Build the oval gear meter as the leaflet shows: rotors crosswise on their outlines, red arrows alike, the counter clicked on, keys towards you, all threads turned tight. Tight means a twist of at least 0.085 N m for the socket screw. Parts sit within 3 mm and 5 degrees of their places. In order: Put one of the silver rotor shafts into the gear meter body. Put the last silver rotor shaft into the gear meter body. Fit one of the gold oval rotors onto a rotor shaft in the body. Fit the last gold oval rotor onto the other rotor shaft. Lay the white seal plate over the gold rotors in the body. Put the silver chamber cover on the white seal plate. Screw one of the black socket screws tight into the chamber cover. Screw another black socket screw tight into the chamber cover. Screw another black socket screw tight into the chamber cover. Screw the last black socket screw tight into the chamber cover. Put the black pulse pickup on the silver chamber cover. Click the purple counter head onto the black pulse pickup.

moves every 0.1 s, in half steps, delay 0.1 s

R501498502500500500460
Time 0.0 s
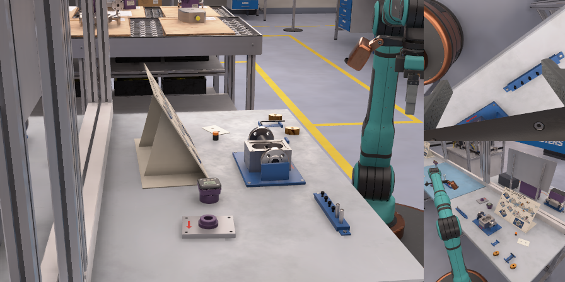C520 R621601595500600500470500405110

R494506498500500500460
R482518491500498500460
R462540480500494500460
R440560468500486500460
R421580461500478500474
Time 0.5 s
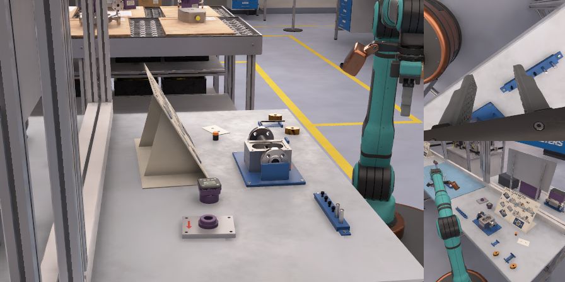C520 R616607592500600500473500404029

R407592455499474502500
R401598451499472502500
R399600451499470502500
R399602451499470502500
R399604451498470501500
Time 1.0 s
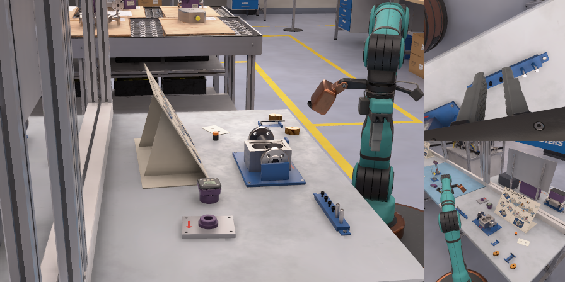C520 R594629581500600501494501400021

R407604453498472501500
R418600460498474501500
R440586470499480502500
R463566482
R486542492
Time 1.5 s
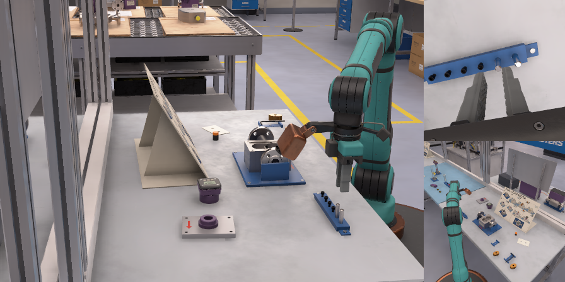C520 R578650573500600500512500401021

hold
R500504500
hold
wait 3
R504496501
R505494503
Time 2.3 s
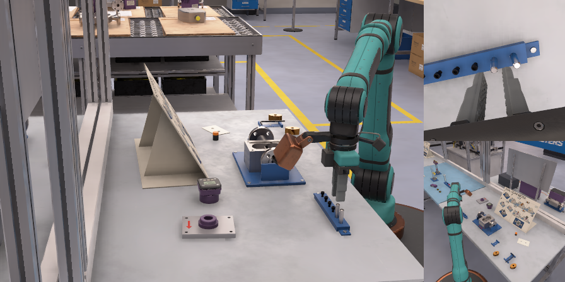C520 R577652572500600500512500401021

hold
hold
hold
R502500501
R502510501
R502522501
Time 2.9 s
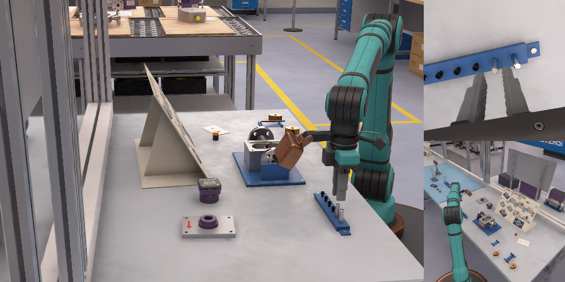C520 R577652573500600500512500401021

R502536501
R502540501
R502536501
R502524501
hold
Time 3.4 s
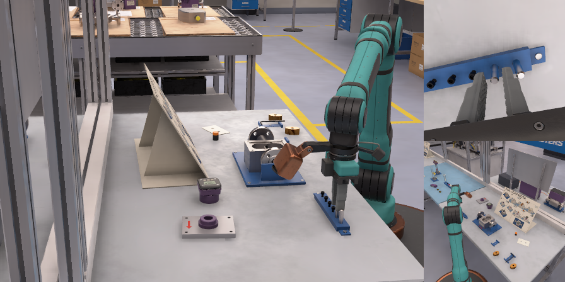C520 R577660572500600500512500401021

hold
hold
R502498501500500500479
hold
hold
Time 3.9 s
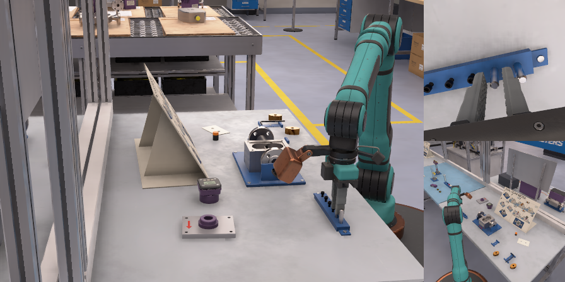C520 R577661572500600500512500401009

hold
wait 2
R502484501
R501470502
R500456508
R495450519
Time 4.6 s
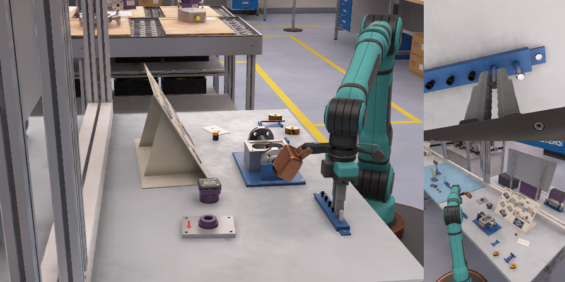C520 R577657573500600500512500401009

R483448541
R470446567
R456446596
R446444616
R441448627
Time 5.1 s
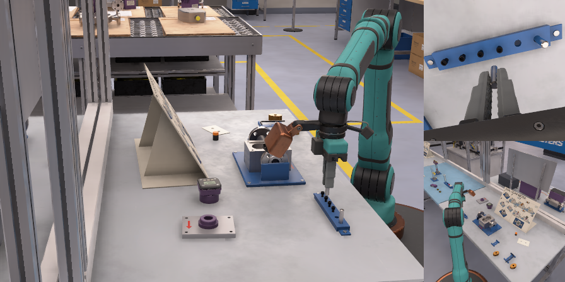C520 R570646587500600500512500401009

R440450631
R440452631
R440450633
R440450633
R438450633
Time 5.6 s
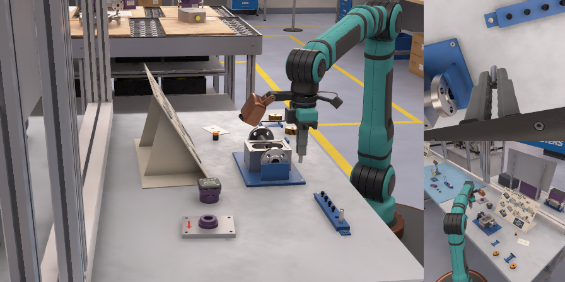C520 R556636616501600499512499401009

R438452633
R440456631502498501500
R441468627
R445486622
R451516605
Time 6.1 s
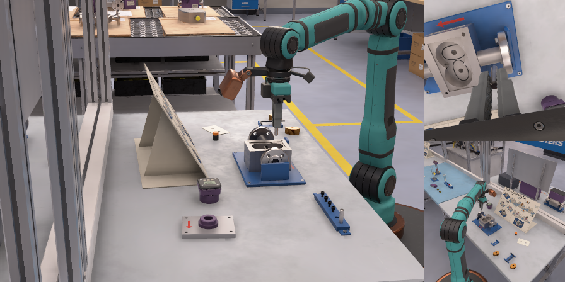C520 R543628644501600499512499401009

R461544585
R474572557
R484586537
R493576519
R497556510499500502500
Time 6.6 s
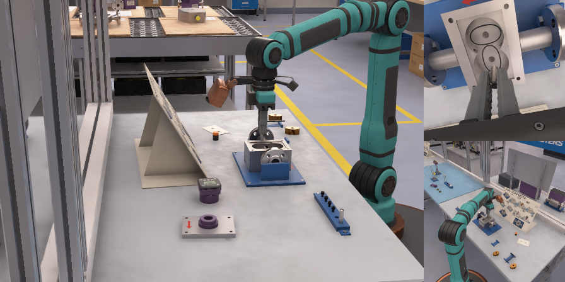C520 R536643656501600500512500401009

R501528502
hold
R502500501
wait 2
R504504501
R503512503
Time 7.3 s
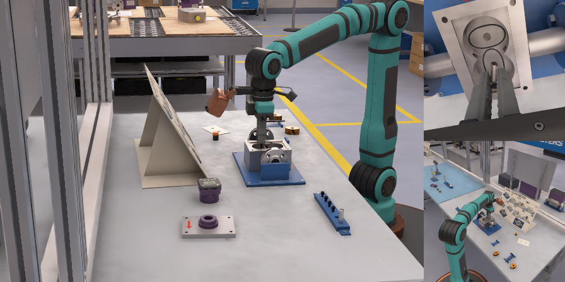C520 R536647657500600500512500401009

R503518503
R501520502
R502520501
R502518501
R502512501
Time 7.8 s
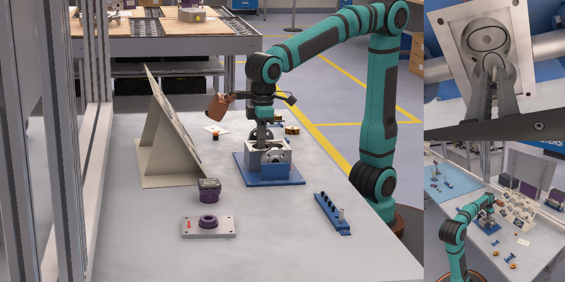C520 R536651657500600500512500401009

hold
hold
R502498501500500500510
hold
hold
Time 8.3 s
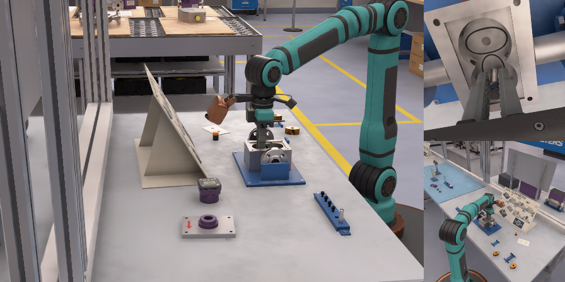C520 R536652657500600500512500401019

hold
R504480501
R504462501
R506440493
R511434482
R523440450
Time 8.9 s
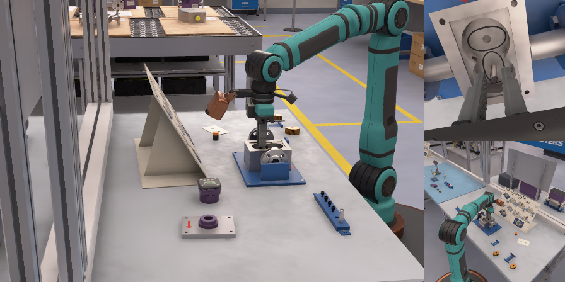C520 R537646656500600500512500401019

R538452419
R553470388
R560484373
R564494366
R565500364
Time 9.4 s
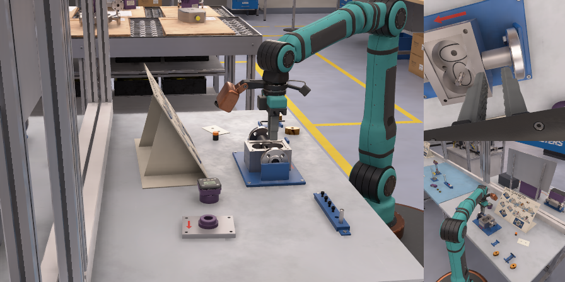C520 R546638636500600500512501401019

R565504362
R565504362
R564504362
R564504362
R564504362
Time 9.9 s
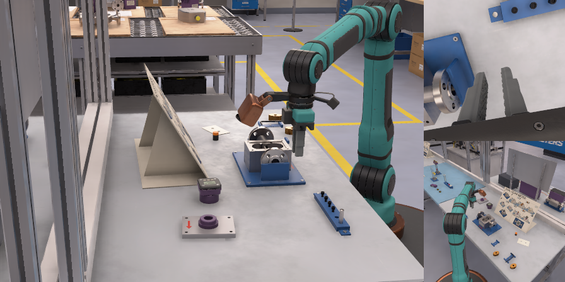C520 R559639606500600501512501401019

R565504362
R565510362
R563520366
R556538380
R546550403
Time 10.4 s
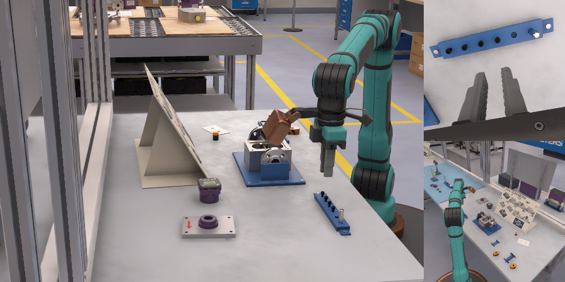C520 R573642576500600501512501401019

R531554438
R517546467
R507530489
hold
hold
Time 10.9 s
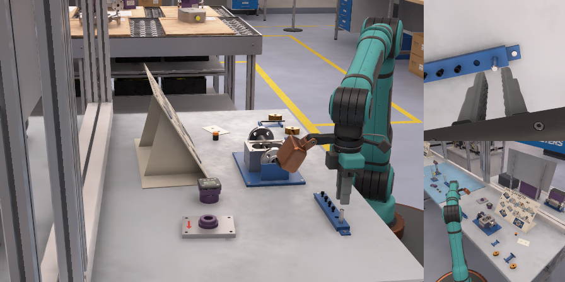C520 R578652565500600500512500401019

hold
R502510501
R502524501
R502538501
R503540503
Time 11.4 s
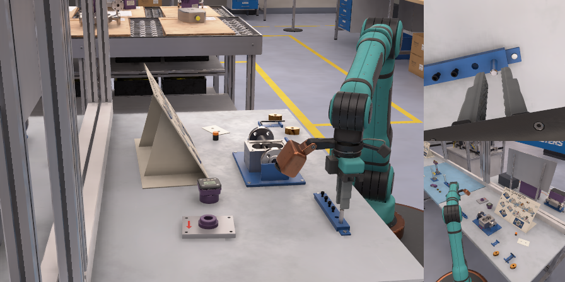C520 R578656565500600500512500401019

R503534503
R503522503
R502512501
R502504501
hold
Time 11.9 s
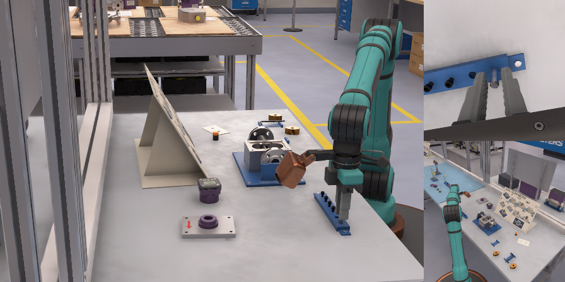C520 R578661565500600500512500401019

R502496501500500500482
hold
hold
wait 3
R501484502
R501468502
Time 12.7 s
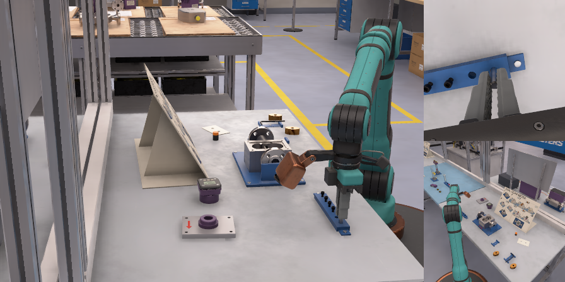C520 R578661565500600500512500401009

R499454510
R496450522
R487448548
R478446577
R466444607
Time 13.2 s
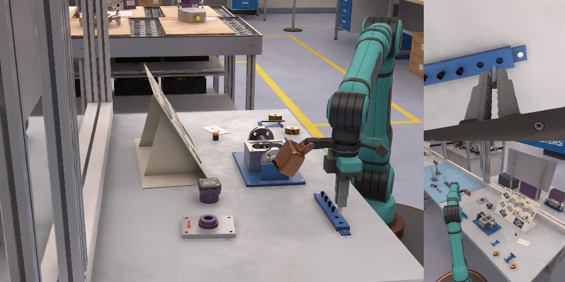C520 R576652570500600500513500401009

R458446627
R455448639
R456450643
R456452643
R454452643
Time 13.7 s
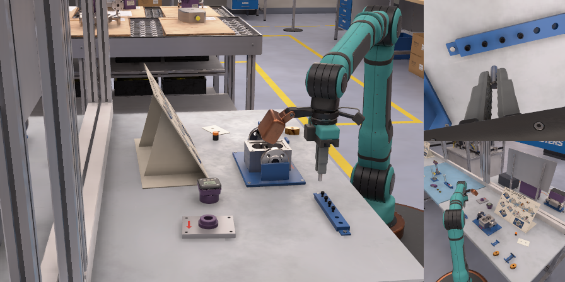C520 R566640601501600499512499401009

R454452643
R454452643
R454452643
R453454645
R454466641
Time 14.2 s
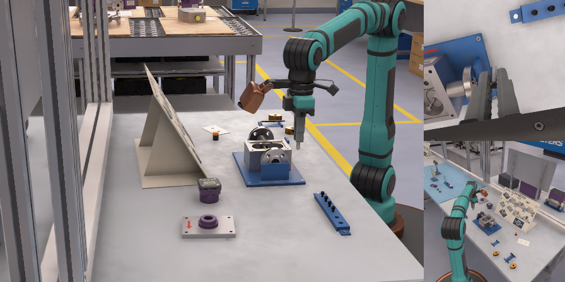C520 R556631628501600499512499401009

R458484636
R463514616
R471542596
R479570565
R487586542
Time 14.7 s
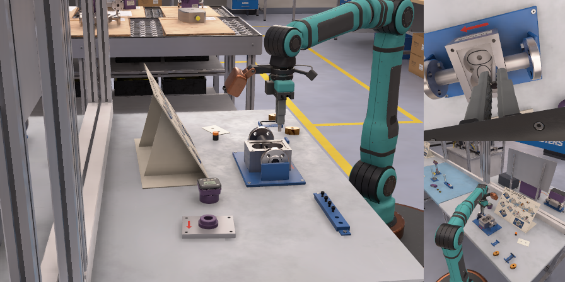C520 R548633654501600499512499401009

R494580521
R499560512
R503530505
hold
R502500501
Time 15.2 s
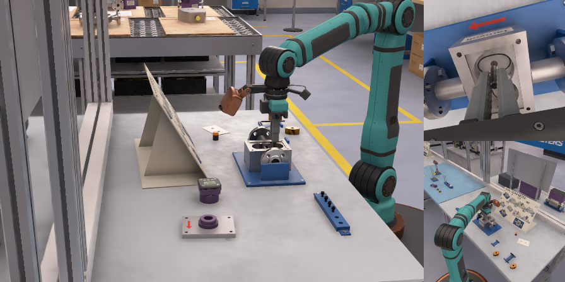C520 R546647658500600500512500401009

hold
hold
R502504501
R504512501
R504518501
R502520501
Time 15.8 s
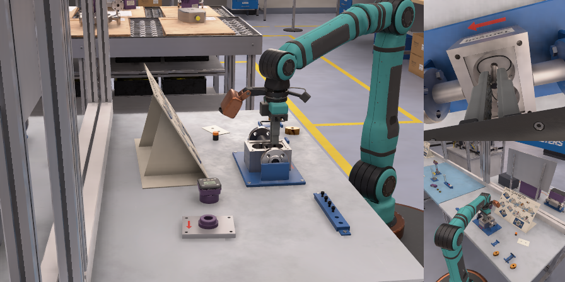C520 R546649658500600500512500401009

R502520501
R502518501
R502512501
hold
hold
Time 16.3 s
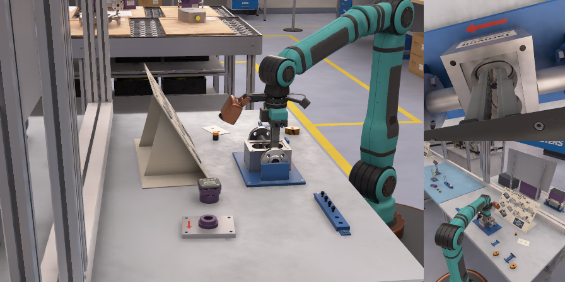C520 R546652658500600500512500401009

hold
R502498501499500502510
hold
hold
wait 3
R501480502
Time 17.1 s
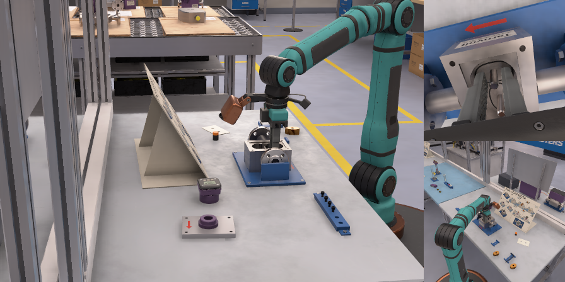C520 R546652658500600500512500401019

R503462503
R506442510
R509436521500502500500
R517444552500504500500
R526460583500508500500
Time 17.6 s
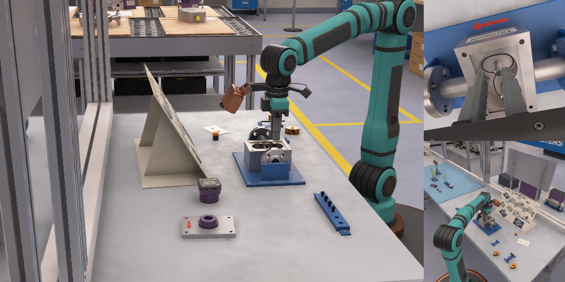C520 R547642661500600500511500401019

R537482617500512500500
R541498633500514500529
R545510642500516500500
R546516645500516500500
R546518647502516501500
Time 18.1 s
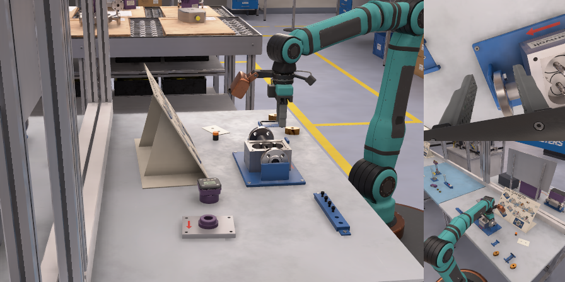C520 R556642689500600499501499400048

R546518647502516501500
R544520646502516501500
R545522644502516501500
R545528644502516501500
R544534640504516499500
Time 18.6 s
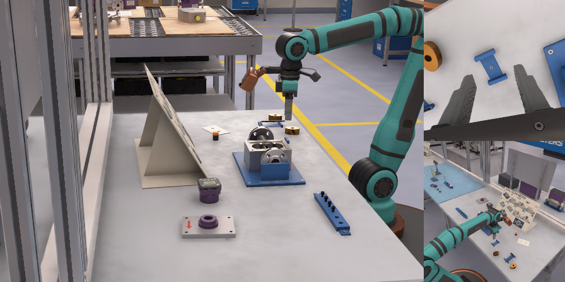C520 R565646720500600498489498401048

R540550622504514499500
R532560599504512499500
R520562565
R511552536502504501500
R505532514
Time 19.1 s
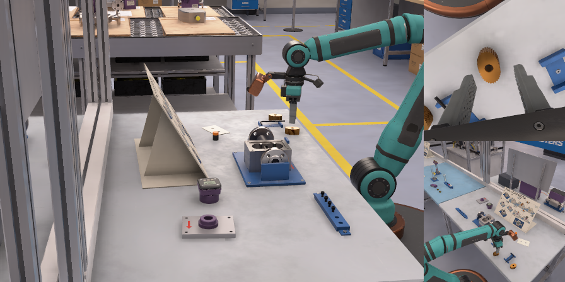C520 R571658740500600499481499402048

hold
hold
R500500500
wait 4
R499500498
hold
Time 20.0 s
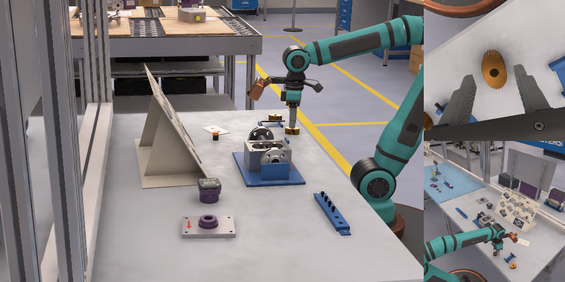C520 R571660740500600500481500402048

hold
hold
hold
R502506501
R504514501
R504518501
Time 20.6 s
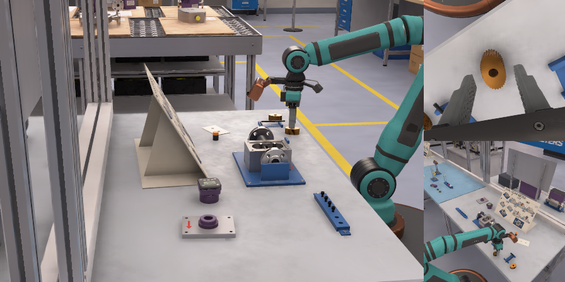C520 R571662740500600500481500402048

R502516501
hold
R500504500
hold
R502498499500500500460
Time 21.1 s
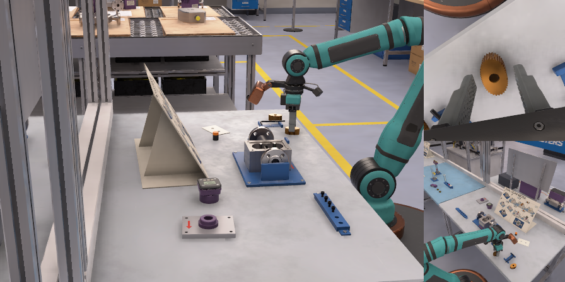C520 R571664741500600500481500402048

R502498499500500500460
R502498499500500500460
R500498500500500500490
R500498500500500500490
R500498500500500500490
hold
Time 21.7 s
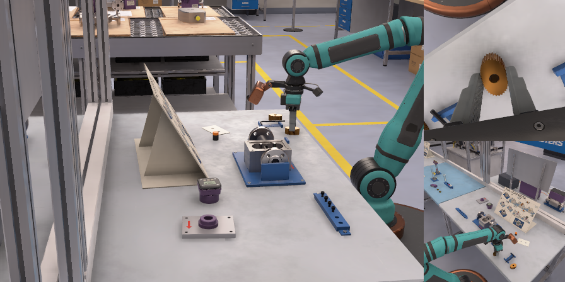C520 R571664740500600500481500402030

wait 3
R502484499
R501468496500498500500
R501444480499490502500
R503432457500476500500
R506430423500454500500
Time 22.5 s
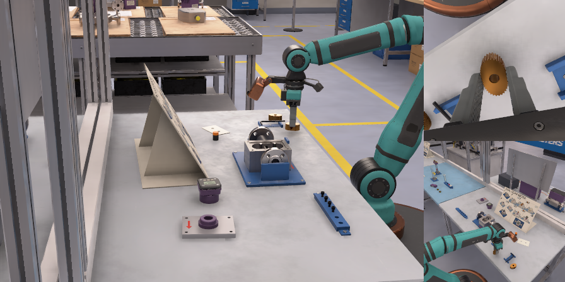C520 R571656738500600500486500401030

R506438398500434500500
R506450377500420500500
R501460370498416499500
R492466366498414499500
R480468364496412499500
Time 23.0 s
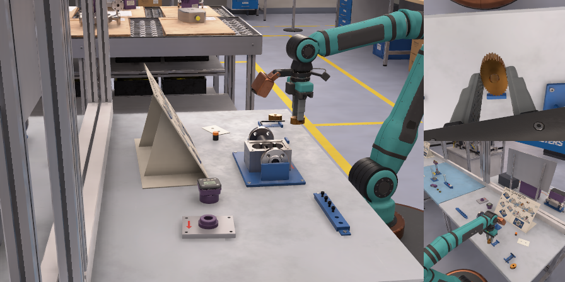C520 R571646713499600501541501409030

R467470365497410497500
R457472366499410498500
R446472370499410498500
R439474372498410499500
R432476374498410499500
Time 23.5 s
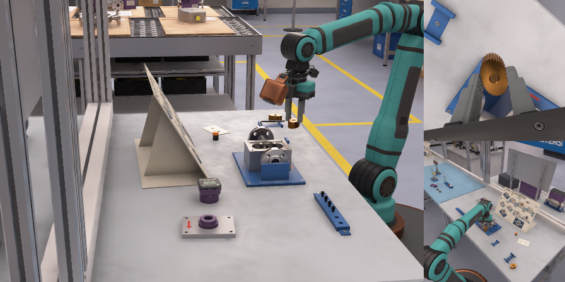C520 R562640685500600501589500455030

R429480376498410499500
R433488385498420499500
R440498397498436499500
R456512424498458499500
R472520451498478499500
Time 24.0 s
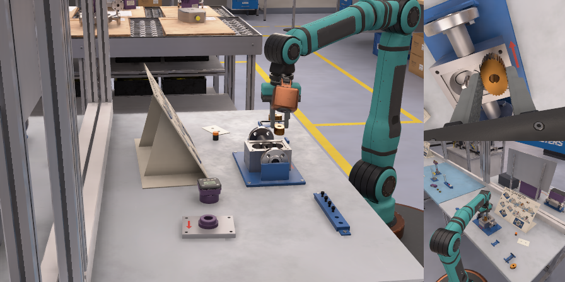C520 R548638661500600500600500508030

R488518476
hold
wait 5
R503496503
hold
hold
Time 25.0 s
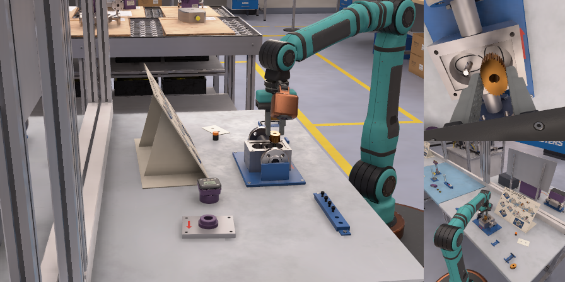C520 R546641658501600500599499512030

hold
R502504501
R501514502
R501520502
R503522503
R504522501
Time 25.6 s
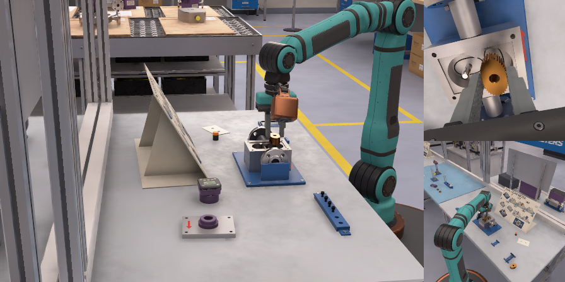C520 R546644658501600500599499512030

R504522501
R502522501
R502518501
R502512501
hold
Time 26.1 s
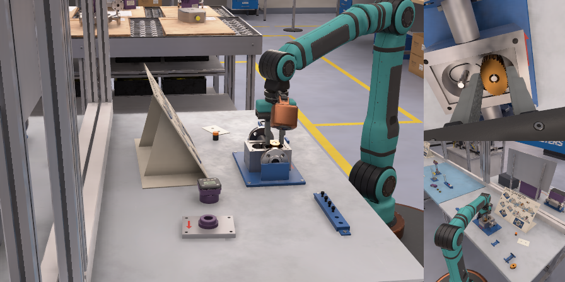C520 R546649658501600500599499512030

hold
hold
R501496502499500502510
R501496502499500502506
hold
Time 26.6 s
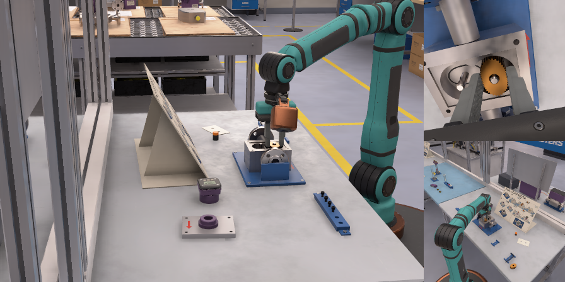C520 R546650658500600500599500512037

R504498501
hold
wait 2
R502480501
R501460504
R504436518500506500500
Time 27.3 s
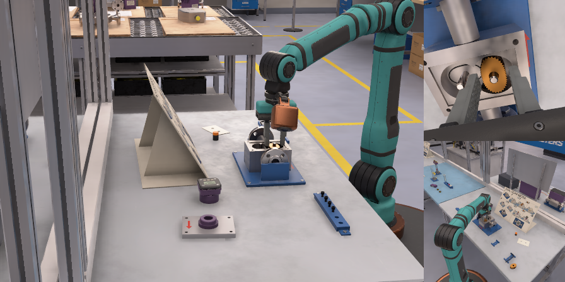C520 R546647658500600500599500512036

R506426539500514500500
R511436575500530500500
R514456609500546500512
R517486637500560500500
R520506650502568501500
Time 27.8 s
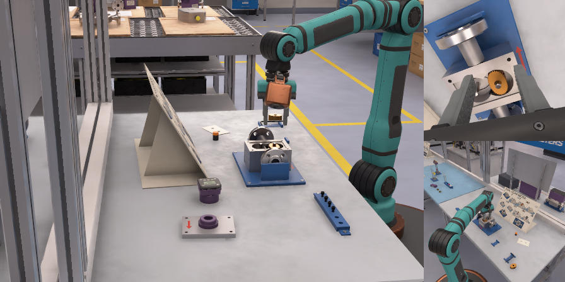C520 R548636675500600499599500488048

R521520655502572501500
R521524656502574501500
R519526656502574501500
R519526656502574501500
R519526654502574501500
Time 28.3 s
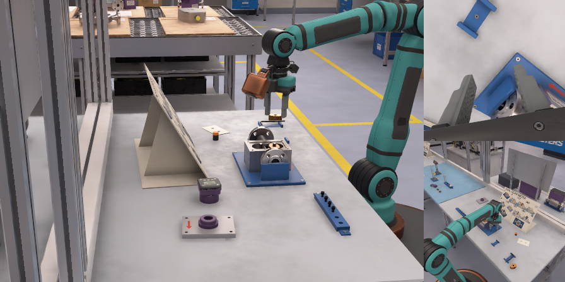C520 R552641708500600499578499437048

R519526654502574501500
R519526654504574501500
R519526654504572499500
R520526652504572499500
R520528652504570499500
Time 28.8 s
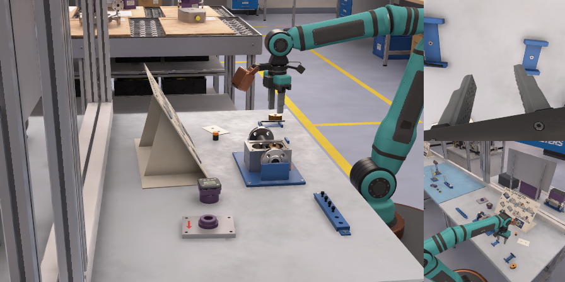C520 R556647741500600498533498406048

R520528652504572501500
R518532650504570501500
R518538641504562501500
R516542626504548499500
R513544592504530499500
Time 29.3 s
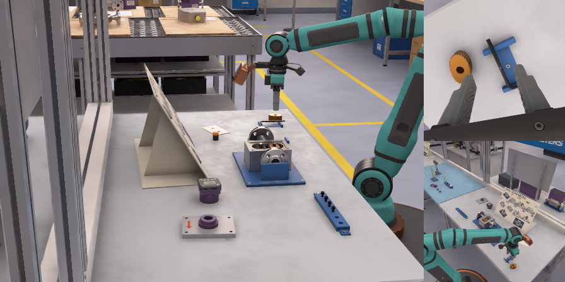C520 R559654772500600499485499401048

R509542558
R505530528502504501500
hold
R501502502502500501500
hold
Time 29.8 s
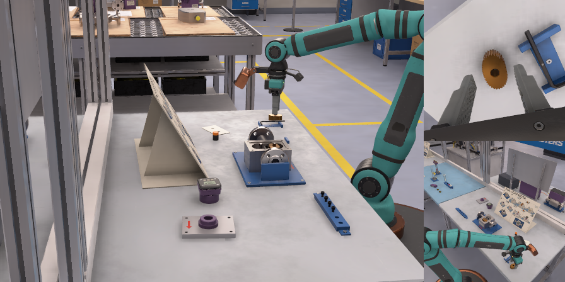C520 R560660780500600499478499402048

hold
hold
hold
R501498498
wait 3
R501508498
R501516498
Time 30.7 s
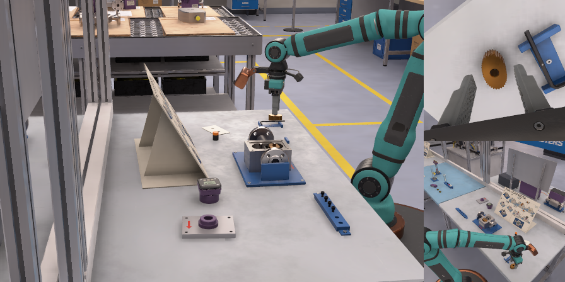C520 R560660780500600500478500402048

R502520501
R502516501
hold
hold
hold
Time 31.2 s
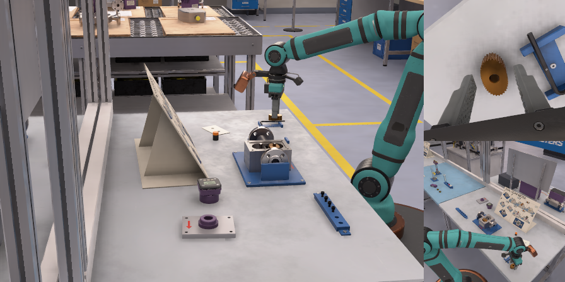C520 R560664780500600500478500402048

R502498501500500500460
R502498501500500500460
R502498499500500500460
R501498498
hold
hold
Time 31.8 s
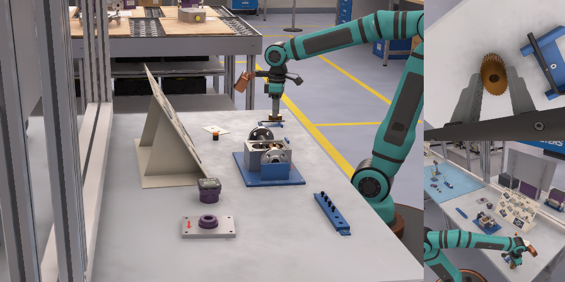C520 R560664780500600500478500402030

hold
R502484501
R501468498
R499442487
R498428470500498500500
R491418440500494500500
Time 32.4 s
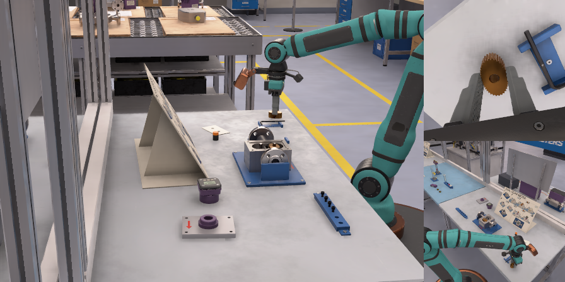C520 R560656778500600500479500402030

R485422409500492500500
R476438380500490500500
R474454363498490499500
R472466354498488501500
R473472350498488501500
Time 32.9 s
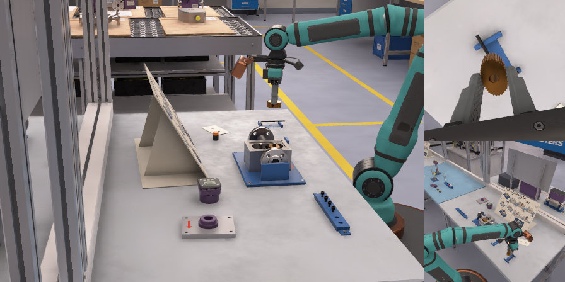C520 R555644757500600501485501401030

R473476350498488501500
R473476350498488499500
R473478350496488499500
R472478350496488499500
R472478348498488499500
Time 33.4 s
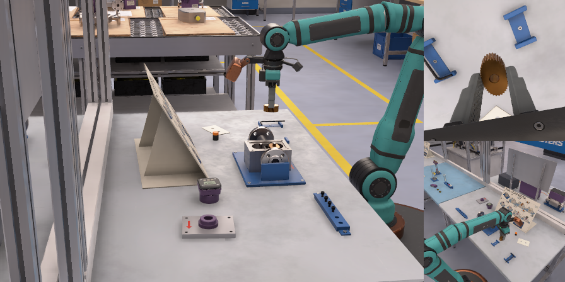C520 R549639725500600501494501400030

R472476350498488499500
R474476348498488499500
R473476350498488499500
R472478350498488499500
R472480350498488499500
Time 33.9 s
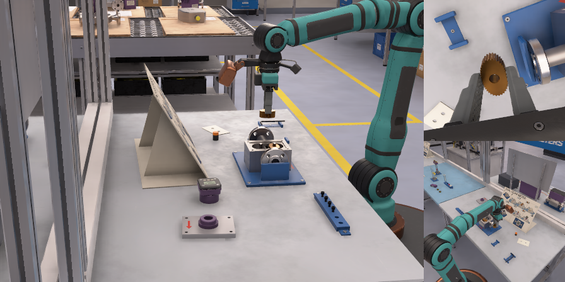C520 R543634692500600501503501400030

R473488352498488501500
R475498359498488501500
R478516380
R483532407498494499500
R490542444
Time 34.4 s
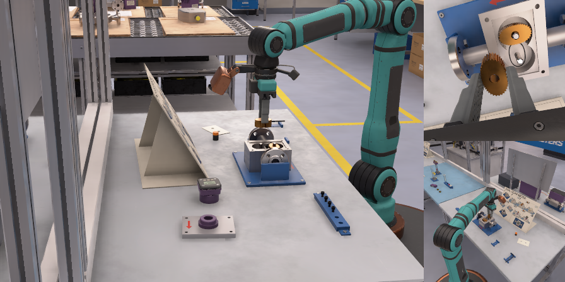C520 R537634662500600501511501401030

R495540472
R498526491
hold
hold
hold
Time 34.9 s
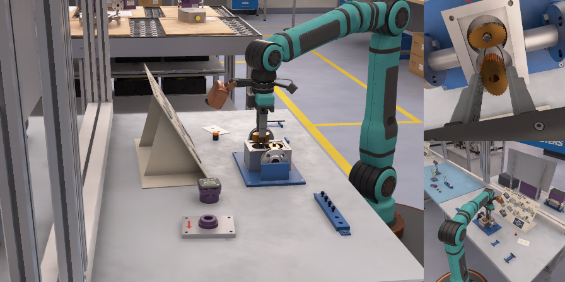C520 R536641657500600500512500401030

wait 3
R503496503
hold
hold
R502504501
R502512501
R502520501
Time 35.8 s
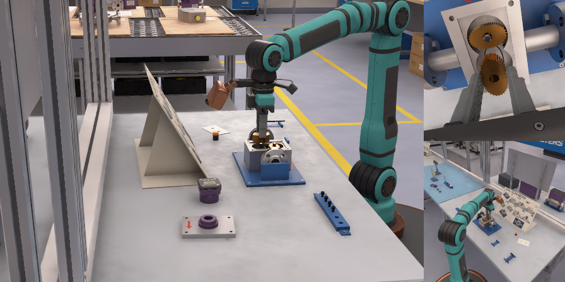C520 R536642657500600500512500401030

R503520503
R503522503
R503522503
R502522501
R502518501
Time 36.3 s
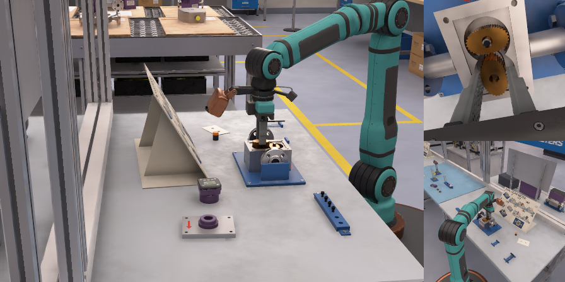C520 R536648657500600500513500401030

R502510501
hold
hold
hold
R502498501500500500510
R502498501500500500506
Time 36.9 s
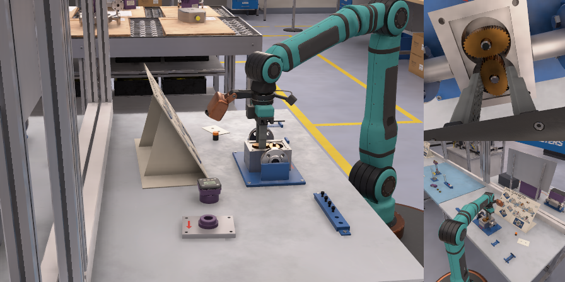C520 R536650657500600500512500401031

hold
hold
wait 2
R503478503
R501458504500502500500
R497436518500506500500
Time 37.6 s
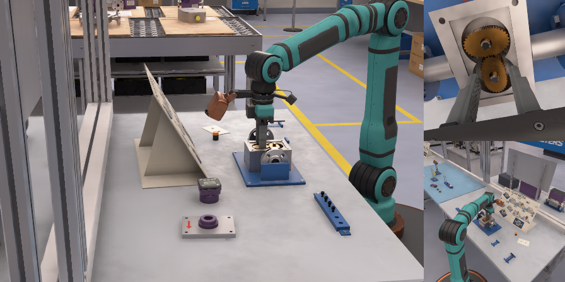C520 R536647657500600500512500401036

R488430538500512500500
R476446574500524500500
R464468606500536500540
R457500631500546500540
R452520642500552500540
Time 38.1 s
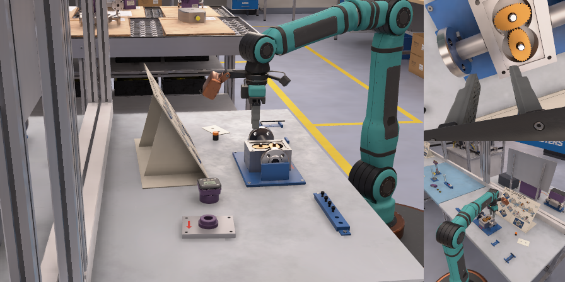C520 R530638673501600499493499400059

R450534648502554501519
R450538650502554501500
R448540648501554502500
R448540648501554502500
R450540648504556501500
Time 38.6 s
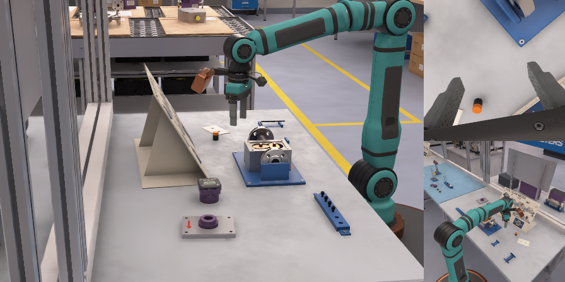C520 R519646705500600498453499411078

R450540648504554501500
R450542648504554501500
R449546646502552501500
R453550637502548501500
R460554620502540501500
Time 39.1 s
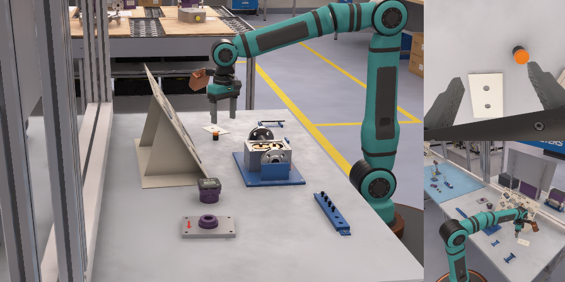C520 R508655736500600499422499437078

R473552586502526501500
R484546552
R494530523
hold
R501502502502500501500
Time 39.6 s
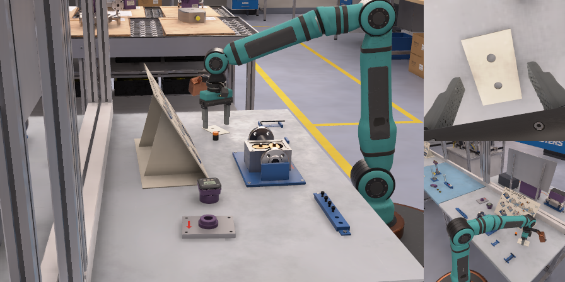C520 R504664748500600499416500446078

R502498501
hold
hold
R502506501
R502514501
R502518501
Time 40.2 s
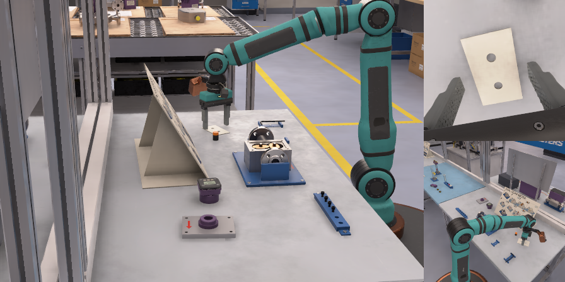C520 R504666748500600500416500446078

R500516500
hold
hold
R502498501
R502498501500500500465
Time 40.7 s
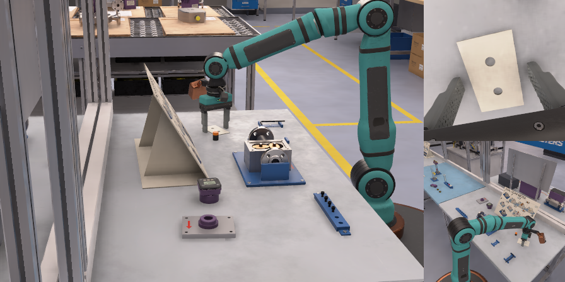C520 R503668748500600500416500446078

hold
R502498501
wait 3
R502482501
R503464497
R507438487499496502500
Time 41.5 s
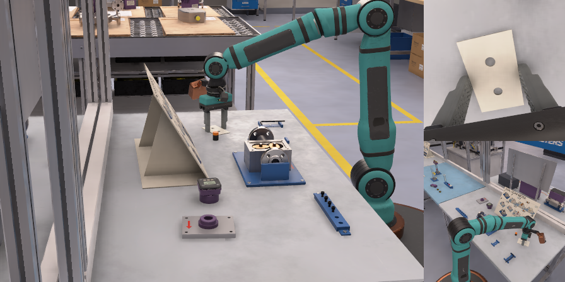C520 R503667748500600500416500446057

R516420469500490500500
R529410437500476500500
R541412407500464500500
R550428381500454500500
R558440368500452500500
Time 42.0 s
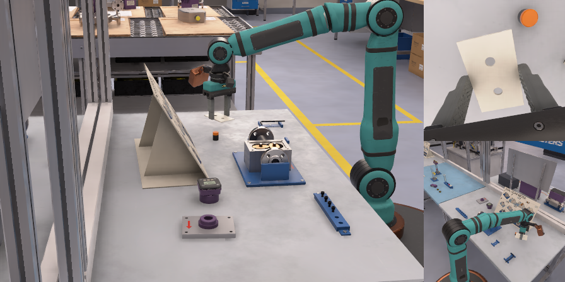C520 R508650736500600500425500434057

R560452361498450499500
R563458357498450499500
R561460357498450499500
R563460357498450499500
R563460357496450499500
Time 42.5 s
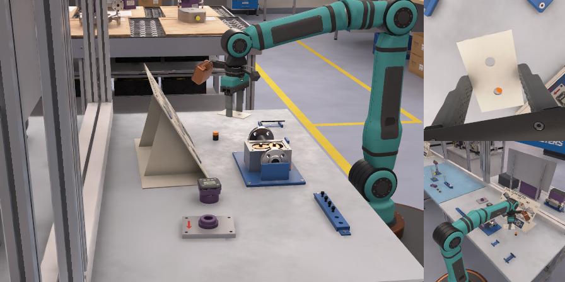C520 R521640706499600501454501411057

R563462357496450499500
R563462355498450499500
R561468357498450499500
R559486365499454498500
R553508379499458498500
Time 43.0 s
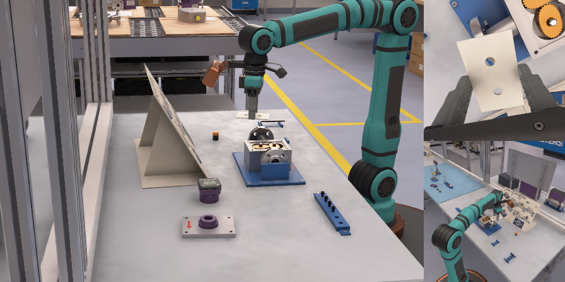C520 R534633675499600501491501400057

R542538405499466498500
R530558433498476499500
R518562463496486499500
R508552484
R505532495
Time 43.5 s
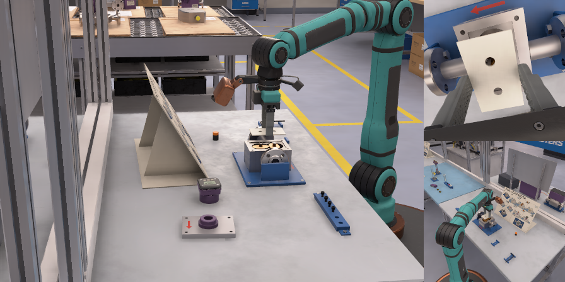C520 R541642658500600500512500401057

hold
hold
hold
R502502501
R502508501
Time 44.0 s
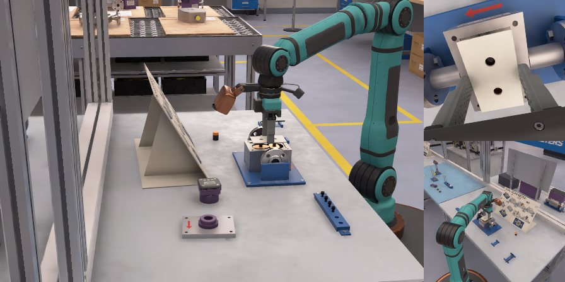C520 R542645657500600499512499401057

R502512501
R502514501
R501512502
R501512502
hold
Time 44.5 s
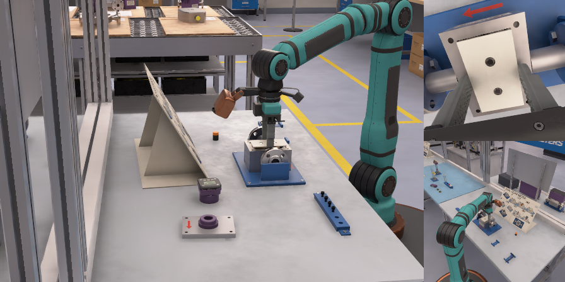C520 R541648657500600500512499401057

R502502501
hold
hold
R502498501502498501510
R502498501502498501509
hold
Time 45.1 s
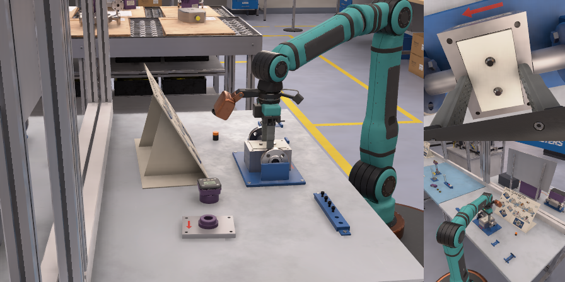C520 R541649657500600500512500401067

hold
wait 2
R502480501
R502460499
R495438486
R488430468498502499500
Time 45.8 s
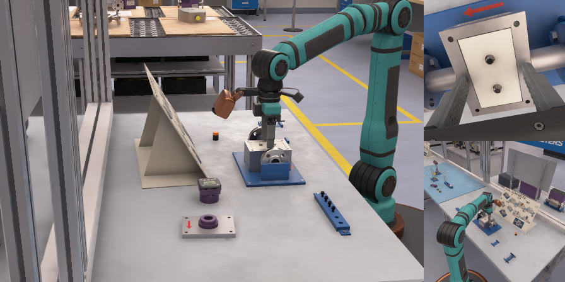C520 R541645657500600500513500401066

R472442435
R459462404500504500540
R449488381500502500540
R442508369500504500529
R440520366
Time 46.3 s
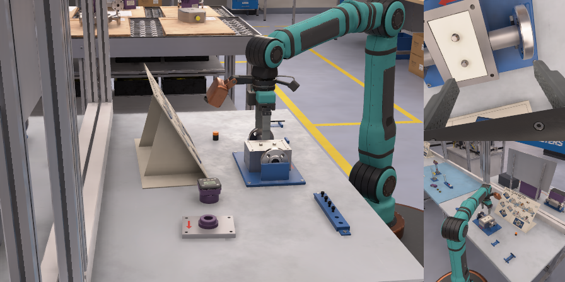C520 R533636639500600500511500401110

R440524366499504502500
R443526365
R443526365498504501500
R443528365498504499500
R440528366
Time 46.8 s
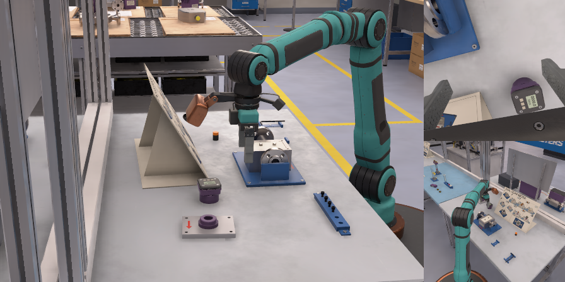C520 R520642610500600500508500400110

R440526366500504500500
R440526366
R440528366498504501500
R444532369498504501500
R447538378
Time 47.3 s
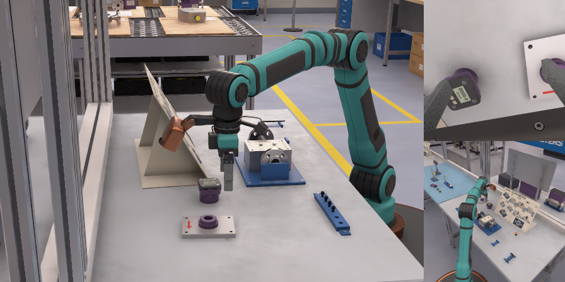C520 R506649580500600500505500400110

R455542397
R468544427
R482538458
R494522482
hold
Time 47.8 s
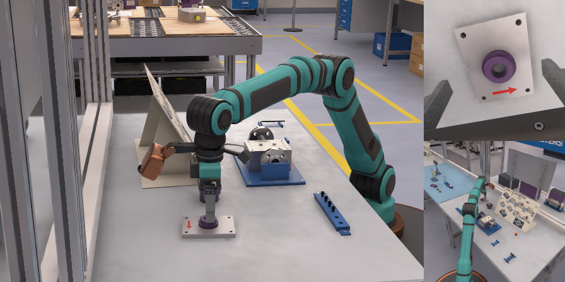C520 R498658562500600500504500400110

hold
R502498501500502500500
hold
hold
R504508501
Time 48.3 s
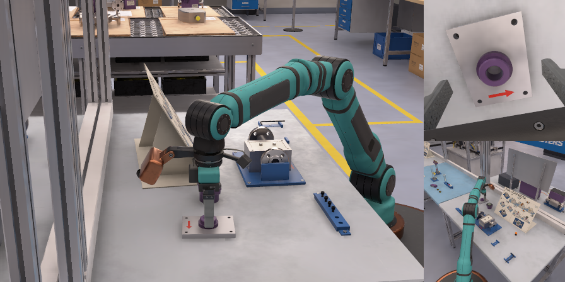C520 R498659562500600500504500400110

R504520501
R502532501
R502534501
R502530501
R504524501
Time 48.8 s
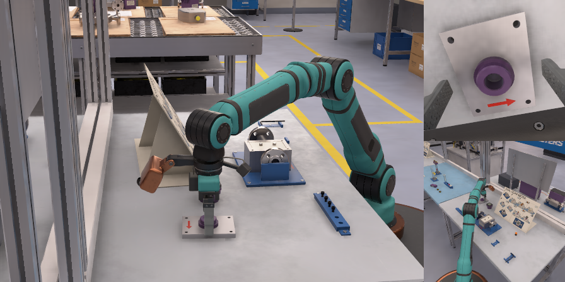C520 R498665561500600500504500400110

R503514503
hold
hold
R502496501500500500460
R502496501500500500460
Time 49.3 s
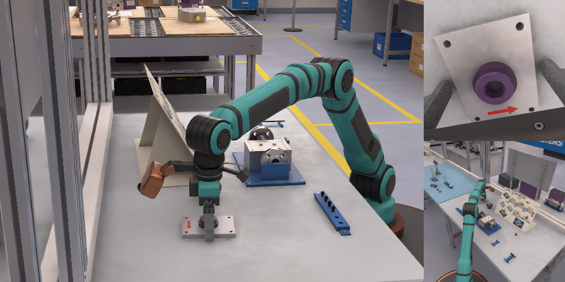C520 R498667562500600500504500400102

R502496501500500500460
R502496501500500500490
R502496501500500500490
R502496501500500500490
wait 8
R504480501
R503462503500498500500
R506434508500488500500
R509414519499474502500
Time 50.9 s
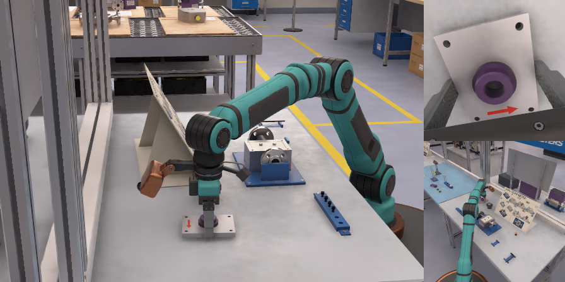C520 R498664562500600500504500400092

R518402534499452502500
R525404552500432500500
R533420569500418500500
R537438580500414500500
R541454587498412499500
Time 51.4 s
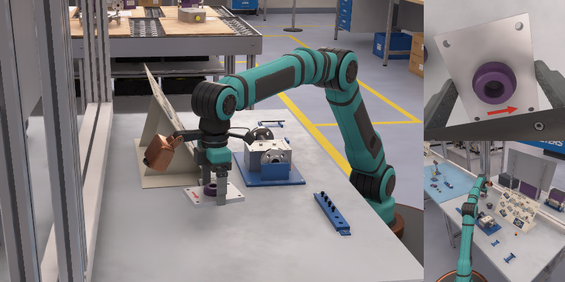C520 R503647571500600500547500412092

R542464592500412500500
R543474594500412500500
R545478595500412500500
R545482595500412500500
R545482595501412498500
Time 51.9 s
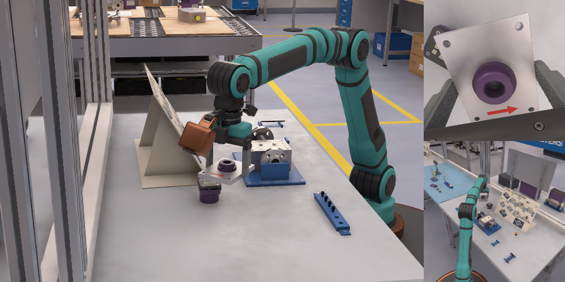C520 R512641591500600500592500460092

R545482595501412498500
R545482595501412498500
R545482595500412500500
R545482595500412500500
R543482594500412500500
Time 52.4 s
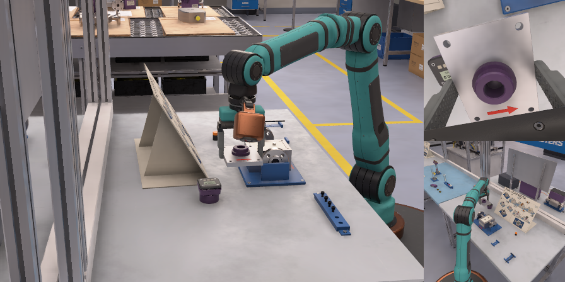C520 R521639611500600500596500527092

R545482595500412500500
R545482595502412501500
R545482595502412501500
R545484595502414499500
R545486595502414499500
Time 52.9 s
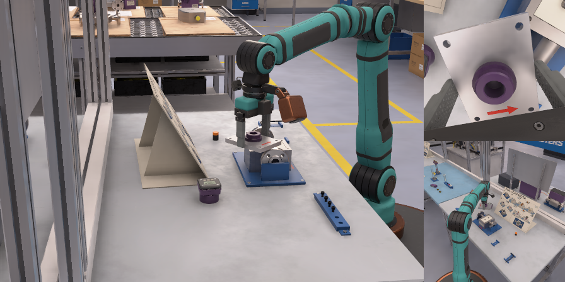C520 R530636632499600500558501581092

R545492595502412499500
R543500596500414500500
R540516589500426500500
R537532578500444500500
R525540552502466501500
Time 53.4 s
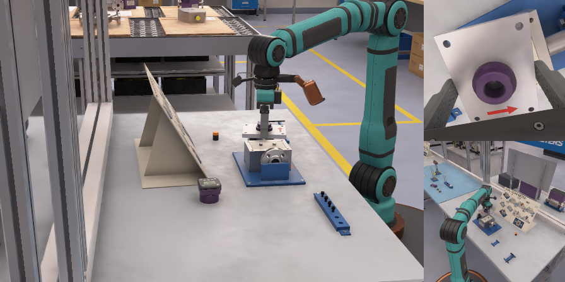C520 R539637652500600499499501600092

R515538529
R505522512502494501500
R503508505
hold
hold
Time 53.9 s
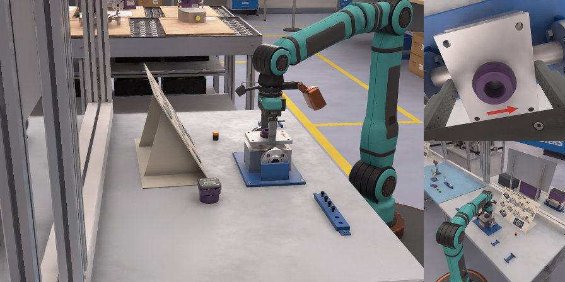C520 R541644657500600500487500599092

R502502501
R502508501
R503514503
R503514505
R503514505
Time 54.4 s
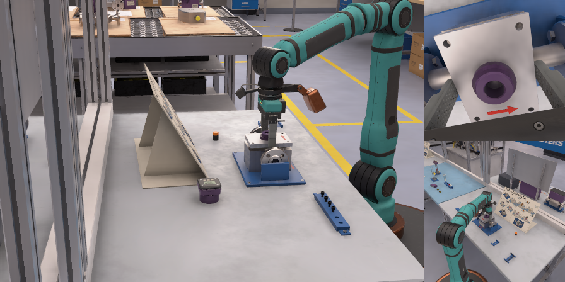C520 R542647658500600500488500599092

R501512504
R501508502
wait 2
R502502501500500500500
hold
R501502496
R502502492
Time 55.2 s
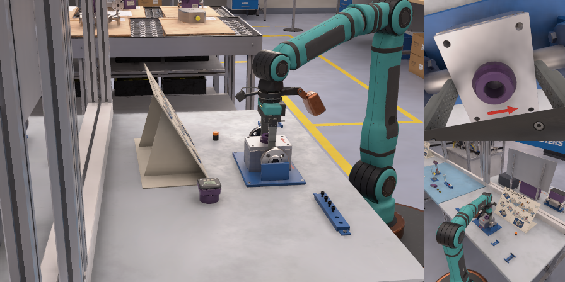C520 R541648658500600501488499599092

R503502488
R504502486498500499500
R504502485494500498500
R504502485
R504502485494498498500
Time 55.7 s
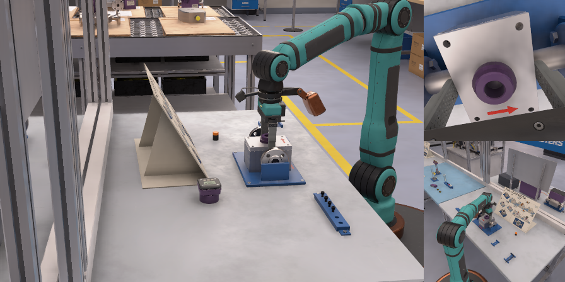C520 R541648657500600500488500599092

hold
hold
R504502485494500498500
R505502483494504498500
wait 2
R504502485496500499500
R502500492498498499500
R502498501500498500500
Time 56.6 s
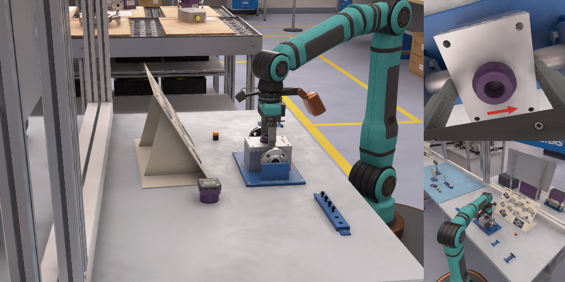C520 R541648657500600500489500599092

R501498502
hold
hold
R502496501500500500500 B500500500
hold
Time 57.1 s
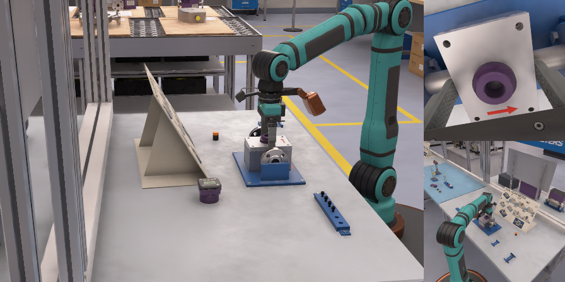C520 R541648657500600500488500599092

hold
hold
R501494502
hold
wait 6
R501498502500500500512
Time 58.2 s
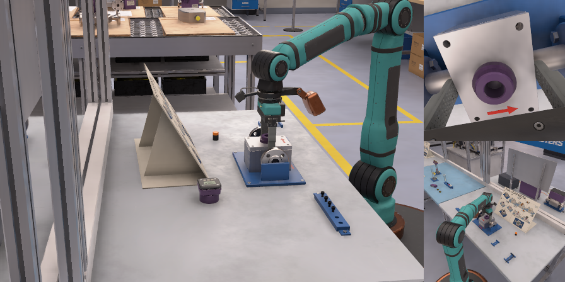C520 R541648657500600500488500599094

hold
hold
hold
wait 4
R504498499
hold
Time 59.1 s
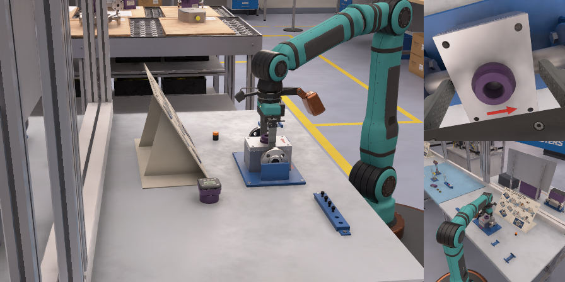C520 R541648658500600500488500599104

hold
hold
R501484502
R501468502
R504446499
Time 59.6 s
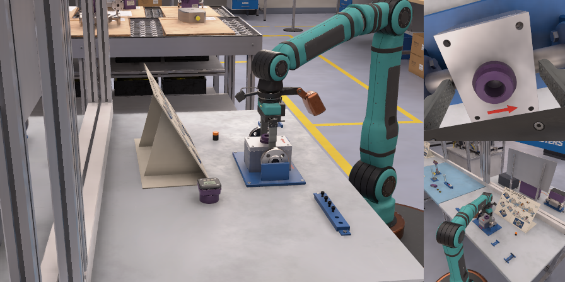C520 R541647657500600500488500599104

R508436492
R520442470
R533458445
R552482414
R563498395500500500460
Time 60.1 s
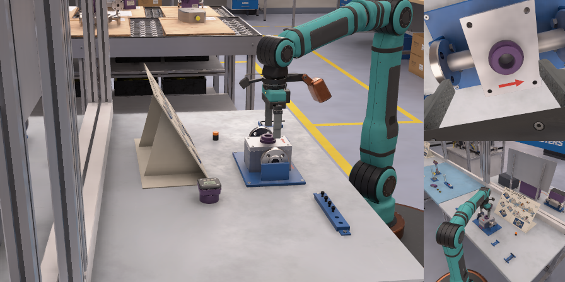C520 R546636649500600500488500599104

R571514382500500500460
R573520379500500500460
R573526379498498499460
R573530379498498499460
R571538382
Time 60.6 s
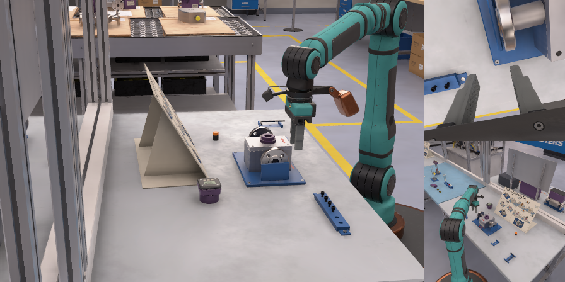C520 R561641623500600501488499599020

R568546385
R559558402
R550566422
R531562452
R517548475
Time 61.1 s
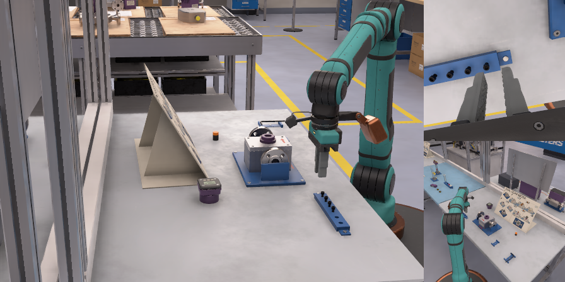C520 R573654603500600501488499599020

R506528491
R504512499
hold
hold
hold
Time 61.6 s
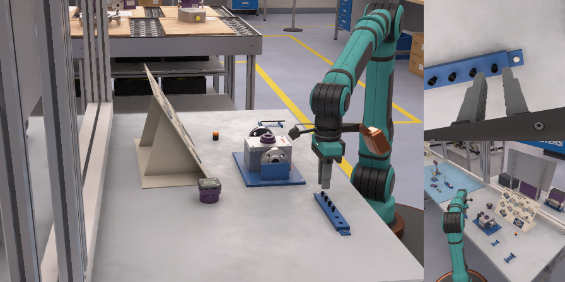C520 R574658602500600500488500599020

R502512501
R502526501
R502534501
R500528500
R501514502
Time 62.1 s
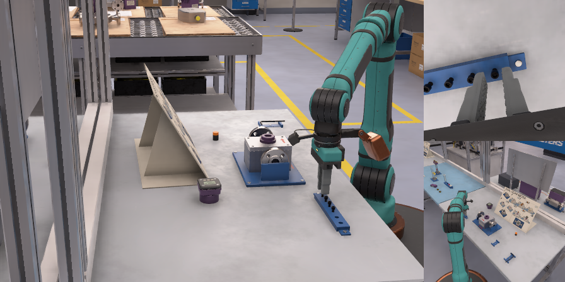C520 R573663602500600500488500599020

hold
hold
R502498501500500500480
hold
R502498501
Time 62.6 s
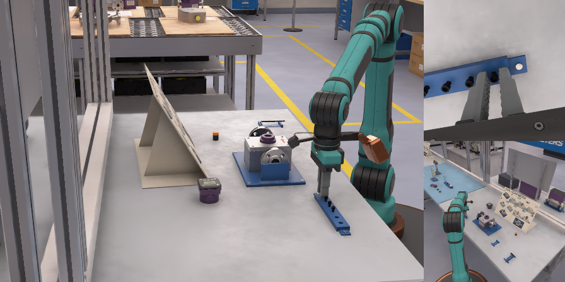C520 R573663602500600500488500599009

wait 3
R502484501
R501472502
R500458506
R498454514
R489448534499498502500
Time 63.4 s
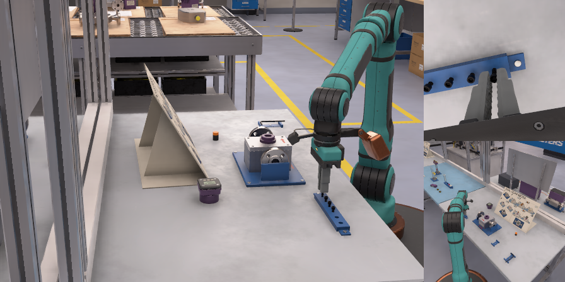C520 R573659603501600500488500599008

R480446559500496500500
R471442587500492500500
R464440606500490500500
R458442619501490502500
R457444625501490502500
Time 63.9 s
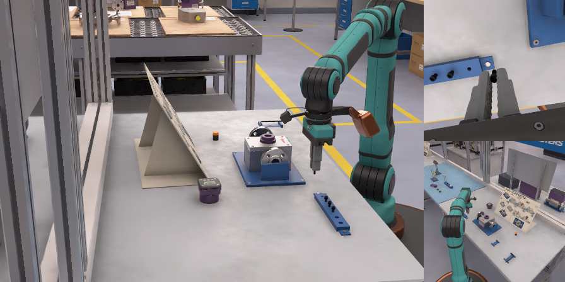C520 R566646621501600499482501598008

R457450625502490501500
R458456621502490501500
R463470608502492501500
R470484589501494502500
R481502563
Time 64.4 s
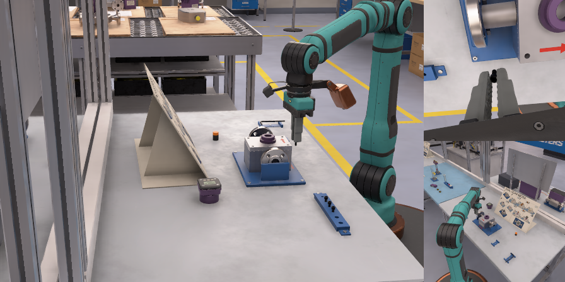C520 R558638643501600499476501597008

R488512538502498501500
R495514517
hold
hold
hold
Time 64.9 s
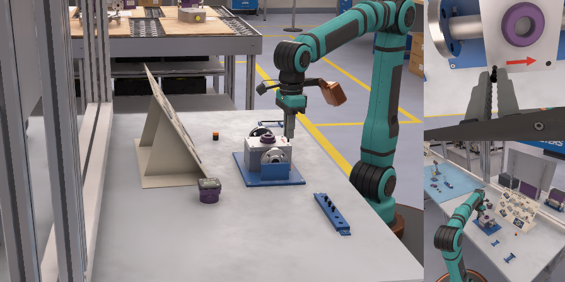C520 R556640650500600500474500597008

R504504501
R503512503
R501518502
R502518501
R502518501
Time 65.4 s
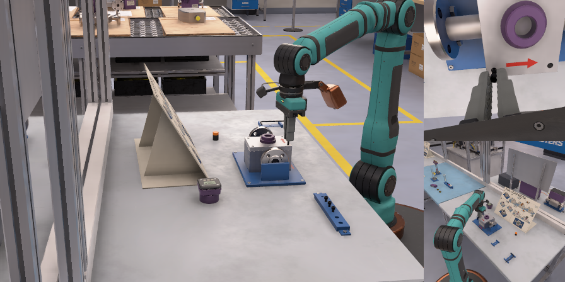C520 R556643650500600500474500597008

R504516501
hold
R502504501
hold
hold
R502500501500544500500
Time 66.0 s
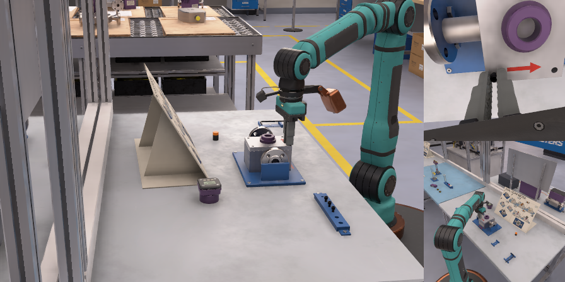C520 R556645650500600500474500597008

R502500501500588500500
R502500501500624500500
R502500501500632500500
R502500501499634502500
R504500501499634502500
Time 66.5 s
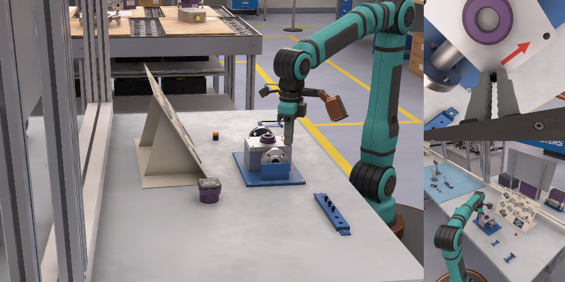C520 R556645650501600500553499585008

R503500503499634502500
R503500503500634500500
R503500503500634500500
R503500503500634500500
R503500503499634502500
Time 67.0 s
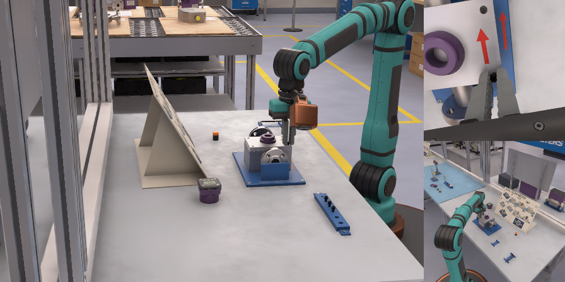C520 R555645650500600500600500500008

R505500503500634500500
R505500503500632500500
R505500503500632500500
R505498503502634501500
R506498502502634499500
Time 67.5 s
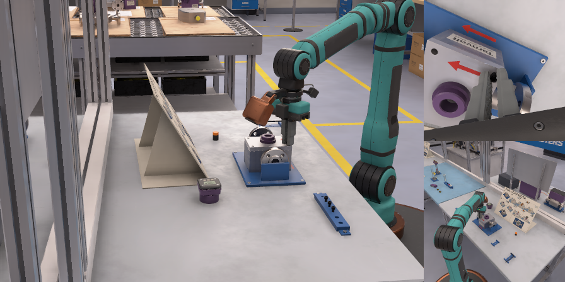C520 R555646650500600499554499416008

R506498502502634499500
R506498502501634498500
R506498502500634500500
R506498502501634498500
R506498502501632498500
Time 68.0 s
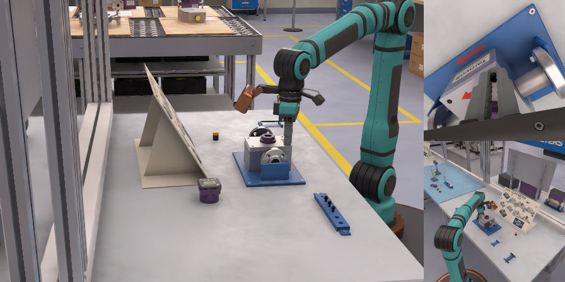C520 R555646650499600499457499410008

R506498500501632498500
R506498500501634498500
R506498500501634498500
R506498500499634498500
R504498499499632498500
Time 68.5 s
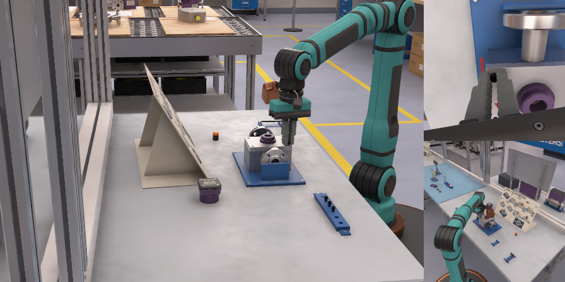C520 R555646650499600500401499488008

R504498499499632498500
R504498499499602498500
R504498499499558498500
hold
hold
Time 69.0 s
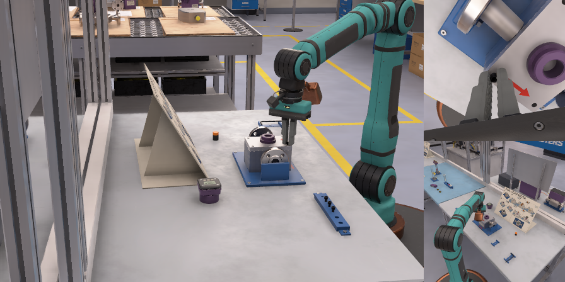C520 R556646650500600500414500551008

hold
R502498501500500500500
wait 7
R502498501500456500510
R504498499500410500508
R504498499500374500500
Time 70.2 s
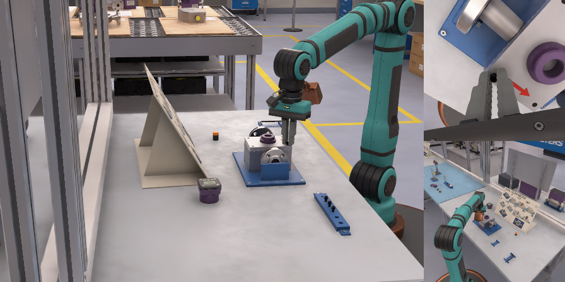C520 R555646650500600501408500540018

R504498499498368499500
R502496501498368499500
R501496502499368502500
R501496502499366502500
R503498503499366502500
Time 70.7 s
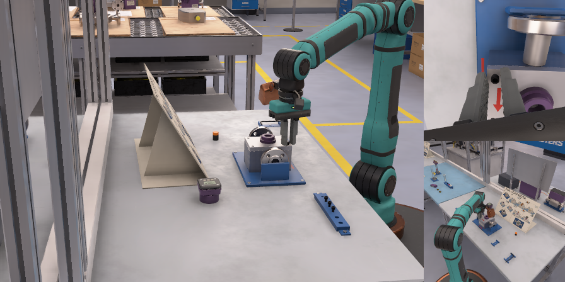C520 R556646650500600500417500444016

R502498501500366500500
R502498501500368500500
R502496501500368500500
R502496501498368501500
R501496502498368501500
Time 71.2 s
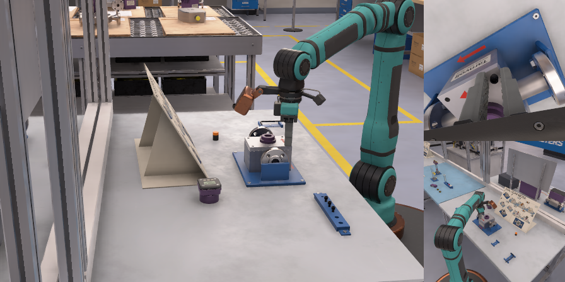C520 R556646650500600501503501400016

R501498502498368499500
R501498502500368500500
R502498501500366500500
R504496501498366499500
R504496501498368499500
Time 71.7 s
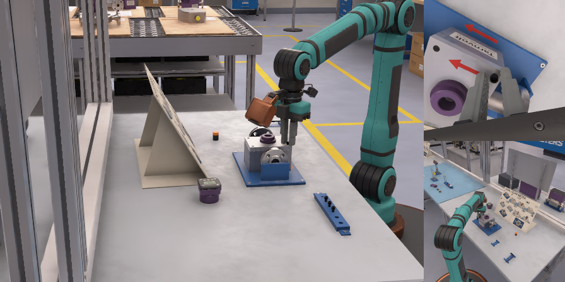C520 R555646650500600501587500450016

R501498502498368499500
R501498502500368500500
R501498502500366500500
R502496501500368500500
R502496501501368498500
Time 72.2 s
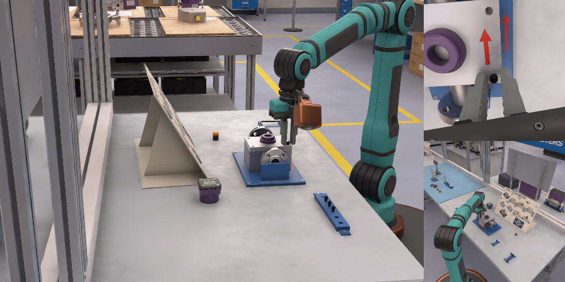C520 R556646650500600500588500547016

R502496501501368498500
R502498501500366500500
R502498501500366500500
R502498501500368500500
R502498501502368501500
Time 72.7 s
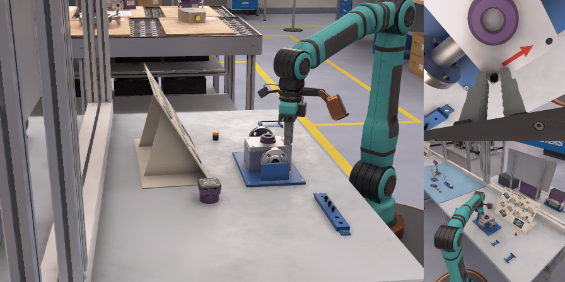C520 R556645650500600500507500600016

R502498501502388501484
R501498502502432501500
R501496502500494500500
R502496501500560500500
R502498501500606500500
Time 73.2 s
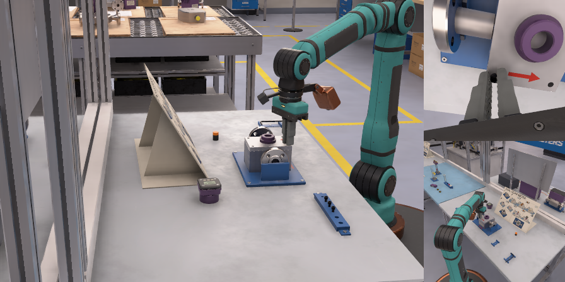C520 R555645650500600500454500589009

R502498501500628500500
R502498501500632500500
R502498501500632500500
R502498501499632502500
R502498501499632502500
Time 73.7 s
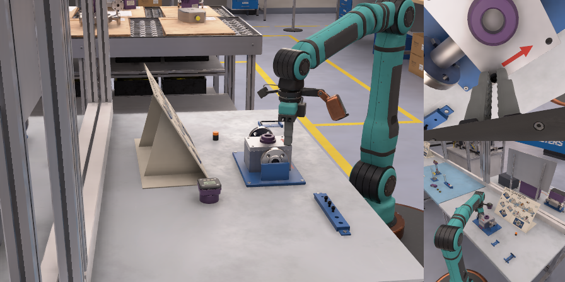C520 R555646650501600501546499589009

R502498501499632502500
R502498501498634501500
R502498501499634502500
R502498501499632502500
R502498501499632502500
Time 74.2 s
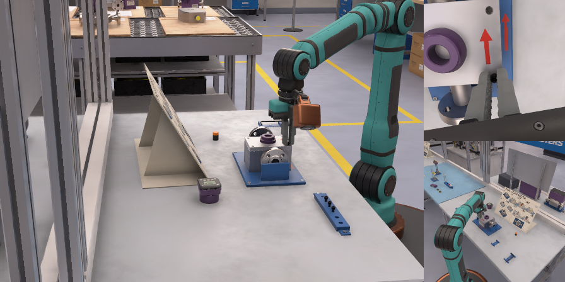C520 R555646650501600500600499508009

R502498501499632502500
R502498501499632502500
R502498501499632502500
R502498501501632502500
R502498501502632501500
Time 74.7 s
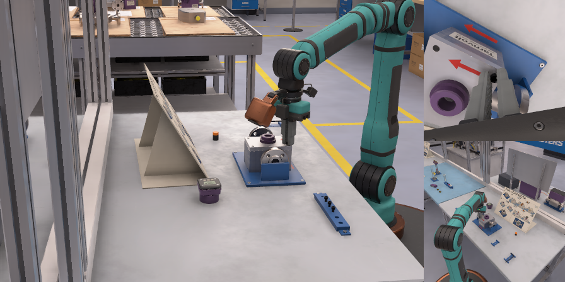C520 R555646650501600499560499420009

R502498501502632501500
R502498501500632500500
R502498501499632502500
R502498501502632501500
R502498501502632501500
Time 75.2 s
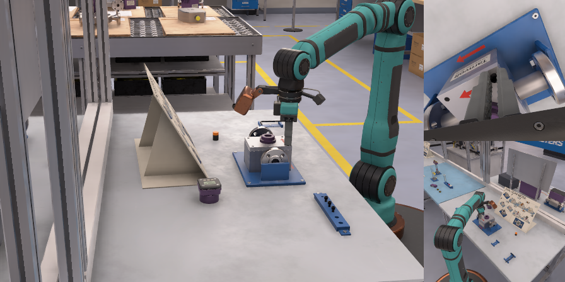C520 R555646650500600499464499407009

R502498501500634500500
R502498501500634500500
R502498501500632500500
R502498501501632498500
R502498501500632500500
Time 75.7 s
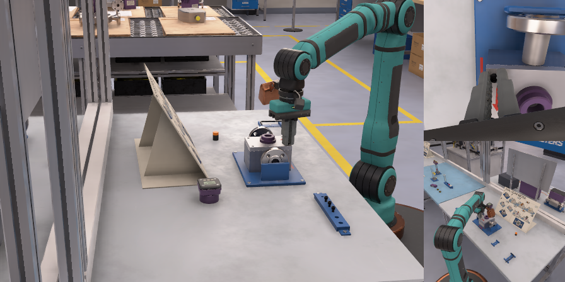C520 R555646650500600500402500481009

R502498501500630500500
R502498501500596500500
R502498501500552500500
hold
hold
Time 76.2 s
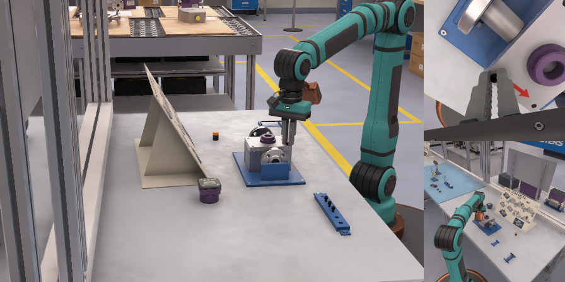C520 R555646650500600501414499551009

R502498501498500499500
hold
hold
R502498501500454500510
R502498501500410500507
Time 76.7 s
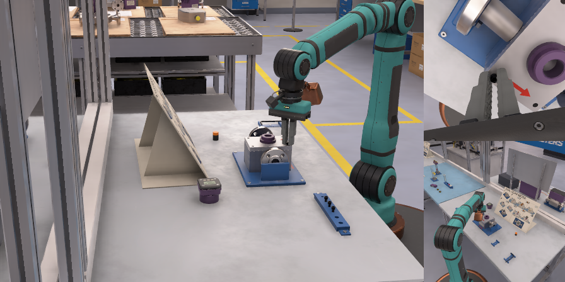C520 R555646650500600500414500551011

R502498501500374500500
R503496503500368500500
R503496503500366500500
R503496503499366502500
R502498501499368502500
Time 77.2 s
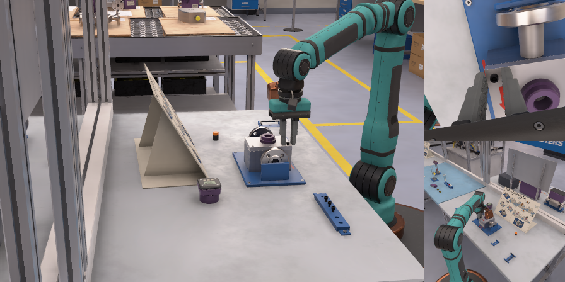C520 R555646650501600500407501462019

R502498501499368502500
R502498501500368500500
R502496501500366500500
R504496501498366499500
R504496501498366501500
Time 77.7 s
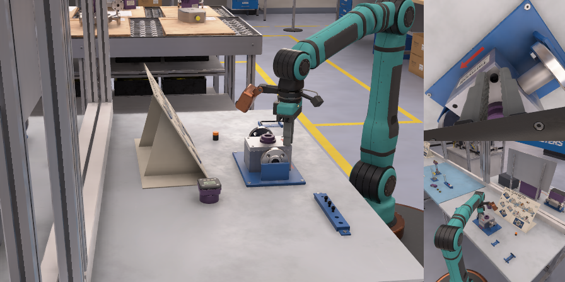C520 R555646650500600501483501401016

R503498503498368501500
R501498502498368501500
R501498502500368500500
R502496501500368500500
R502496501500368500500
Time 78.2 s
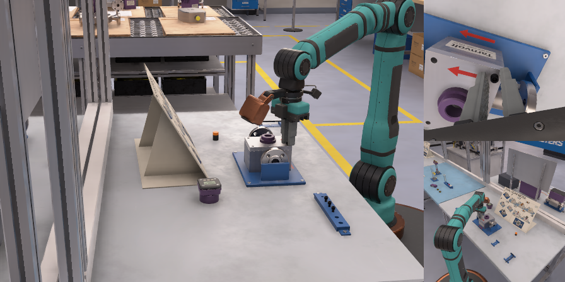C520 R555646650500600500575500433016

R502496501498366499500
R501498502500366500500
R502498501500366500500
R502498501500368500500
R502496501501368498500
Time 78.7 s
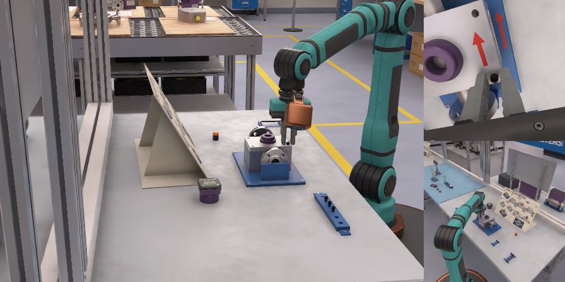C520 R555646650499600500596501529016

R501496502501368498500
R502496501501368498500
R502498501500368500500
R504498501500366500500
R504498501500366500500
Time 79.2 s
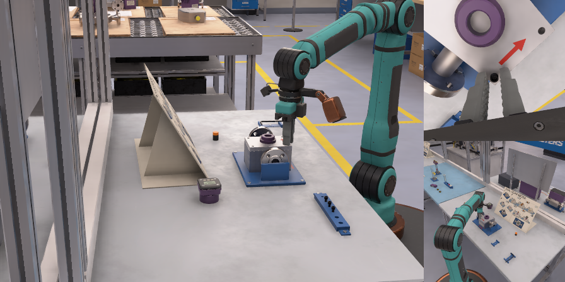C520 R555645650500600500527500596016

R504498501500366500500
R502498501502388501484
R501498502502434501500
R501496502502496501500
R502496501500560500500
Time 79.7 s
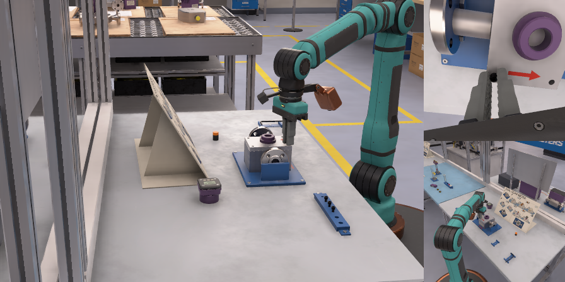C520 R556645650500600500450500586009

R502498501500604500500
R502498501500628500500
R502498501500632500500
R502498501500632500500
R501498502499632502500
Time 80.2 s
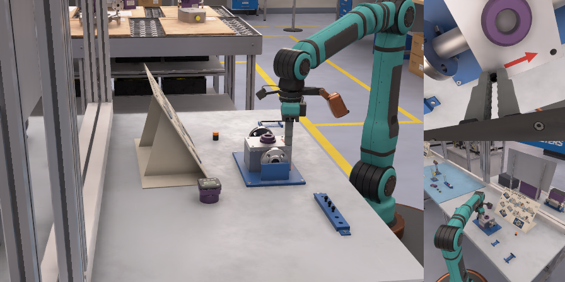C520 R556645650500600501527499596009

R501498502499632502500
R501498502499632502500
R501498502499632502500
R501498502499632502500
R501498502499634502500
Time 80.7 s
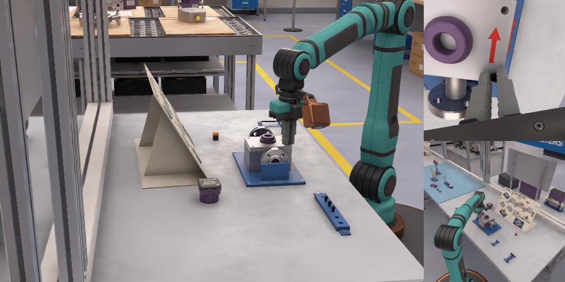C520 R555646650501600500596499528009

R501498502499634502500
R501498502499632502500
R503498503501632502500
R503498503502632501500
R503498503502632501500
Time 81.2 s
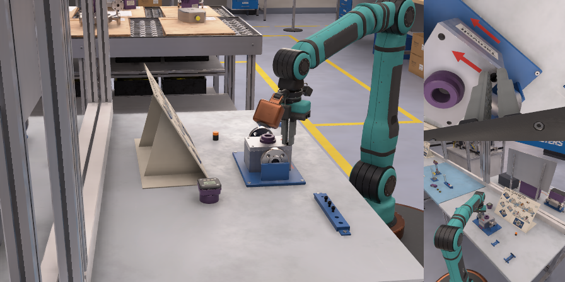C520 R555646650500600500575499434009

R503498503502632501500
R503498503502632501500
R503498503502632501500
R504498501502632501500
R504498501502632501500
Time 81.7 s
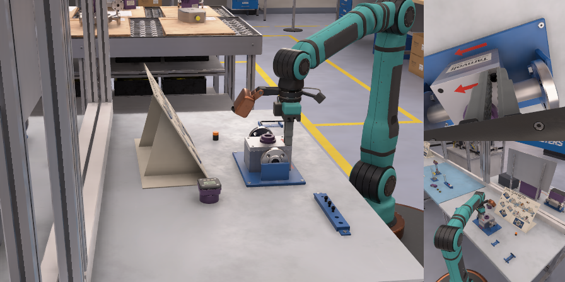C520 R555646650500600499484499401009

R504498501502632501500
R504498501500632500500
R504498501500634500500
R504498501501634498500
R502498501501632498500
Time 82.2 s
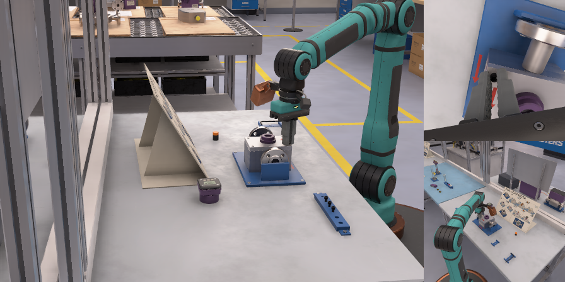C520 R555646650499600500408499461009

R502498501501632498500
R502498501498630499500
R502498501498596499500
R502498501498552499500
hold
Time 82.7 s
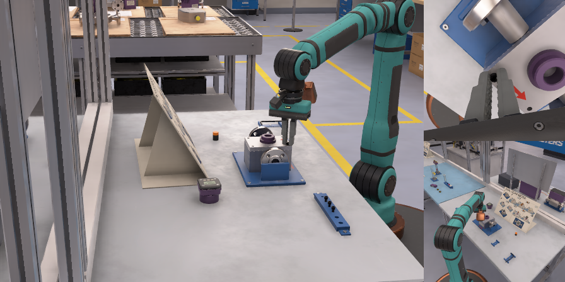C520 R555646650500600500413500548009

hold
hold
R502498501500456500510
R502498501500410500507
R502498501500374500500
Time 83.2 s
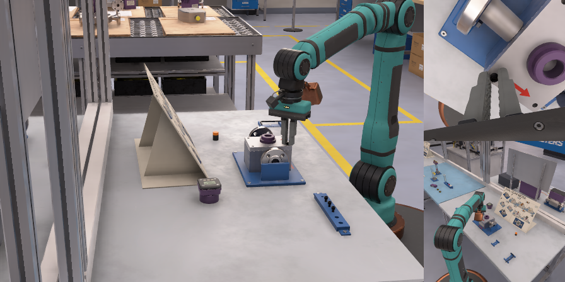C520 R555646650500600500408500540019

R504496501500368500500
R504496501499366502500
R504496501499366502500
R501498502499366502500
R501498502500368500500
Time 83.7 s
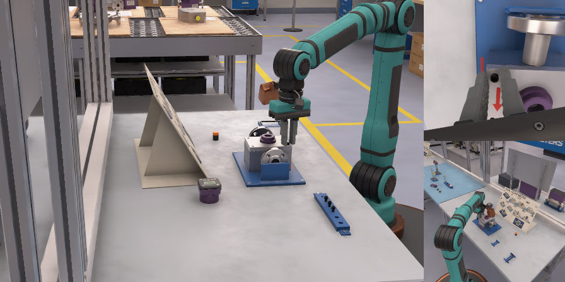C520 R556646650500600500417500444016

R502498501500368500500
R502496501498368499500
R502496501498368501500
R501496502498368501500
R503498503499368502500
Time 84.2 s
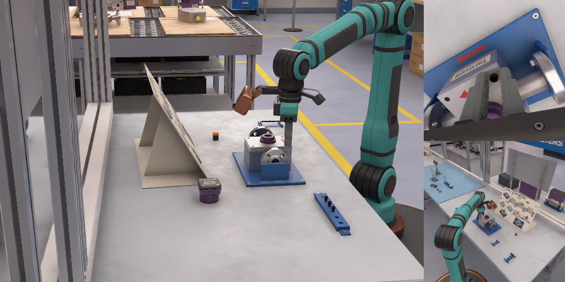C520 R555646650500600500503500400016

R504498501500366500500
R502498501500366500500
R502496501498366499500
R501496502498368499500
R503498503498368499500
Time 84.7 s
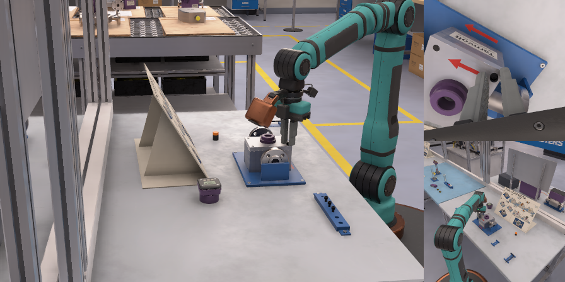C520 R555646650500600500587500450016

R502498501500368500500
R502498501500368500500
R502496501500368500500
R501496502501368498500
R501496502501366498500
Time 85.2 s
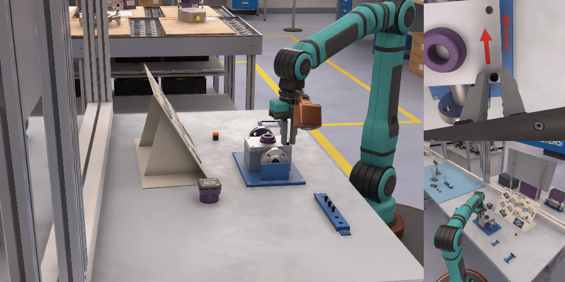C520 R555645650500600500588500547016

R502498501501366498500
R502498501500366500500
R502498501500368500500
R502498501500368500500
R502498501500368500500
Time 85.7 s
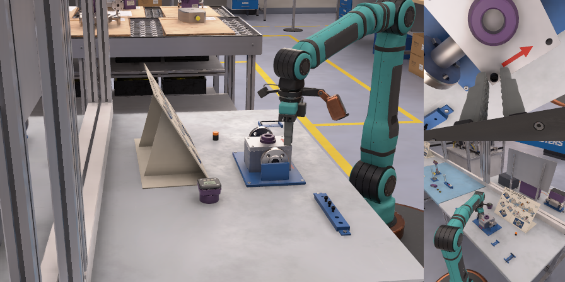C520 R555645650500600500507500600016

R502498501500388500484
R504496501502432501500
R503496503502494501500
R503496503502560501500
R503496503500606500500
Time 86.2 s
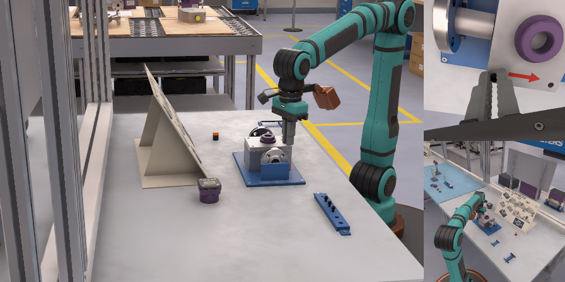C520 R555645650500600500454500589008

R504496501500630500500
R504496501500634500500
R504496501500634500500
R504496501498634499500
R504498501498634499500
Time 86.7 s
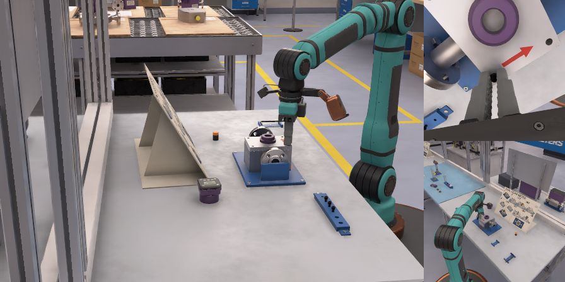C520 R555646650500600501545499589008

R502498501498634501500
R502498501499634502500
R502498501499634502500
R502498501499634502500
R502498501499634502500
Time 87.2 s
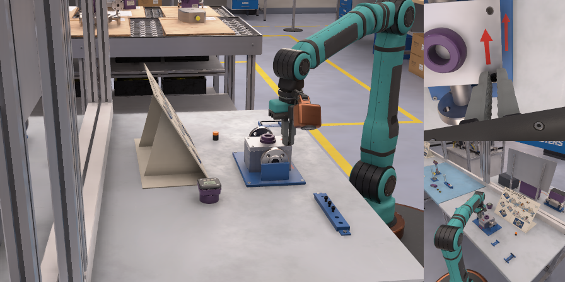C520 R555646650500600500600499508008

R502498501499632502500
R502498501499632502500
R502498501499632502500
R502498501500632500500
R502498501500632500500
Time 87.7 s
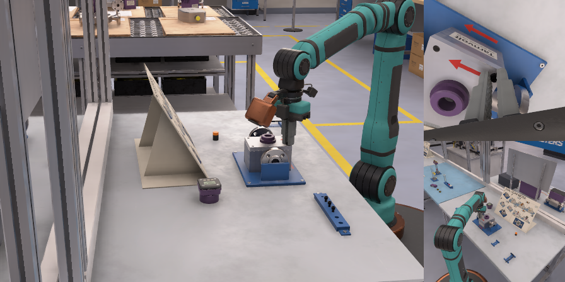C520 R555646650500600500560500420008

R502498501502632501500
R502498501502632501500
R501498502502632501500
R501498502502632501500
R501498502502634501500
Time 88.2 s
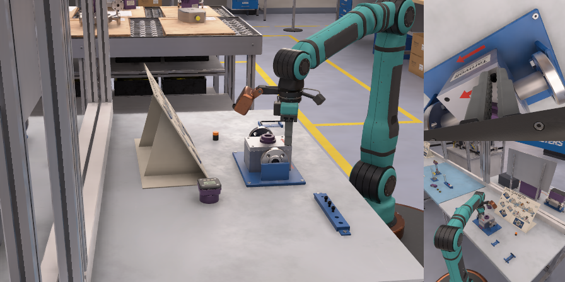C520 R555646650500600499464500407008

R501498502502634501500
R501498502502632501500
R501498502502632501500
R501498502500632500500
R501498502500632500500
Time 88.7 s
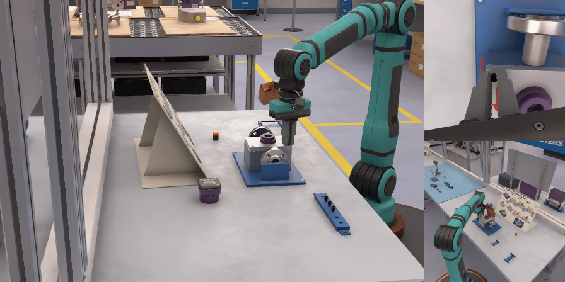C520 R555646650500600500402500481008

R503498503500630500500
R503498503501596498500
R503498503501552498500
hold
hold
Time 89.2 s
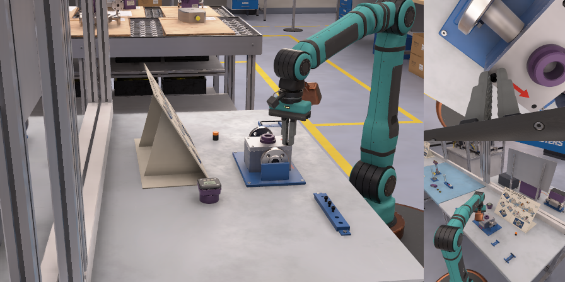C520 R555646650500600500414500551008

hold
R502498501500500500500
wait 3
R503498503500454500510
R503498503500410500508
R503498503500374500500
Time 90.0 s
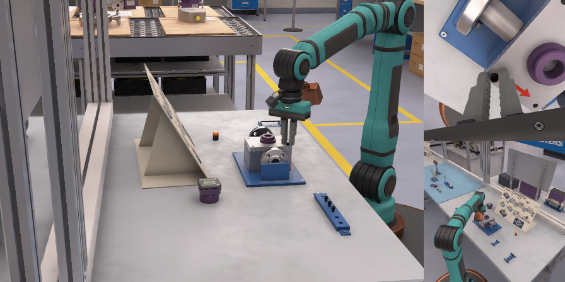C520 R555646650500600500409500540018

R502496501499368502500
R502496501499368502500
R502496501499368502500
R502498501499368502500
R502498501499368502500
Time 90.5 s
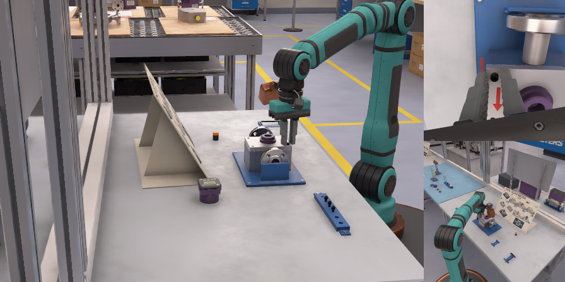C520 R555646650500600500416500445016

R504498501499370502500
R504498501500370500500
R504498501500368500500
R502498501500368500500
R501496502498368501500
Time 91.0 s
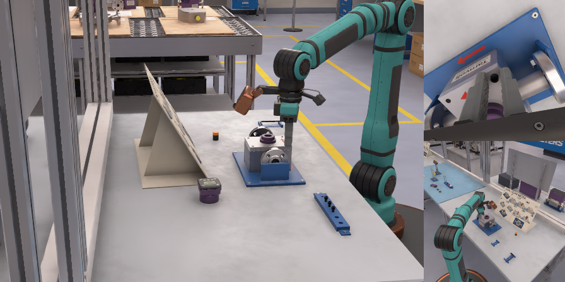C520 R556646650501600500501500400016

R501496502498370501500
R501496502498368499500
R502498501500368500500
R502498501500368500500
R502498501500370500500
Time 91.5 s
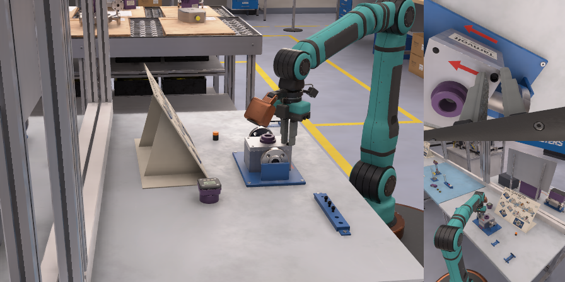C520 R555646650500600500585500447016

R503498503498370499500
R501498502498368499500
R501498502500368500500
R502496501500368500500
R502496501500368500500
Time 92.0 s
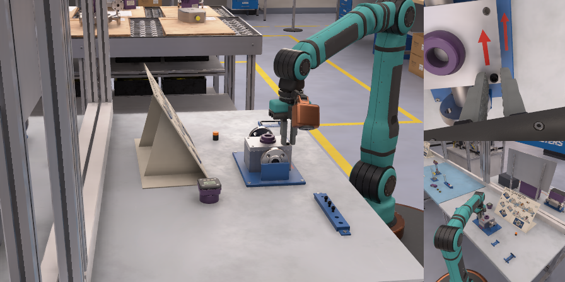C520 R555646650500600500585500552016

R502496501501368498500
R502498501500370500500
R502498501502370501484
R504498501500398500500
hold
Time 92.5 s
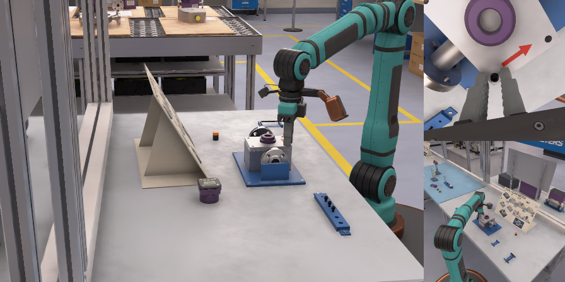C520 R555646650500600500513500599009

R504498501501510498500
R504498501502572501500
R504498501502616501500
R504498501500634500500
R504498501498638499500
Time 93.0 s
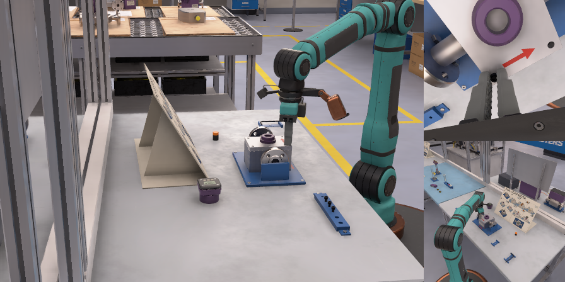C520 R555646650500600501540499591009

R504498501498638499500
R504498501498640499500
R502496501499640502500
R502496501499640502500
R502496501499638502500
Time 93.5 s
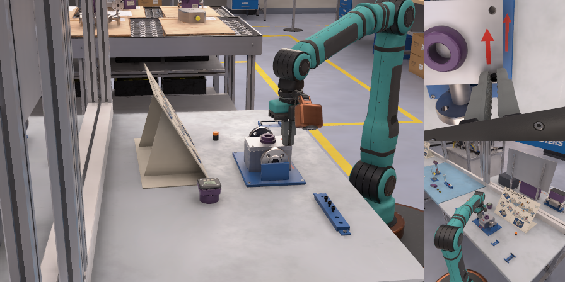C520 R555646650500600500599499511009

R502496501499638502500
R502496501499636502500
R502496501499636502500
R502496501499636502500
R502496501500636500500
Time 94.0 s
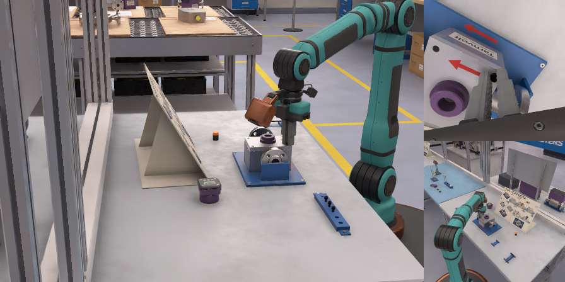C520 R555646650500600500559500419009

R502496501500636500500
R502496501500636500500
R502496501502638501500
R504496501502638501500
R502498501500466500500
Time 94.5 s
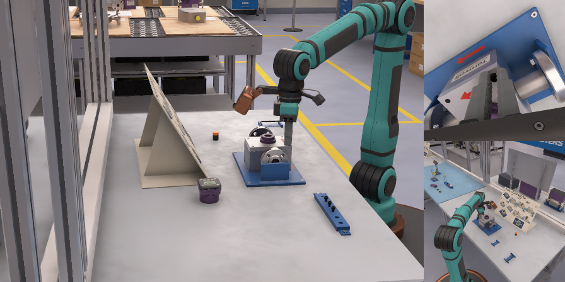C520 R555646650500600499461500408009

hold
hold
hold
R502498501
R502498501498510501500
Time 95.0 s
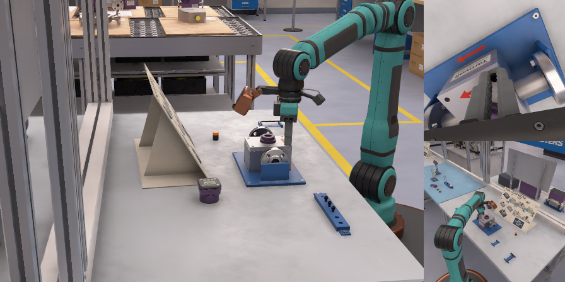C520 R555646650500600500485500401008

R502498501500536500500
R502498501500562500500
R502498501500576500500
R502498501500580500500
R502498501500582500500
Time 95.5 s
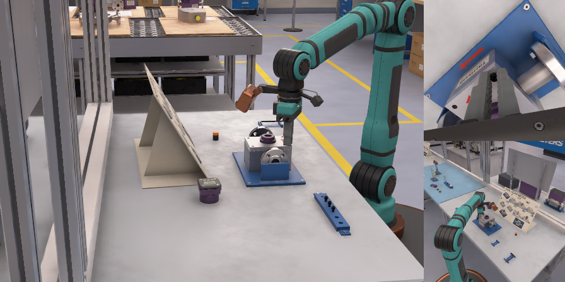C520 R555646650500600499452499412009

R502498501500572500500
R502498501500546500500
hold
hold
hold
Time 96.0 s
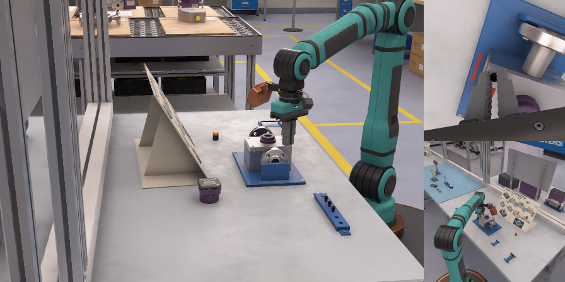C520 R555646650500600499423500436009

R502498501499500502510
R502498501499500502507
hold
hold
hold
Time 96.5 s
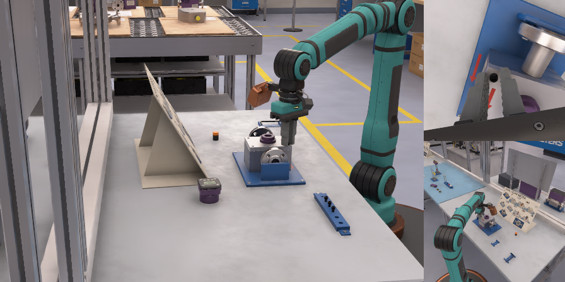C520 R555646650499600499423499437016

hold
R504482501
R505470497500498500500
R510464480500486500500
R517472459500468500500
R523484436500438500500
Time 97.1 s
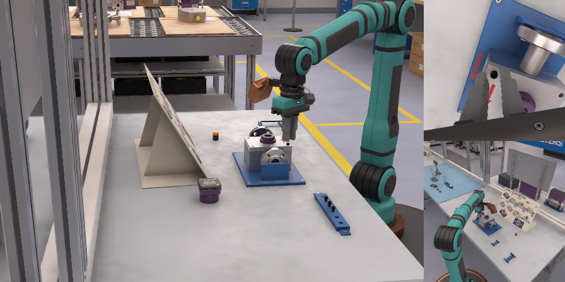C520 R556641647499600499428499431016

R529492423500412500504
R530500417498392499500
R531504415498386499500
R532508417498386499500
R532508417498386499500
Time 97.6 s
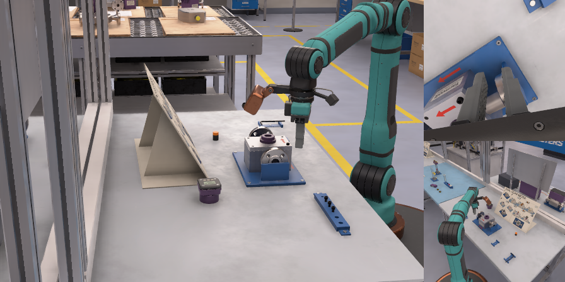C520 R562641629500600500495500400020

R532508417498386499500
R530510417498386499500
R530512417498386499500
R530516417498386499500
R530522419498386499500
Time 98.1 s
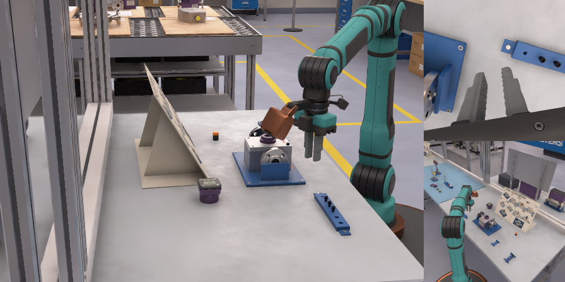C520 R569644611501600500573499432020

R529530423498386499500
R527542429498390499500
R525550438498398499500
R518552455499426498500
R511546476499456498500
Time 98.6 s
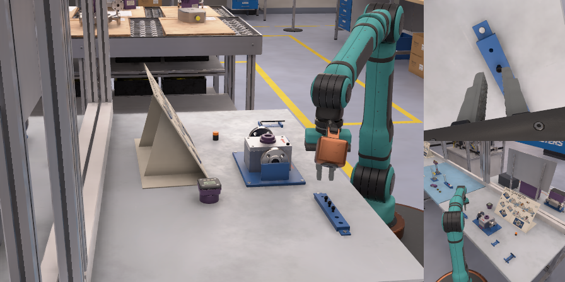C520 R574653596501600501600499504020

R504530491
hold
hold
R502498501499500502500
hold
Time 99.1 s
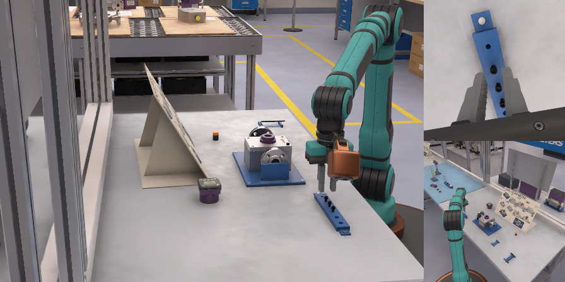C520 R574658595502600500599498512020

hold
R502512501
R502526501
R502532501
R502526501
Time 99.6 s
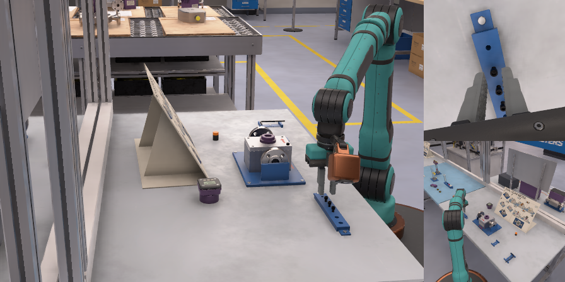C520 R574661595501600500599499512020

R501514502
hold
hold
R504498501500500500480
hold
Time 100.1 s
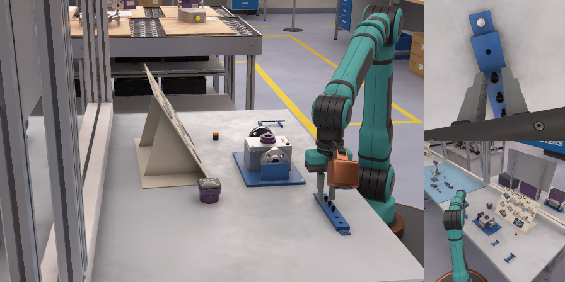C520 R574663595501600500599499512009

hold
R502498501
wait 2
R502482501
R501464502
R498434506500496500500
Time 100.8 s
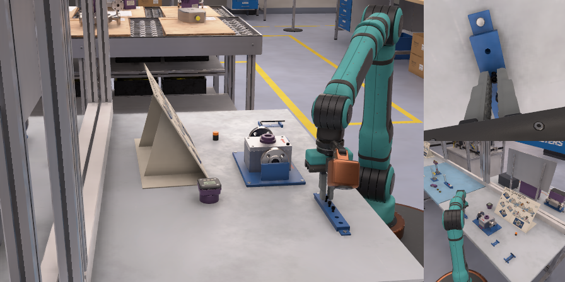C520 R574661595501600500599499512009

R494414513500488500500
R482398530500470500500
R467392553500452500500
R447406583500438500500
R433426606500430500500
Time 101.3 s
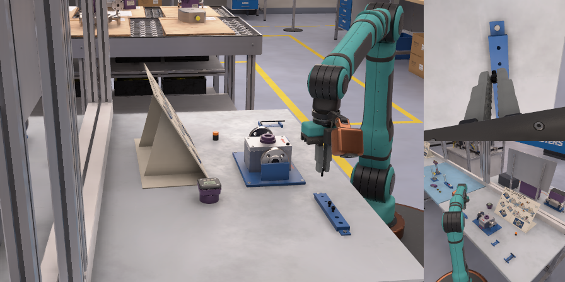C520 R569641603501600500593499536009

R422450622500426500500
R418466629502424501500
R415476633502424501500
R415480635501424502500
R413480634501424502500
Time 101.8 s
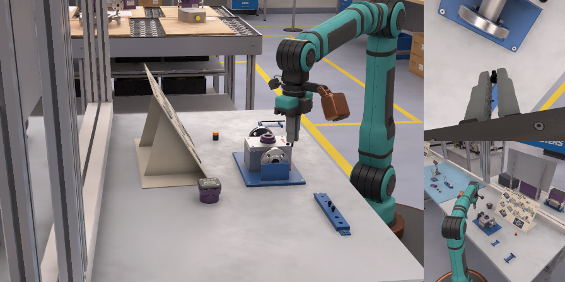C520 R551633630502600500558499581009

R413482634501426502500
R413490632504426501500
R416500629502428501500
R429516612502440501500
R445532589501456502500
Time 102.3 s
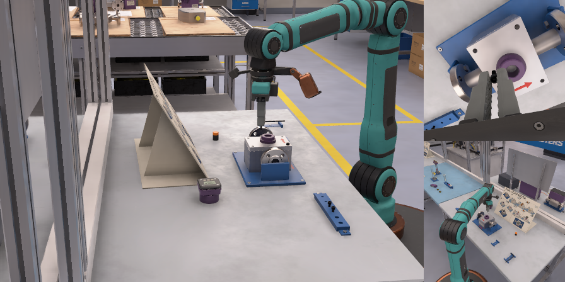C520 R532632657501600500507500600009

R466544557503474503500
R482544530
R493530511502496501500
R499514504
hold
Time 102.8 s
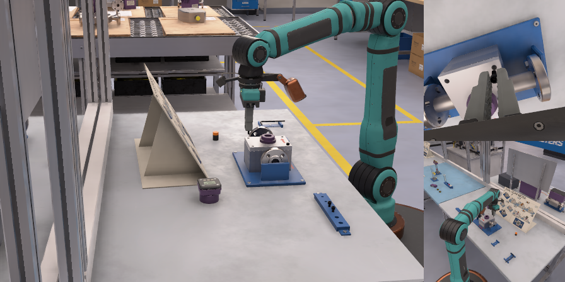C520 R527640665500600501495499600009

hold
hold
R502504501
R502512501
R502518501
R501520502
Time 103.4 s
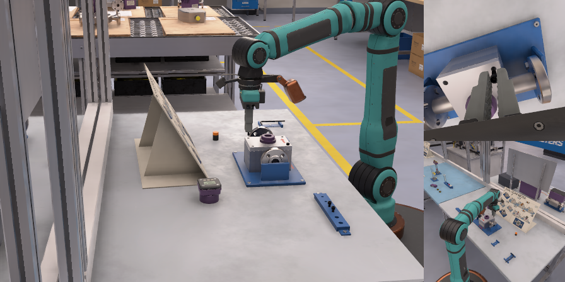C520 R527641665500600501495499600009

R501518502
R503518503
R504510501
hold
R501498502
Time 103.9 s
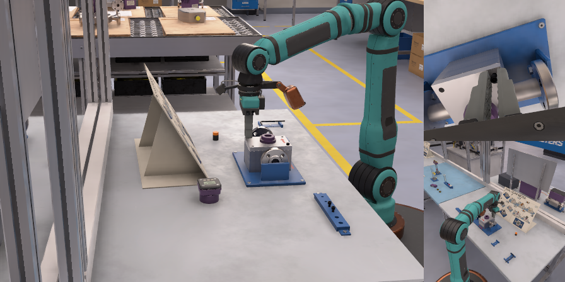C520 R527645665500600501495499600009

hold
hold
R501498502500544500500
R501498502500590500500
R501498502500624500500
R501498502500632500500
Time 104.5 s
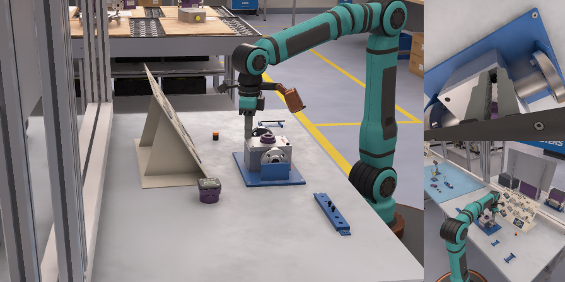C520 R527645665501600501536499593009

R501498502499634502500
R501498502499634502500
R501498502499634502500
R501498502500634500500
R501498502502634501500
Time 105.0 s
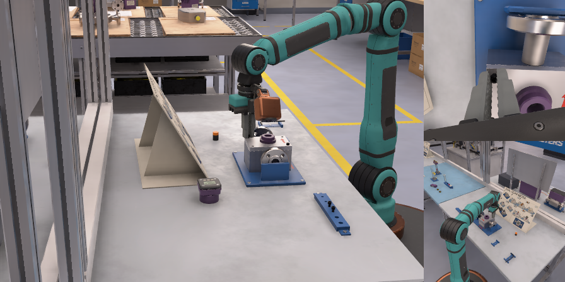C520 R527645665501600500598499519009

R501498502502634501500
R501498502501634502500
R501498502501634502500
R501498502501632502500
R501498502501632502500
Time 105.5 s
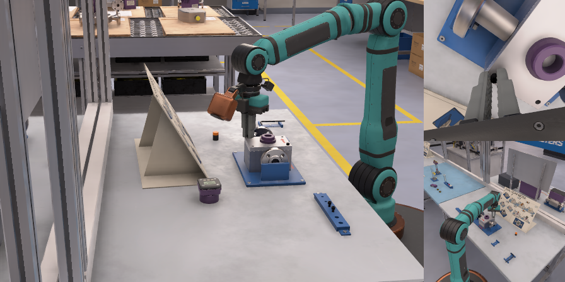C520 R527646665501600499569498427009

R501500502501634502500
R501500502502634501500
R501500502502634501500
R501500502502634501500
R501500502502634501500
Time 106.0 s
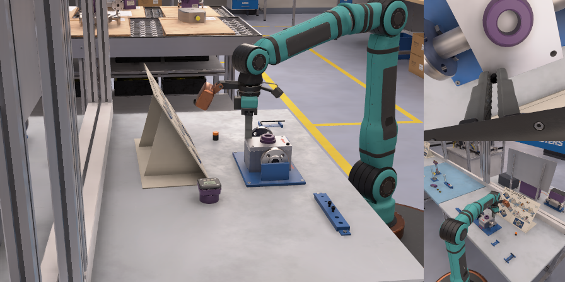C520 R527646665500600499475499403009

R501500502502634501500
R501500502502632501500
R501500502502634501500
R501500502501634498500
R501500502501634498500
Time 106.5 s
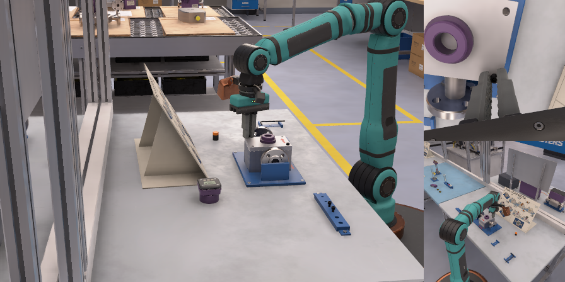C520 R527646665499600499405499470009

R501500502501632498500
R501500502502634501500
R501500502500632500500
R501500502500602500500
R501500502501558498500
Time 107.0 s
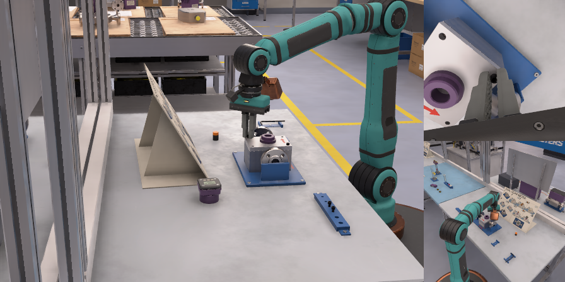C520 R527646665499600500421499561009

hold
R501500502500504500500
hold
hold
R502498501
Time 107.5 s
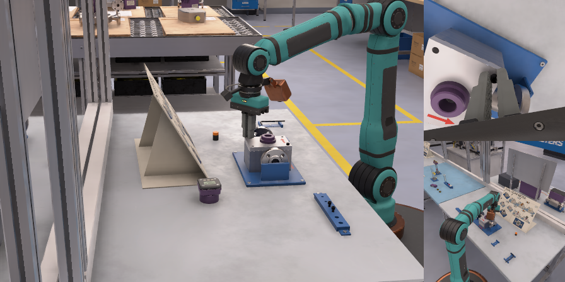C520 R527646665500600501427499568009

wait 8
R501498502500456500510
R501498502500410500507
R501498502500374500500
R502498501500368500500
R504498501499366502500
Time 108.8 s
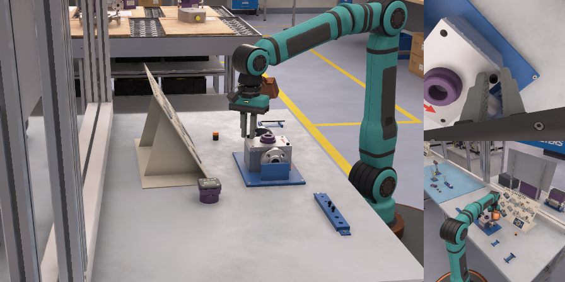C520 R527646665500600500403500523016

R504498501499366502500
R504496501499366502500
R502496501500368500500
R502496501500368500500
R501498502500368500500
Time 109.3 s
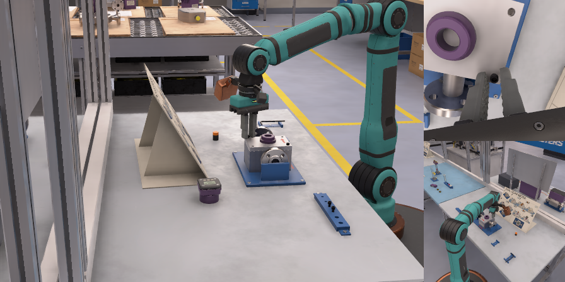C520 R527646665500600500429500429016

R503496503499368502500
R504496501498368501500
R504496501498366501500
R502498501498366499500
R501498502500366500500
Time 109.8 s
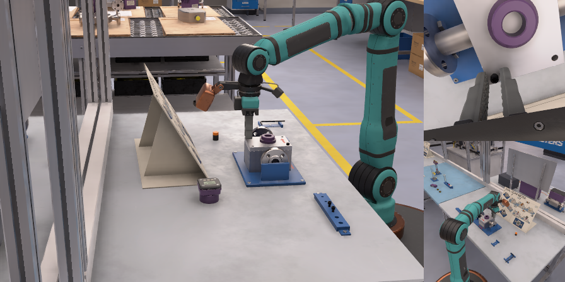C520 R527646665500600499523499403016

R502498501500368500500
R502496501498368499500
R502496501498368499500
R501496502498368499500
R501498502500368500500
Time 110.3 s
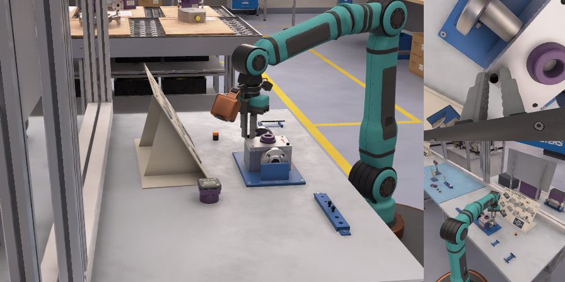C520 R527646665501600500595499467016

R503498503500366500500
R502498501500366500500
R502496501500366500500
R502496501500368500500
R501496502501368498500
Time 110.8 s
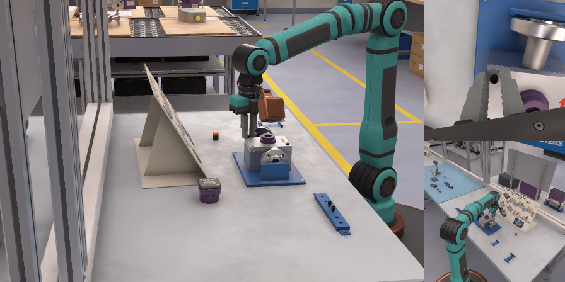C520 R527646665500600501577500563016

R501498502501368498500
R501498502501368498500
R502498501500368500500
R502496501500388500484
R502496501500432500500
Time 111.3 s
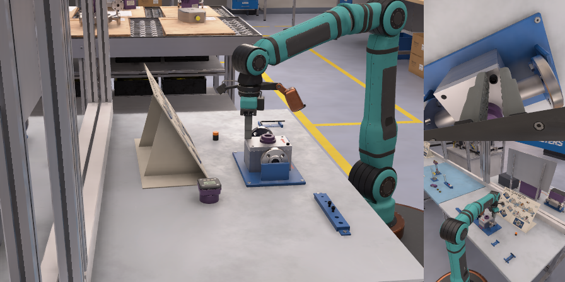C520 R527646665500600500488500599016

R502496501502494501500
R503498503502560501500
R503498503502606501500
R503498503500628500500
R503498503500634500500
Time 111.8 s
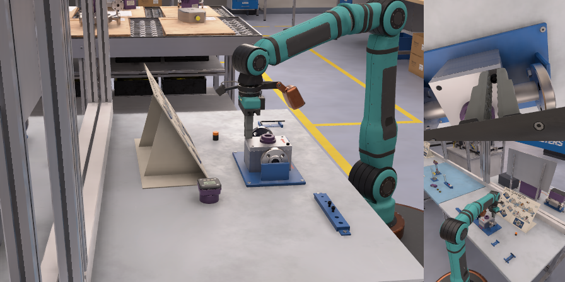C520 R527646665500600501508499600008

R503498503500634500500
R503498503500634500500
R501498502500634500500
R502498501500634500500
R502498501499634502500
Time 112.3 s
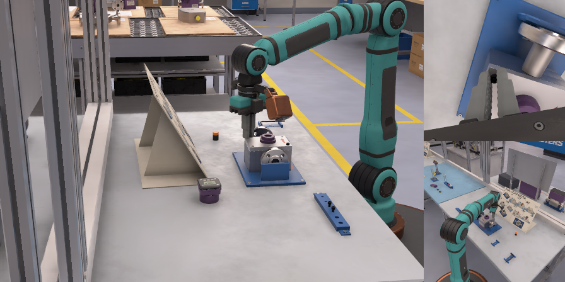C520 R527646665501600500588499547008

R502498501499634502500
R502498501499634502500
R502498501499632502500
R502498501502632501500
R501498502502632501500
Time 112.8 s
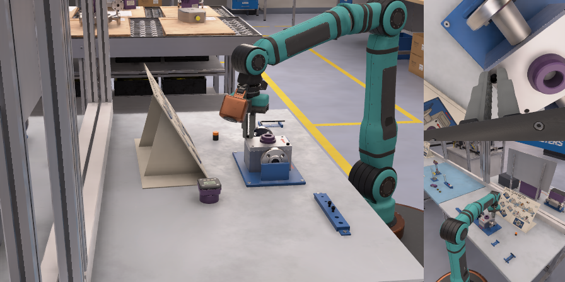C520 R527646665501600499586499449008

R501498502502632501500
R501498502501632502500
R501498502501632502500
R501498502501634502500
R501498502502634501500
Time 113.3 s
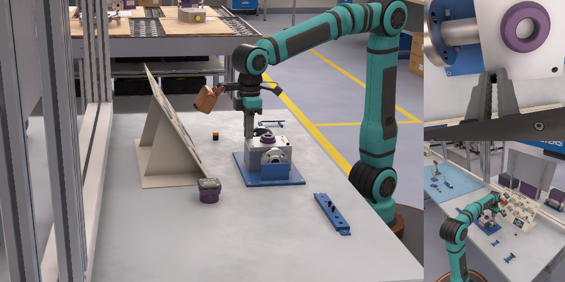C520 R528646665500600499503499400008

R501498502502632501500
R501498502502632501500
R501498502502632501500
R501498502501632498500
R501498502501632498500
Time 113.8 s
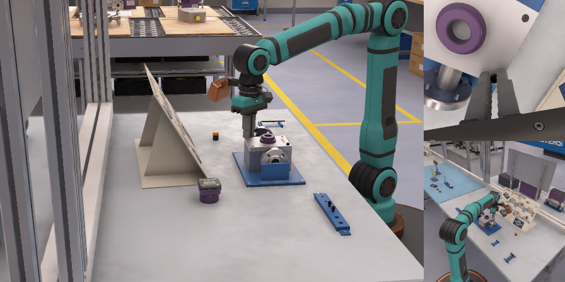C520 R527646665499600499417499445008

R501498502501632498500
R501498502502632499500
R501498502502632499500
R501498502500630500500
R501498502500596500500
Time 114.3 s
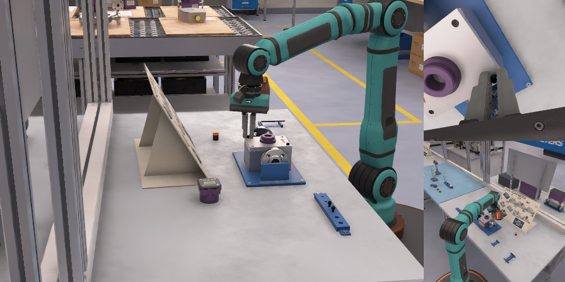C520 R527646665499600500409499541008

R501498502500552500500
hold
hold
R501498502500500500500
hold
R501498502500496500510
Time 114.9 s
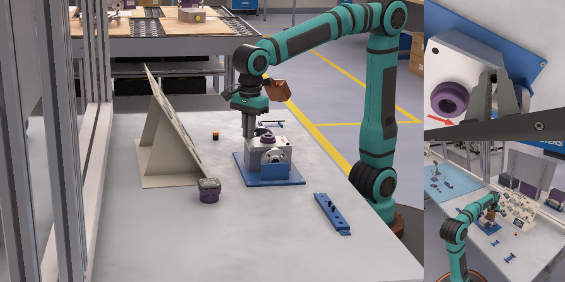C520 R527646665500600500427499568008

R501498502500462500508
R501498502500418500500
R504496501500382500500
R504496501500370500500
R504496501499368502500
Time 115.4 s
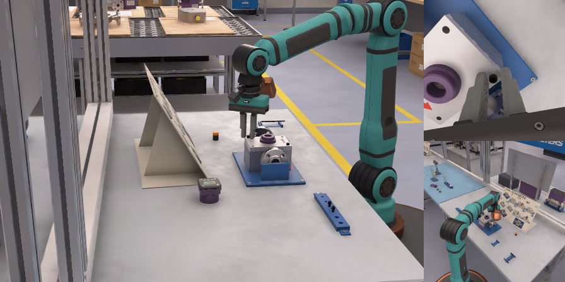C520 R527646665500600500400500507016

R502498501499368502500
R502498501499366502500
R502498501500366500500
R502496501500366500500
R504496501499368502500
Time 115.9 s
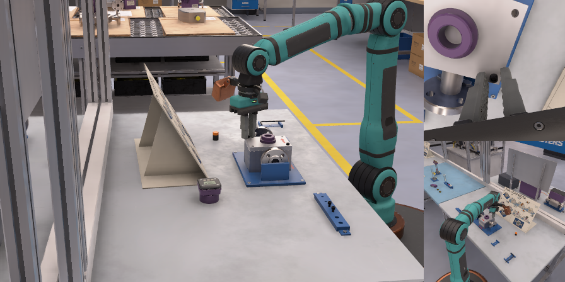C520 R527646665500600500434500425016

R504496501499368502500
R503496503498368501500
R501498502500366500500
R501498502498366499500
R502498501500366500500
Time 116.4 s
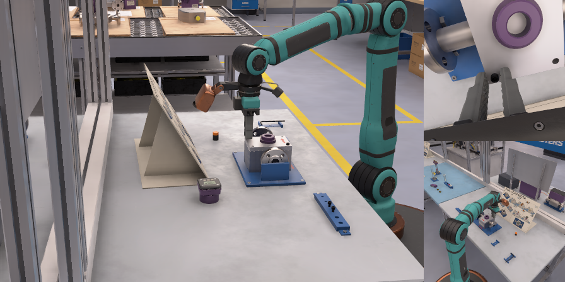C520 R527646665500600500529500404016

R504496501498368499500
R502496501498368499500
R502496501498368499500
R501496502498368499500
R501498502500368500500
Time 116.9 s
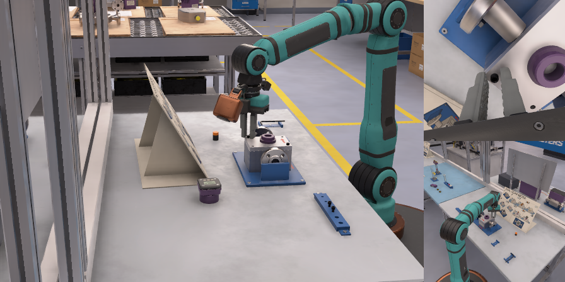C520 R527646665501600500596499473016

R503498503500366500500
R502498501500366500500
R502496501498366499500
R502496501500368500500
R501496502500368500500
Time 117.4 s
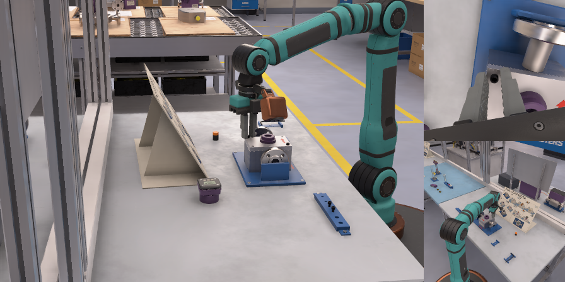C520 R527646665500600500573500568016

R502498501500368500500
R502498501501368498500
R502498501502366499500
R502496501502380501484
R502496501500422500500
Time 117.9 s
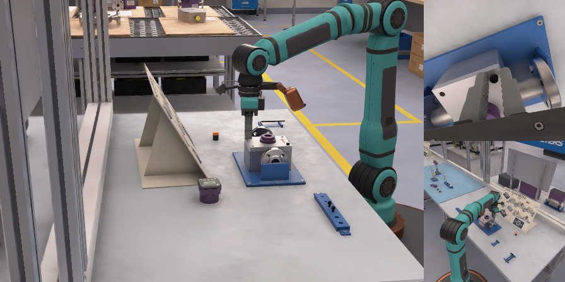C520 R527646665500600501482499598009

R503496503500480500500
R503496503500550500500
R503496503502598501500
R503496503500626500500
R503496503500632500500
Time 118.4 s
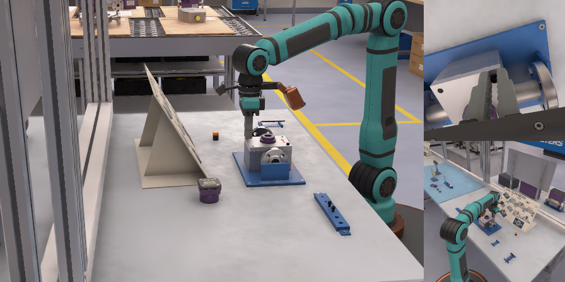C520 R527646665500600501513499599009

R503496503500634500500
R503496503500636500500
R504496501500636500500
R504496501499634502500
R502496501499634502500
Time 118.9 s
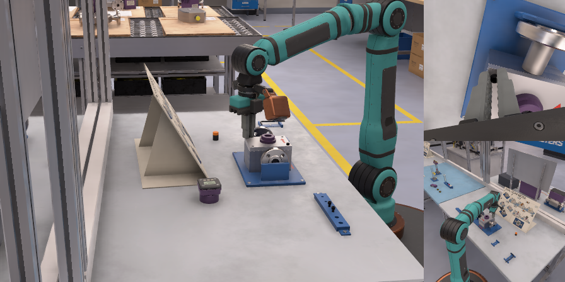C520 R527646665501600501591499541009

R502496501499634502500
R502496501499634502500
R502498501499632502500
R502498501499632502500
R502498501499632502500
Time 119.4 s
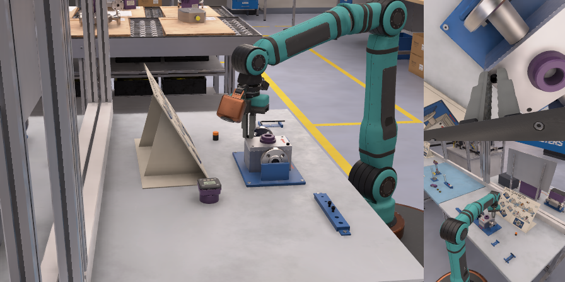C520 R527646665501600500583499444009

R502498501500632500500
R502498501500632500500
R501498502502632501500
R501498502502632501500
R499498502502632501500
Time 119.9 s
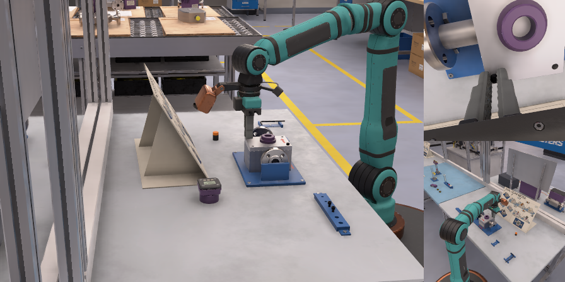C520 R528646665500600499497499400009

R499498502502632501500
R501498502502632501500
R501498502502632501500
R501498502502634501500
R501498502502634501500
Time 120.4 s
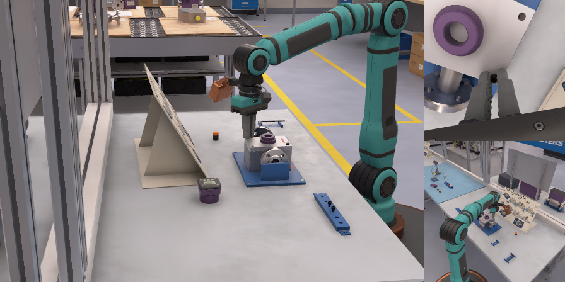C520 R527646665499600499414499449009

R501498502502632501500
R501498502501632498500
R501498502501632498500
R501498502501632498500
R501498502500604500500
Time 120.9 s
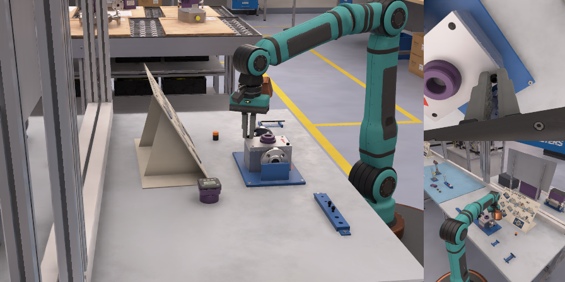C520 R527646665499600500411499546009

R501498502500560500500
R501498502500522500500
hold
hold
R501498502500492500510
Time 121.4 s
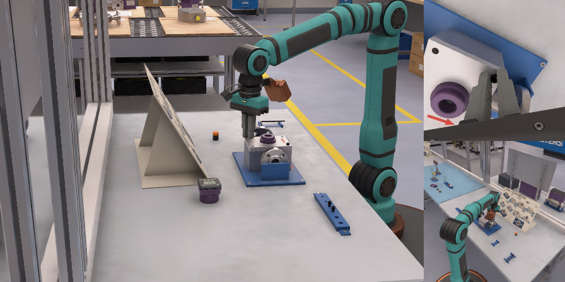C520 R527646665500600500427499568009

R501498502500454500507
R501496502500410500500
R504496501500378500500
R504496501500368500500
R504498501499366502500
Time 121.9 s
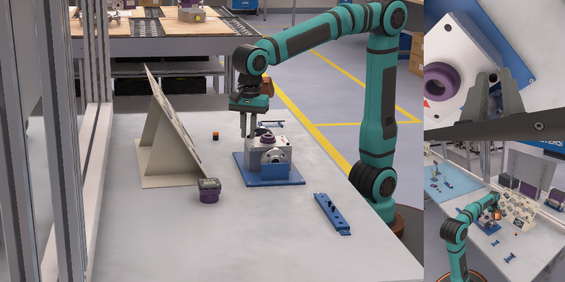C520 R527646665500600500401500513016

R502498501499366502500
R502496501499366502500
R502496501500368500500
R504496501500368500500
R504498501499368502500
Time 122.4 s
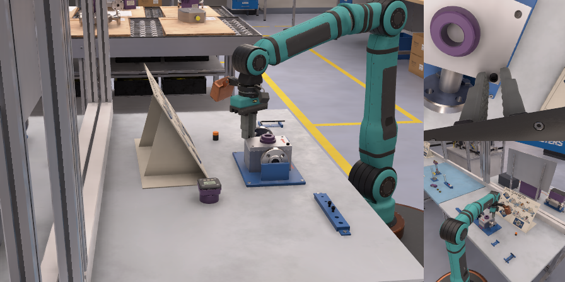C520 R527646665500600500437500422016

R504498501499366502500
R501496502499366502500
R501496502500368500500
R501496502498368499500
R502498501498368499500
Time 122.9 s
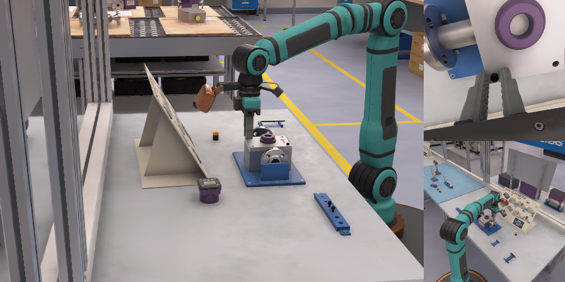C520 R527646665500600500533500405016

R502498501498366499500
R502498501498368499500
R504496501498368499500
R503496503498368499500
R503496503500366500500
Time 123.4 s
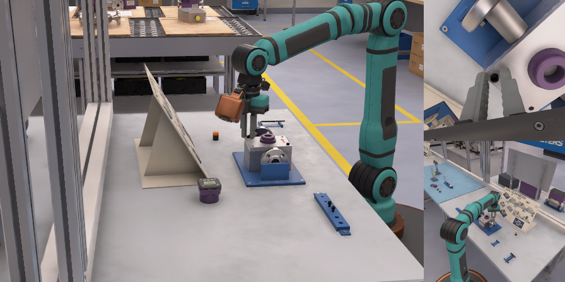C520 R527646665501600500597499477016

R501498502500366500500
R502498501500366500500
R502498501500368500500
R502496501500368500500
R502496501500368500500
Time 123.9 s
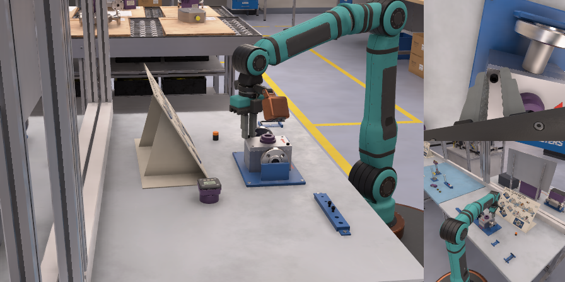C520 R527646665500600500570500571016

R501496502501368498500
R501498502501368498500
R501498502500366500500
R502498501500388500484
R502496501502432501500
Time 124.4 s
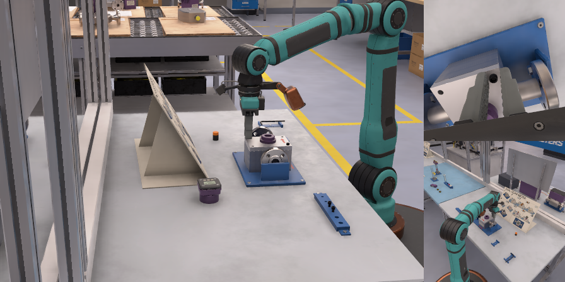C520 R527646665500600500479500598016

R502496501502496501500
R501496502502560501500
R501496502500606500500
R501496502500628500500
R501498502500634500500
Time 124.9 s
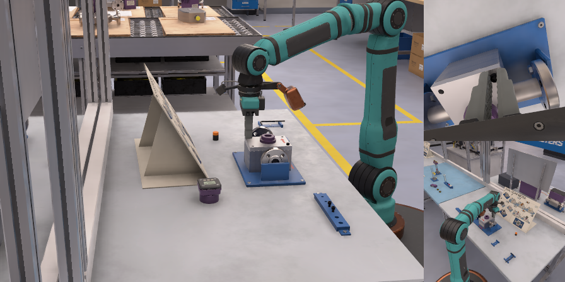C520 R527646665501600501517499599008

R501498502500634500500
R501498502500636500500
R501498502499636502500
R501498502501634502500
R501498502501634502500
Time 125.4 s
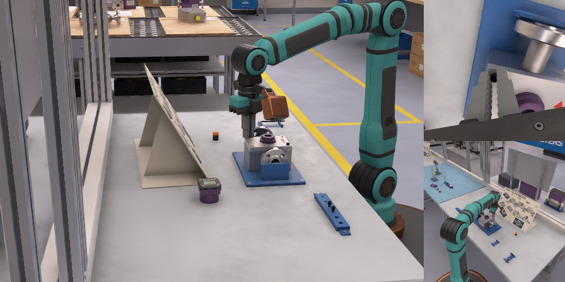C520 R527646665501600500596499529008

R501498502502634501500
R501498502499636502500
R501498502499634502500
R501498502501634502500
R501498502502634501500
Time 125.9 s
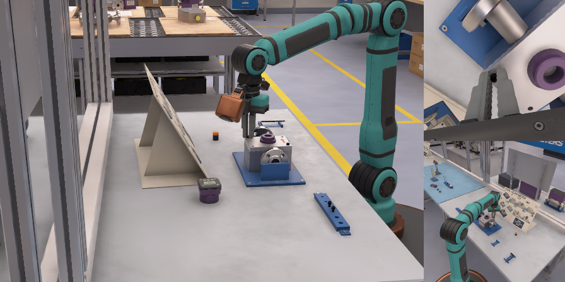C520 R527646665501600499582499442008

R501498502502636501500
R501498502501634502500
R501498502501634502500
R501498502502632501500
R501498502502632501500
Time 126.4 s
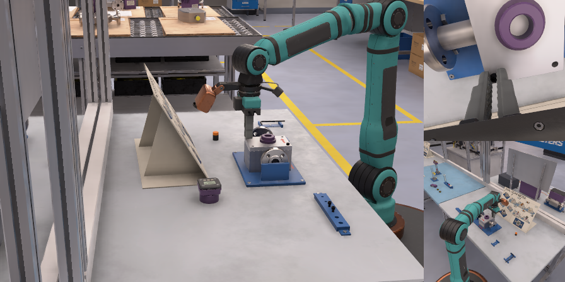C520 R527646665500600499494499400008

R501498502502632501500
R501498502502634501500
R501498502502634501500
R501498502500634500500
R501498502500632500500
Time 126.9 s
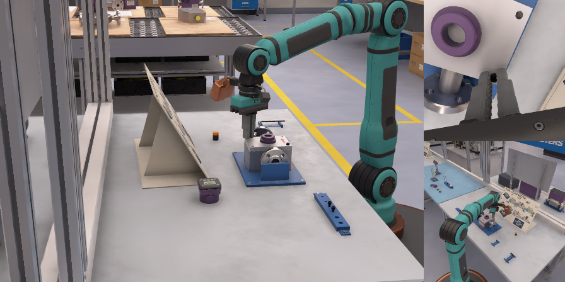C520 R527646665499600499412499452008

R501498502501632498500
R501498502501632498500
R501498502501634498500
R501498502500630500500
R501498502500598500500
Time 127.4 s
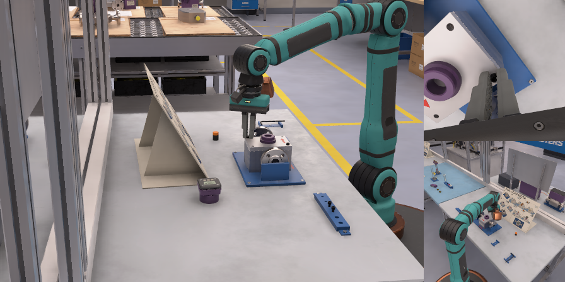C520 R527646665499600500413499549008

hold
hold
R501498502500502500500
hold
R502498501
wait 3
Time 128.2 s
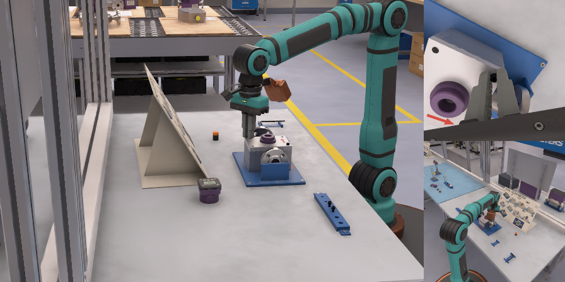C520 R527646665499600500426499568008

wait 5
R501498502500456500510
R501498502500412500508
R501498502500376500500
R502496501500370500500
R504496501499368502500
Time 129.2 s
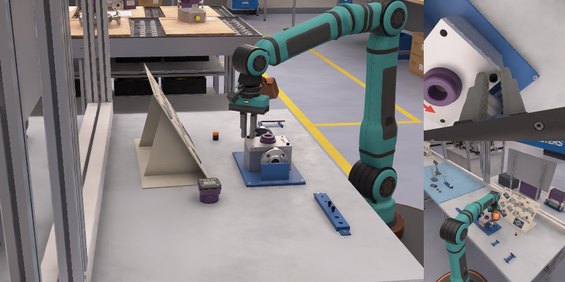C520 R527646665500600500403500523016

R502496501499368502500
R504498501499368502500
R502498501499368502500
R502498501499368502500
R501496502499368502500
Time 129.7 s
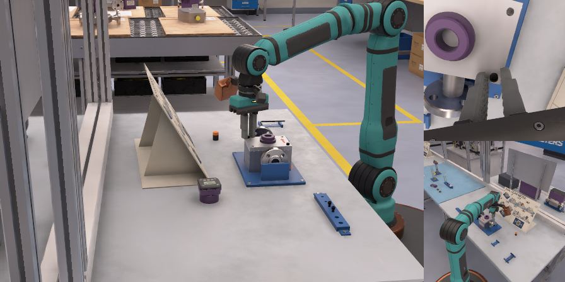C520 R527646665500600499429499430016

R503496503500368500500
R504498501500370500500
R504498501500370500500
R502498501498370501500
R501496502498368501500
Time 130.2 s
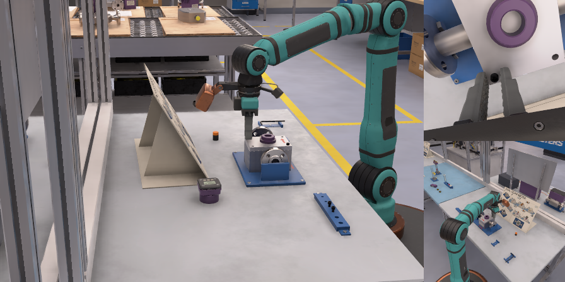C520 R527646665501600500520500402016

R501496502498368499500
R502496501500368500500
R502498501500368500500
R502498501498366499500
R503498503498364499500
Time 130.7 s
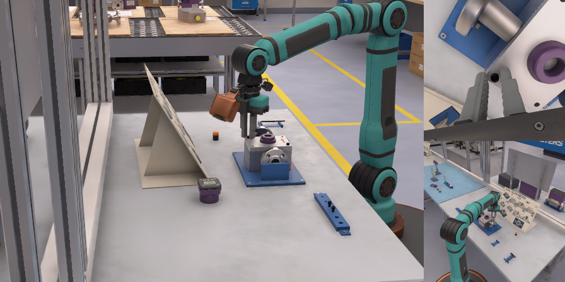C520 R527646665501600500594500465016

R503496503500362500500
R502496501500362500500
R502496501500362500500
R502498501501362498500
R501498502501362498500
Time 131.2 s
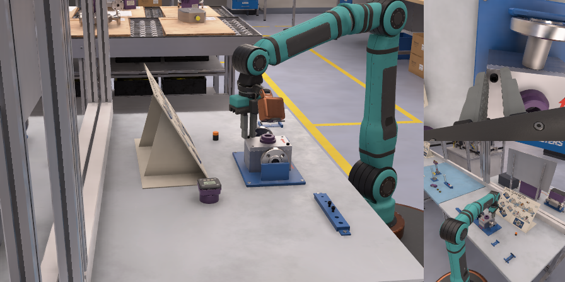C520 R527646665500600500577500564016

R502498501500370500484
R502498501500412500500
R503498503500466500500
R503498503501538498500
R503498503501592498500
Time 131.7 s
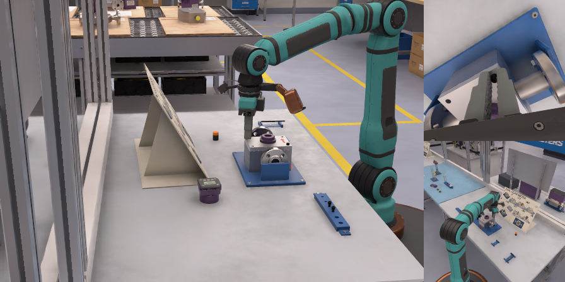C520 R527646665500600500520500598009

R503498503500626500500
R504498501502636501500
R504498501500638500500
R504498501500640500500
R502498501499640502500
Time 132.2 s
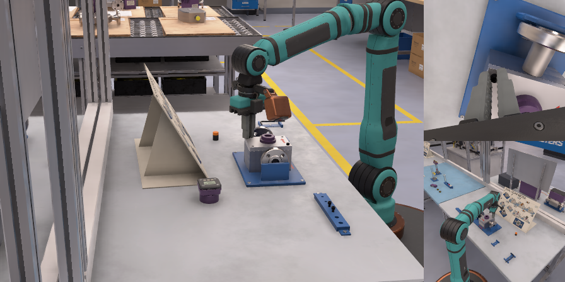C520 R527646665501600501590499543009

R502498501499638502500
R502498501499636502500
R502496501499636502500
R502496501499636502500
R502496501500638500500
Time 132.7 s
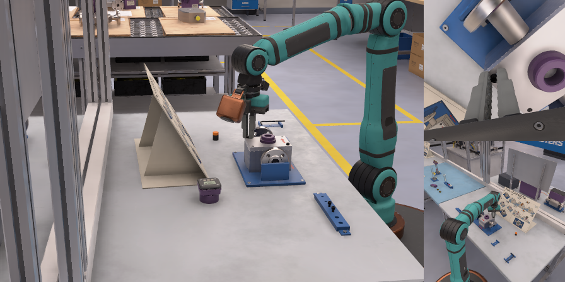C520 R528646665501600499582499443009

R502496501502636501500
R500496500502636501500
R499496502501636502500
R499496502501636502500
R499496502501638502500
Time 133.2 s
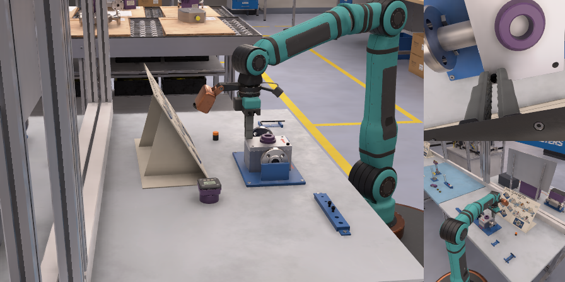C520 R528646665500600499493499400009

R502498501500500500500
hold
hold
hold
hold
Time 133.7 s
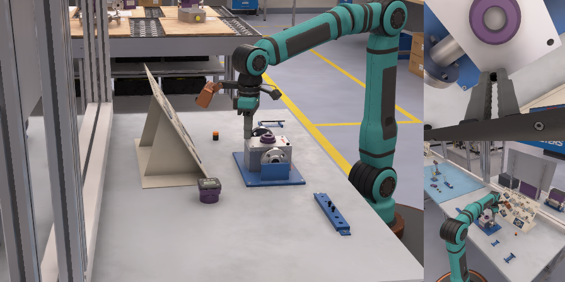C520 R527646665500600499482499402009

R504498501498506499500
R504498501498528499500
R504498501500554500500
R504498501500574500500
R504498501500580500500
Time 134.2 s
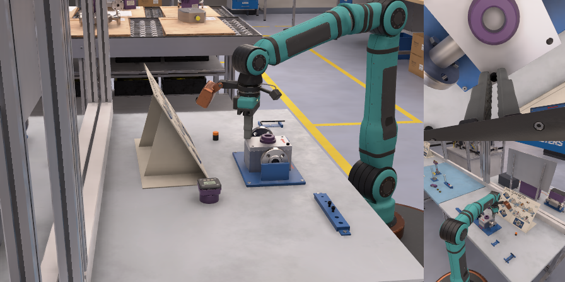C520 R527646665500600499464499407009

R502498501500582500500
R502498501500576500500
R502498501500554500500
hold
hold
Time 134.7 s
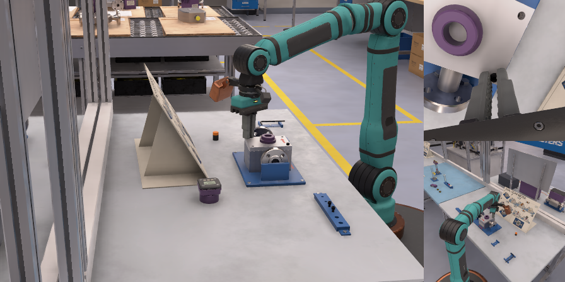C520 R527646665499600499422498438008

hold
hold
R502498501500500500510
R502498501500500500508
hold
hold
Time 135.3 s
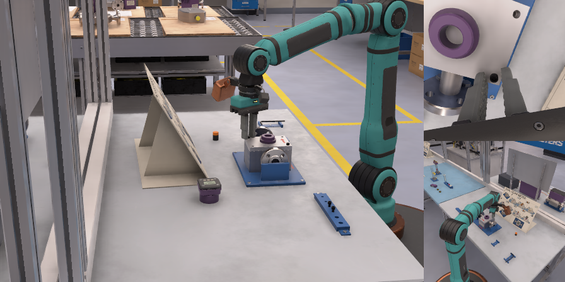C520 R527646665499600499421499439016

hold
hold
R503480503
R504464499500498500500
R513448483500490500500
R525446461500478500500
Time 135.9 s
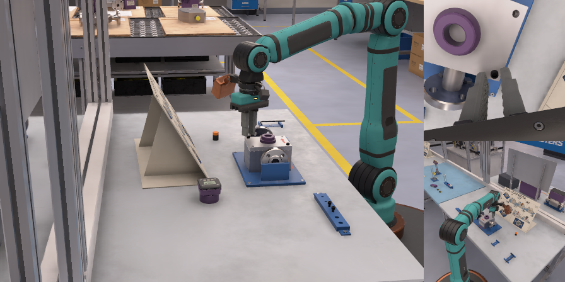C520 R528640663499600499423499436016

R545456431500450500500
R559470410500424500504
R570486392500402500500
R573496387500392500500
R574502385498390501500
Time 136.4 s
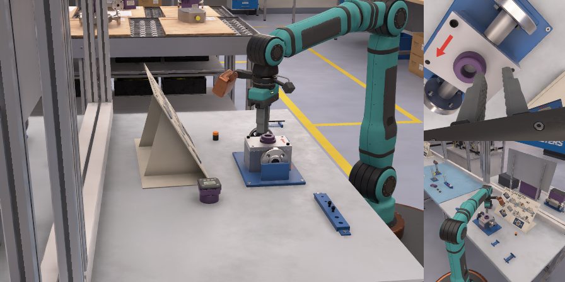C520 R539636645499600500467500406020

R576506386498388499500
R574508383498390499500
R574508383498390499500
R574506383498390499500
R576506386498390499500
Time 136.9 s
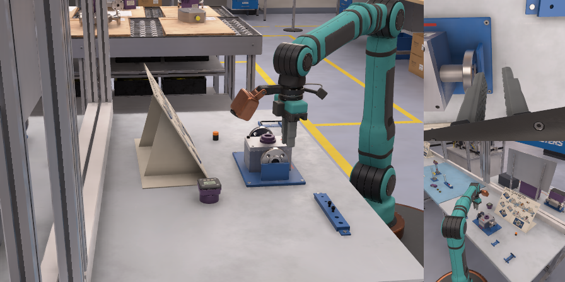C520 R555637620500600500548500412020

R574510383498388499500
R574516385499390498500
R570532390499390498500
R566548400499394498500
R553568419498408499500
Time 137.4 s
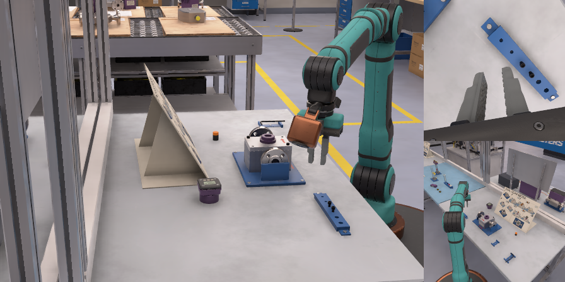C520 R570643595500600500597500477020

R539580440498426499500
R523574467498454499500
R512558485499476498500
R505532497
hold
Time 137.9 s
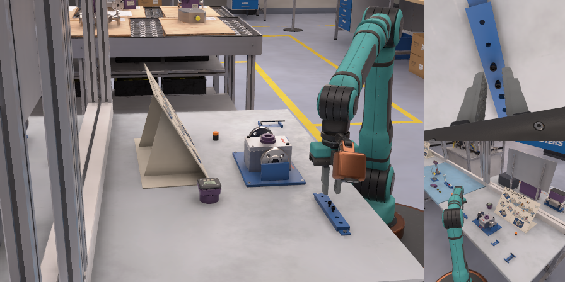C520 R576657587501600500599499512020

hold
hold
R502514501
R500528500499500502500
R500534500
R501526502
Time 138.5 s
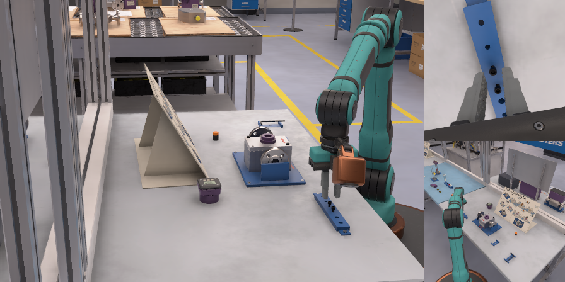C520 R575661587501600500599499512020

R503514503
hold
R502500501
R502498501500500500480
hold
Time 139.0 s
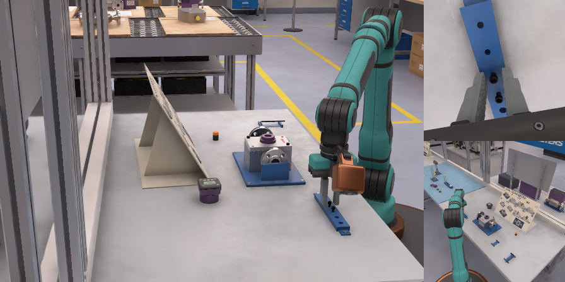C520 R575664587501600500599499512014

hold
hold
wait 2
R502482501
R501468502
R500454508500498500500
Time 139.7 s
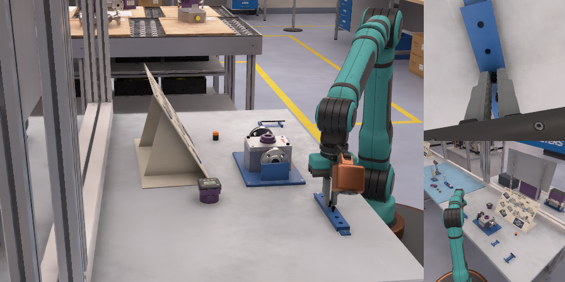C520 R575662587501600500599499512009

R496450522500494500500
R489448549500482500500
R481446580500464500500
R473446611500442500500
R468446630500426500500
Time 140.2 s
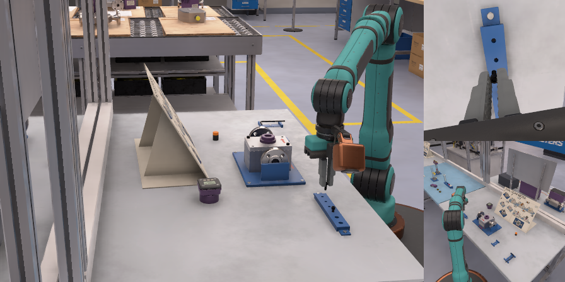C520 R572651599501600499595499531009

R465450642502418501500
R464452646502414501500
R463452647502412501500
R463454647502412501500
R463452647502414501500
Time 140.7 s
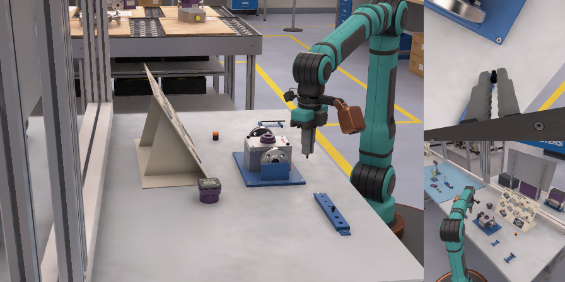C520 R564641630501600499557500582009

R463456647501414502500
R464462646502416501500
R465474640502420501500
R469494618504436501500
R475516593503452503500
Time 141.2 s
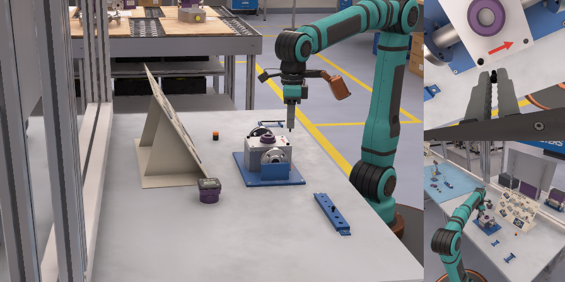C520 R556634660501600499499501600009

R487532559503472503500
R493536533502486501500
R498526514
hold
hold
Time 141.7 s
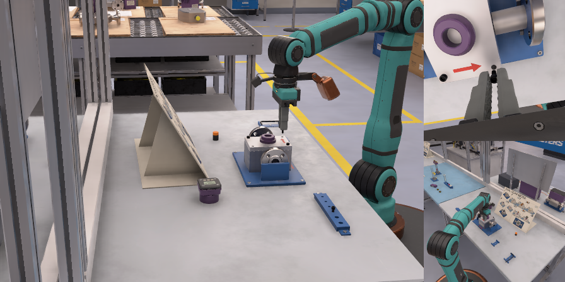C520 R553640668501600501486499599009

hold
R502504501
R502512501
R502518501
R502518501
R502518501
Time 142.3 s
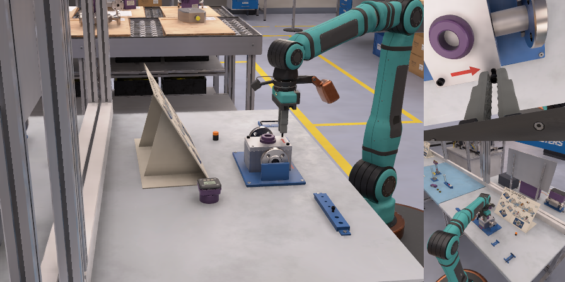C520 R553643668501600501486499599009

R502518501
hold
hold
R503498503
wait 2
R503498503499544502500
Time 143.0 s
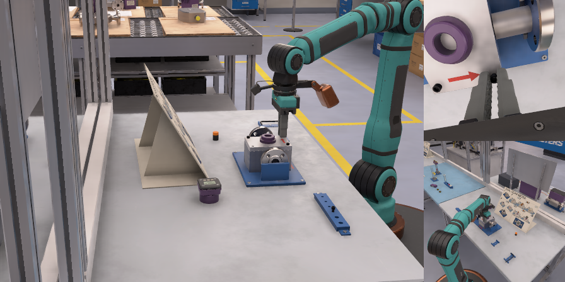C520 R553646668500600501486499599009

R503498503500588500500
R503498503500624500500
R503498503500632500500
R503498503500634500500
R503498503500634500500
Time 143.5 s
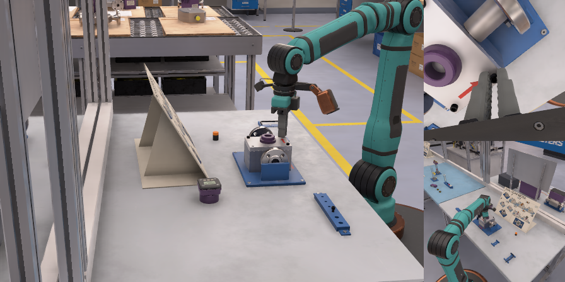C520 R553646668501600501554499584009

R503498503500634500500
R503498503500634500500
R503498503500634500500
R503498503500634500500
R503498503502634501500
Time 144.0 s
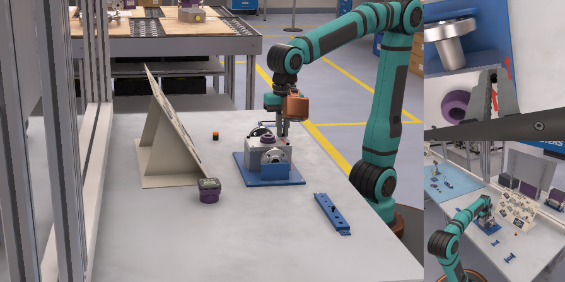C520 R553646668501600499599499489009

R503498503502632501500
R503498503502632501500
R503498503502632501500
R503498503502634501500
R503498503502634501500
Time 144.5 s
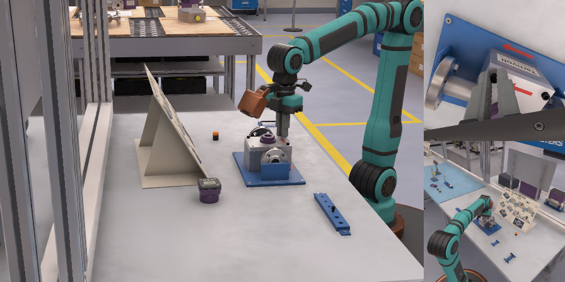C520 R553646668501600499553499415009

R503498503502634501500
R503498503502634501500
R503498503502634501500
R503498503502634499500
R503498503502634499500
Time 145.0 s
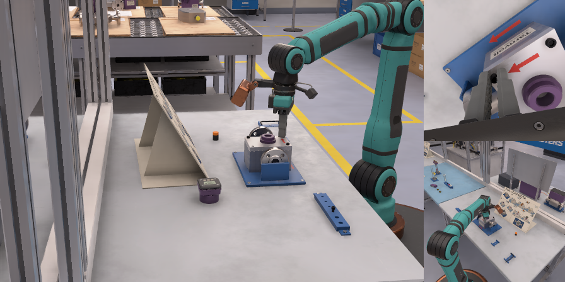C520 R553646668499600499456499410009

R503498503501632498500
R503498503500632500500
R503498503501634498500
R503498503502634499500
R503498503501634498500
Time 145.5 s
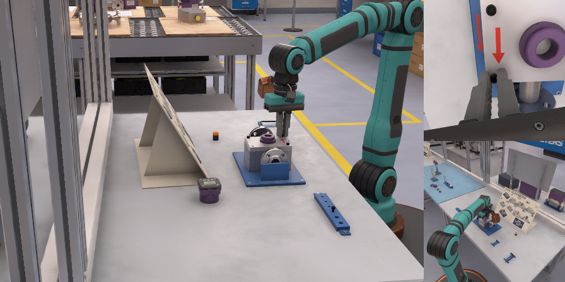C520 R553646668499600499401499490009

R503498503501632498500
R503498503501602498500
R503498503501558498500
hold
hold
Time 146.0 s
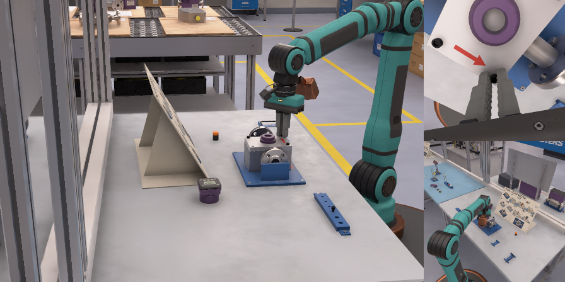C520 R553646668500600500420500560009

hold
R502498501500500500500
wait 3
R503498503500456500510
R503498503500410500507
R504496501500374500500
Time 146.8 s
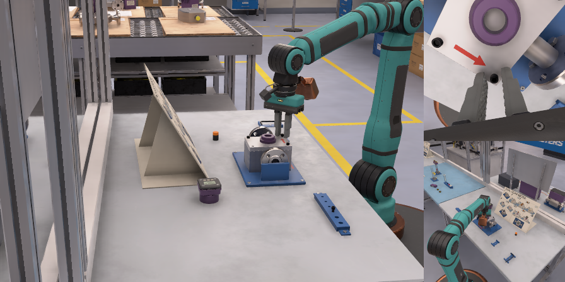C520 R553646668500600500409500542016

R502496501500368500500
R502496501499366502500
R502498501499366502500
R502498501499366502500
R502498501499368502500
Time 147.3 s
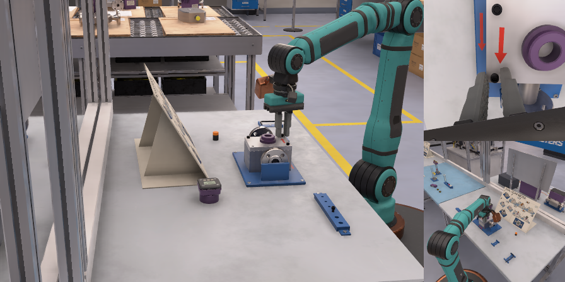C520 R553646668500600500422500437016

R502496501500368500500
R504496501500368500500
R502496501500368500500
R502498501498368501500
R502498501498368501500
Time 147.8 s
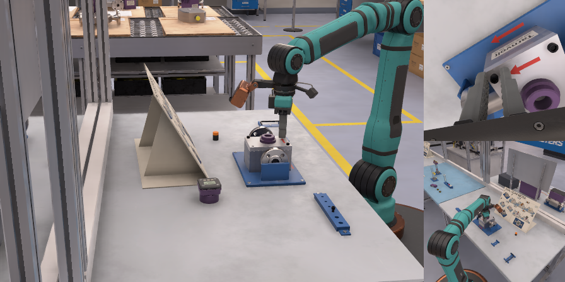C520 R553646668500600500502500400016

R504498501498366501500
R504496501500366500500
R502496501500366500500
R501496502500368500500
R501498502498368499500
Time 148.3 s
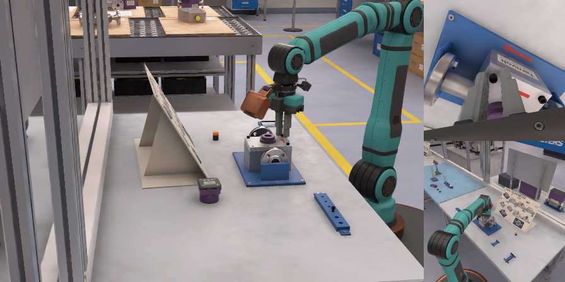C520 R553645668500600500586500449016

R501498502498368499500
R502498501498368499500
R502498501500368500500
R502498501500368500500
R502498501500366500500
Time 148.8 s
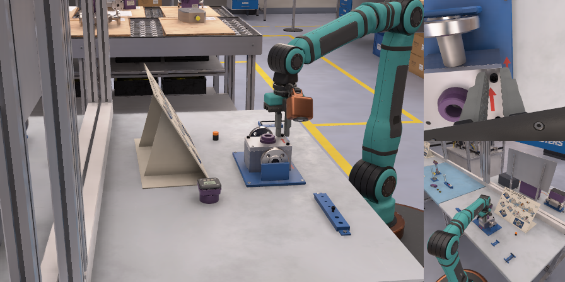C520 R553646668500600500589500545016

R502496501501366498500
R502496501501368498500
R502496501500368500500
R502498501500368500500
R502498501500366500500
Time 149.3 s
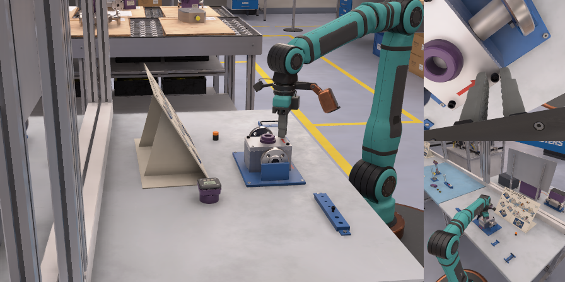C520 R553645668500600500509500600016

R502498501502388501484
R502498501502432501500
R504498501502496501500
R504498501500560500500
R504498501500606500500
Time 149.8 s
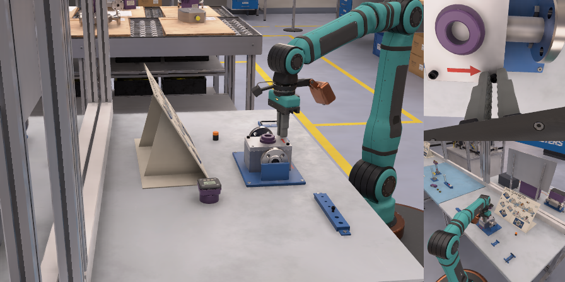C520 R553645668500600501471499596008

R504498501500630500500
R504498501500636500500
R504498501498634499500
R504498499498634499500
R504498499498634499500
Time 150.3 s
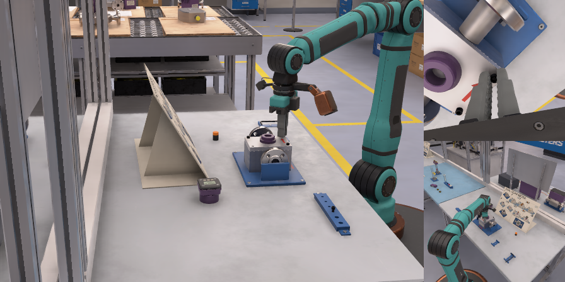C520 R553645668501600501563499578008

R504498499500636500500
R504498499499636502500
R502498499499636502500
R502498499499634502500
R502498499498634501500
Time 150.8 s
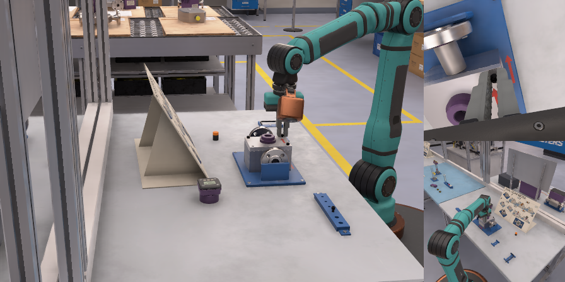C520 R553646668501600500599499487008

R502498499499634502500
R502498499499636502500
R502498499499636502500
R502498499499636502500
R502498499499634502500
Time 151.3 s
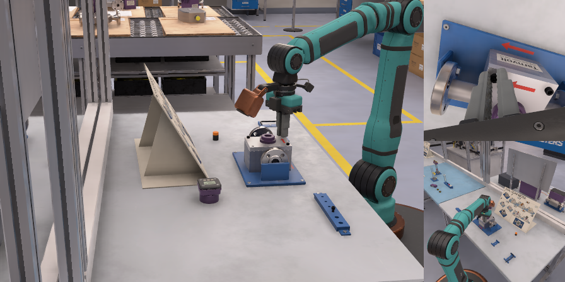C520 R553646668500600499542499409008

R502498499500634500500
R502498499500634500500
R502498501500636500500
R502498501500636500500
R502498501500634500500
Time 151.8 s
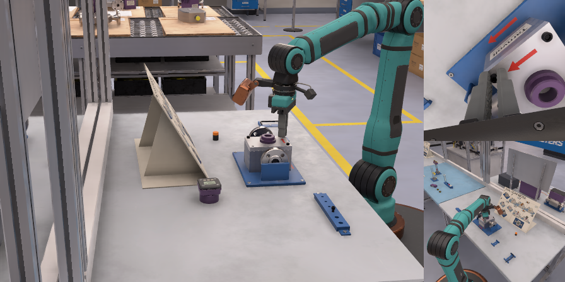C520 R553646668500600499445499416008

R502498501500634500500
R502498501500632500500
R502498501501632498500
R502498501501632498500
R502498501501632498500
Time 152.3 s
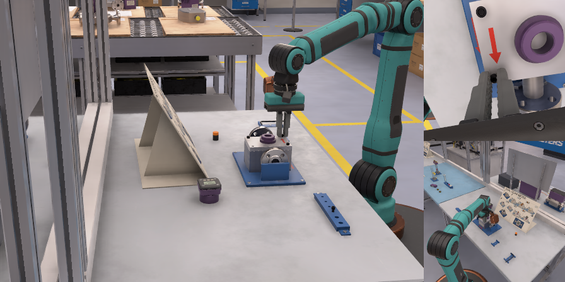C520 R553646668499600500400499502008

R502498501500630500500
R502498501500596500500
R502498501500552500500
hold
hold
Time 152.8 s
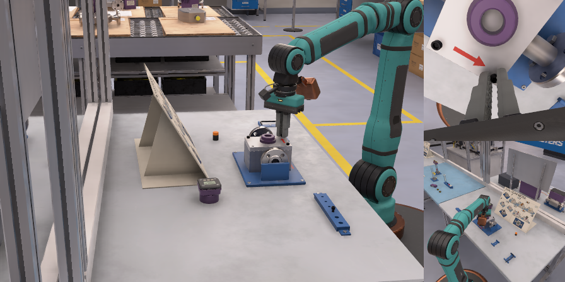C520 R553646668500600501421499561008

hold
R502498501498456499510
R502498501498410499508
R504498501500376500500
R504498501500368500500
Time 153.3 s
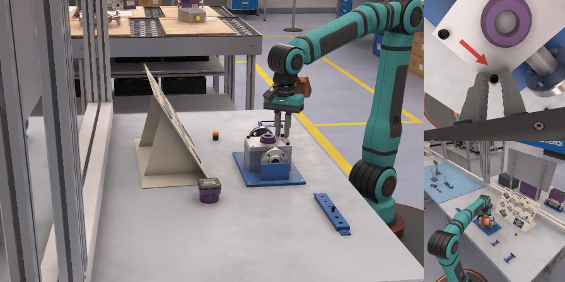C520 R553646668500600500403500523016

R504498501500366500500
R502496501500366500500
R502496501499366502500
R502496501499368502500
R504498501499368502500
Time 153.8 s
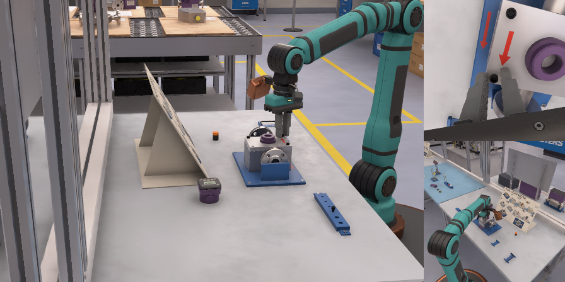C520 R553646668500600500436500423016

R502498501499368502500
R502498501499366502500
R502498501498366499500
R503496503498366499500
R503496503498368499500
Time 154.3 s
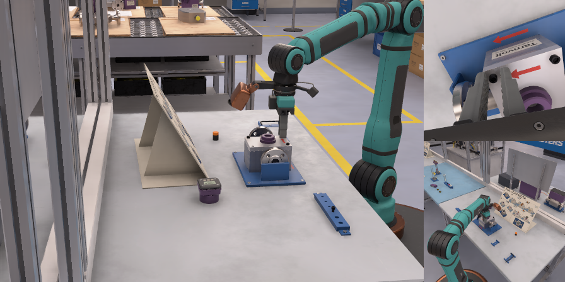C520 R553646668500600500522500403016

R501496502500368500500
R502498501500368500500
R502498501500368500500
R504498501498368499500
R504498501498366499500
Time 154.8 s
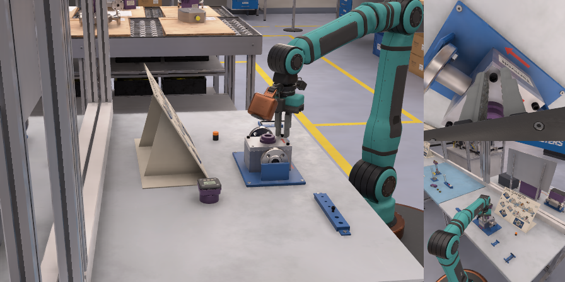C520 R553646668500600500594500467016

R502498501498366499500
R501498502500366500500
R501496502500368500500
R501496502500368500500
R502496501501368498500
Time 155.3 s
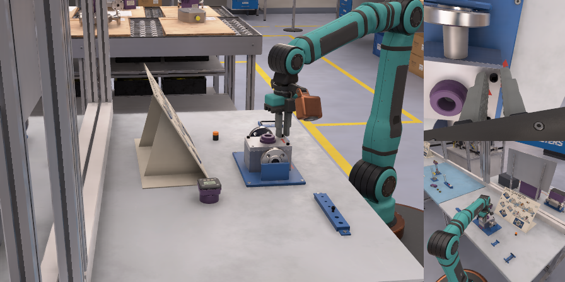C520 R553645668500600500578500563016

R502498501501368498500
R502498501500368500500
R502498501500366500500
R502496501500366500500
R502498501502388501484
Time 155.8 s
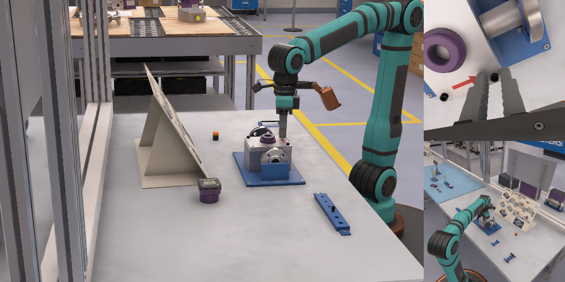C520 R553645668500600500488500599016

R502498501502434501500
R502498501500496500500
R502498501500560500500
R502498501500604500500
R502498501500628500500
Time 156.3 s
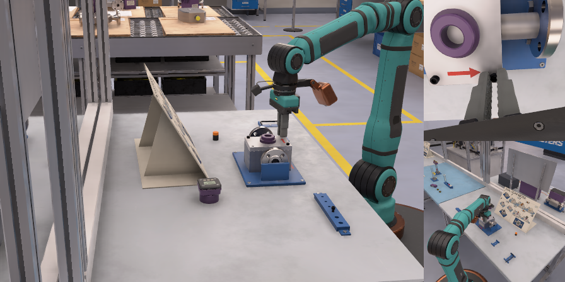C520 R553645668500600501489499599009

R504498501500632500500
R504498501500632500500
R504498499499632502500
R502498499498632501500
R502498499498632501500
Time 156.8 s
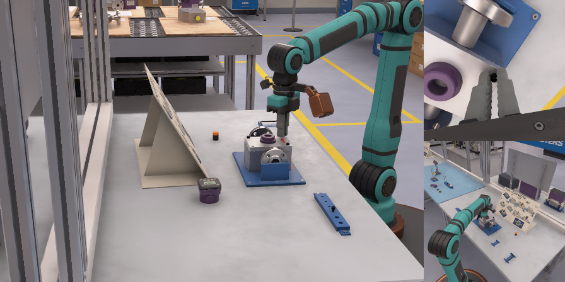C520 R553645668500600501578499563009

R502498501498632501500
R502498501499632502500
R502498501499634502500
R502498499499634502500
R502498499499632502500
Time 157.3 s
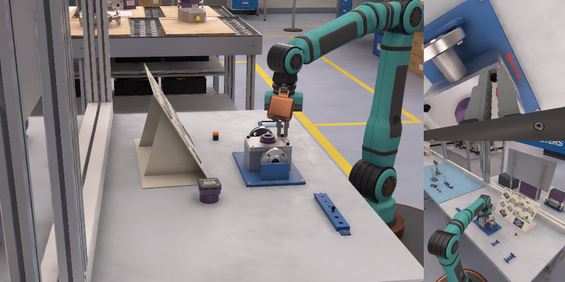C520 R553645668501600500594499467009

R502498499499632502500
R502498499499632502500
R502498499499632502500
R502498501500632500500
R502498501500632500500
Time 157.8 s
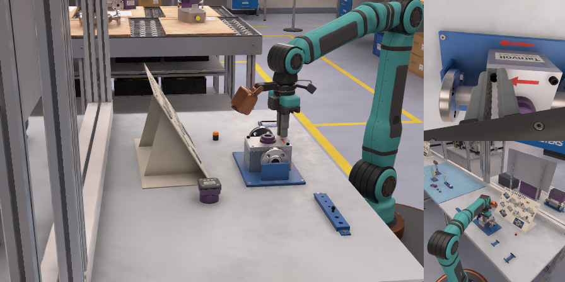C520 R553645668500600499522499403009

R502498501500632500500
R502498499502632501500
R502498499502632501500
R502498499502632501500
R502498499500632500500
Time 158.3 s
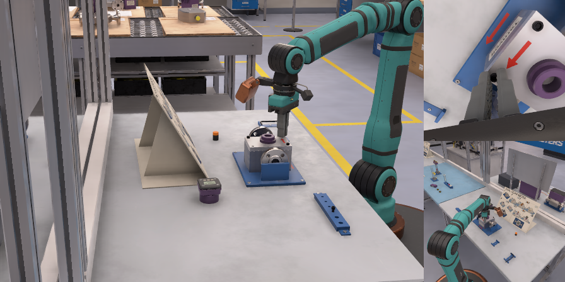C520 R553646668500600500430500429009

R502500499500632500500
R502500501500632500500
R502500501500632500500
R502500501498632499500
R502500501498630499500
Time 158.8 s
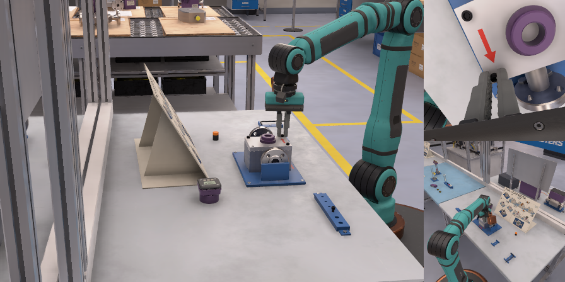C520 R553646668499600501402499522009

R502500499498596499500
R502500499500554500500
hold
hold
hold
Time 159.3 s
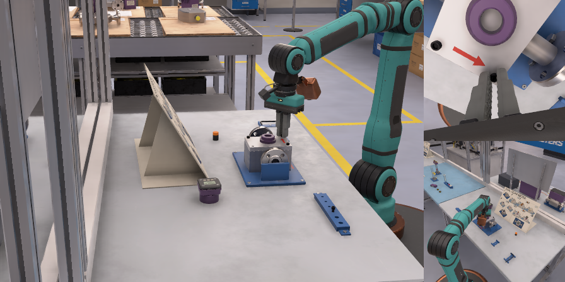C520 R553646668499600501421499562009

R502498501500500500500
hold
hold
hold
R502498501500500500500
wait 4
R502498501498460499510
R502498501498424499507
R502498501498392499500
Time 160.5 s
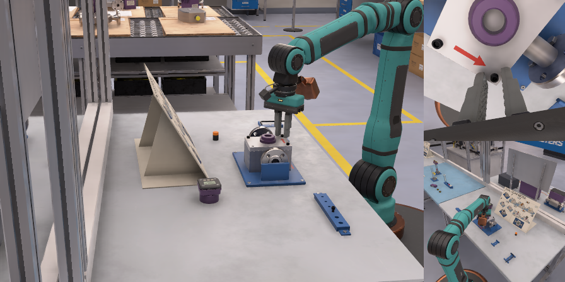C520 R553646668500600500411500546016

R502498501500382500500
R504498499500372500500
R504498501499368502500
R504498501499366502500
R502496501499368502500
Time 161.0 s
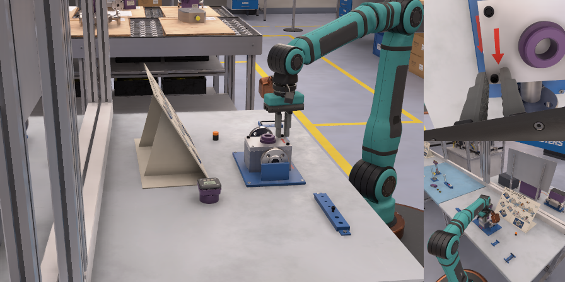C520 R553646668500600500411500454016

R502496501499368502500
R502496501500366500500
R501498502500366500500
R502498501500366500500
R502498501498368501500
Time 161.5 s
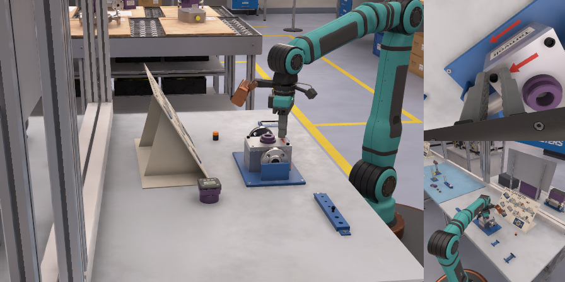C520 R553646668500600500493500400016

R504498501498368501500
R503496503498368499500
R503496503500366500500
R502496501500366500500
R502498501498366499500
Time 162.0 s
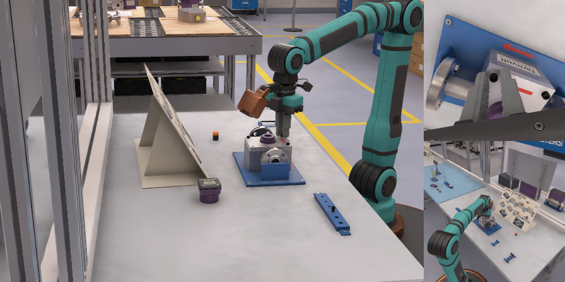C520 R553646668500600500581500441016

R502498501498368499500
R501498502498368499500
R502498501500368500500
R502498501500366500500
R502498501500366500500
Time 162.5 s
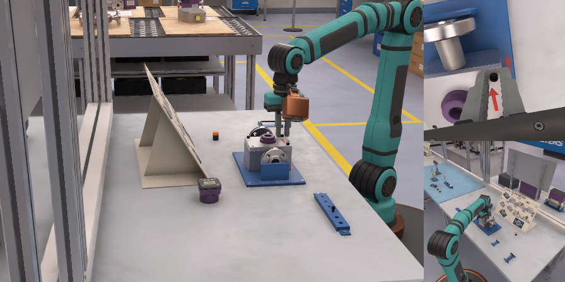C520 R553646668500600500593500537016

R501496502500366500500
R501496502501368498500
R502496501501368498500
R502498501500368500500
R502498501500366500500
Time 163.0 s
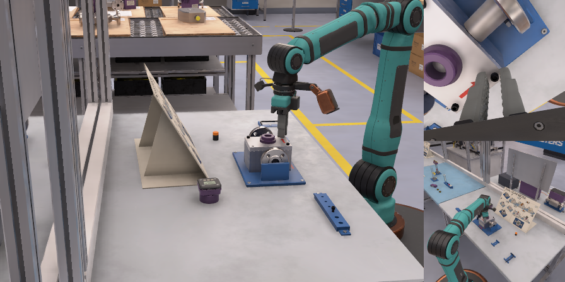C520 R553645668501600500517500598016

R503498503502372501484
R502498501502410501500
R502498501502460501500
R502498501500530500500
R502498501500584500500
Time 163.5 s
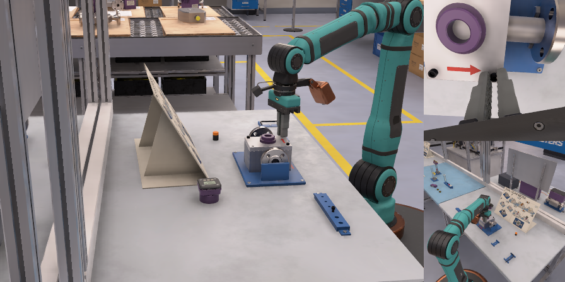C520 R553645668500600501463500593009

R502498501500620500500
R502498501500630500500
R502498501500632500500
R502498501499632502500
R502498501499632502500
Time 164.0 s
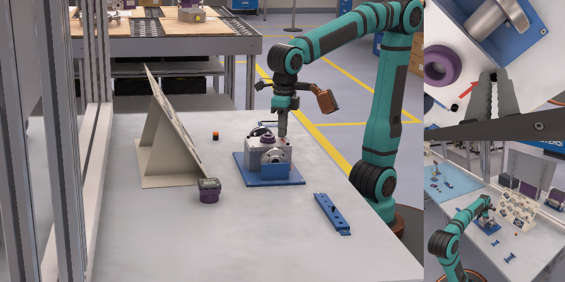C520 R553645668501600501555499584009

R502498501499632502500
R502498499498634501500
R502498499499634502500
R502498499499632502500
R502498501499632502500
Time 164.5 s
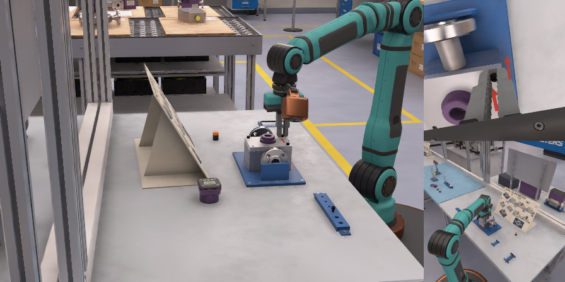C520 R553646668501600501600499498009

R502498501499632502500
R502498501499632502500
R502498501499632502500
R502498499499632502500
R502498499501632502500
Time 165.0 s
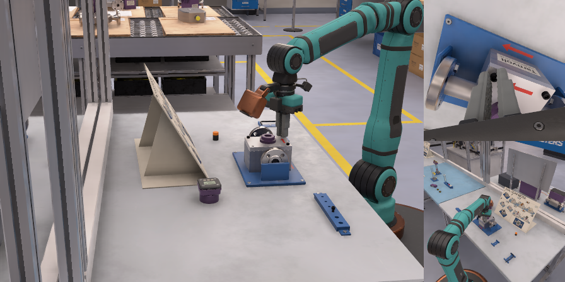C520 R553646668501600499551499414009

R502498499502632501500
R502498501502632501500
R502498501500632500500
R502498501500632500500
R502498499500632500500
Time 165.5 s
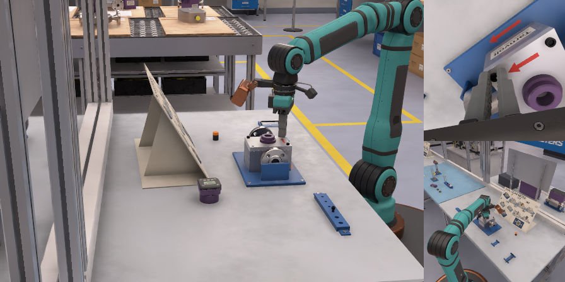C520 R553646668500600499455499411009

R502498499500632500500
R502498499500632500500
R502498499500634500500
R502498501500634500500
R502498501500632500500
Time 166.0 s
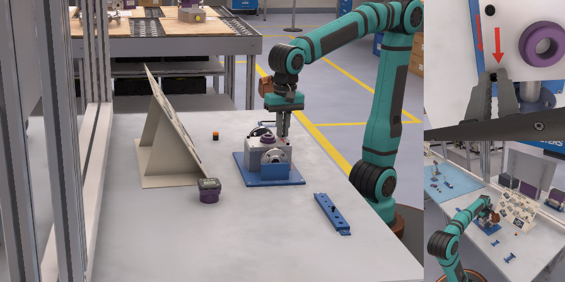C520 R553646668499600500400499491009

R502498501500632500500
R502498501500616500500
R502498499498574499500
R502498499498532499500
hold
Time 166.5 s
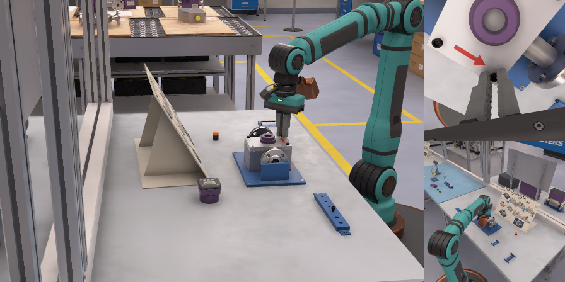C520 R553646668499600501420499560009

hold
hold
R502498501500500500500
hold
hold
hold
R502498501500500500500
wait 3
R502498501498460499510
R502498501498420499507
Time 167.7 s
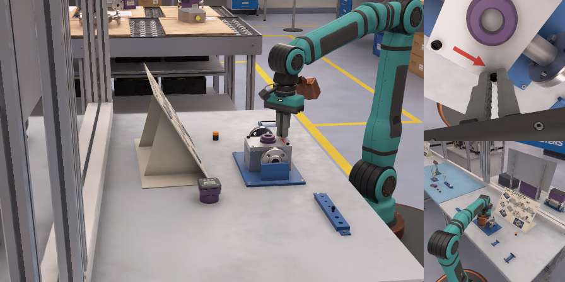C520 R553646668500600501420499560011

R502498501500386500500
R504498501500376500500
R504498499500372500500
R502498501500370500500
R502498501499368502500
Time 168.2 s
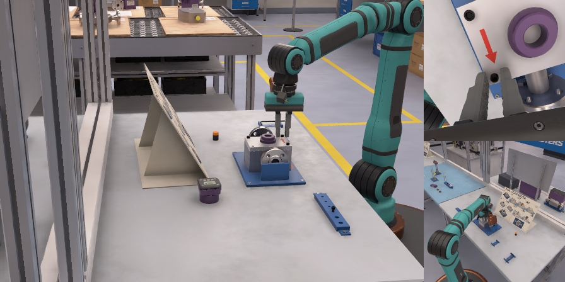C520 R553646668500600500402500479016

R502498501499368502500
R504496501499368502500
R502496501500368500500
R502496501500368500500
R502498501498368499500
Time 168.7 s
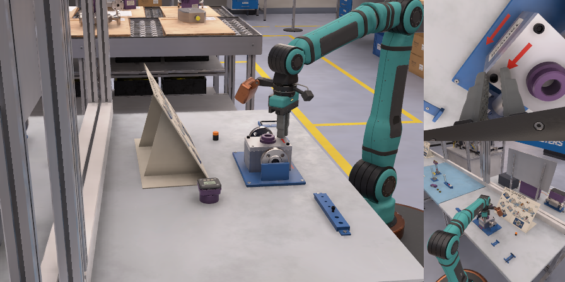C520 R553646668500600500466500406016

R504498501498370501500
R503498503498370501500
R503498503499370502500
R501498502500368500500
R502498501500368500500
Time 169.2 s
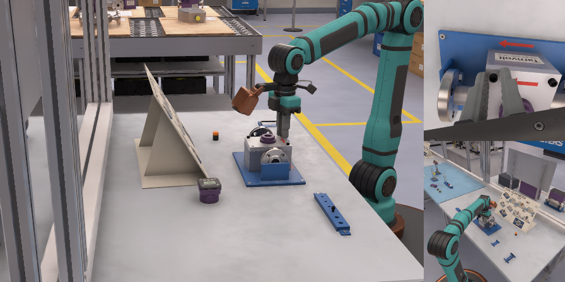C520 R553646668500600500560500420016

R502498501499368498500
R502496501498368499500
R501496502500368500500
R501496502500368500500
R502498501500366500500
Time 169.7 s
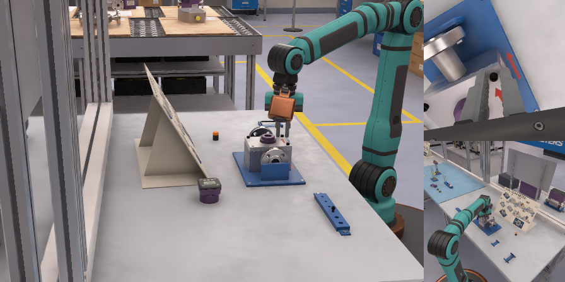C520 R553646668500600500598500518016

R502498501501364498500
R502498501501362498500
R502498501501362498500
R502498501500362500484
R502498501500392500500
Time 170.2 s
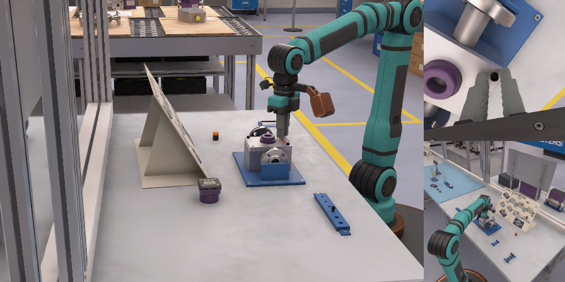C520 R553646668500600500543500590016

hold
R502498501500510500500
R502498501500572500500
R502498501500616500500
R502498501500634500500
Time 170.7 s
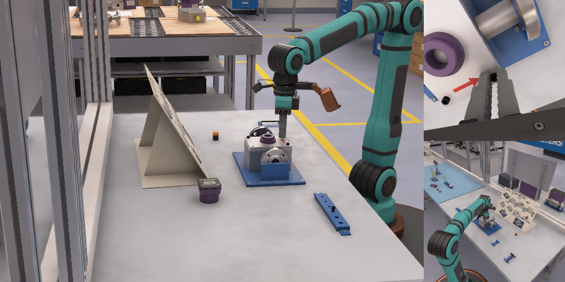C520 R553646668500600500532499595009

R502498501500638500500
R502498501499636502500
R502498501499636502500
R502498501499636502500
R502498501499638502500
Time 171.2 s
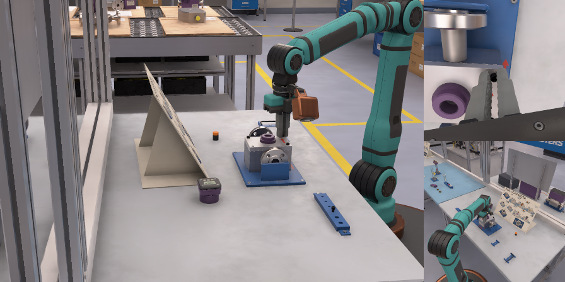C520 R553646668501600501598499521009

R502498501499638502500
R502498501499636502500
R502498501499636502500
R502496501499636502500
R502496501499636502500
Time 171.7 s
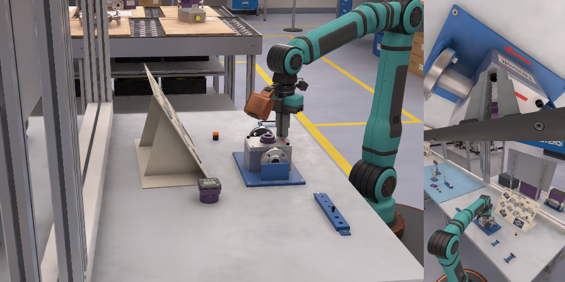C520 R553646668501600499567499426009

R504496501502636501500
R504496501502636501500
R504496499502636501500
R502496499500636500500
R502496499500636500500
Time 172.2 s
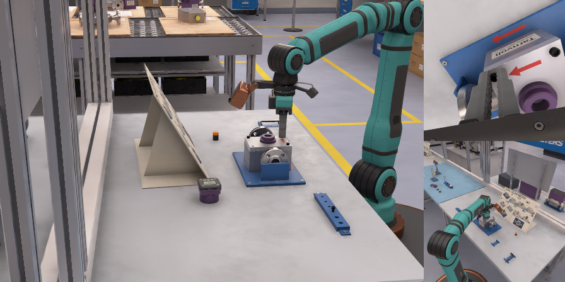C520 R553646668499600500470500405009

R502496501500638500500
R502496501500618500500
R502498501500458500500
hold
R502498501500404500500
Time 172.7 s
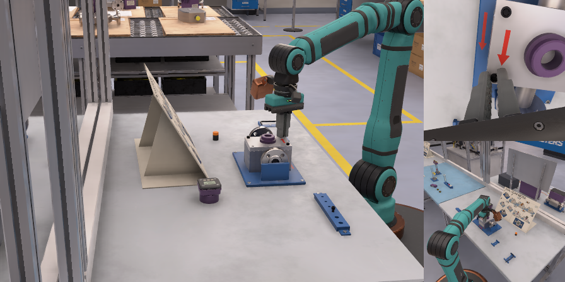C520 R553646668499600500418499443009

hold
hold
R502498501499526502500
R502498501500554500500
R502498501500576500500
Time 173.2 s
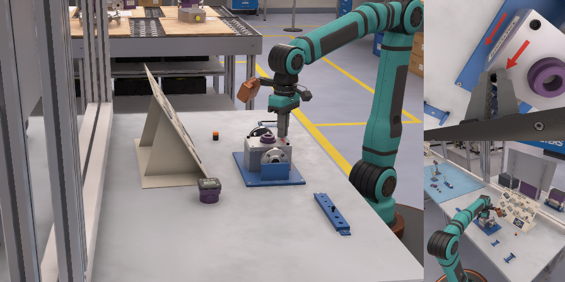C520 R553646668499600500435499424008

R502498501500582500500
R502498501500582500500
R502498501500576500500
R501498502500552500500
R501498502500526500500
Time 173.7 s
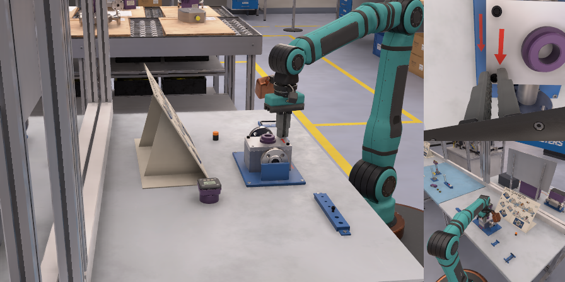C520 R553646668499600500404499473009

hold
hold
hold
R502498501500500500510
R502498501500500500507
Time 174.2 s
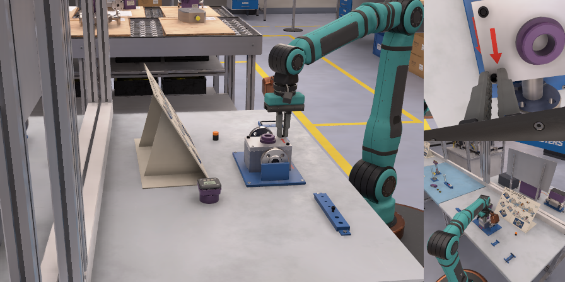C520 R553646668499600500402499480010

hold
hold
hold
hold
hold
hold
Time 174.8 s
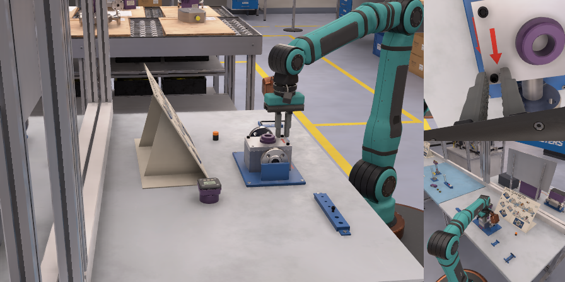C520 R553646668499600500402499480016

hold
R503484503
R502470499
R508464479500492500500
R514468456500480500500
R521480427500452500500
R527488408500424500504
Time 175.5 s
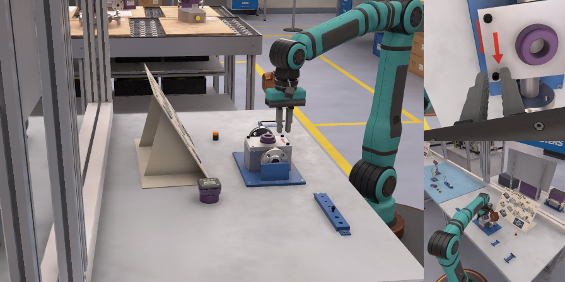C520 R554641663499600500404499473016

R530498396500402500500
R531502392500392500500
R531506392498388499500
R531508392498386499500
R531508392498386499500
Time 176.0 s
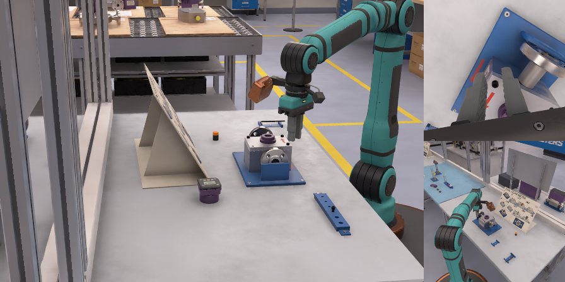C520 R560641641499600500448500415020

R531508392498386499500
R530508394498386499500
R528508394496386499500
R530508394496388499500
R531508392498388499500
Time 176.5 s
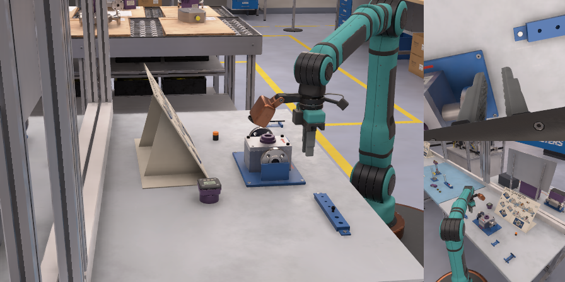C520 R566643617500600500532500405020

R530508394498388499500
R530512394498386499500
R530518396499386498500
R529524398499388498500
R525540405499400498500
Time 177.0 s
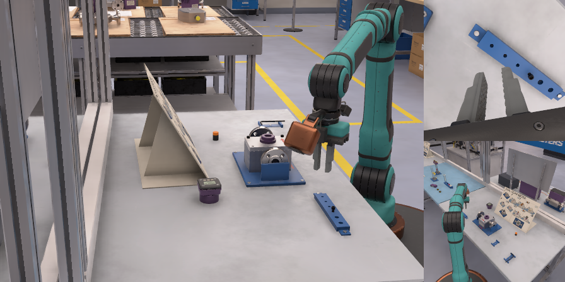C520 R573646594501600500593500462020

R524552417498414499500
R517556444498442499500
R510548470498468499500
R504528491
hold
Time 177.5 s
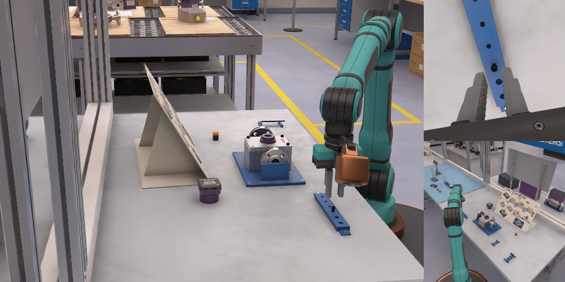C520 R576656580501600500599499512020

R502502501500500500500
hold
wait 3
R501496502
hold
hold
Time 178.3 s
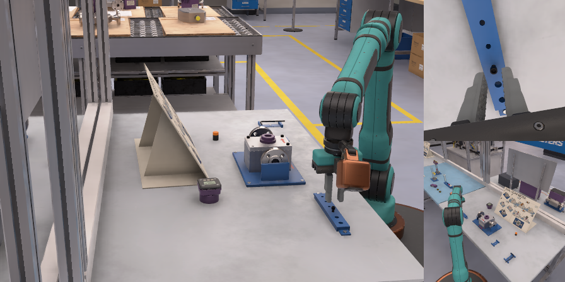C520 R576658580501600500599499512020

R501512502
R500526500499500502500
R500534500
R502526501
R503514503
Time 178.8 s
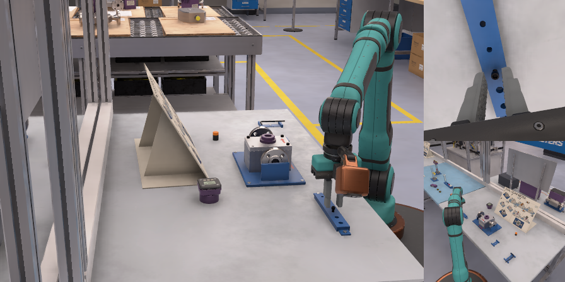C520 R576663580501600500599499512020

R503504503
hold
R502498501500500500480
hold
hold
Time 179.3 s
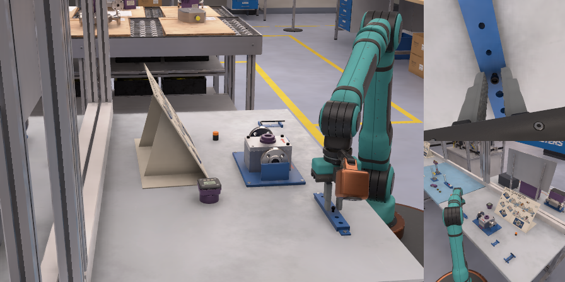C520 R576664580501600500599499512009

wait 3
R502482501
R501468502
R498446508500498500500
R490434520500490500500
R472428542500472500500
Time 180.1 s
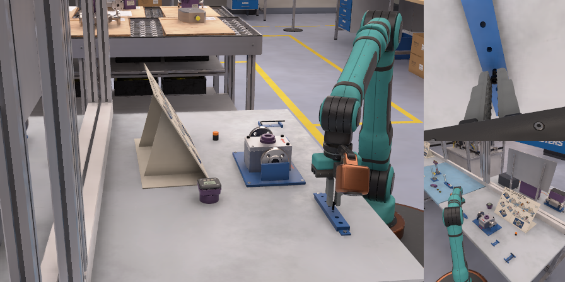C520 R576658581501600500599499513009

R452428570500452500500
R436436595500434500500
R427444611500424500500
R421454618500418500500
R420458622502416501500
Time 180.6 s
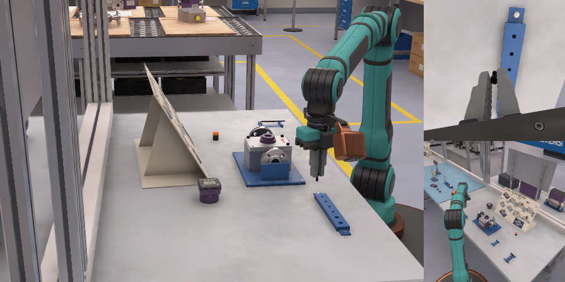C520 R564644598501600500585499552009

R418460621502416501500
R418460623502416501500
R418460623501416502500
R418462623501416502500
R421470620501418502500
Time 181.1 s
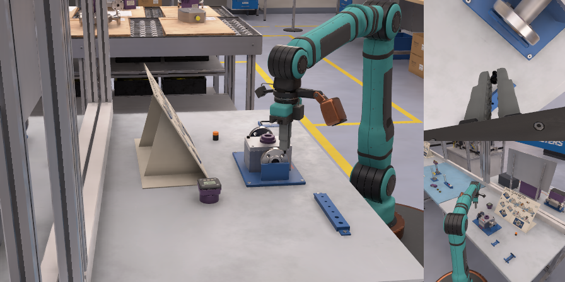C520 R545636624501600499537500593009

R422484614502422501500
R433504596502438501500
R449522575504454501500
R471536546503474503500
R485538525
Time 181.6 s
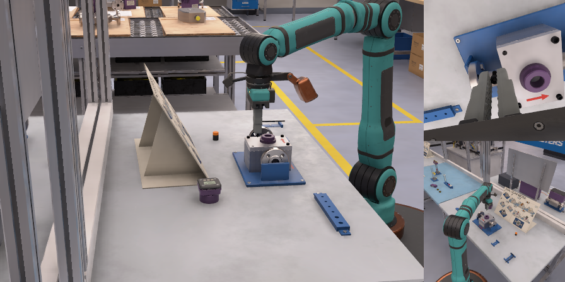C520 R530636645501600500488500599009

R496526509499496502500
R499512504500498500500
R501500502
hold
hold
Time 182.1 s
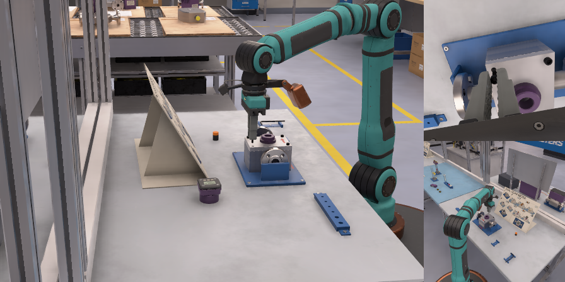C520 R529640647500600501484499599009

R504504501
R504512501
R504518501
R502518501
R502518501
R502518501
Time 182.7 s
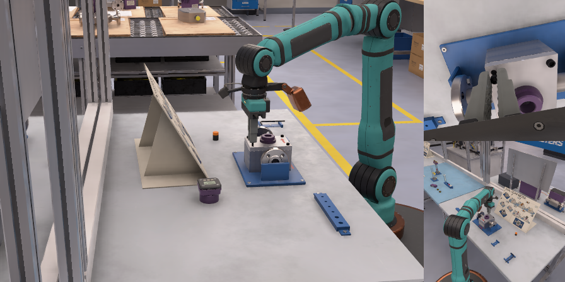C520 R529643647500600501484499599009

hold
hold
R501498502
hold
hold
R501498502500546500500
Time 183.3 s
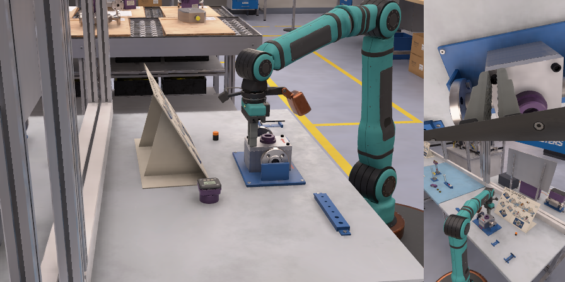C520 R529645647500600501484499599009

R501498502500590500500
R501498502500626500500
R502498501499632502500
R502498501499634502500
R502498501499634502500
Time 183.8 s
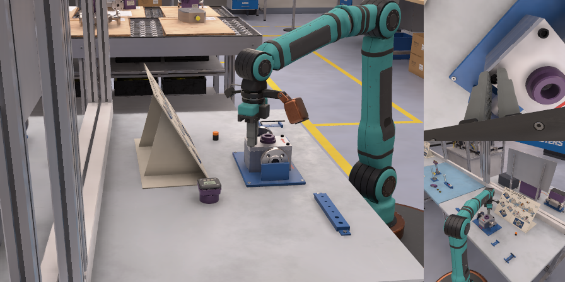C520 R529646647501600501562499579009

R502498501499634502500
R500498500499634502500
R500498500499632502500
R500498500499632502500
R501498498499634502500
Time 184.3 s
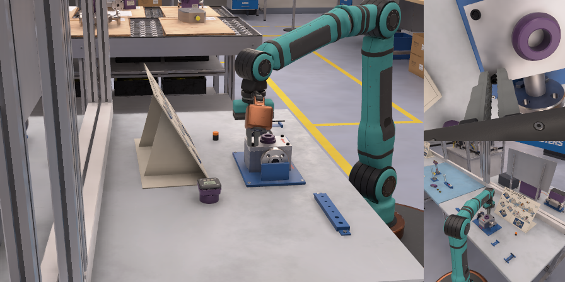C520 R530646647502600500600498490009

R499498498499634502500
R498498499499634504500
R498498499501634504500
R498498499501634504500
R498498499501634502500
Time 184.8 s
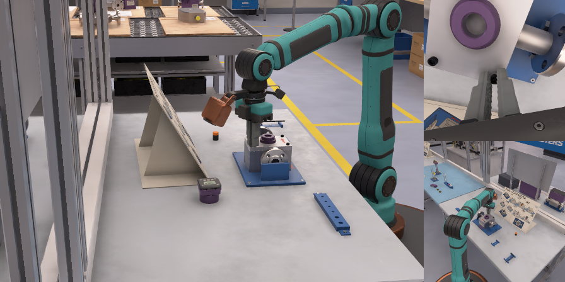C520 R530646647501600500544499410009

R498498499499634502500
R498498501501634502500
R498496501501634502500
R498496501501632502500
R498496501501632502500
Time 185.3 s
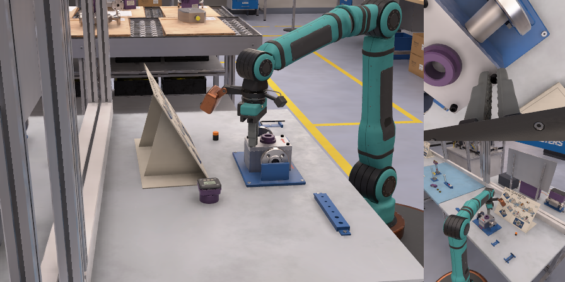C520 R530646647500600499447499415009

R498496501502634501500
R498496501502634501500
R498496501500634500500
R499496504499634502500
R499496504499634502500
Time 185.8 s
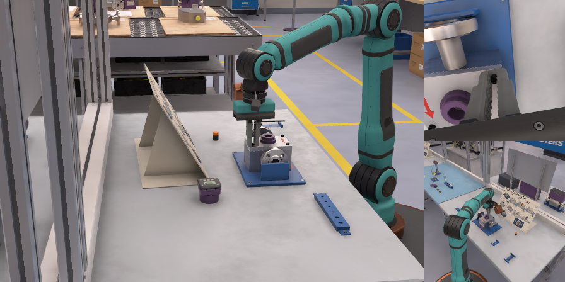C520 R530646647500600500400500499009

R499496504502632501500
R499496504502602501500
R499496502502558501500
R499496502500520500500
hold
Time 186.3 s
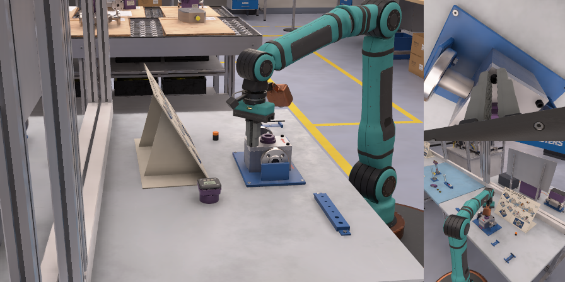C520 R529646647500600500420500560009

hold
R502498501500500500500
hold
hold
hold
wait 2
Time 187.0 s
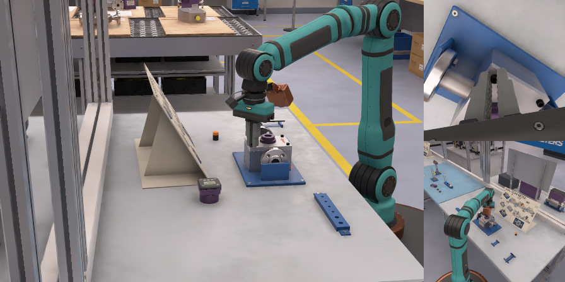C520 R529646647500600501420500560009

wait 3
R501496502499454502510
R499496502499410502507
R499496502499374502500
R501496502500368500500
R502496501500366500500
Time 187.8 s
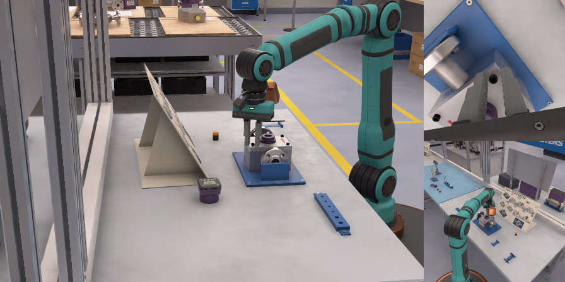C520 R529646647500600500401500513019

R504496501499366502500
R502498501499368502500
R504498501499368502500
R502498501500368500500
R504496501500366500500
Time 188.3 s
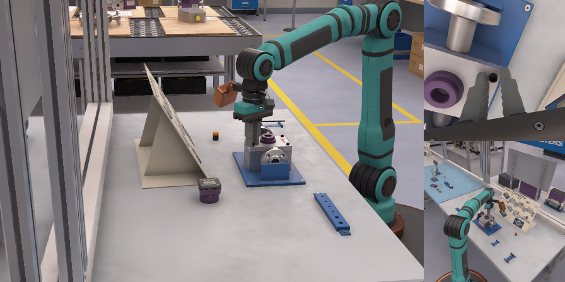C520 R529646647500600500437500423016

R503496503498366499500
R503496503498366501500
R501496502498368501500
R502498501499368502500
R502498501500368500500
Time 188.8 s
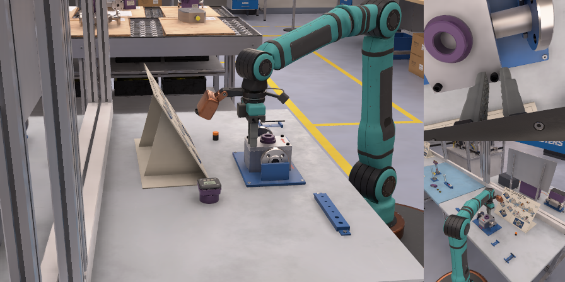C520 R529645647500600500532500405016

R504498501500368500500
R504496501498368499500
R504496501498366499500
R502496501500366500500
R501498502500366500500
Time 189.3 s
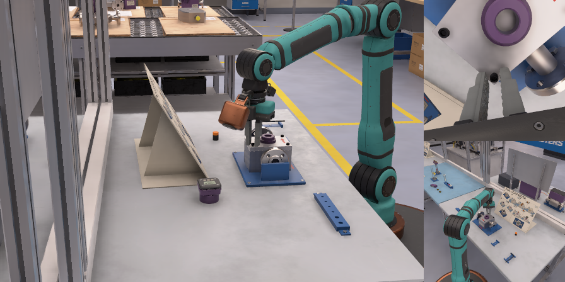C520 R530645647500600500597500478016

R501498502500368500500
R501496502501368498500
R502496501501368498500
R502496501501368498500
R502498501500368500500
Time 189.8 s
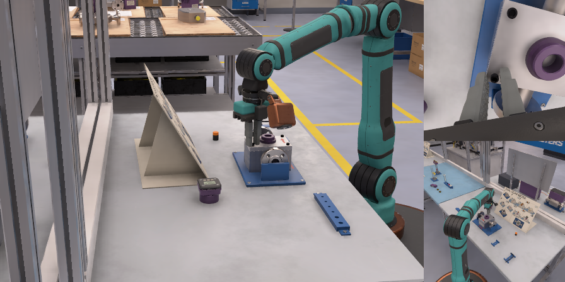C520 R529645647500600500563499577016

R504496501500366500500
R502498501500366500500
R502496501500366500500
R502498501500390500484
R502496501502434501500
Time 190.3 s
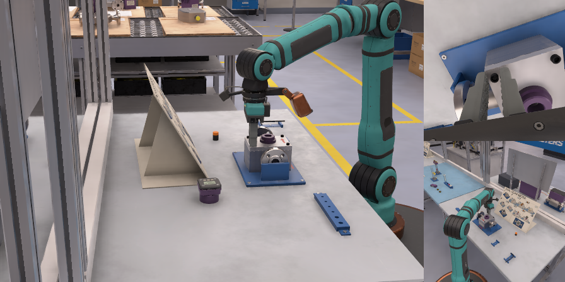C520 R529645647500600500477500597016

R504498501502496501500
R504498501502558501500
R504498501500604500500
R504498501500628500500
R504498501498634499500
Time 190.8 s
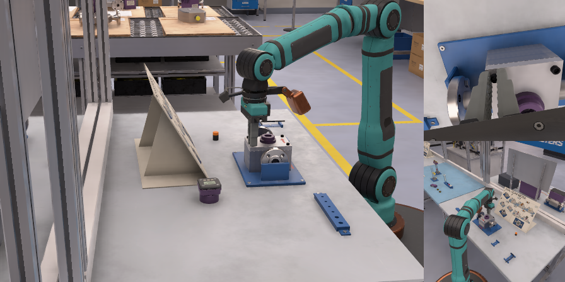C520 R529645647500600501497499600008

R504498501498634499500
R504498501498634499500
R502498501498634499500
R502498501499634502500
R502498499499632502500
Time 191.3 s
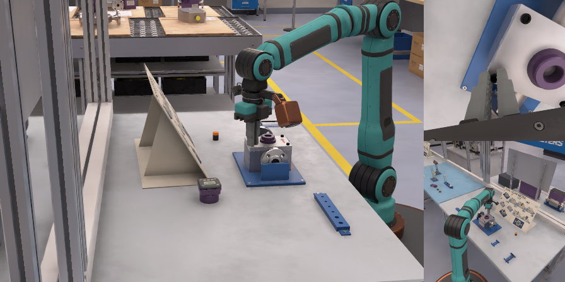C520 R529645647501600501584499555008

R502498499499632502500
R502498499498632501500
R502498499498634501500
R502498499499632502500
R502498501499632502500
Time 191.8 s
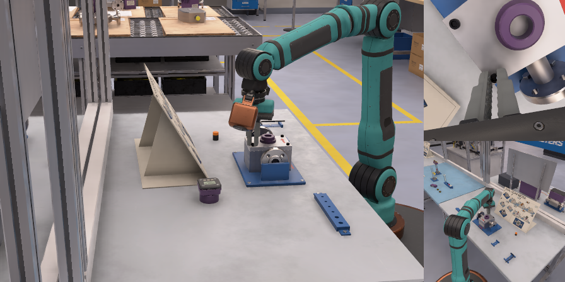C520 R530645647501600500591499458008

R500498500499632502500
R500498500499634502500
R500498500501634502500
R500498500501632502500
R500498500502632501500
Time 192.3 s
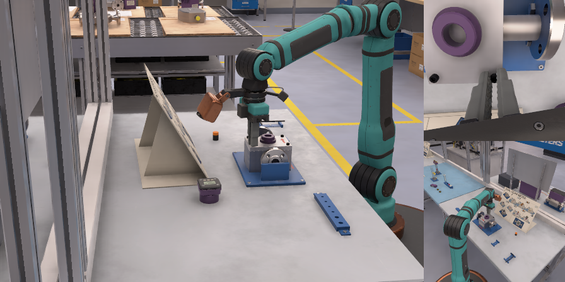C520 R530645647500600499513499401008

R500498500500632500500
R500498500500634500500
R500498500501634502500
R500498500502632501500
R501498502502632501500
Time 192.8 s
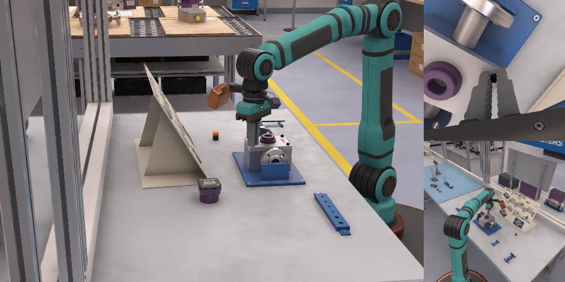C520 R530645647500600500423500436008

R501498502500632500500
R501498502500632500500
R501498502500632500500
R501498502500630500500
R501498502500596500500
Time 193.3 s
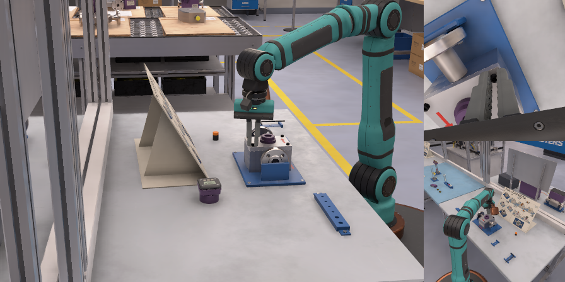C520 R530645647499600500405499531008

R501498502500552500500
R501498502500516500500
hold
hold
R502498501500454500510
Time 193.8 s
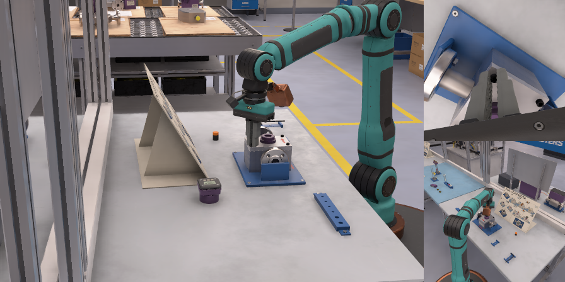C520 R529645647500600500420500560008

R502498501500410500508
R502498501500374500500
R502498501500368500500
R504496501499366502500
R503496503499366502500
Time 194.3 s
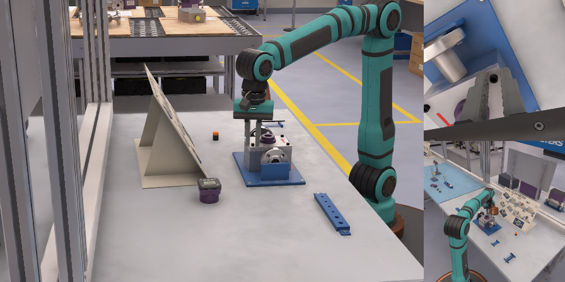C520 R529646647500600500400500493016

R503496503499366502500
R501498502499368502500
R502498501499368502500
R502496501499368502500
R504496501500366500500
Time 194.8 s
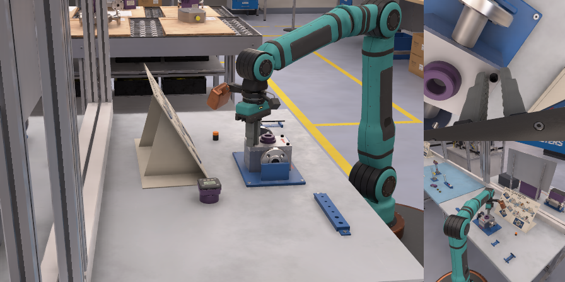C520 R529646647500600500454500411016

R502496501500366500500
R502498501500366500500
R502496501498368501500
R503496503498368499500
R503496503498368499500
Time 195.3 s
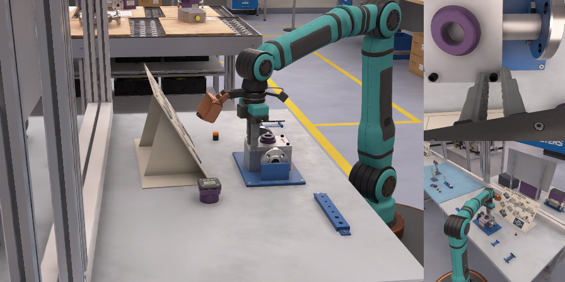C520 R529645647500600500551500414016

R501498502500366500500
R502498501500366500500
R502498501500368500500
R502496501498368499500
R501496502498368499500
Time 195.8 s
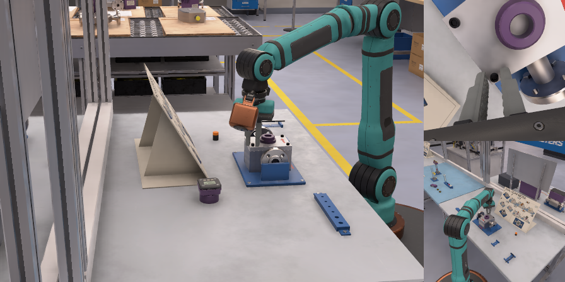C520 R530645647500600500600500498016

R501496502501366498500
R502498501501368498500
R502498501500368500500
R502498501500368500500
R503496503500366500500
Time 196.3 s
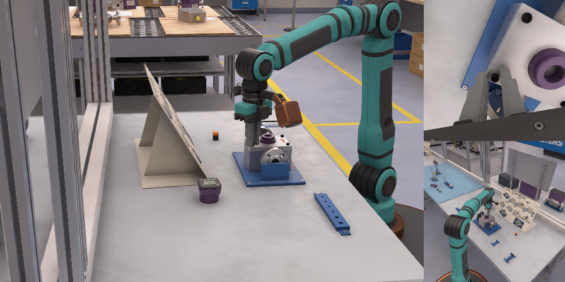C520 R529645647500600500555500584016

R502496501502366501500
R502496501500366500500
R502496501500388500484
hold
R502498501502496501500
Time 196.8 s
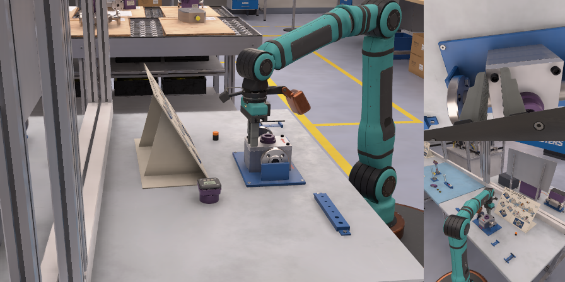C520 R529645647500600500463500593009

R502498501502560501500
R502498501502604501500
R502498501500628500500
R502498501500634500500
R502498501498632501500
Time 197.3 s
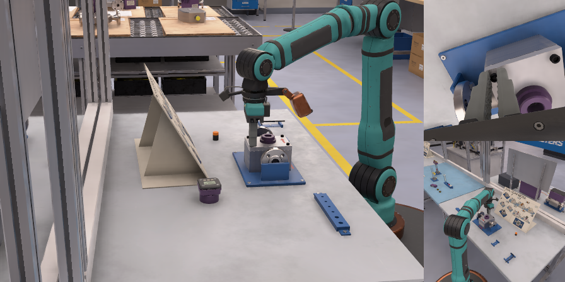C520 R529645647500600501518499598009

R502498501498632501500
R502498501498632501500
R502498501498632501500
R502498501499632502500
R502498501499632502500
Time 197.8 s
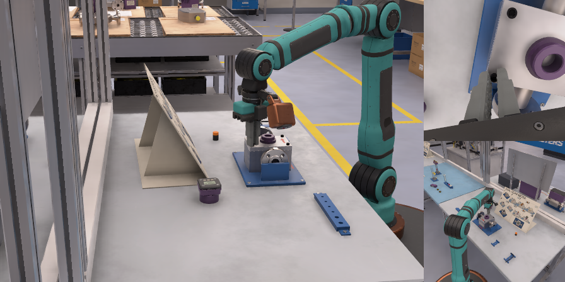C520 R530645647501600500596499528009

R502498501499632502500
R502498501499632502500
R502498501499632502500
R502498501499634502500
R502498501501634502500
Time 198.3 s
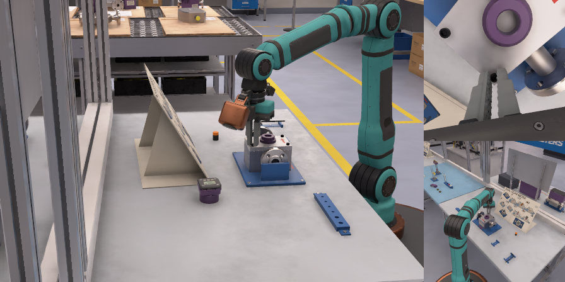C520 R530645647501600500581499442009

R500498500501632502500
R500498500501632502500
R500498500501632502500
R500498500501632502500
R500498500502632501500
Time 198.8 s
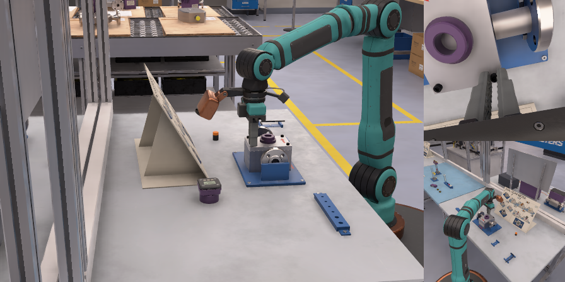C520 R530645647500600499493499400009

R500498500500632500500
R500498500500632500500
R500498500500632500500
R502498501502632501500
R501498502502632501500
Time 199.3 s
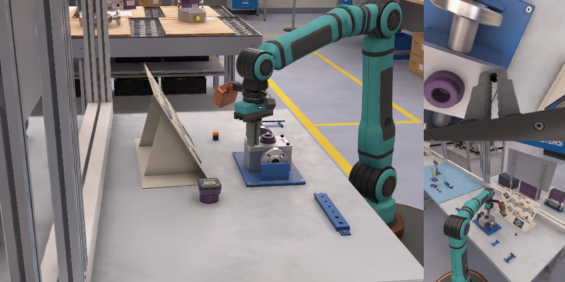C520 R530645647500600499412500452009

R501498502502632501500
R501498502500634500500
R501498502500630500500
R501498502500596500500
R502498501500552500500
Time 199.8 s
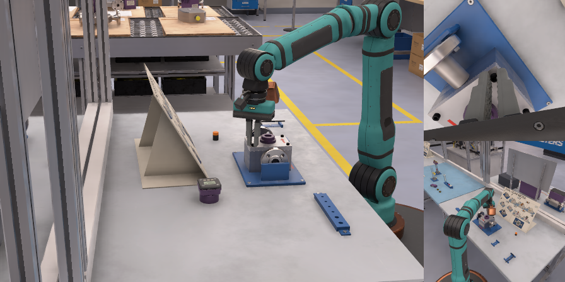C520 R530645647499600501412499548009

hold
hold
hold
R501498502500454500510
R501498502500410500507
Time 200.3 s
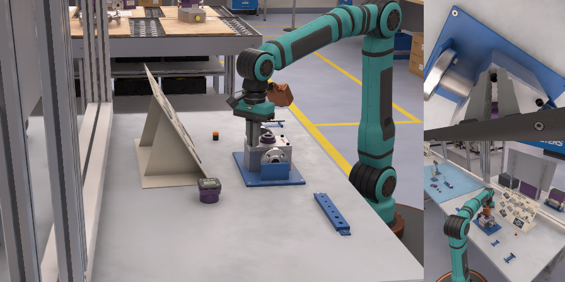C520 R530645647500600501420499560009

R501498502500374500500
R502498501500368500500
R504496501500366500500
R502496501500366500500
R504496501499366502500
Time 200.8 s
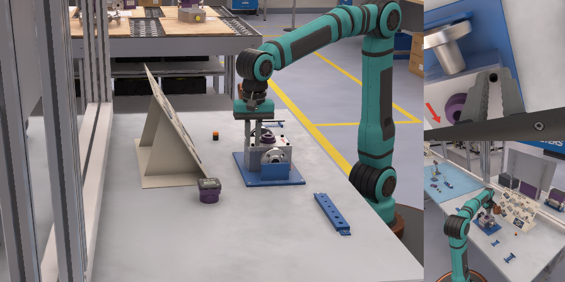C520 R529646647500600500404500472016

R502498501498368501500
R504498501498368501500
R502498501500368500500
R502496501500368500500
R502496501500368500500
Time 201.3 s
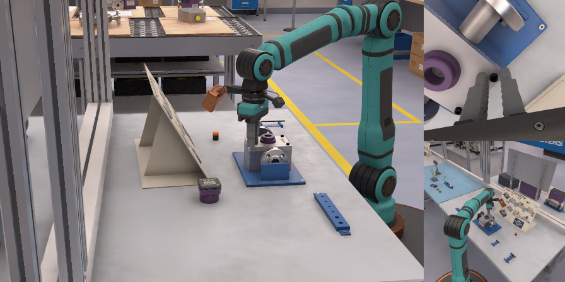C520 R529646647500600500473500404016

R503496503498366501500
R503496503498366501500
R503496503498366499500
R502498501500368500500
R502498501500368500500
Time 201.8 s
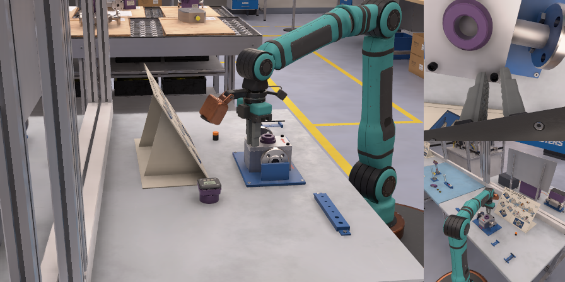C520 R530645647500600500568500426016

R502498501498368499500
R501496502498368499500
R501496502500368500500
R502496501500366500500
R504496501500366500500
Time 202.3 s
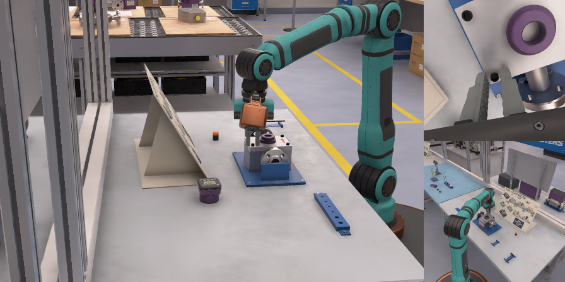C520 R529645647500600500598500518016

R502498501501366498500
R501498502501368498500
R502498501501368498500
R502496501500368500500
R502496501500368500500
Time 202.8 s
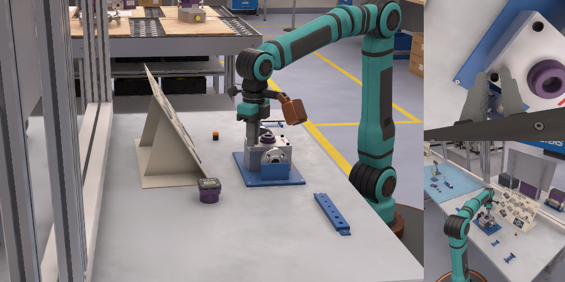C520 R530645647500600500537499593016

R501496502500366500500
R502498501500388500484
R502498501500432500500
R504498501502496501500
R504498501502560501500
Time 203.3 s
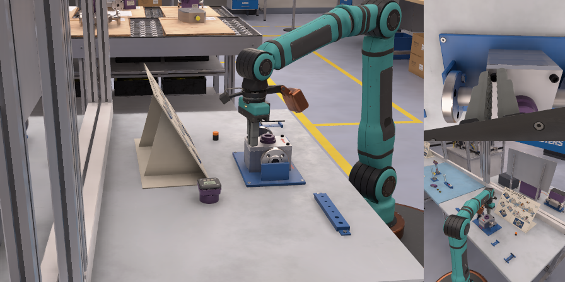C520 R529645647500600500459500591008

R504498501502606501500
R504498501500628500500
R504498501498632499500
R504498501498632499500
R502498501498632501500
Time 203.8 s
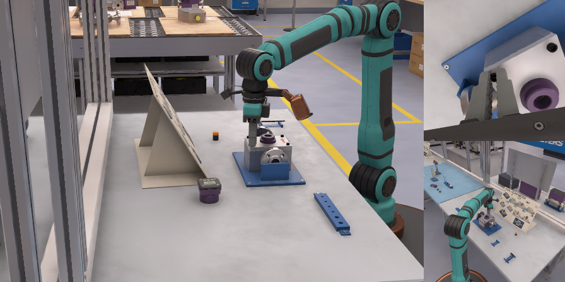C520 R529645647500600501537499593008

R502498501499634502500
R502498501499634502500
R502498501499632502500
R502498499498632501500
R502498499498632501500
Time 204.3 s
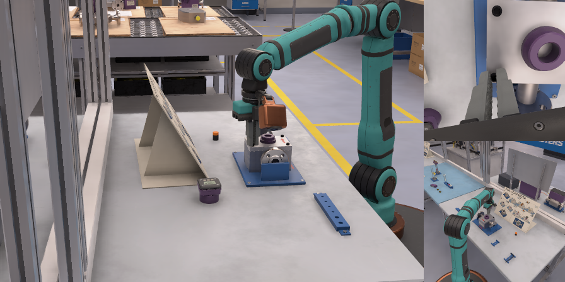C520 R530645647501600501598499518008

R502498499499632502500
R502498499499632502500
R502498501499632502500
R500498500499632502500
R500498500499632502500
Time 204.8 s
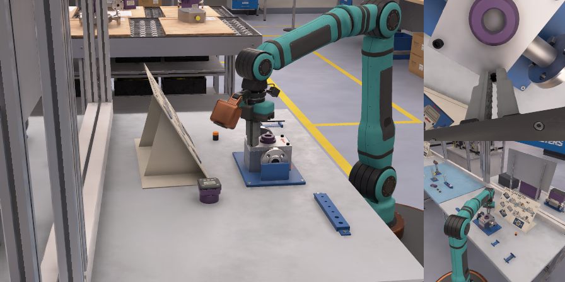C520 R530645647501600500568499427008

R500498500499632502500
R500498500501634502500
R500498500501634502500
R500498500502632501500
R500498500500632500500
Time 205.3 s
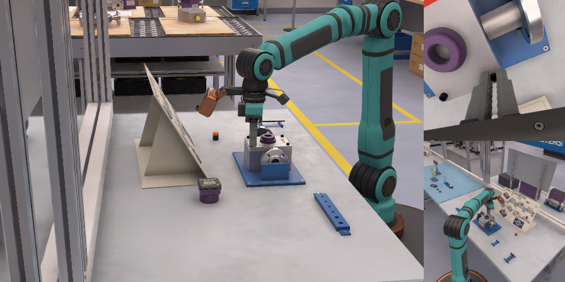C520 R530645647500600499473500404008

R500498500500632500500
R500498500500632500500
R501498502502632501500
R501498502502632501500
R501498502502632501500
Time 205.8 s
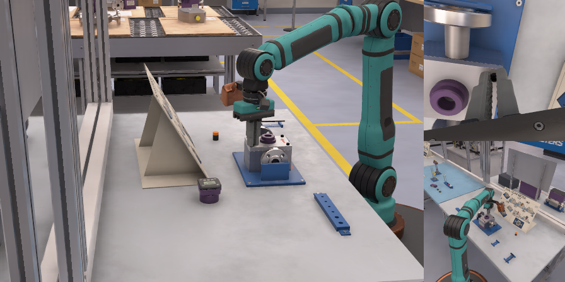C520 R530645647500600500404500471008

R501498502500632500500
R501498502500630500500
R501498502500596500500
R501498502500552500500
R501498502500516500500
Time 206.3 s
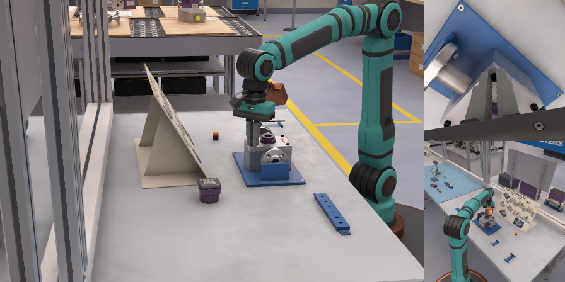C520 R529645647499600500418499557008

hold
hold
R501498502500454500510
R501498502500410500508
R502498501500376500500
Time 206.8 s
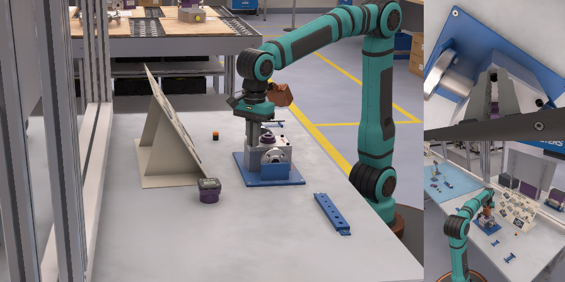C520 R529646647500600500413500549018

R502498501500370500500
R502498501500368500500
R504498501499368502500
R504496501499368502500
R504496501499368502500
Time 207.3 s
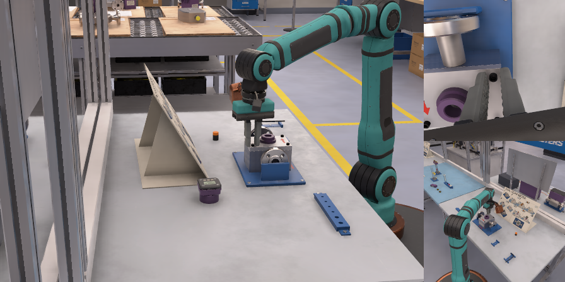C520 R529646647500600500411500454016

R502496501499370502500
R502498501500370500500
R502498501500370500500
R502498501500368500500
R502496501498368501500
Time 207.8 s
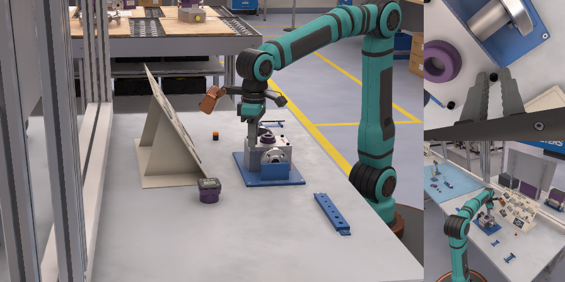C520 R529646647500600500500500400016

R503496503498368501500
R503496503498370499500
R503498503500368500500
R502498501500366500500
R502498501498364499500
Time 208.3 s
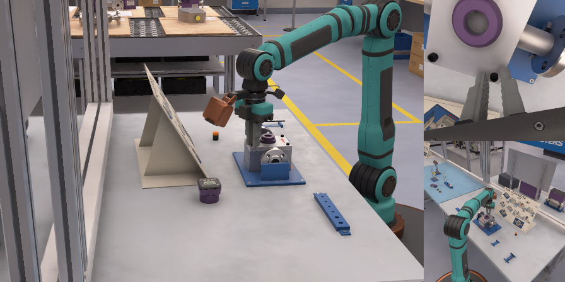C520 R530646647500600500579500438016

R502496501498364499500
R501496502500362500500
R501496502500362500500
R501498502501362498500
R502498501501364498500
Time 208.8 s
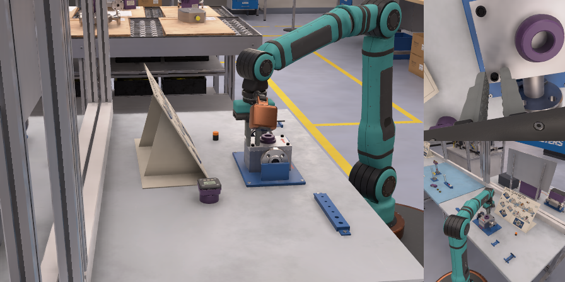C520 R530645647500600500593500537016

R502498501501364498500
R504496501500362500500
R504496501500374500484
R502498501500416500500
R502498501500472500500
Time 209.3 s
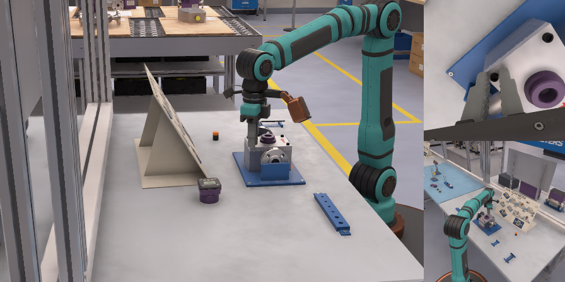C520 R530645647500600500518500598009

R502498501500542500500
R502498501500596500500
R502498501500628500500
R502498501500636500500
R502498501500636500500
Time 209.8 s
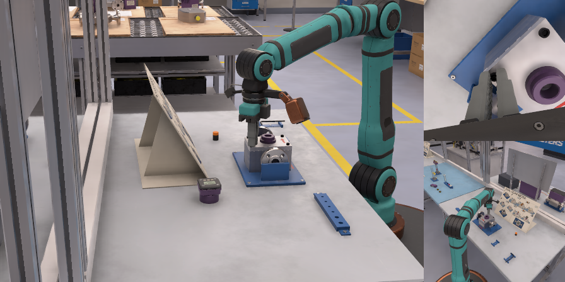C520 R530645647501600501560499580008

R502498501500636500500
R502498501499636502500
R502498501499636502500
R502498501499636502500
R502498501499636502500
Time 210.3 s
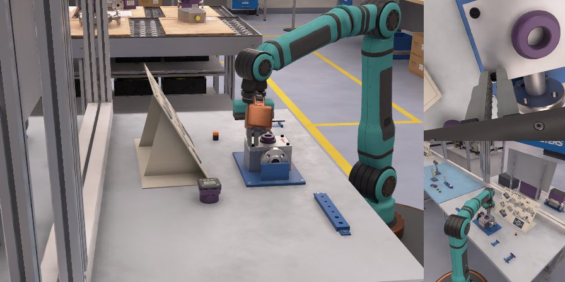C520 R530646647501600500599499488008

R502498501499634502500
R502498501499634502500
R502498501501636502500
R502498501501636502500
R502498501502636501500
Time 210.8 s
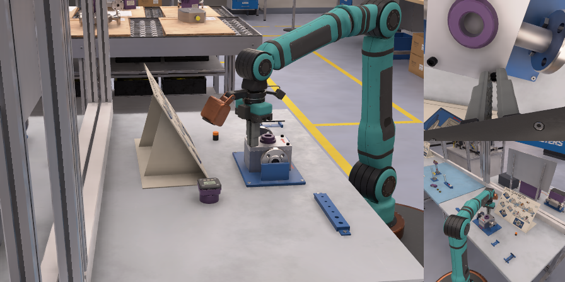C520 R530646647501600499541499409008

R502498501500630500500
R502498501500458500500
hold
hold
hold
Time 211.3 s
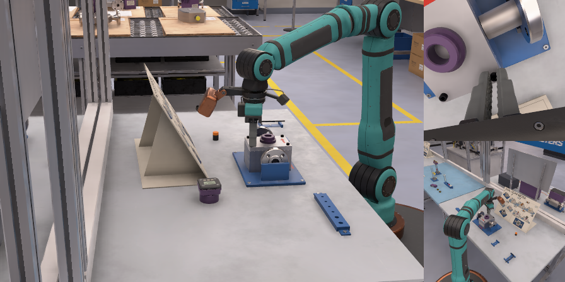C520 R530646647500600500516500401008

hold
R504498501498526499500
R504498501500554500500
R504498501500576500500
R502498501500582500500
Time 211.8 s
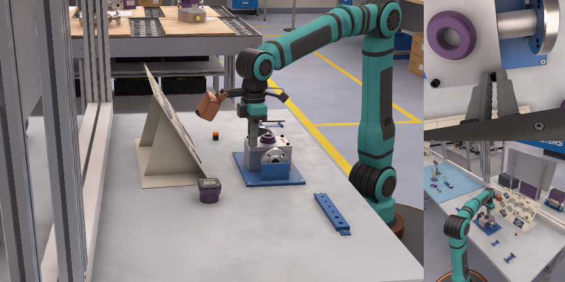C520 R530646647500600499511499401008

R502498501500582500500
R502498501500578500500
R502498501500554500500
hold
hold
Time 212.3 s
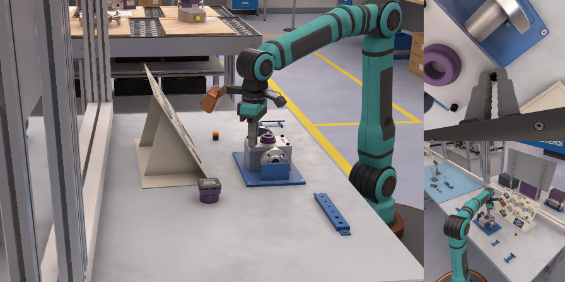C520 R530646647500600500459500409009

hold
R502498501500522500500
R502498501500546500500
R502498501499566502500
R502498501499568502500
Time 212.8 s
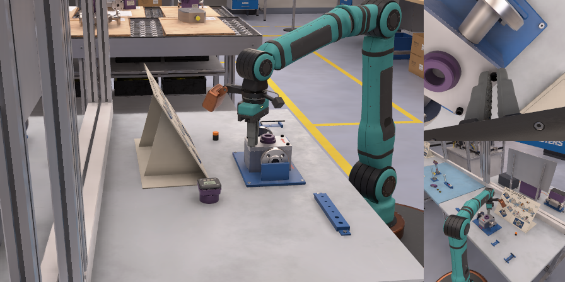C520 R529646647500600500439500420008

R502498501500568500500
R502498501500564500500
R502498501500546500500
R502498501500498500500
hold
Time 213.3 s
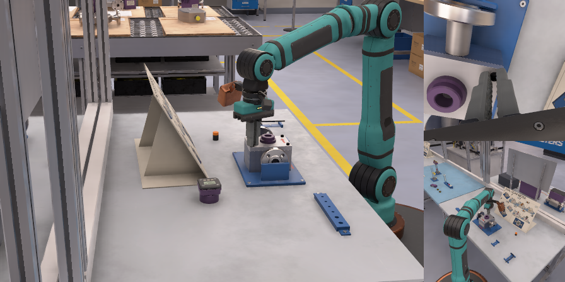C520 R530646647499600500414500450008

hold
hold
hold
R501498502499500502510
R501498502499500502508
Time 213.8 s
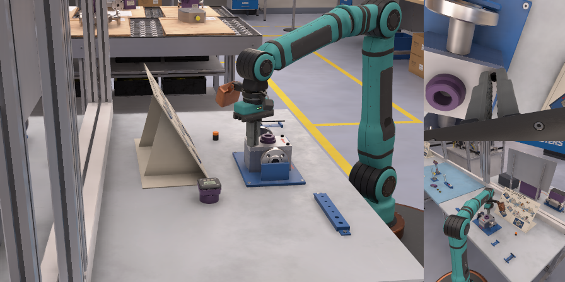C520 R530646647500600500419500442009

hold
hold
R504496501
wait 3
R501480502
R500464506
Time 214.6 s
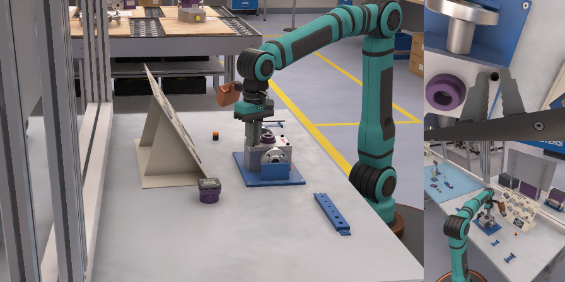C520 R530645647499600500419500442016

R494452521
R486454544500498500500
R475472580
R465490609500494500522
R459510630500494500500
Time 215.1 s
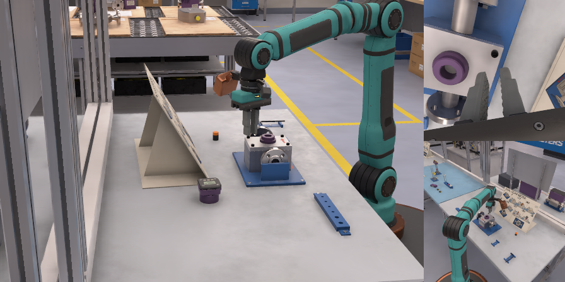C520 R526638656499600500419499441018

R457522638500494500500
R454530641500494500500
R454532641502494501500
R454532641502492501500
R454532641
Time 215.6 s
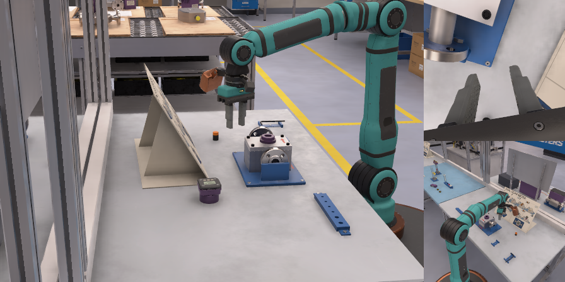C520 R516643685500600499422500437038

R454534641501494502500
R455538639501494502500
R460544628501494502500
R464548611502494501500
R475546578
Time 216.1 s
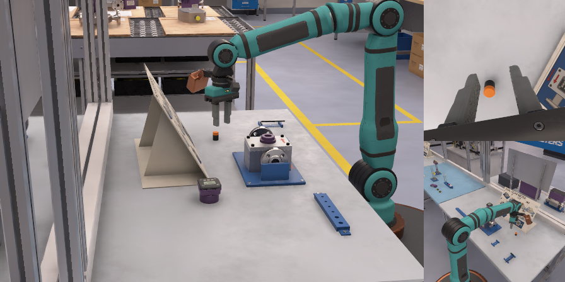C520 R506652714500600499425499433038

R485540548
R494526521
hold
hold
hold
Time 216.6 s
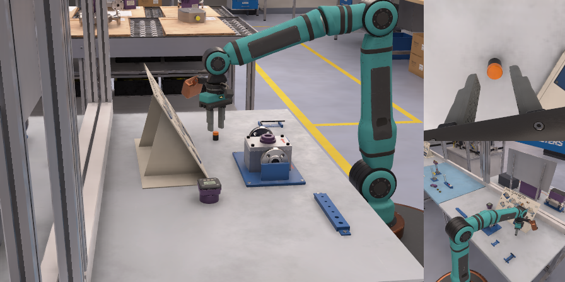C520 R503659723500600500426500432038

R502508499
R502518499
R502522499
R502520501
hold
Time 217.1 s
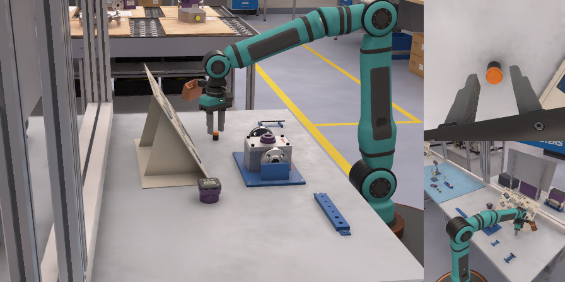C520 R503662722500600500426500432038

hold
hold
R502498501499500502462
hold
hold
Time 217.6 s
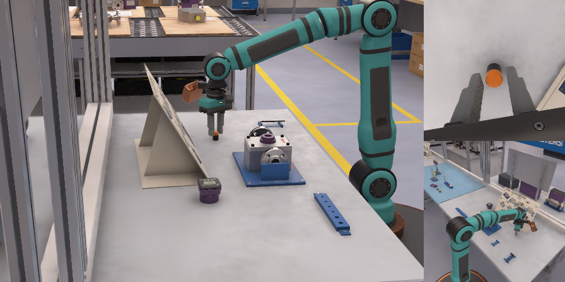C520 R503663722499600500426499432019

hold
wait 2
R504482501
R504466499
R509440490
R516424477
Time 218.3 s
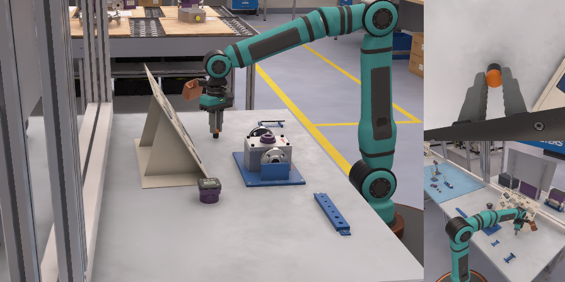C520 R504659722499600500426499432018

R532414449
R548414422
R563426395
R571438382
R576452375499500498500
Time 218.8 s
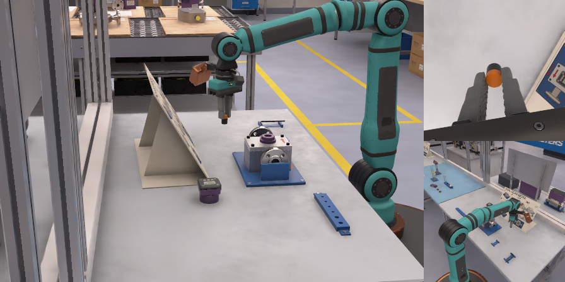C520 R514642705499600500426499432018

R577458373
R577462372
R577462372
R577464373
R576468375
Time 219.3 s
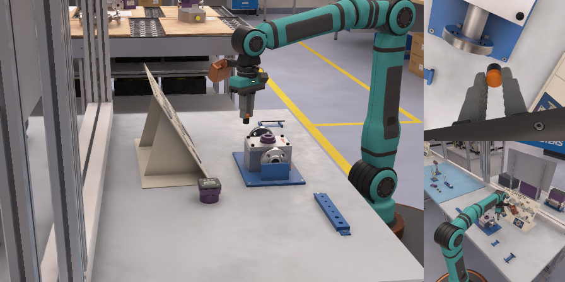C520 R530634677499600500426500432018

R569480388
R559494404
R542508435
R527518460
R513516483
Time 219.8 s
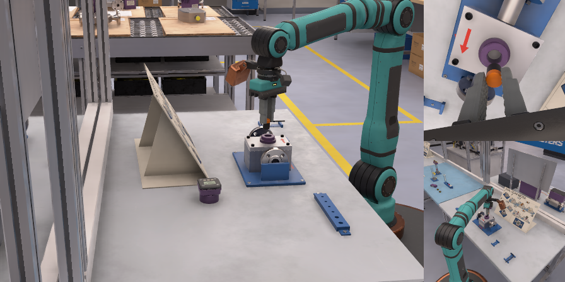C520 R541633658500600500426500432018

R506508493
hold
hold
R502504501
R502510501
R502516501
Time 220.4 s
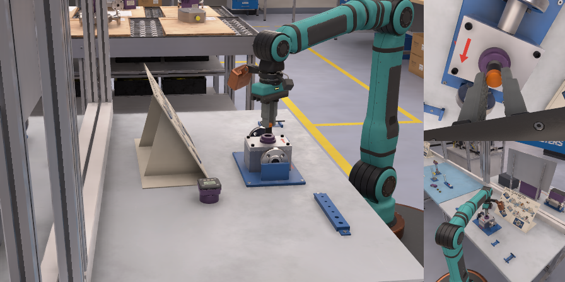C520 R542635657500600500426500432018

R501518502
R501518502
R501518502
R502516501
R504516501
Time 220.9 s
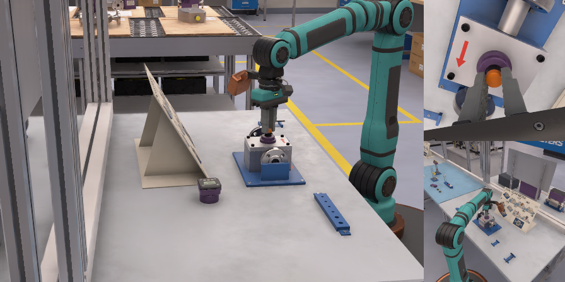C520 R541640657500600500426500432018

hold
hold
R502498501
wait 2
R502498501500500500510
hold
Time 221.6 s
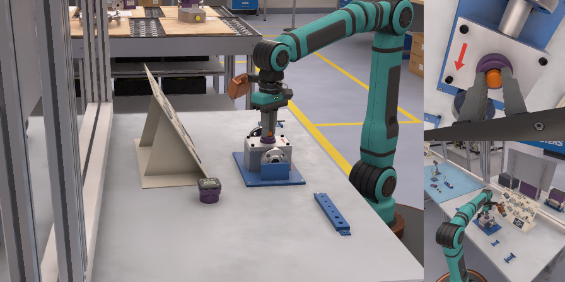C520 R542641657500600500426500432024

hold
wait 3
R501480502
R501460498500498500500
R497444481499486502500
R490442458500470500500
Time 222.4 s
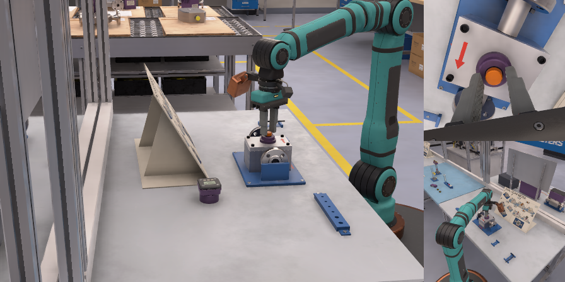C520 R541637657500600500427500432028

R480456420500448500500
R471474389500428500540
R461494366500414500540
R450504361500406500540
R434510367498406499524
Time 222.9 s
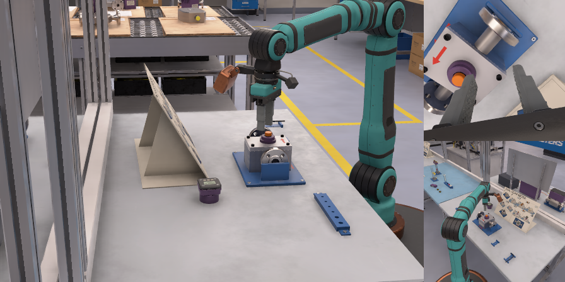C520 R535631637500600500465500406067

R417512377498410499500
R398514392498434499500
R384518407498462501500
R380532423498486501500
R388548437498496501500
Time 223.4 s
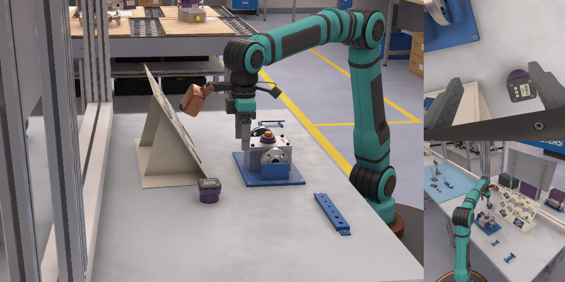C520 R515634612500600500517500401080

R411570454
R438584469
R467578483
R487560493
R499534498
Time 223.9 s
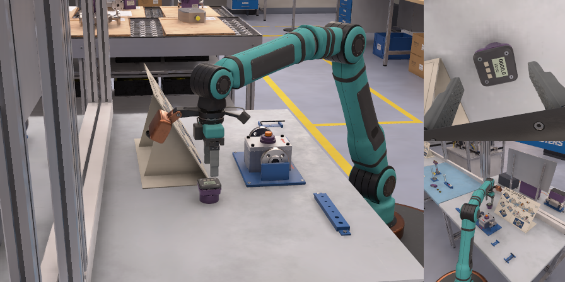C520 R499650603500600500517500402080

hold
hold
hold
R501508502
R501518502
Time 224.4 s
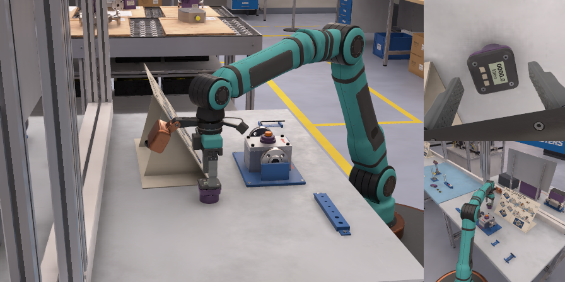C520 R499654603500600500517500402080

R501530502
R502532501500498500500
R502528501
R502522501
hold
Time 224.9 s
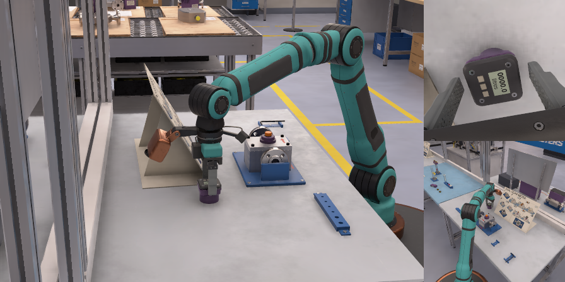C520 R499660603500600500518500402080

R501504502
hold
R501498502500500500460
R502498501500500500460
R502498501500500500460
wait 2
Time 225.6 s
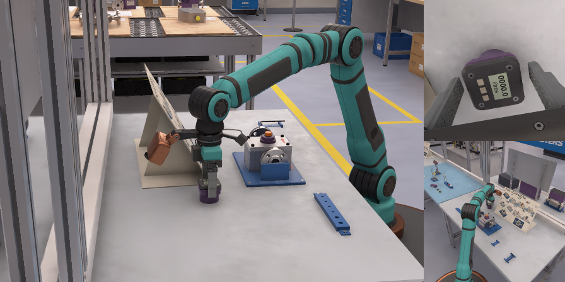C520 R498661603500600500518500402080

R504496501500500500460
R504496501500500500460
R502496501500500500490
R502496501500500500490
R502496501500500500490
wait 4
R501482502
R503466503
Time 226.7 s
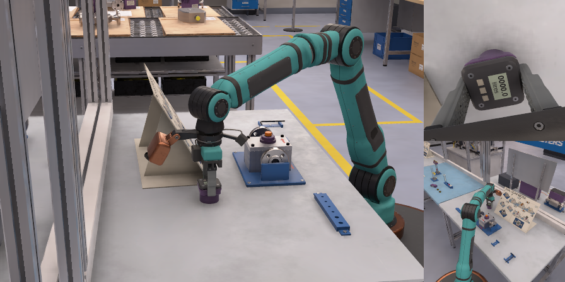C520 R499661603500600500518500402057

R505438503
R513418506
R529398514
R551390526
R578396541
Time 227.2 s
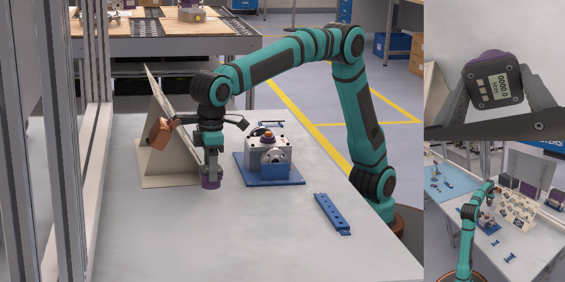C520 R501647604500600500518500402057

R598414553500502500500
R607436564500512500500
R604452567500526500500
R590462567500548500500
R576468566500566500500
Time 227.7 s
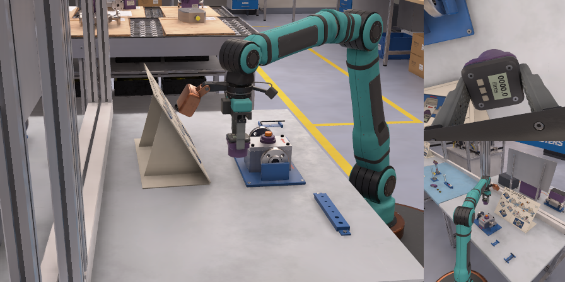C520 R522631616500600499509499400057

R561470568500580500500
R553472572501584498500
R546470576501586498500
R539472581502584499500
R534472583502584501500
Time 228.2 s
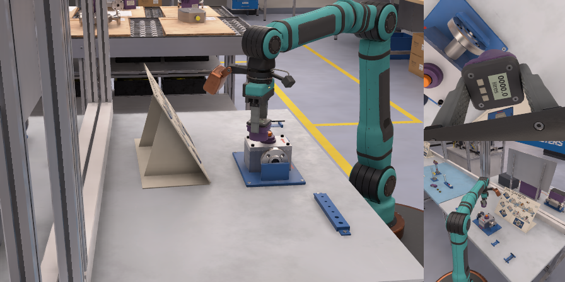C520 R534626631500600499450499413057

R529476586502584501500
R526480588500586500500
R524492587501584498500
R523510578501578498500
R520526565502568501500
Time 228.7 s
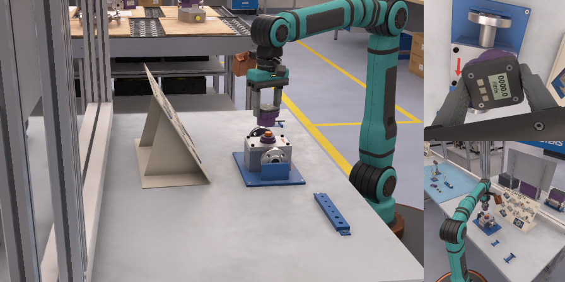C520 R540622650500600499408499460057

R513536545502548501500
R508536525502528501500
R504524509
hold
R503498503
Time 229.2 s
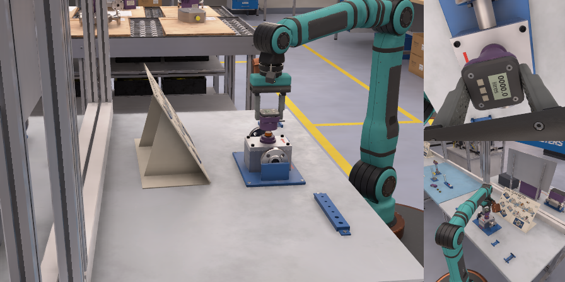C520 R541630657500600500401500488057

hold
hold
R501504502
R503510503
R503518503
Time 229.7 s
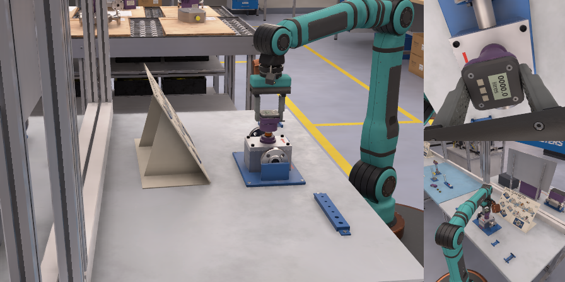C520 R541631657500600500401500488057

R504518501
R502518501
R502518501
R502518501
R502518501
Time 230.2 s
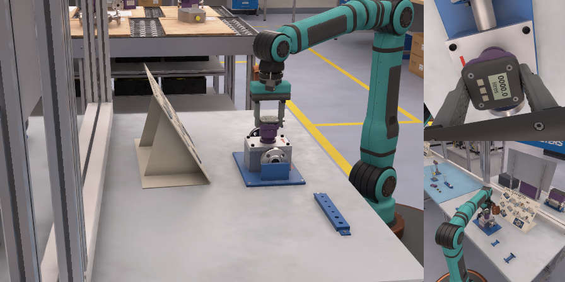C520 R541635657500600500401500488057

R504518501
R502522501
R502520501
R502518501
hold
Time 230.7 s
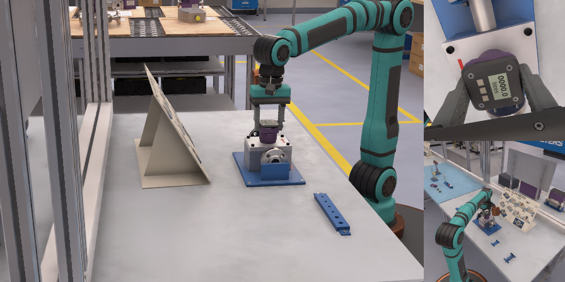C520 R541637657500600500401500488057

hold
R504506501
R504502501
R504496501
R504492501
R504490501
hold
hold
R504496501
hold
hold
hold
R502496501
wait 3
R502498501500500500519
hold
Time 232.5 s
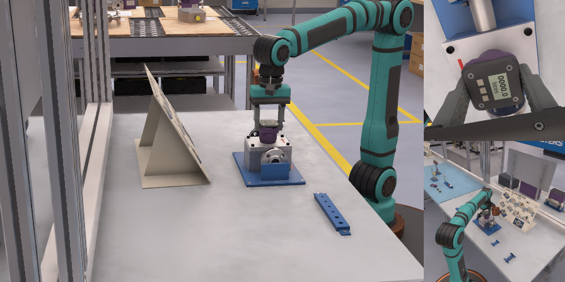C520 R541637657499600500401499488066

hold
hold
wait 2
R503474503
R503450503
R504416501
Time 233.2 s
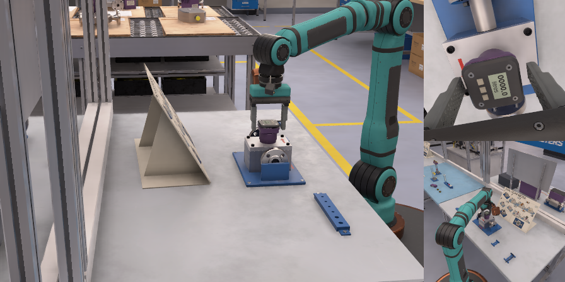C520 R541634657499600500401499488076

R504398501
R502384501
R501384502500500500534
R502402501
R502428501
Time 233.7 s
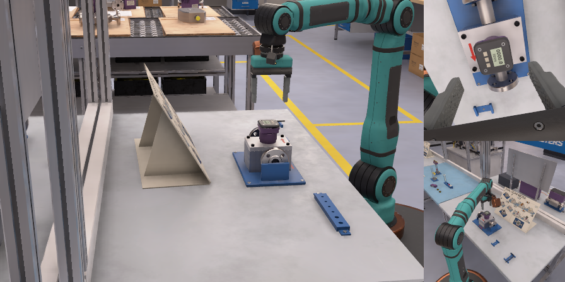C520 R541611658499600500401499488102

R502460501
hold
R503494503
hold
hold
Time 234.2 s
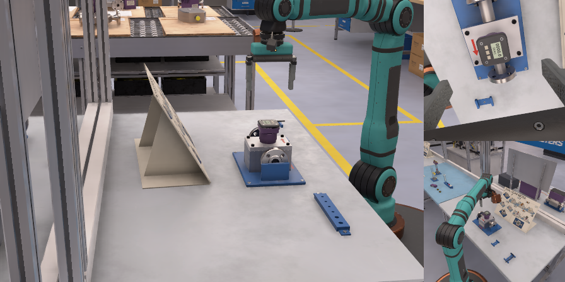C520 R542607658500600500401500488110

hold
hold
hold
hold
hold
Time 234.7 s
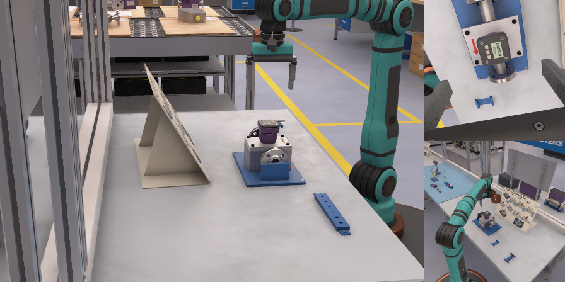C520 R542607658500600500401500488110

done
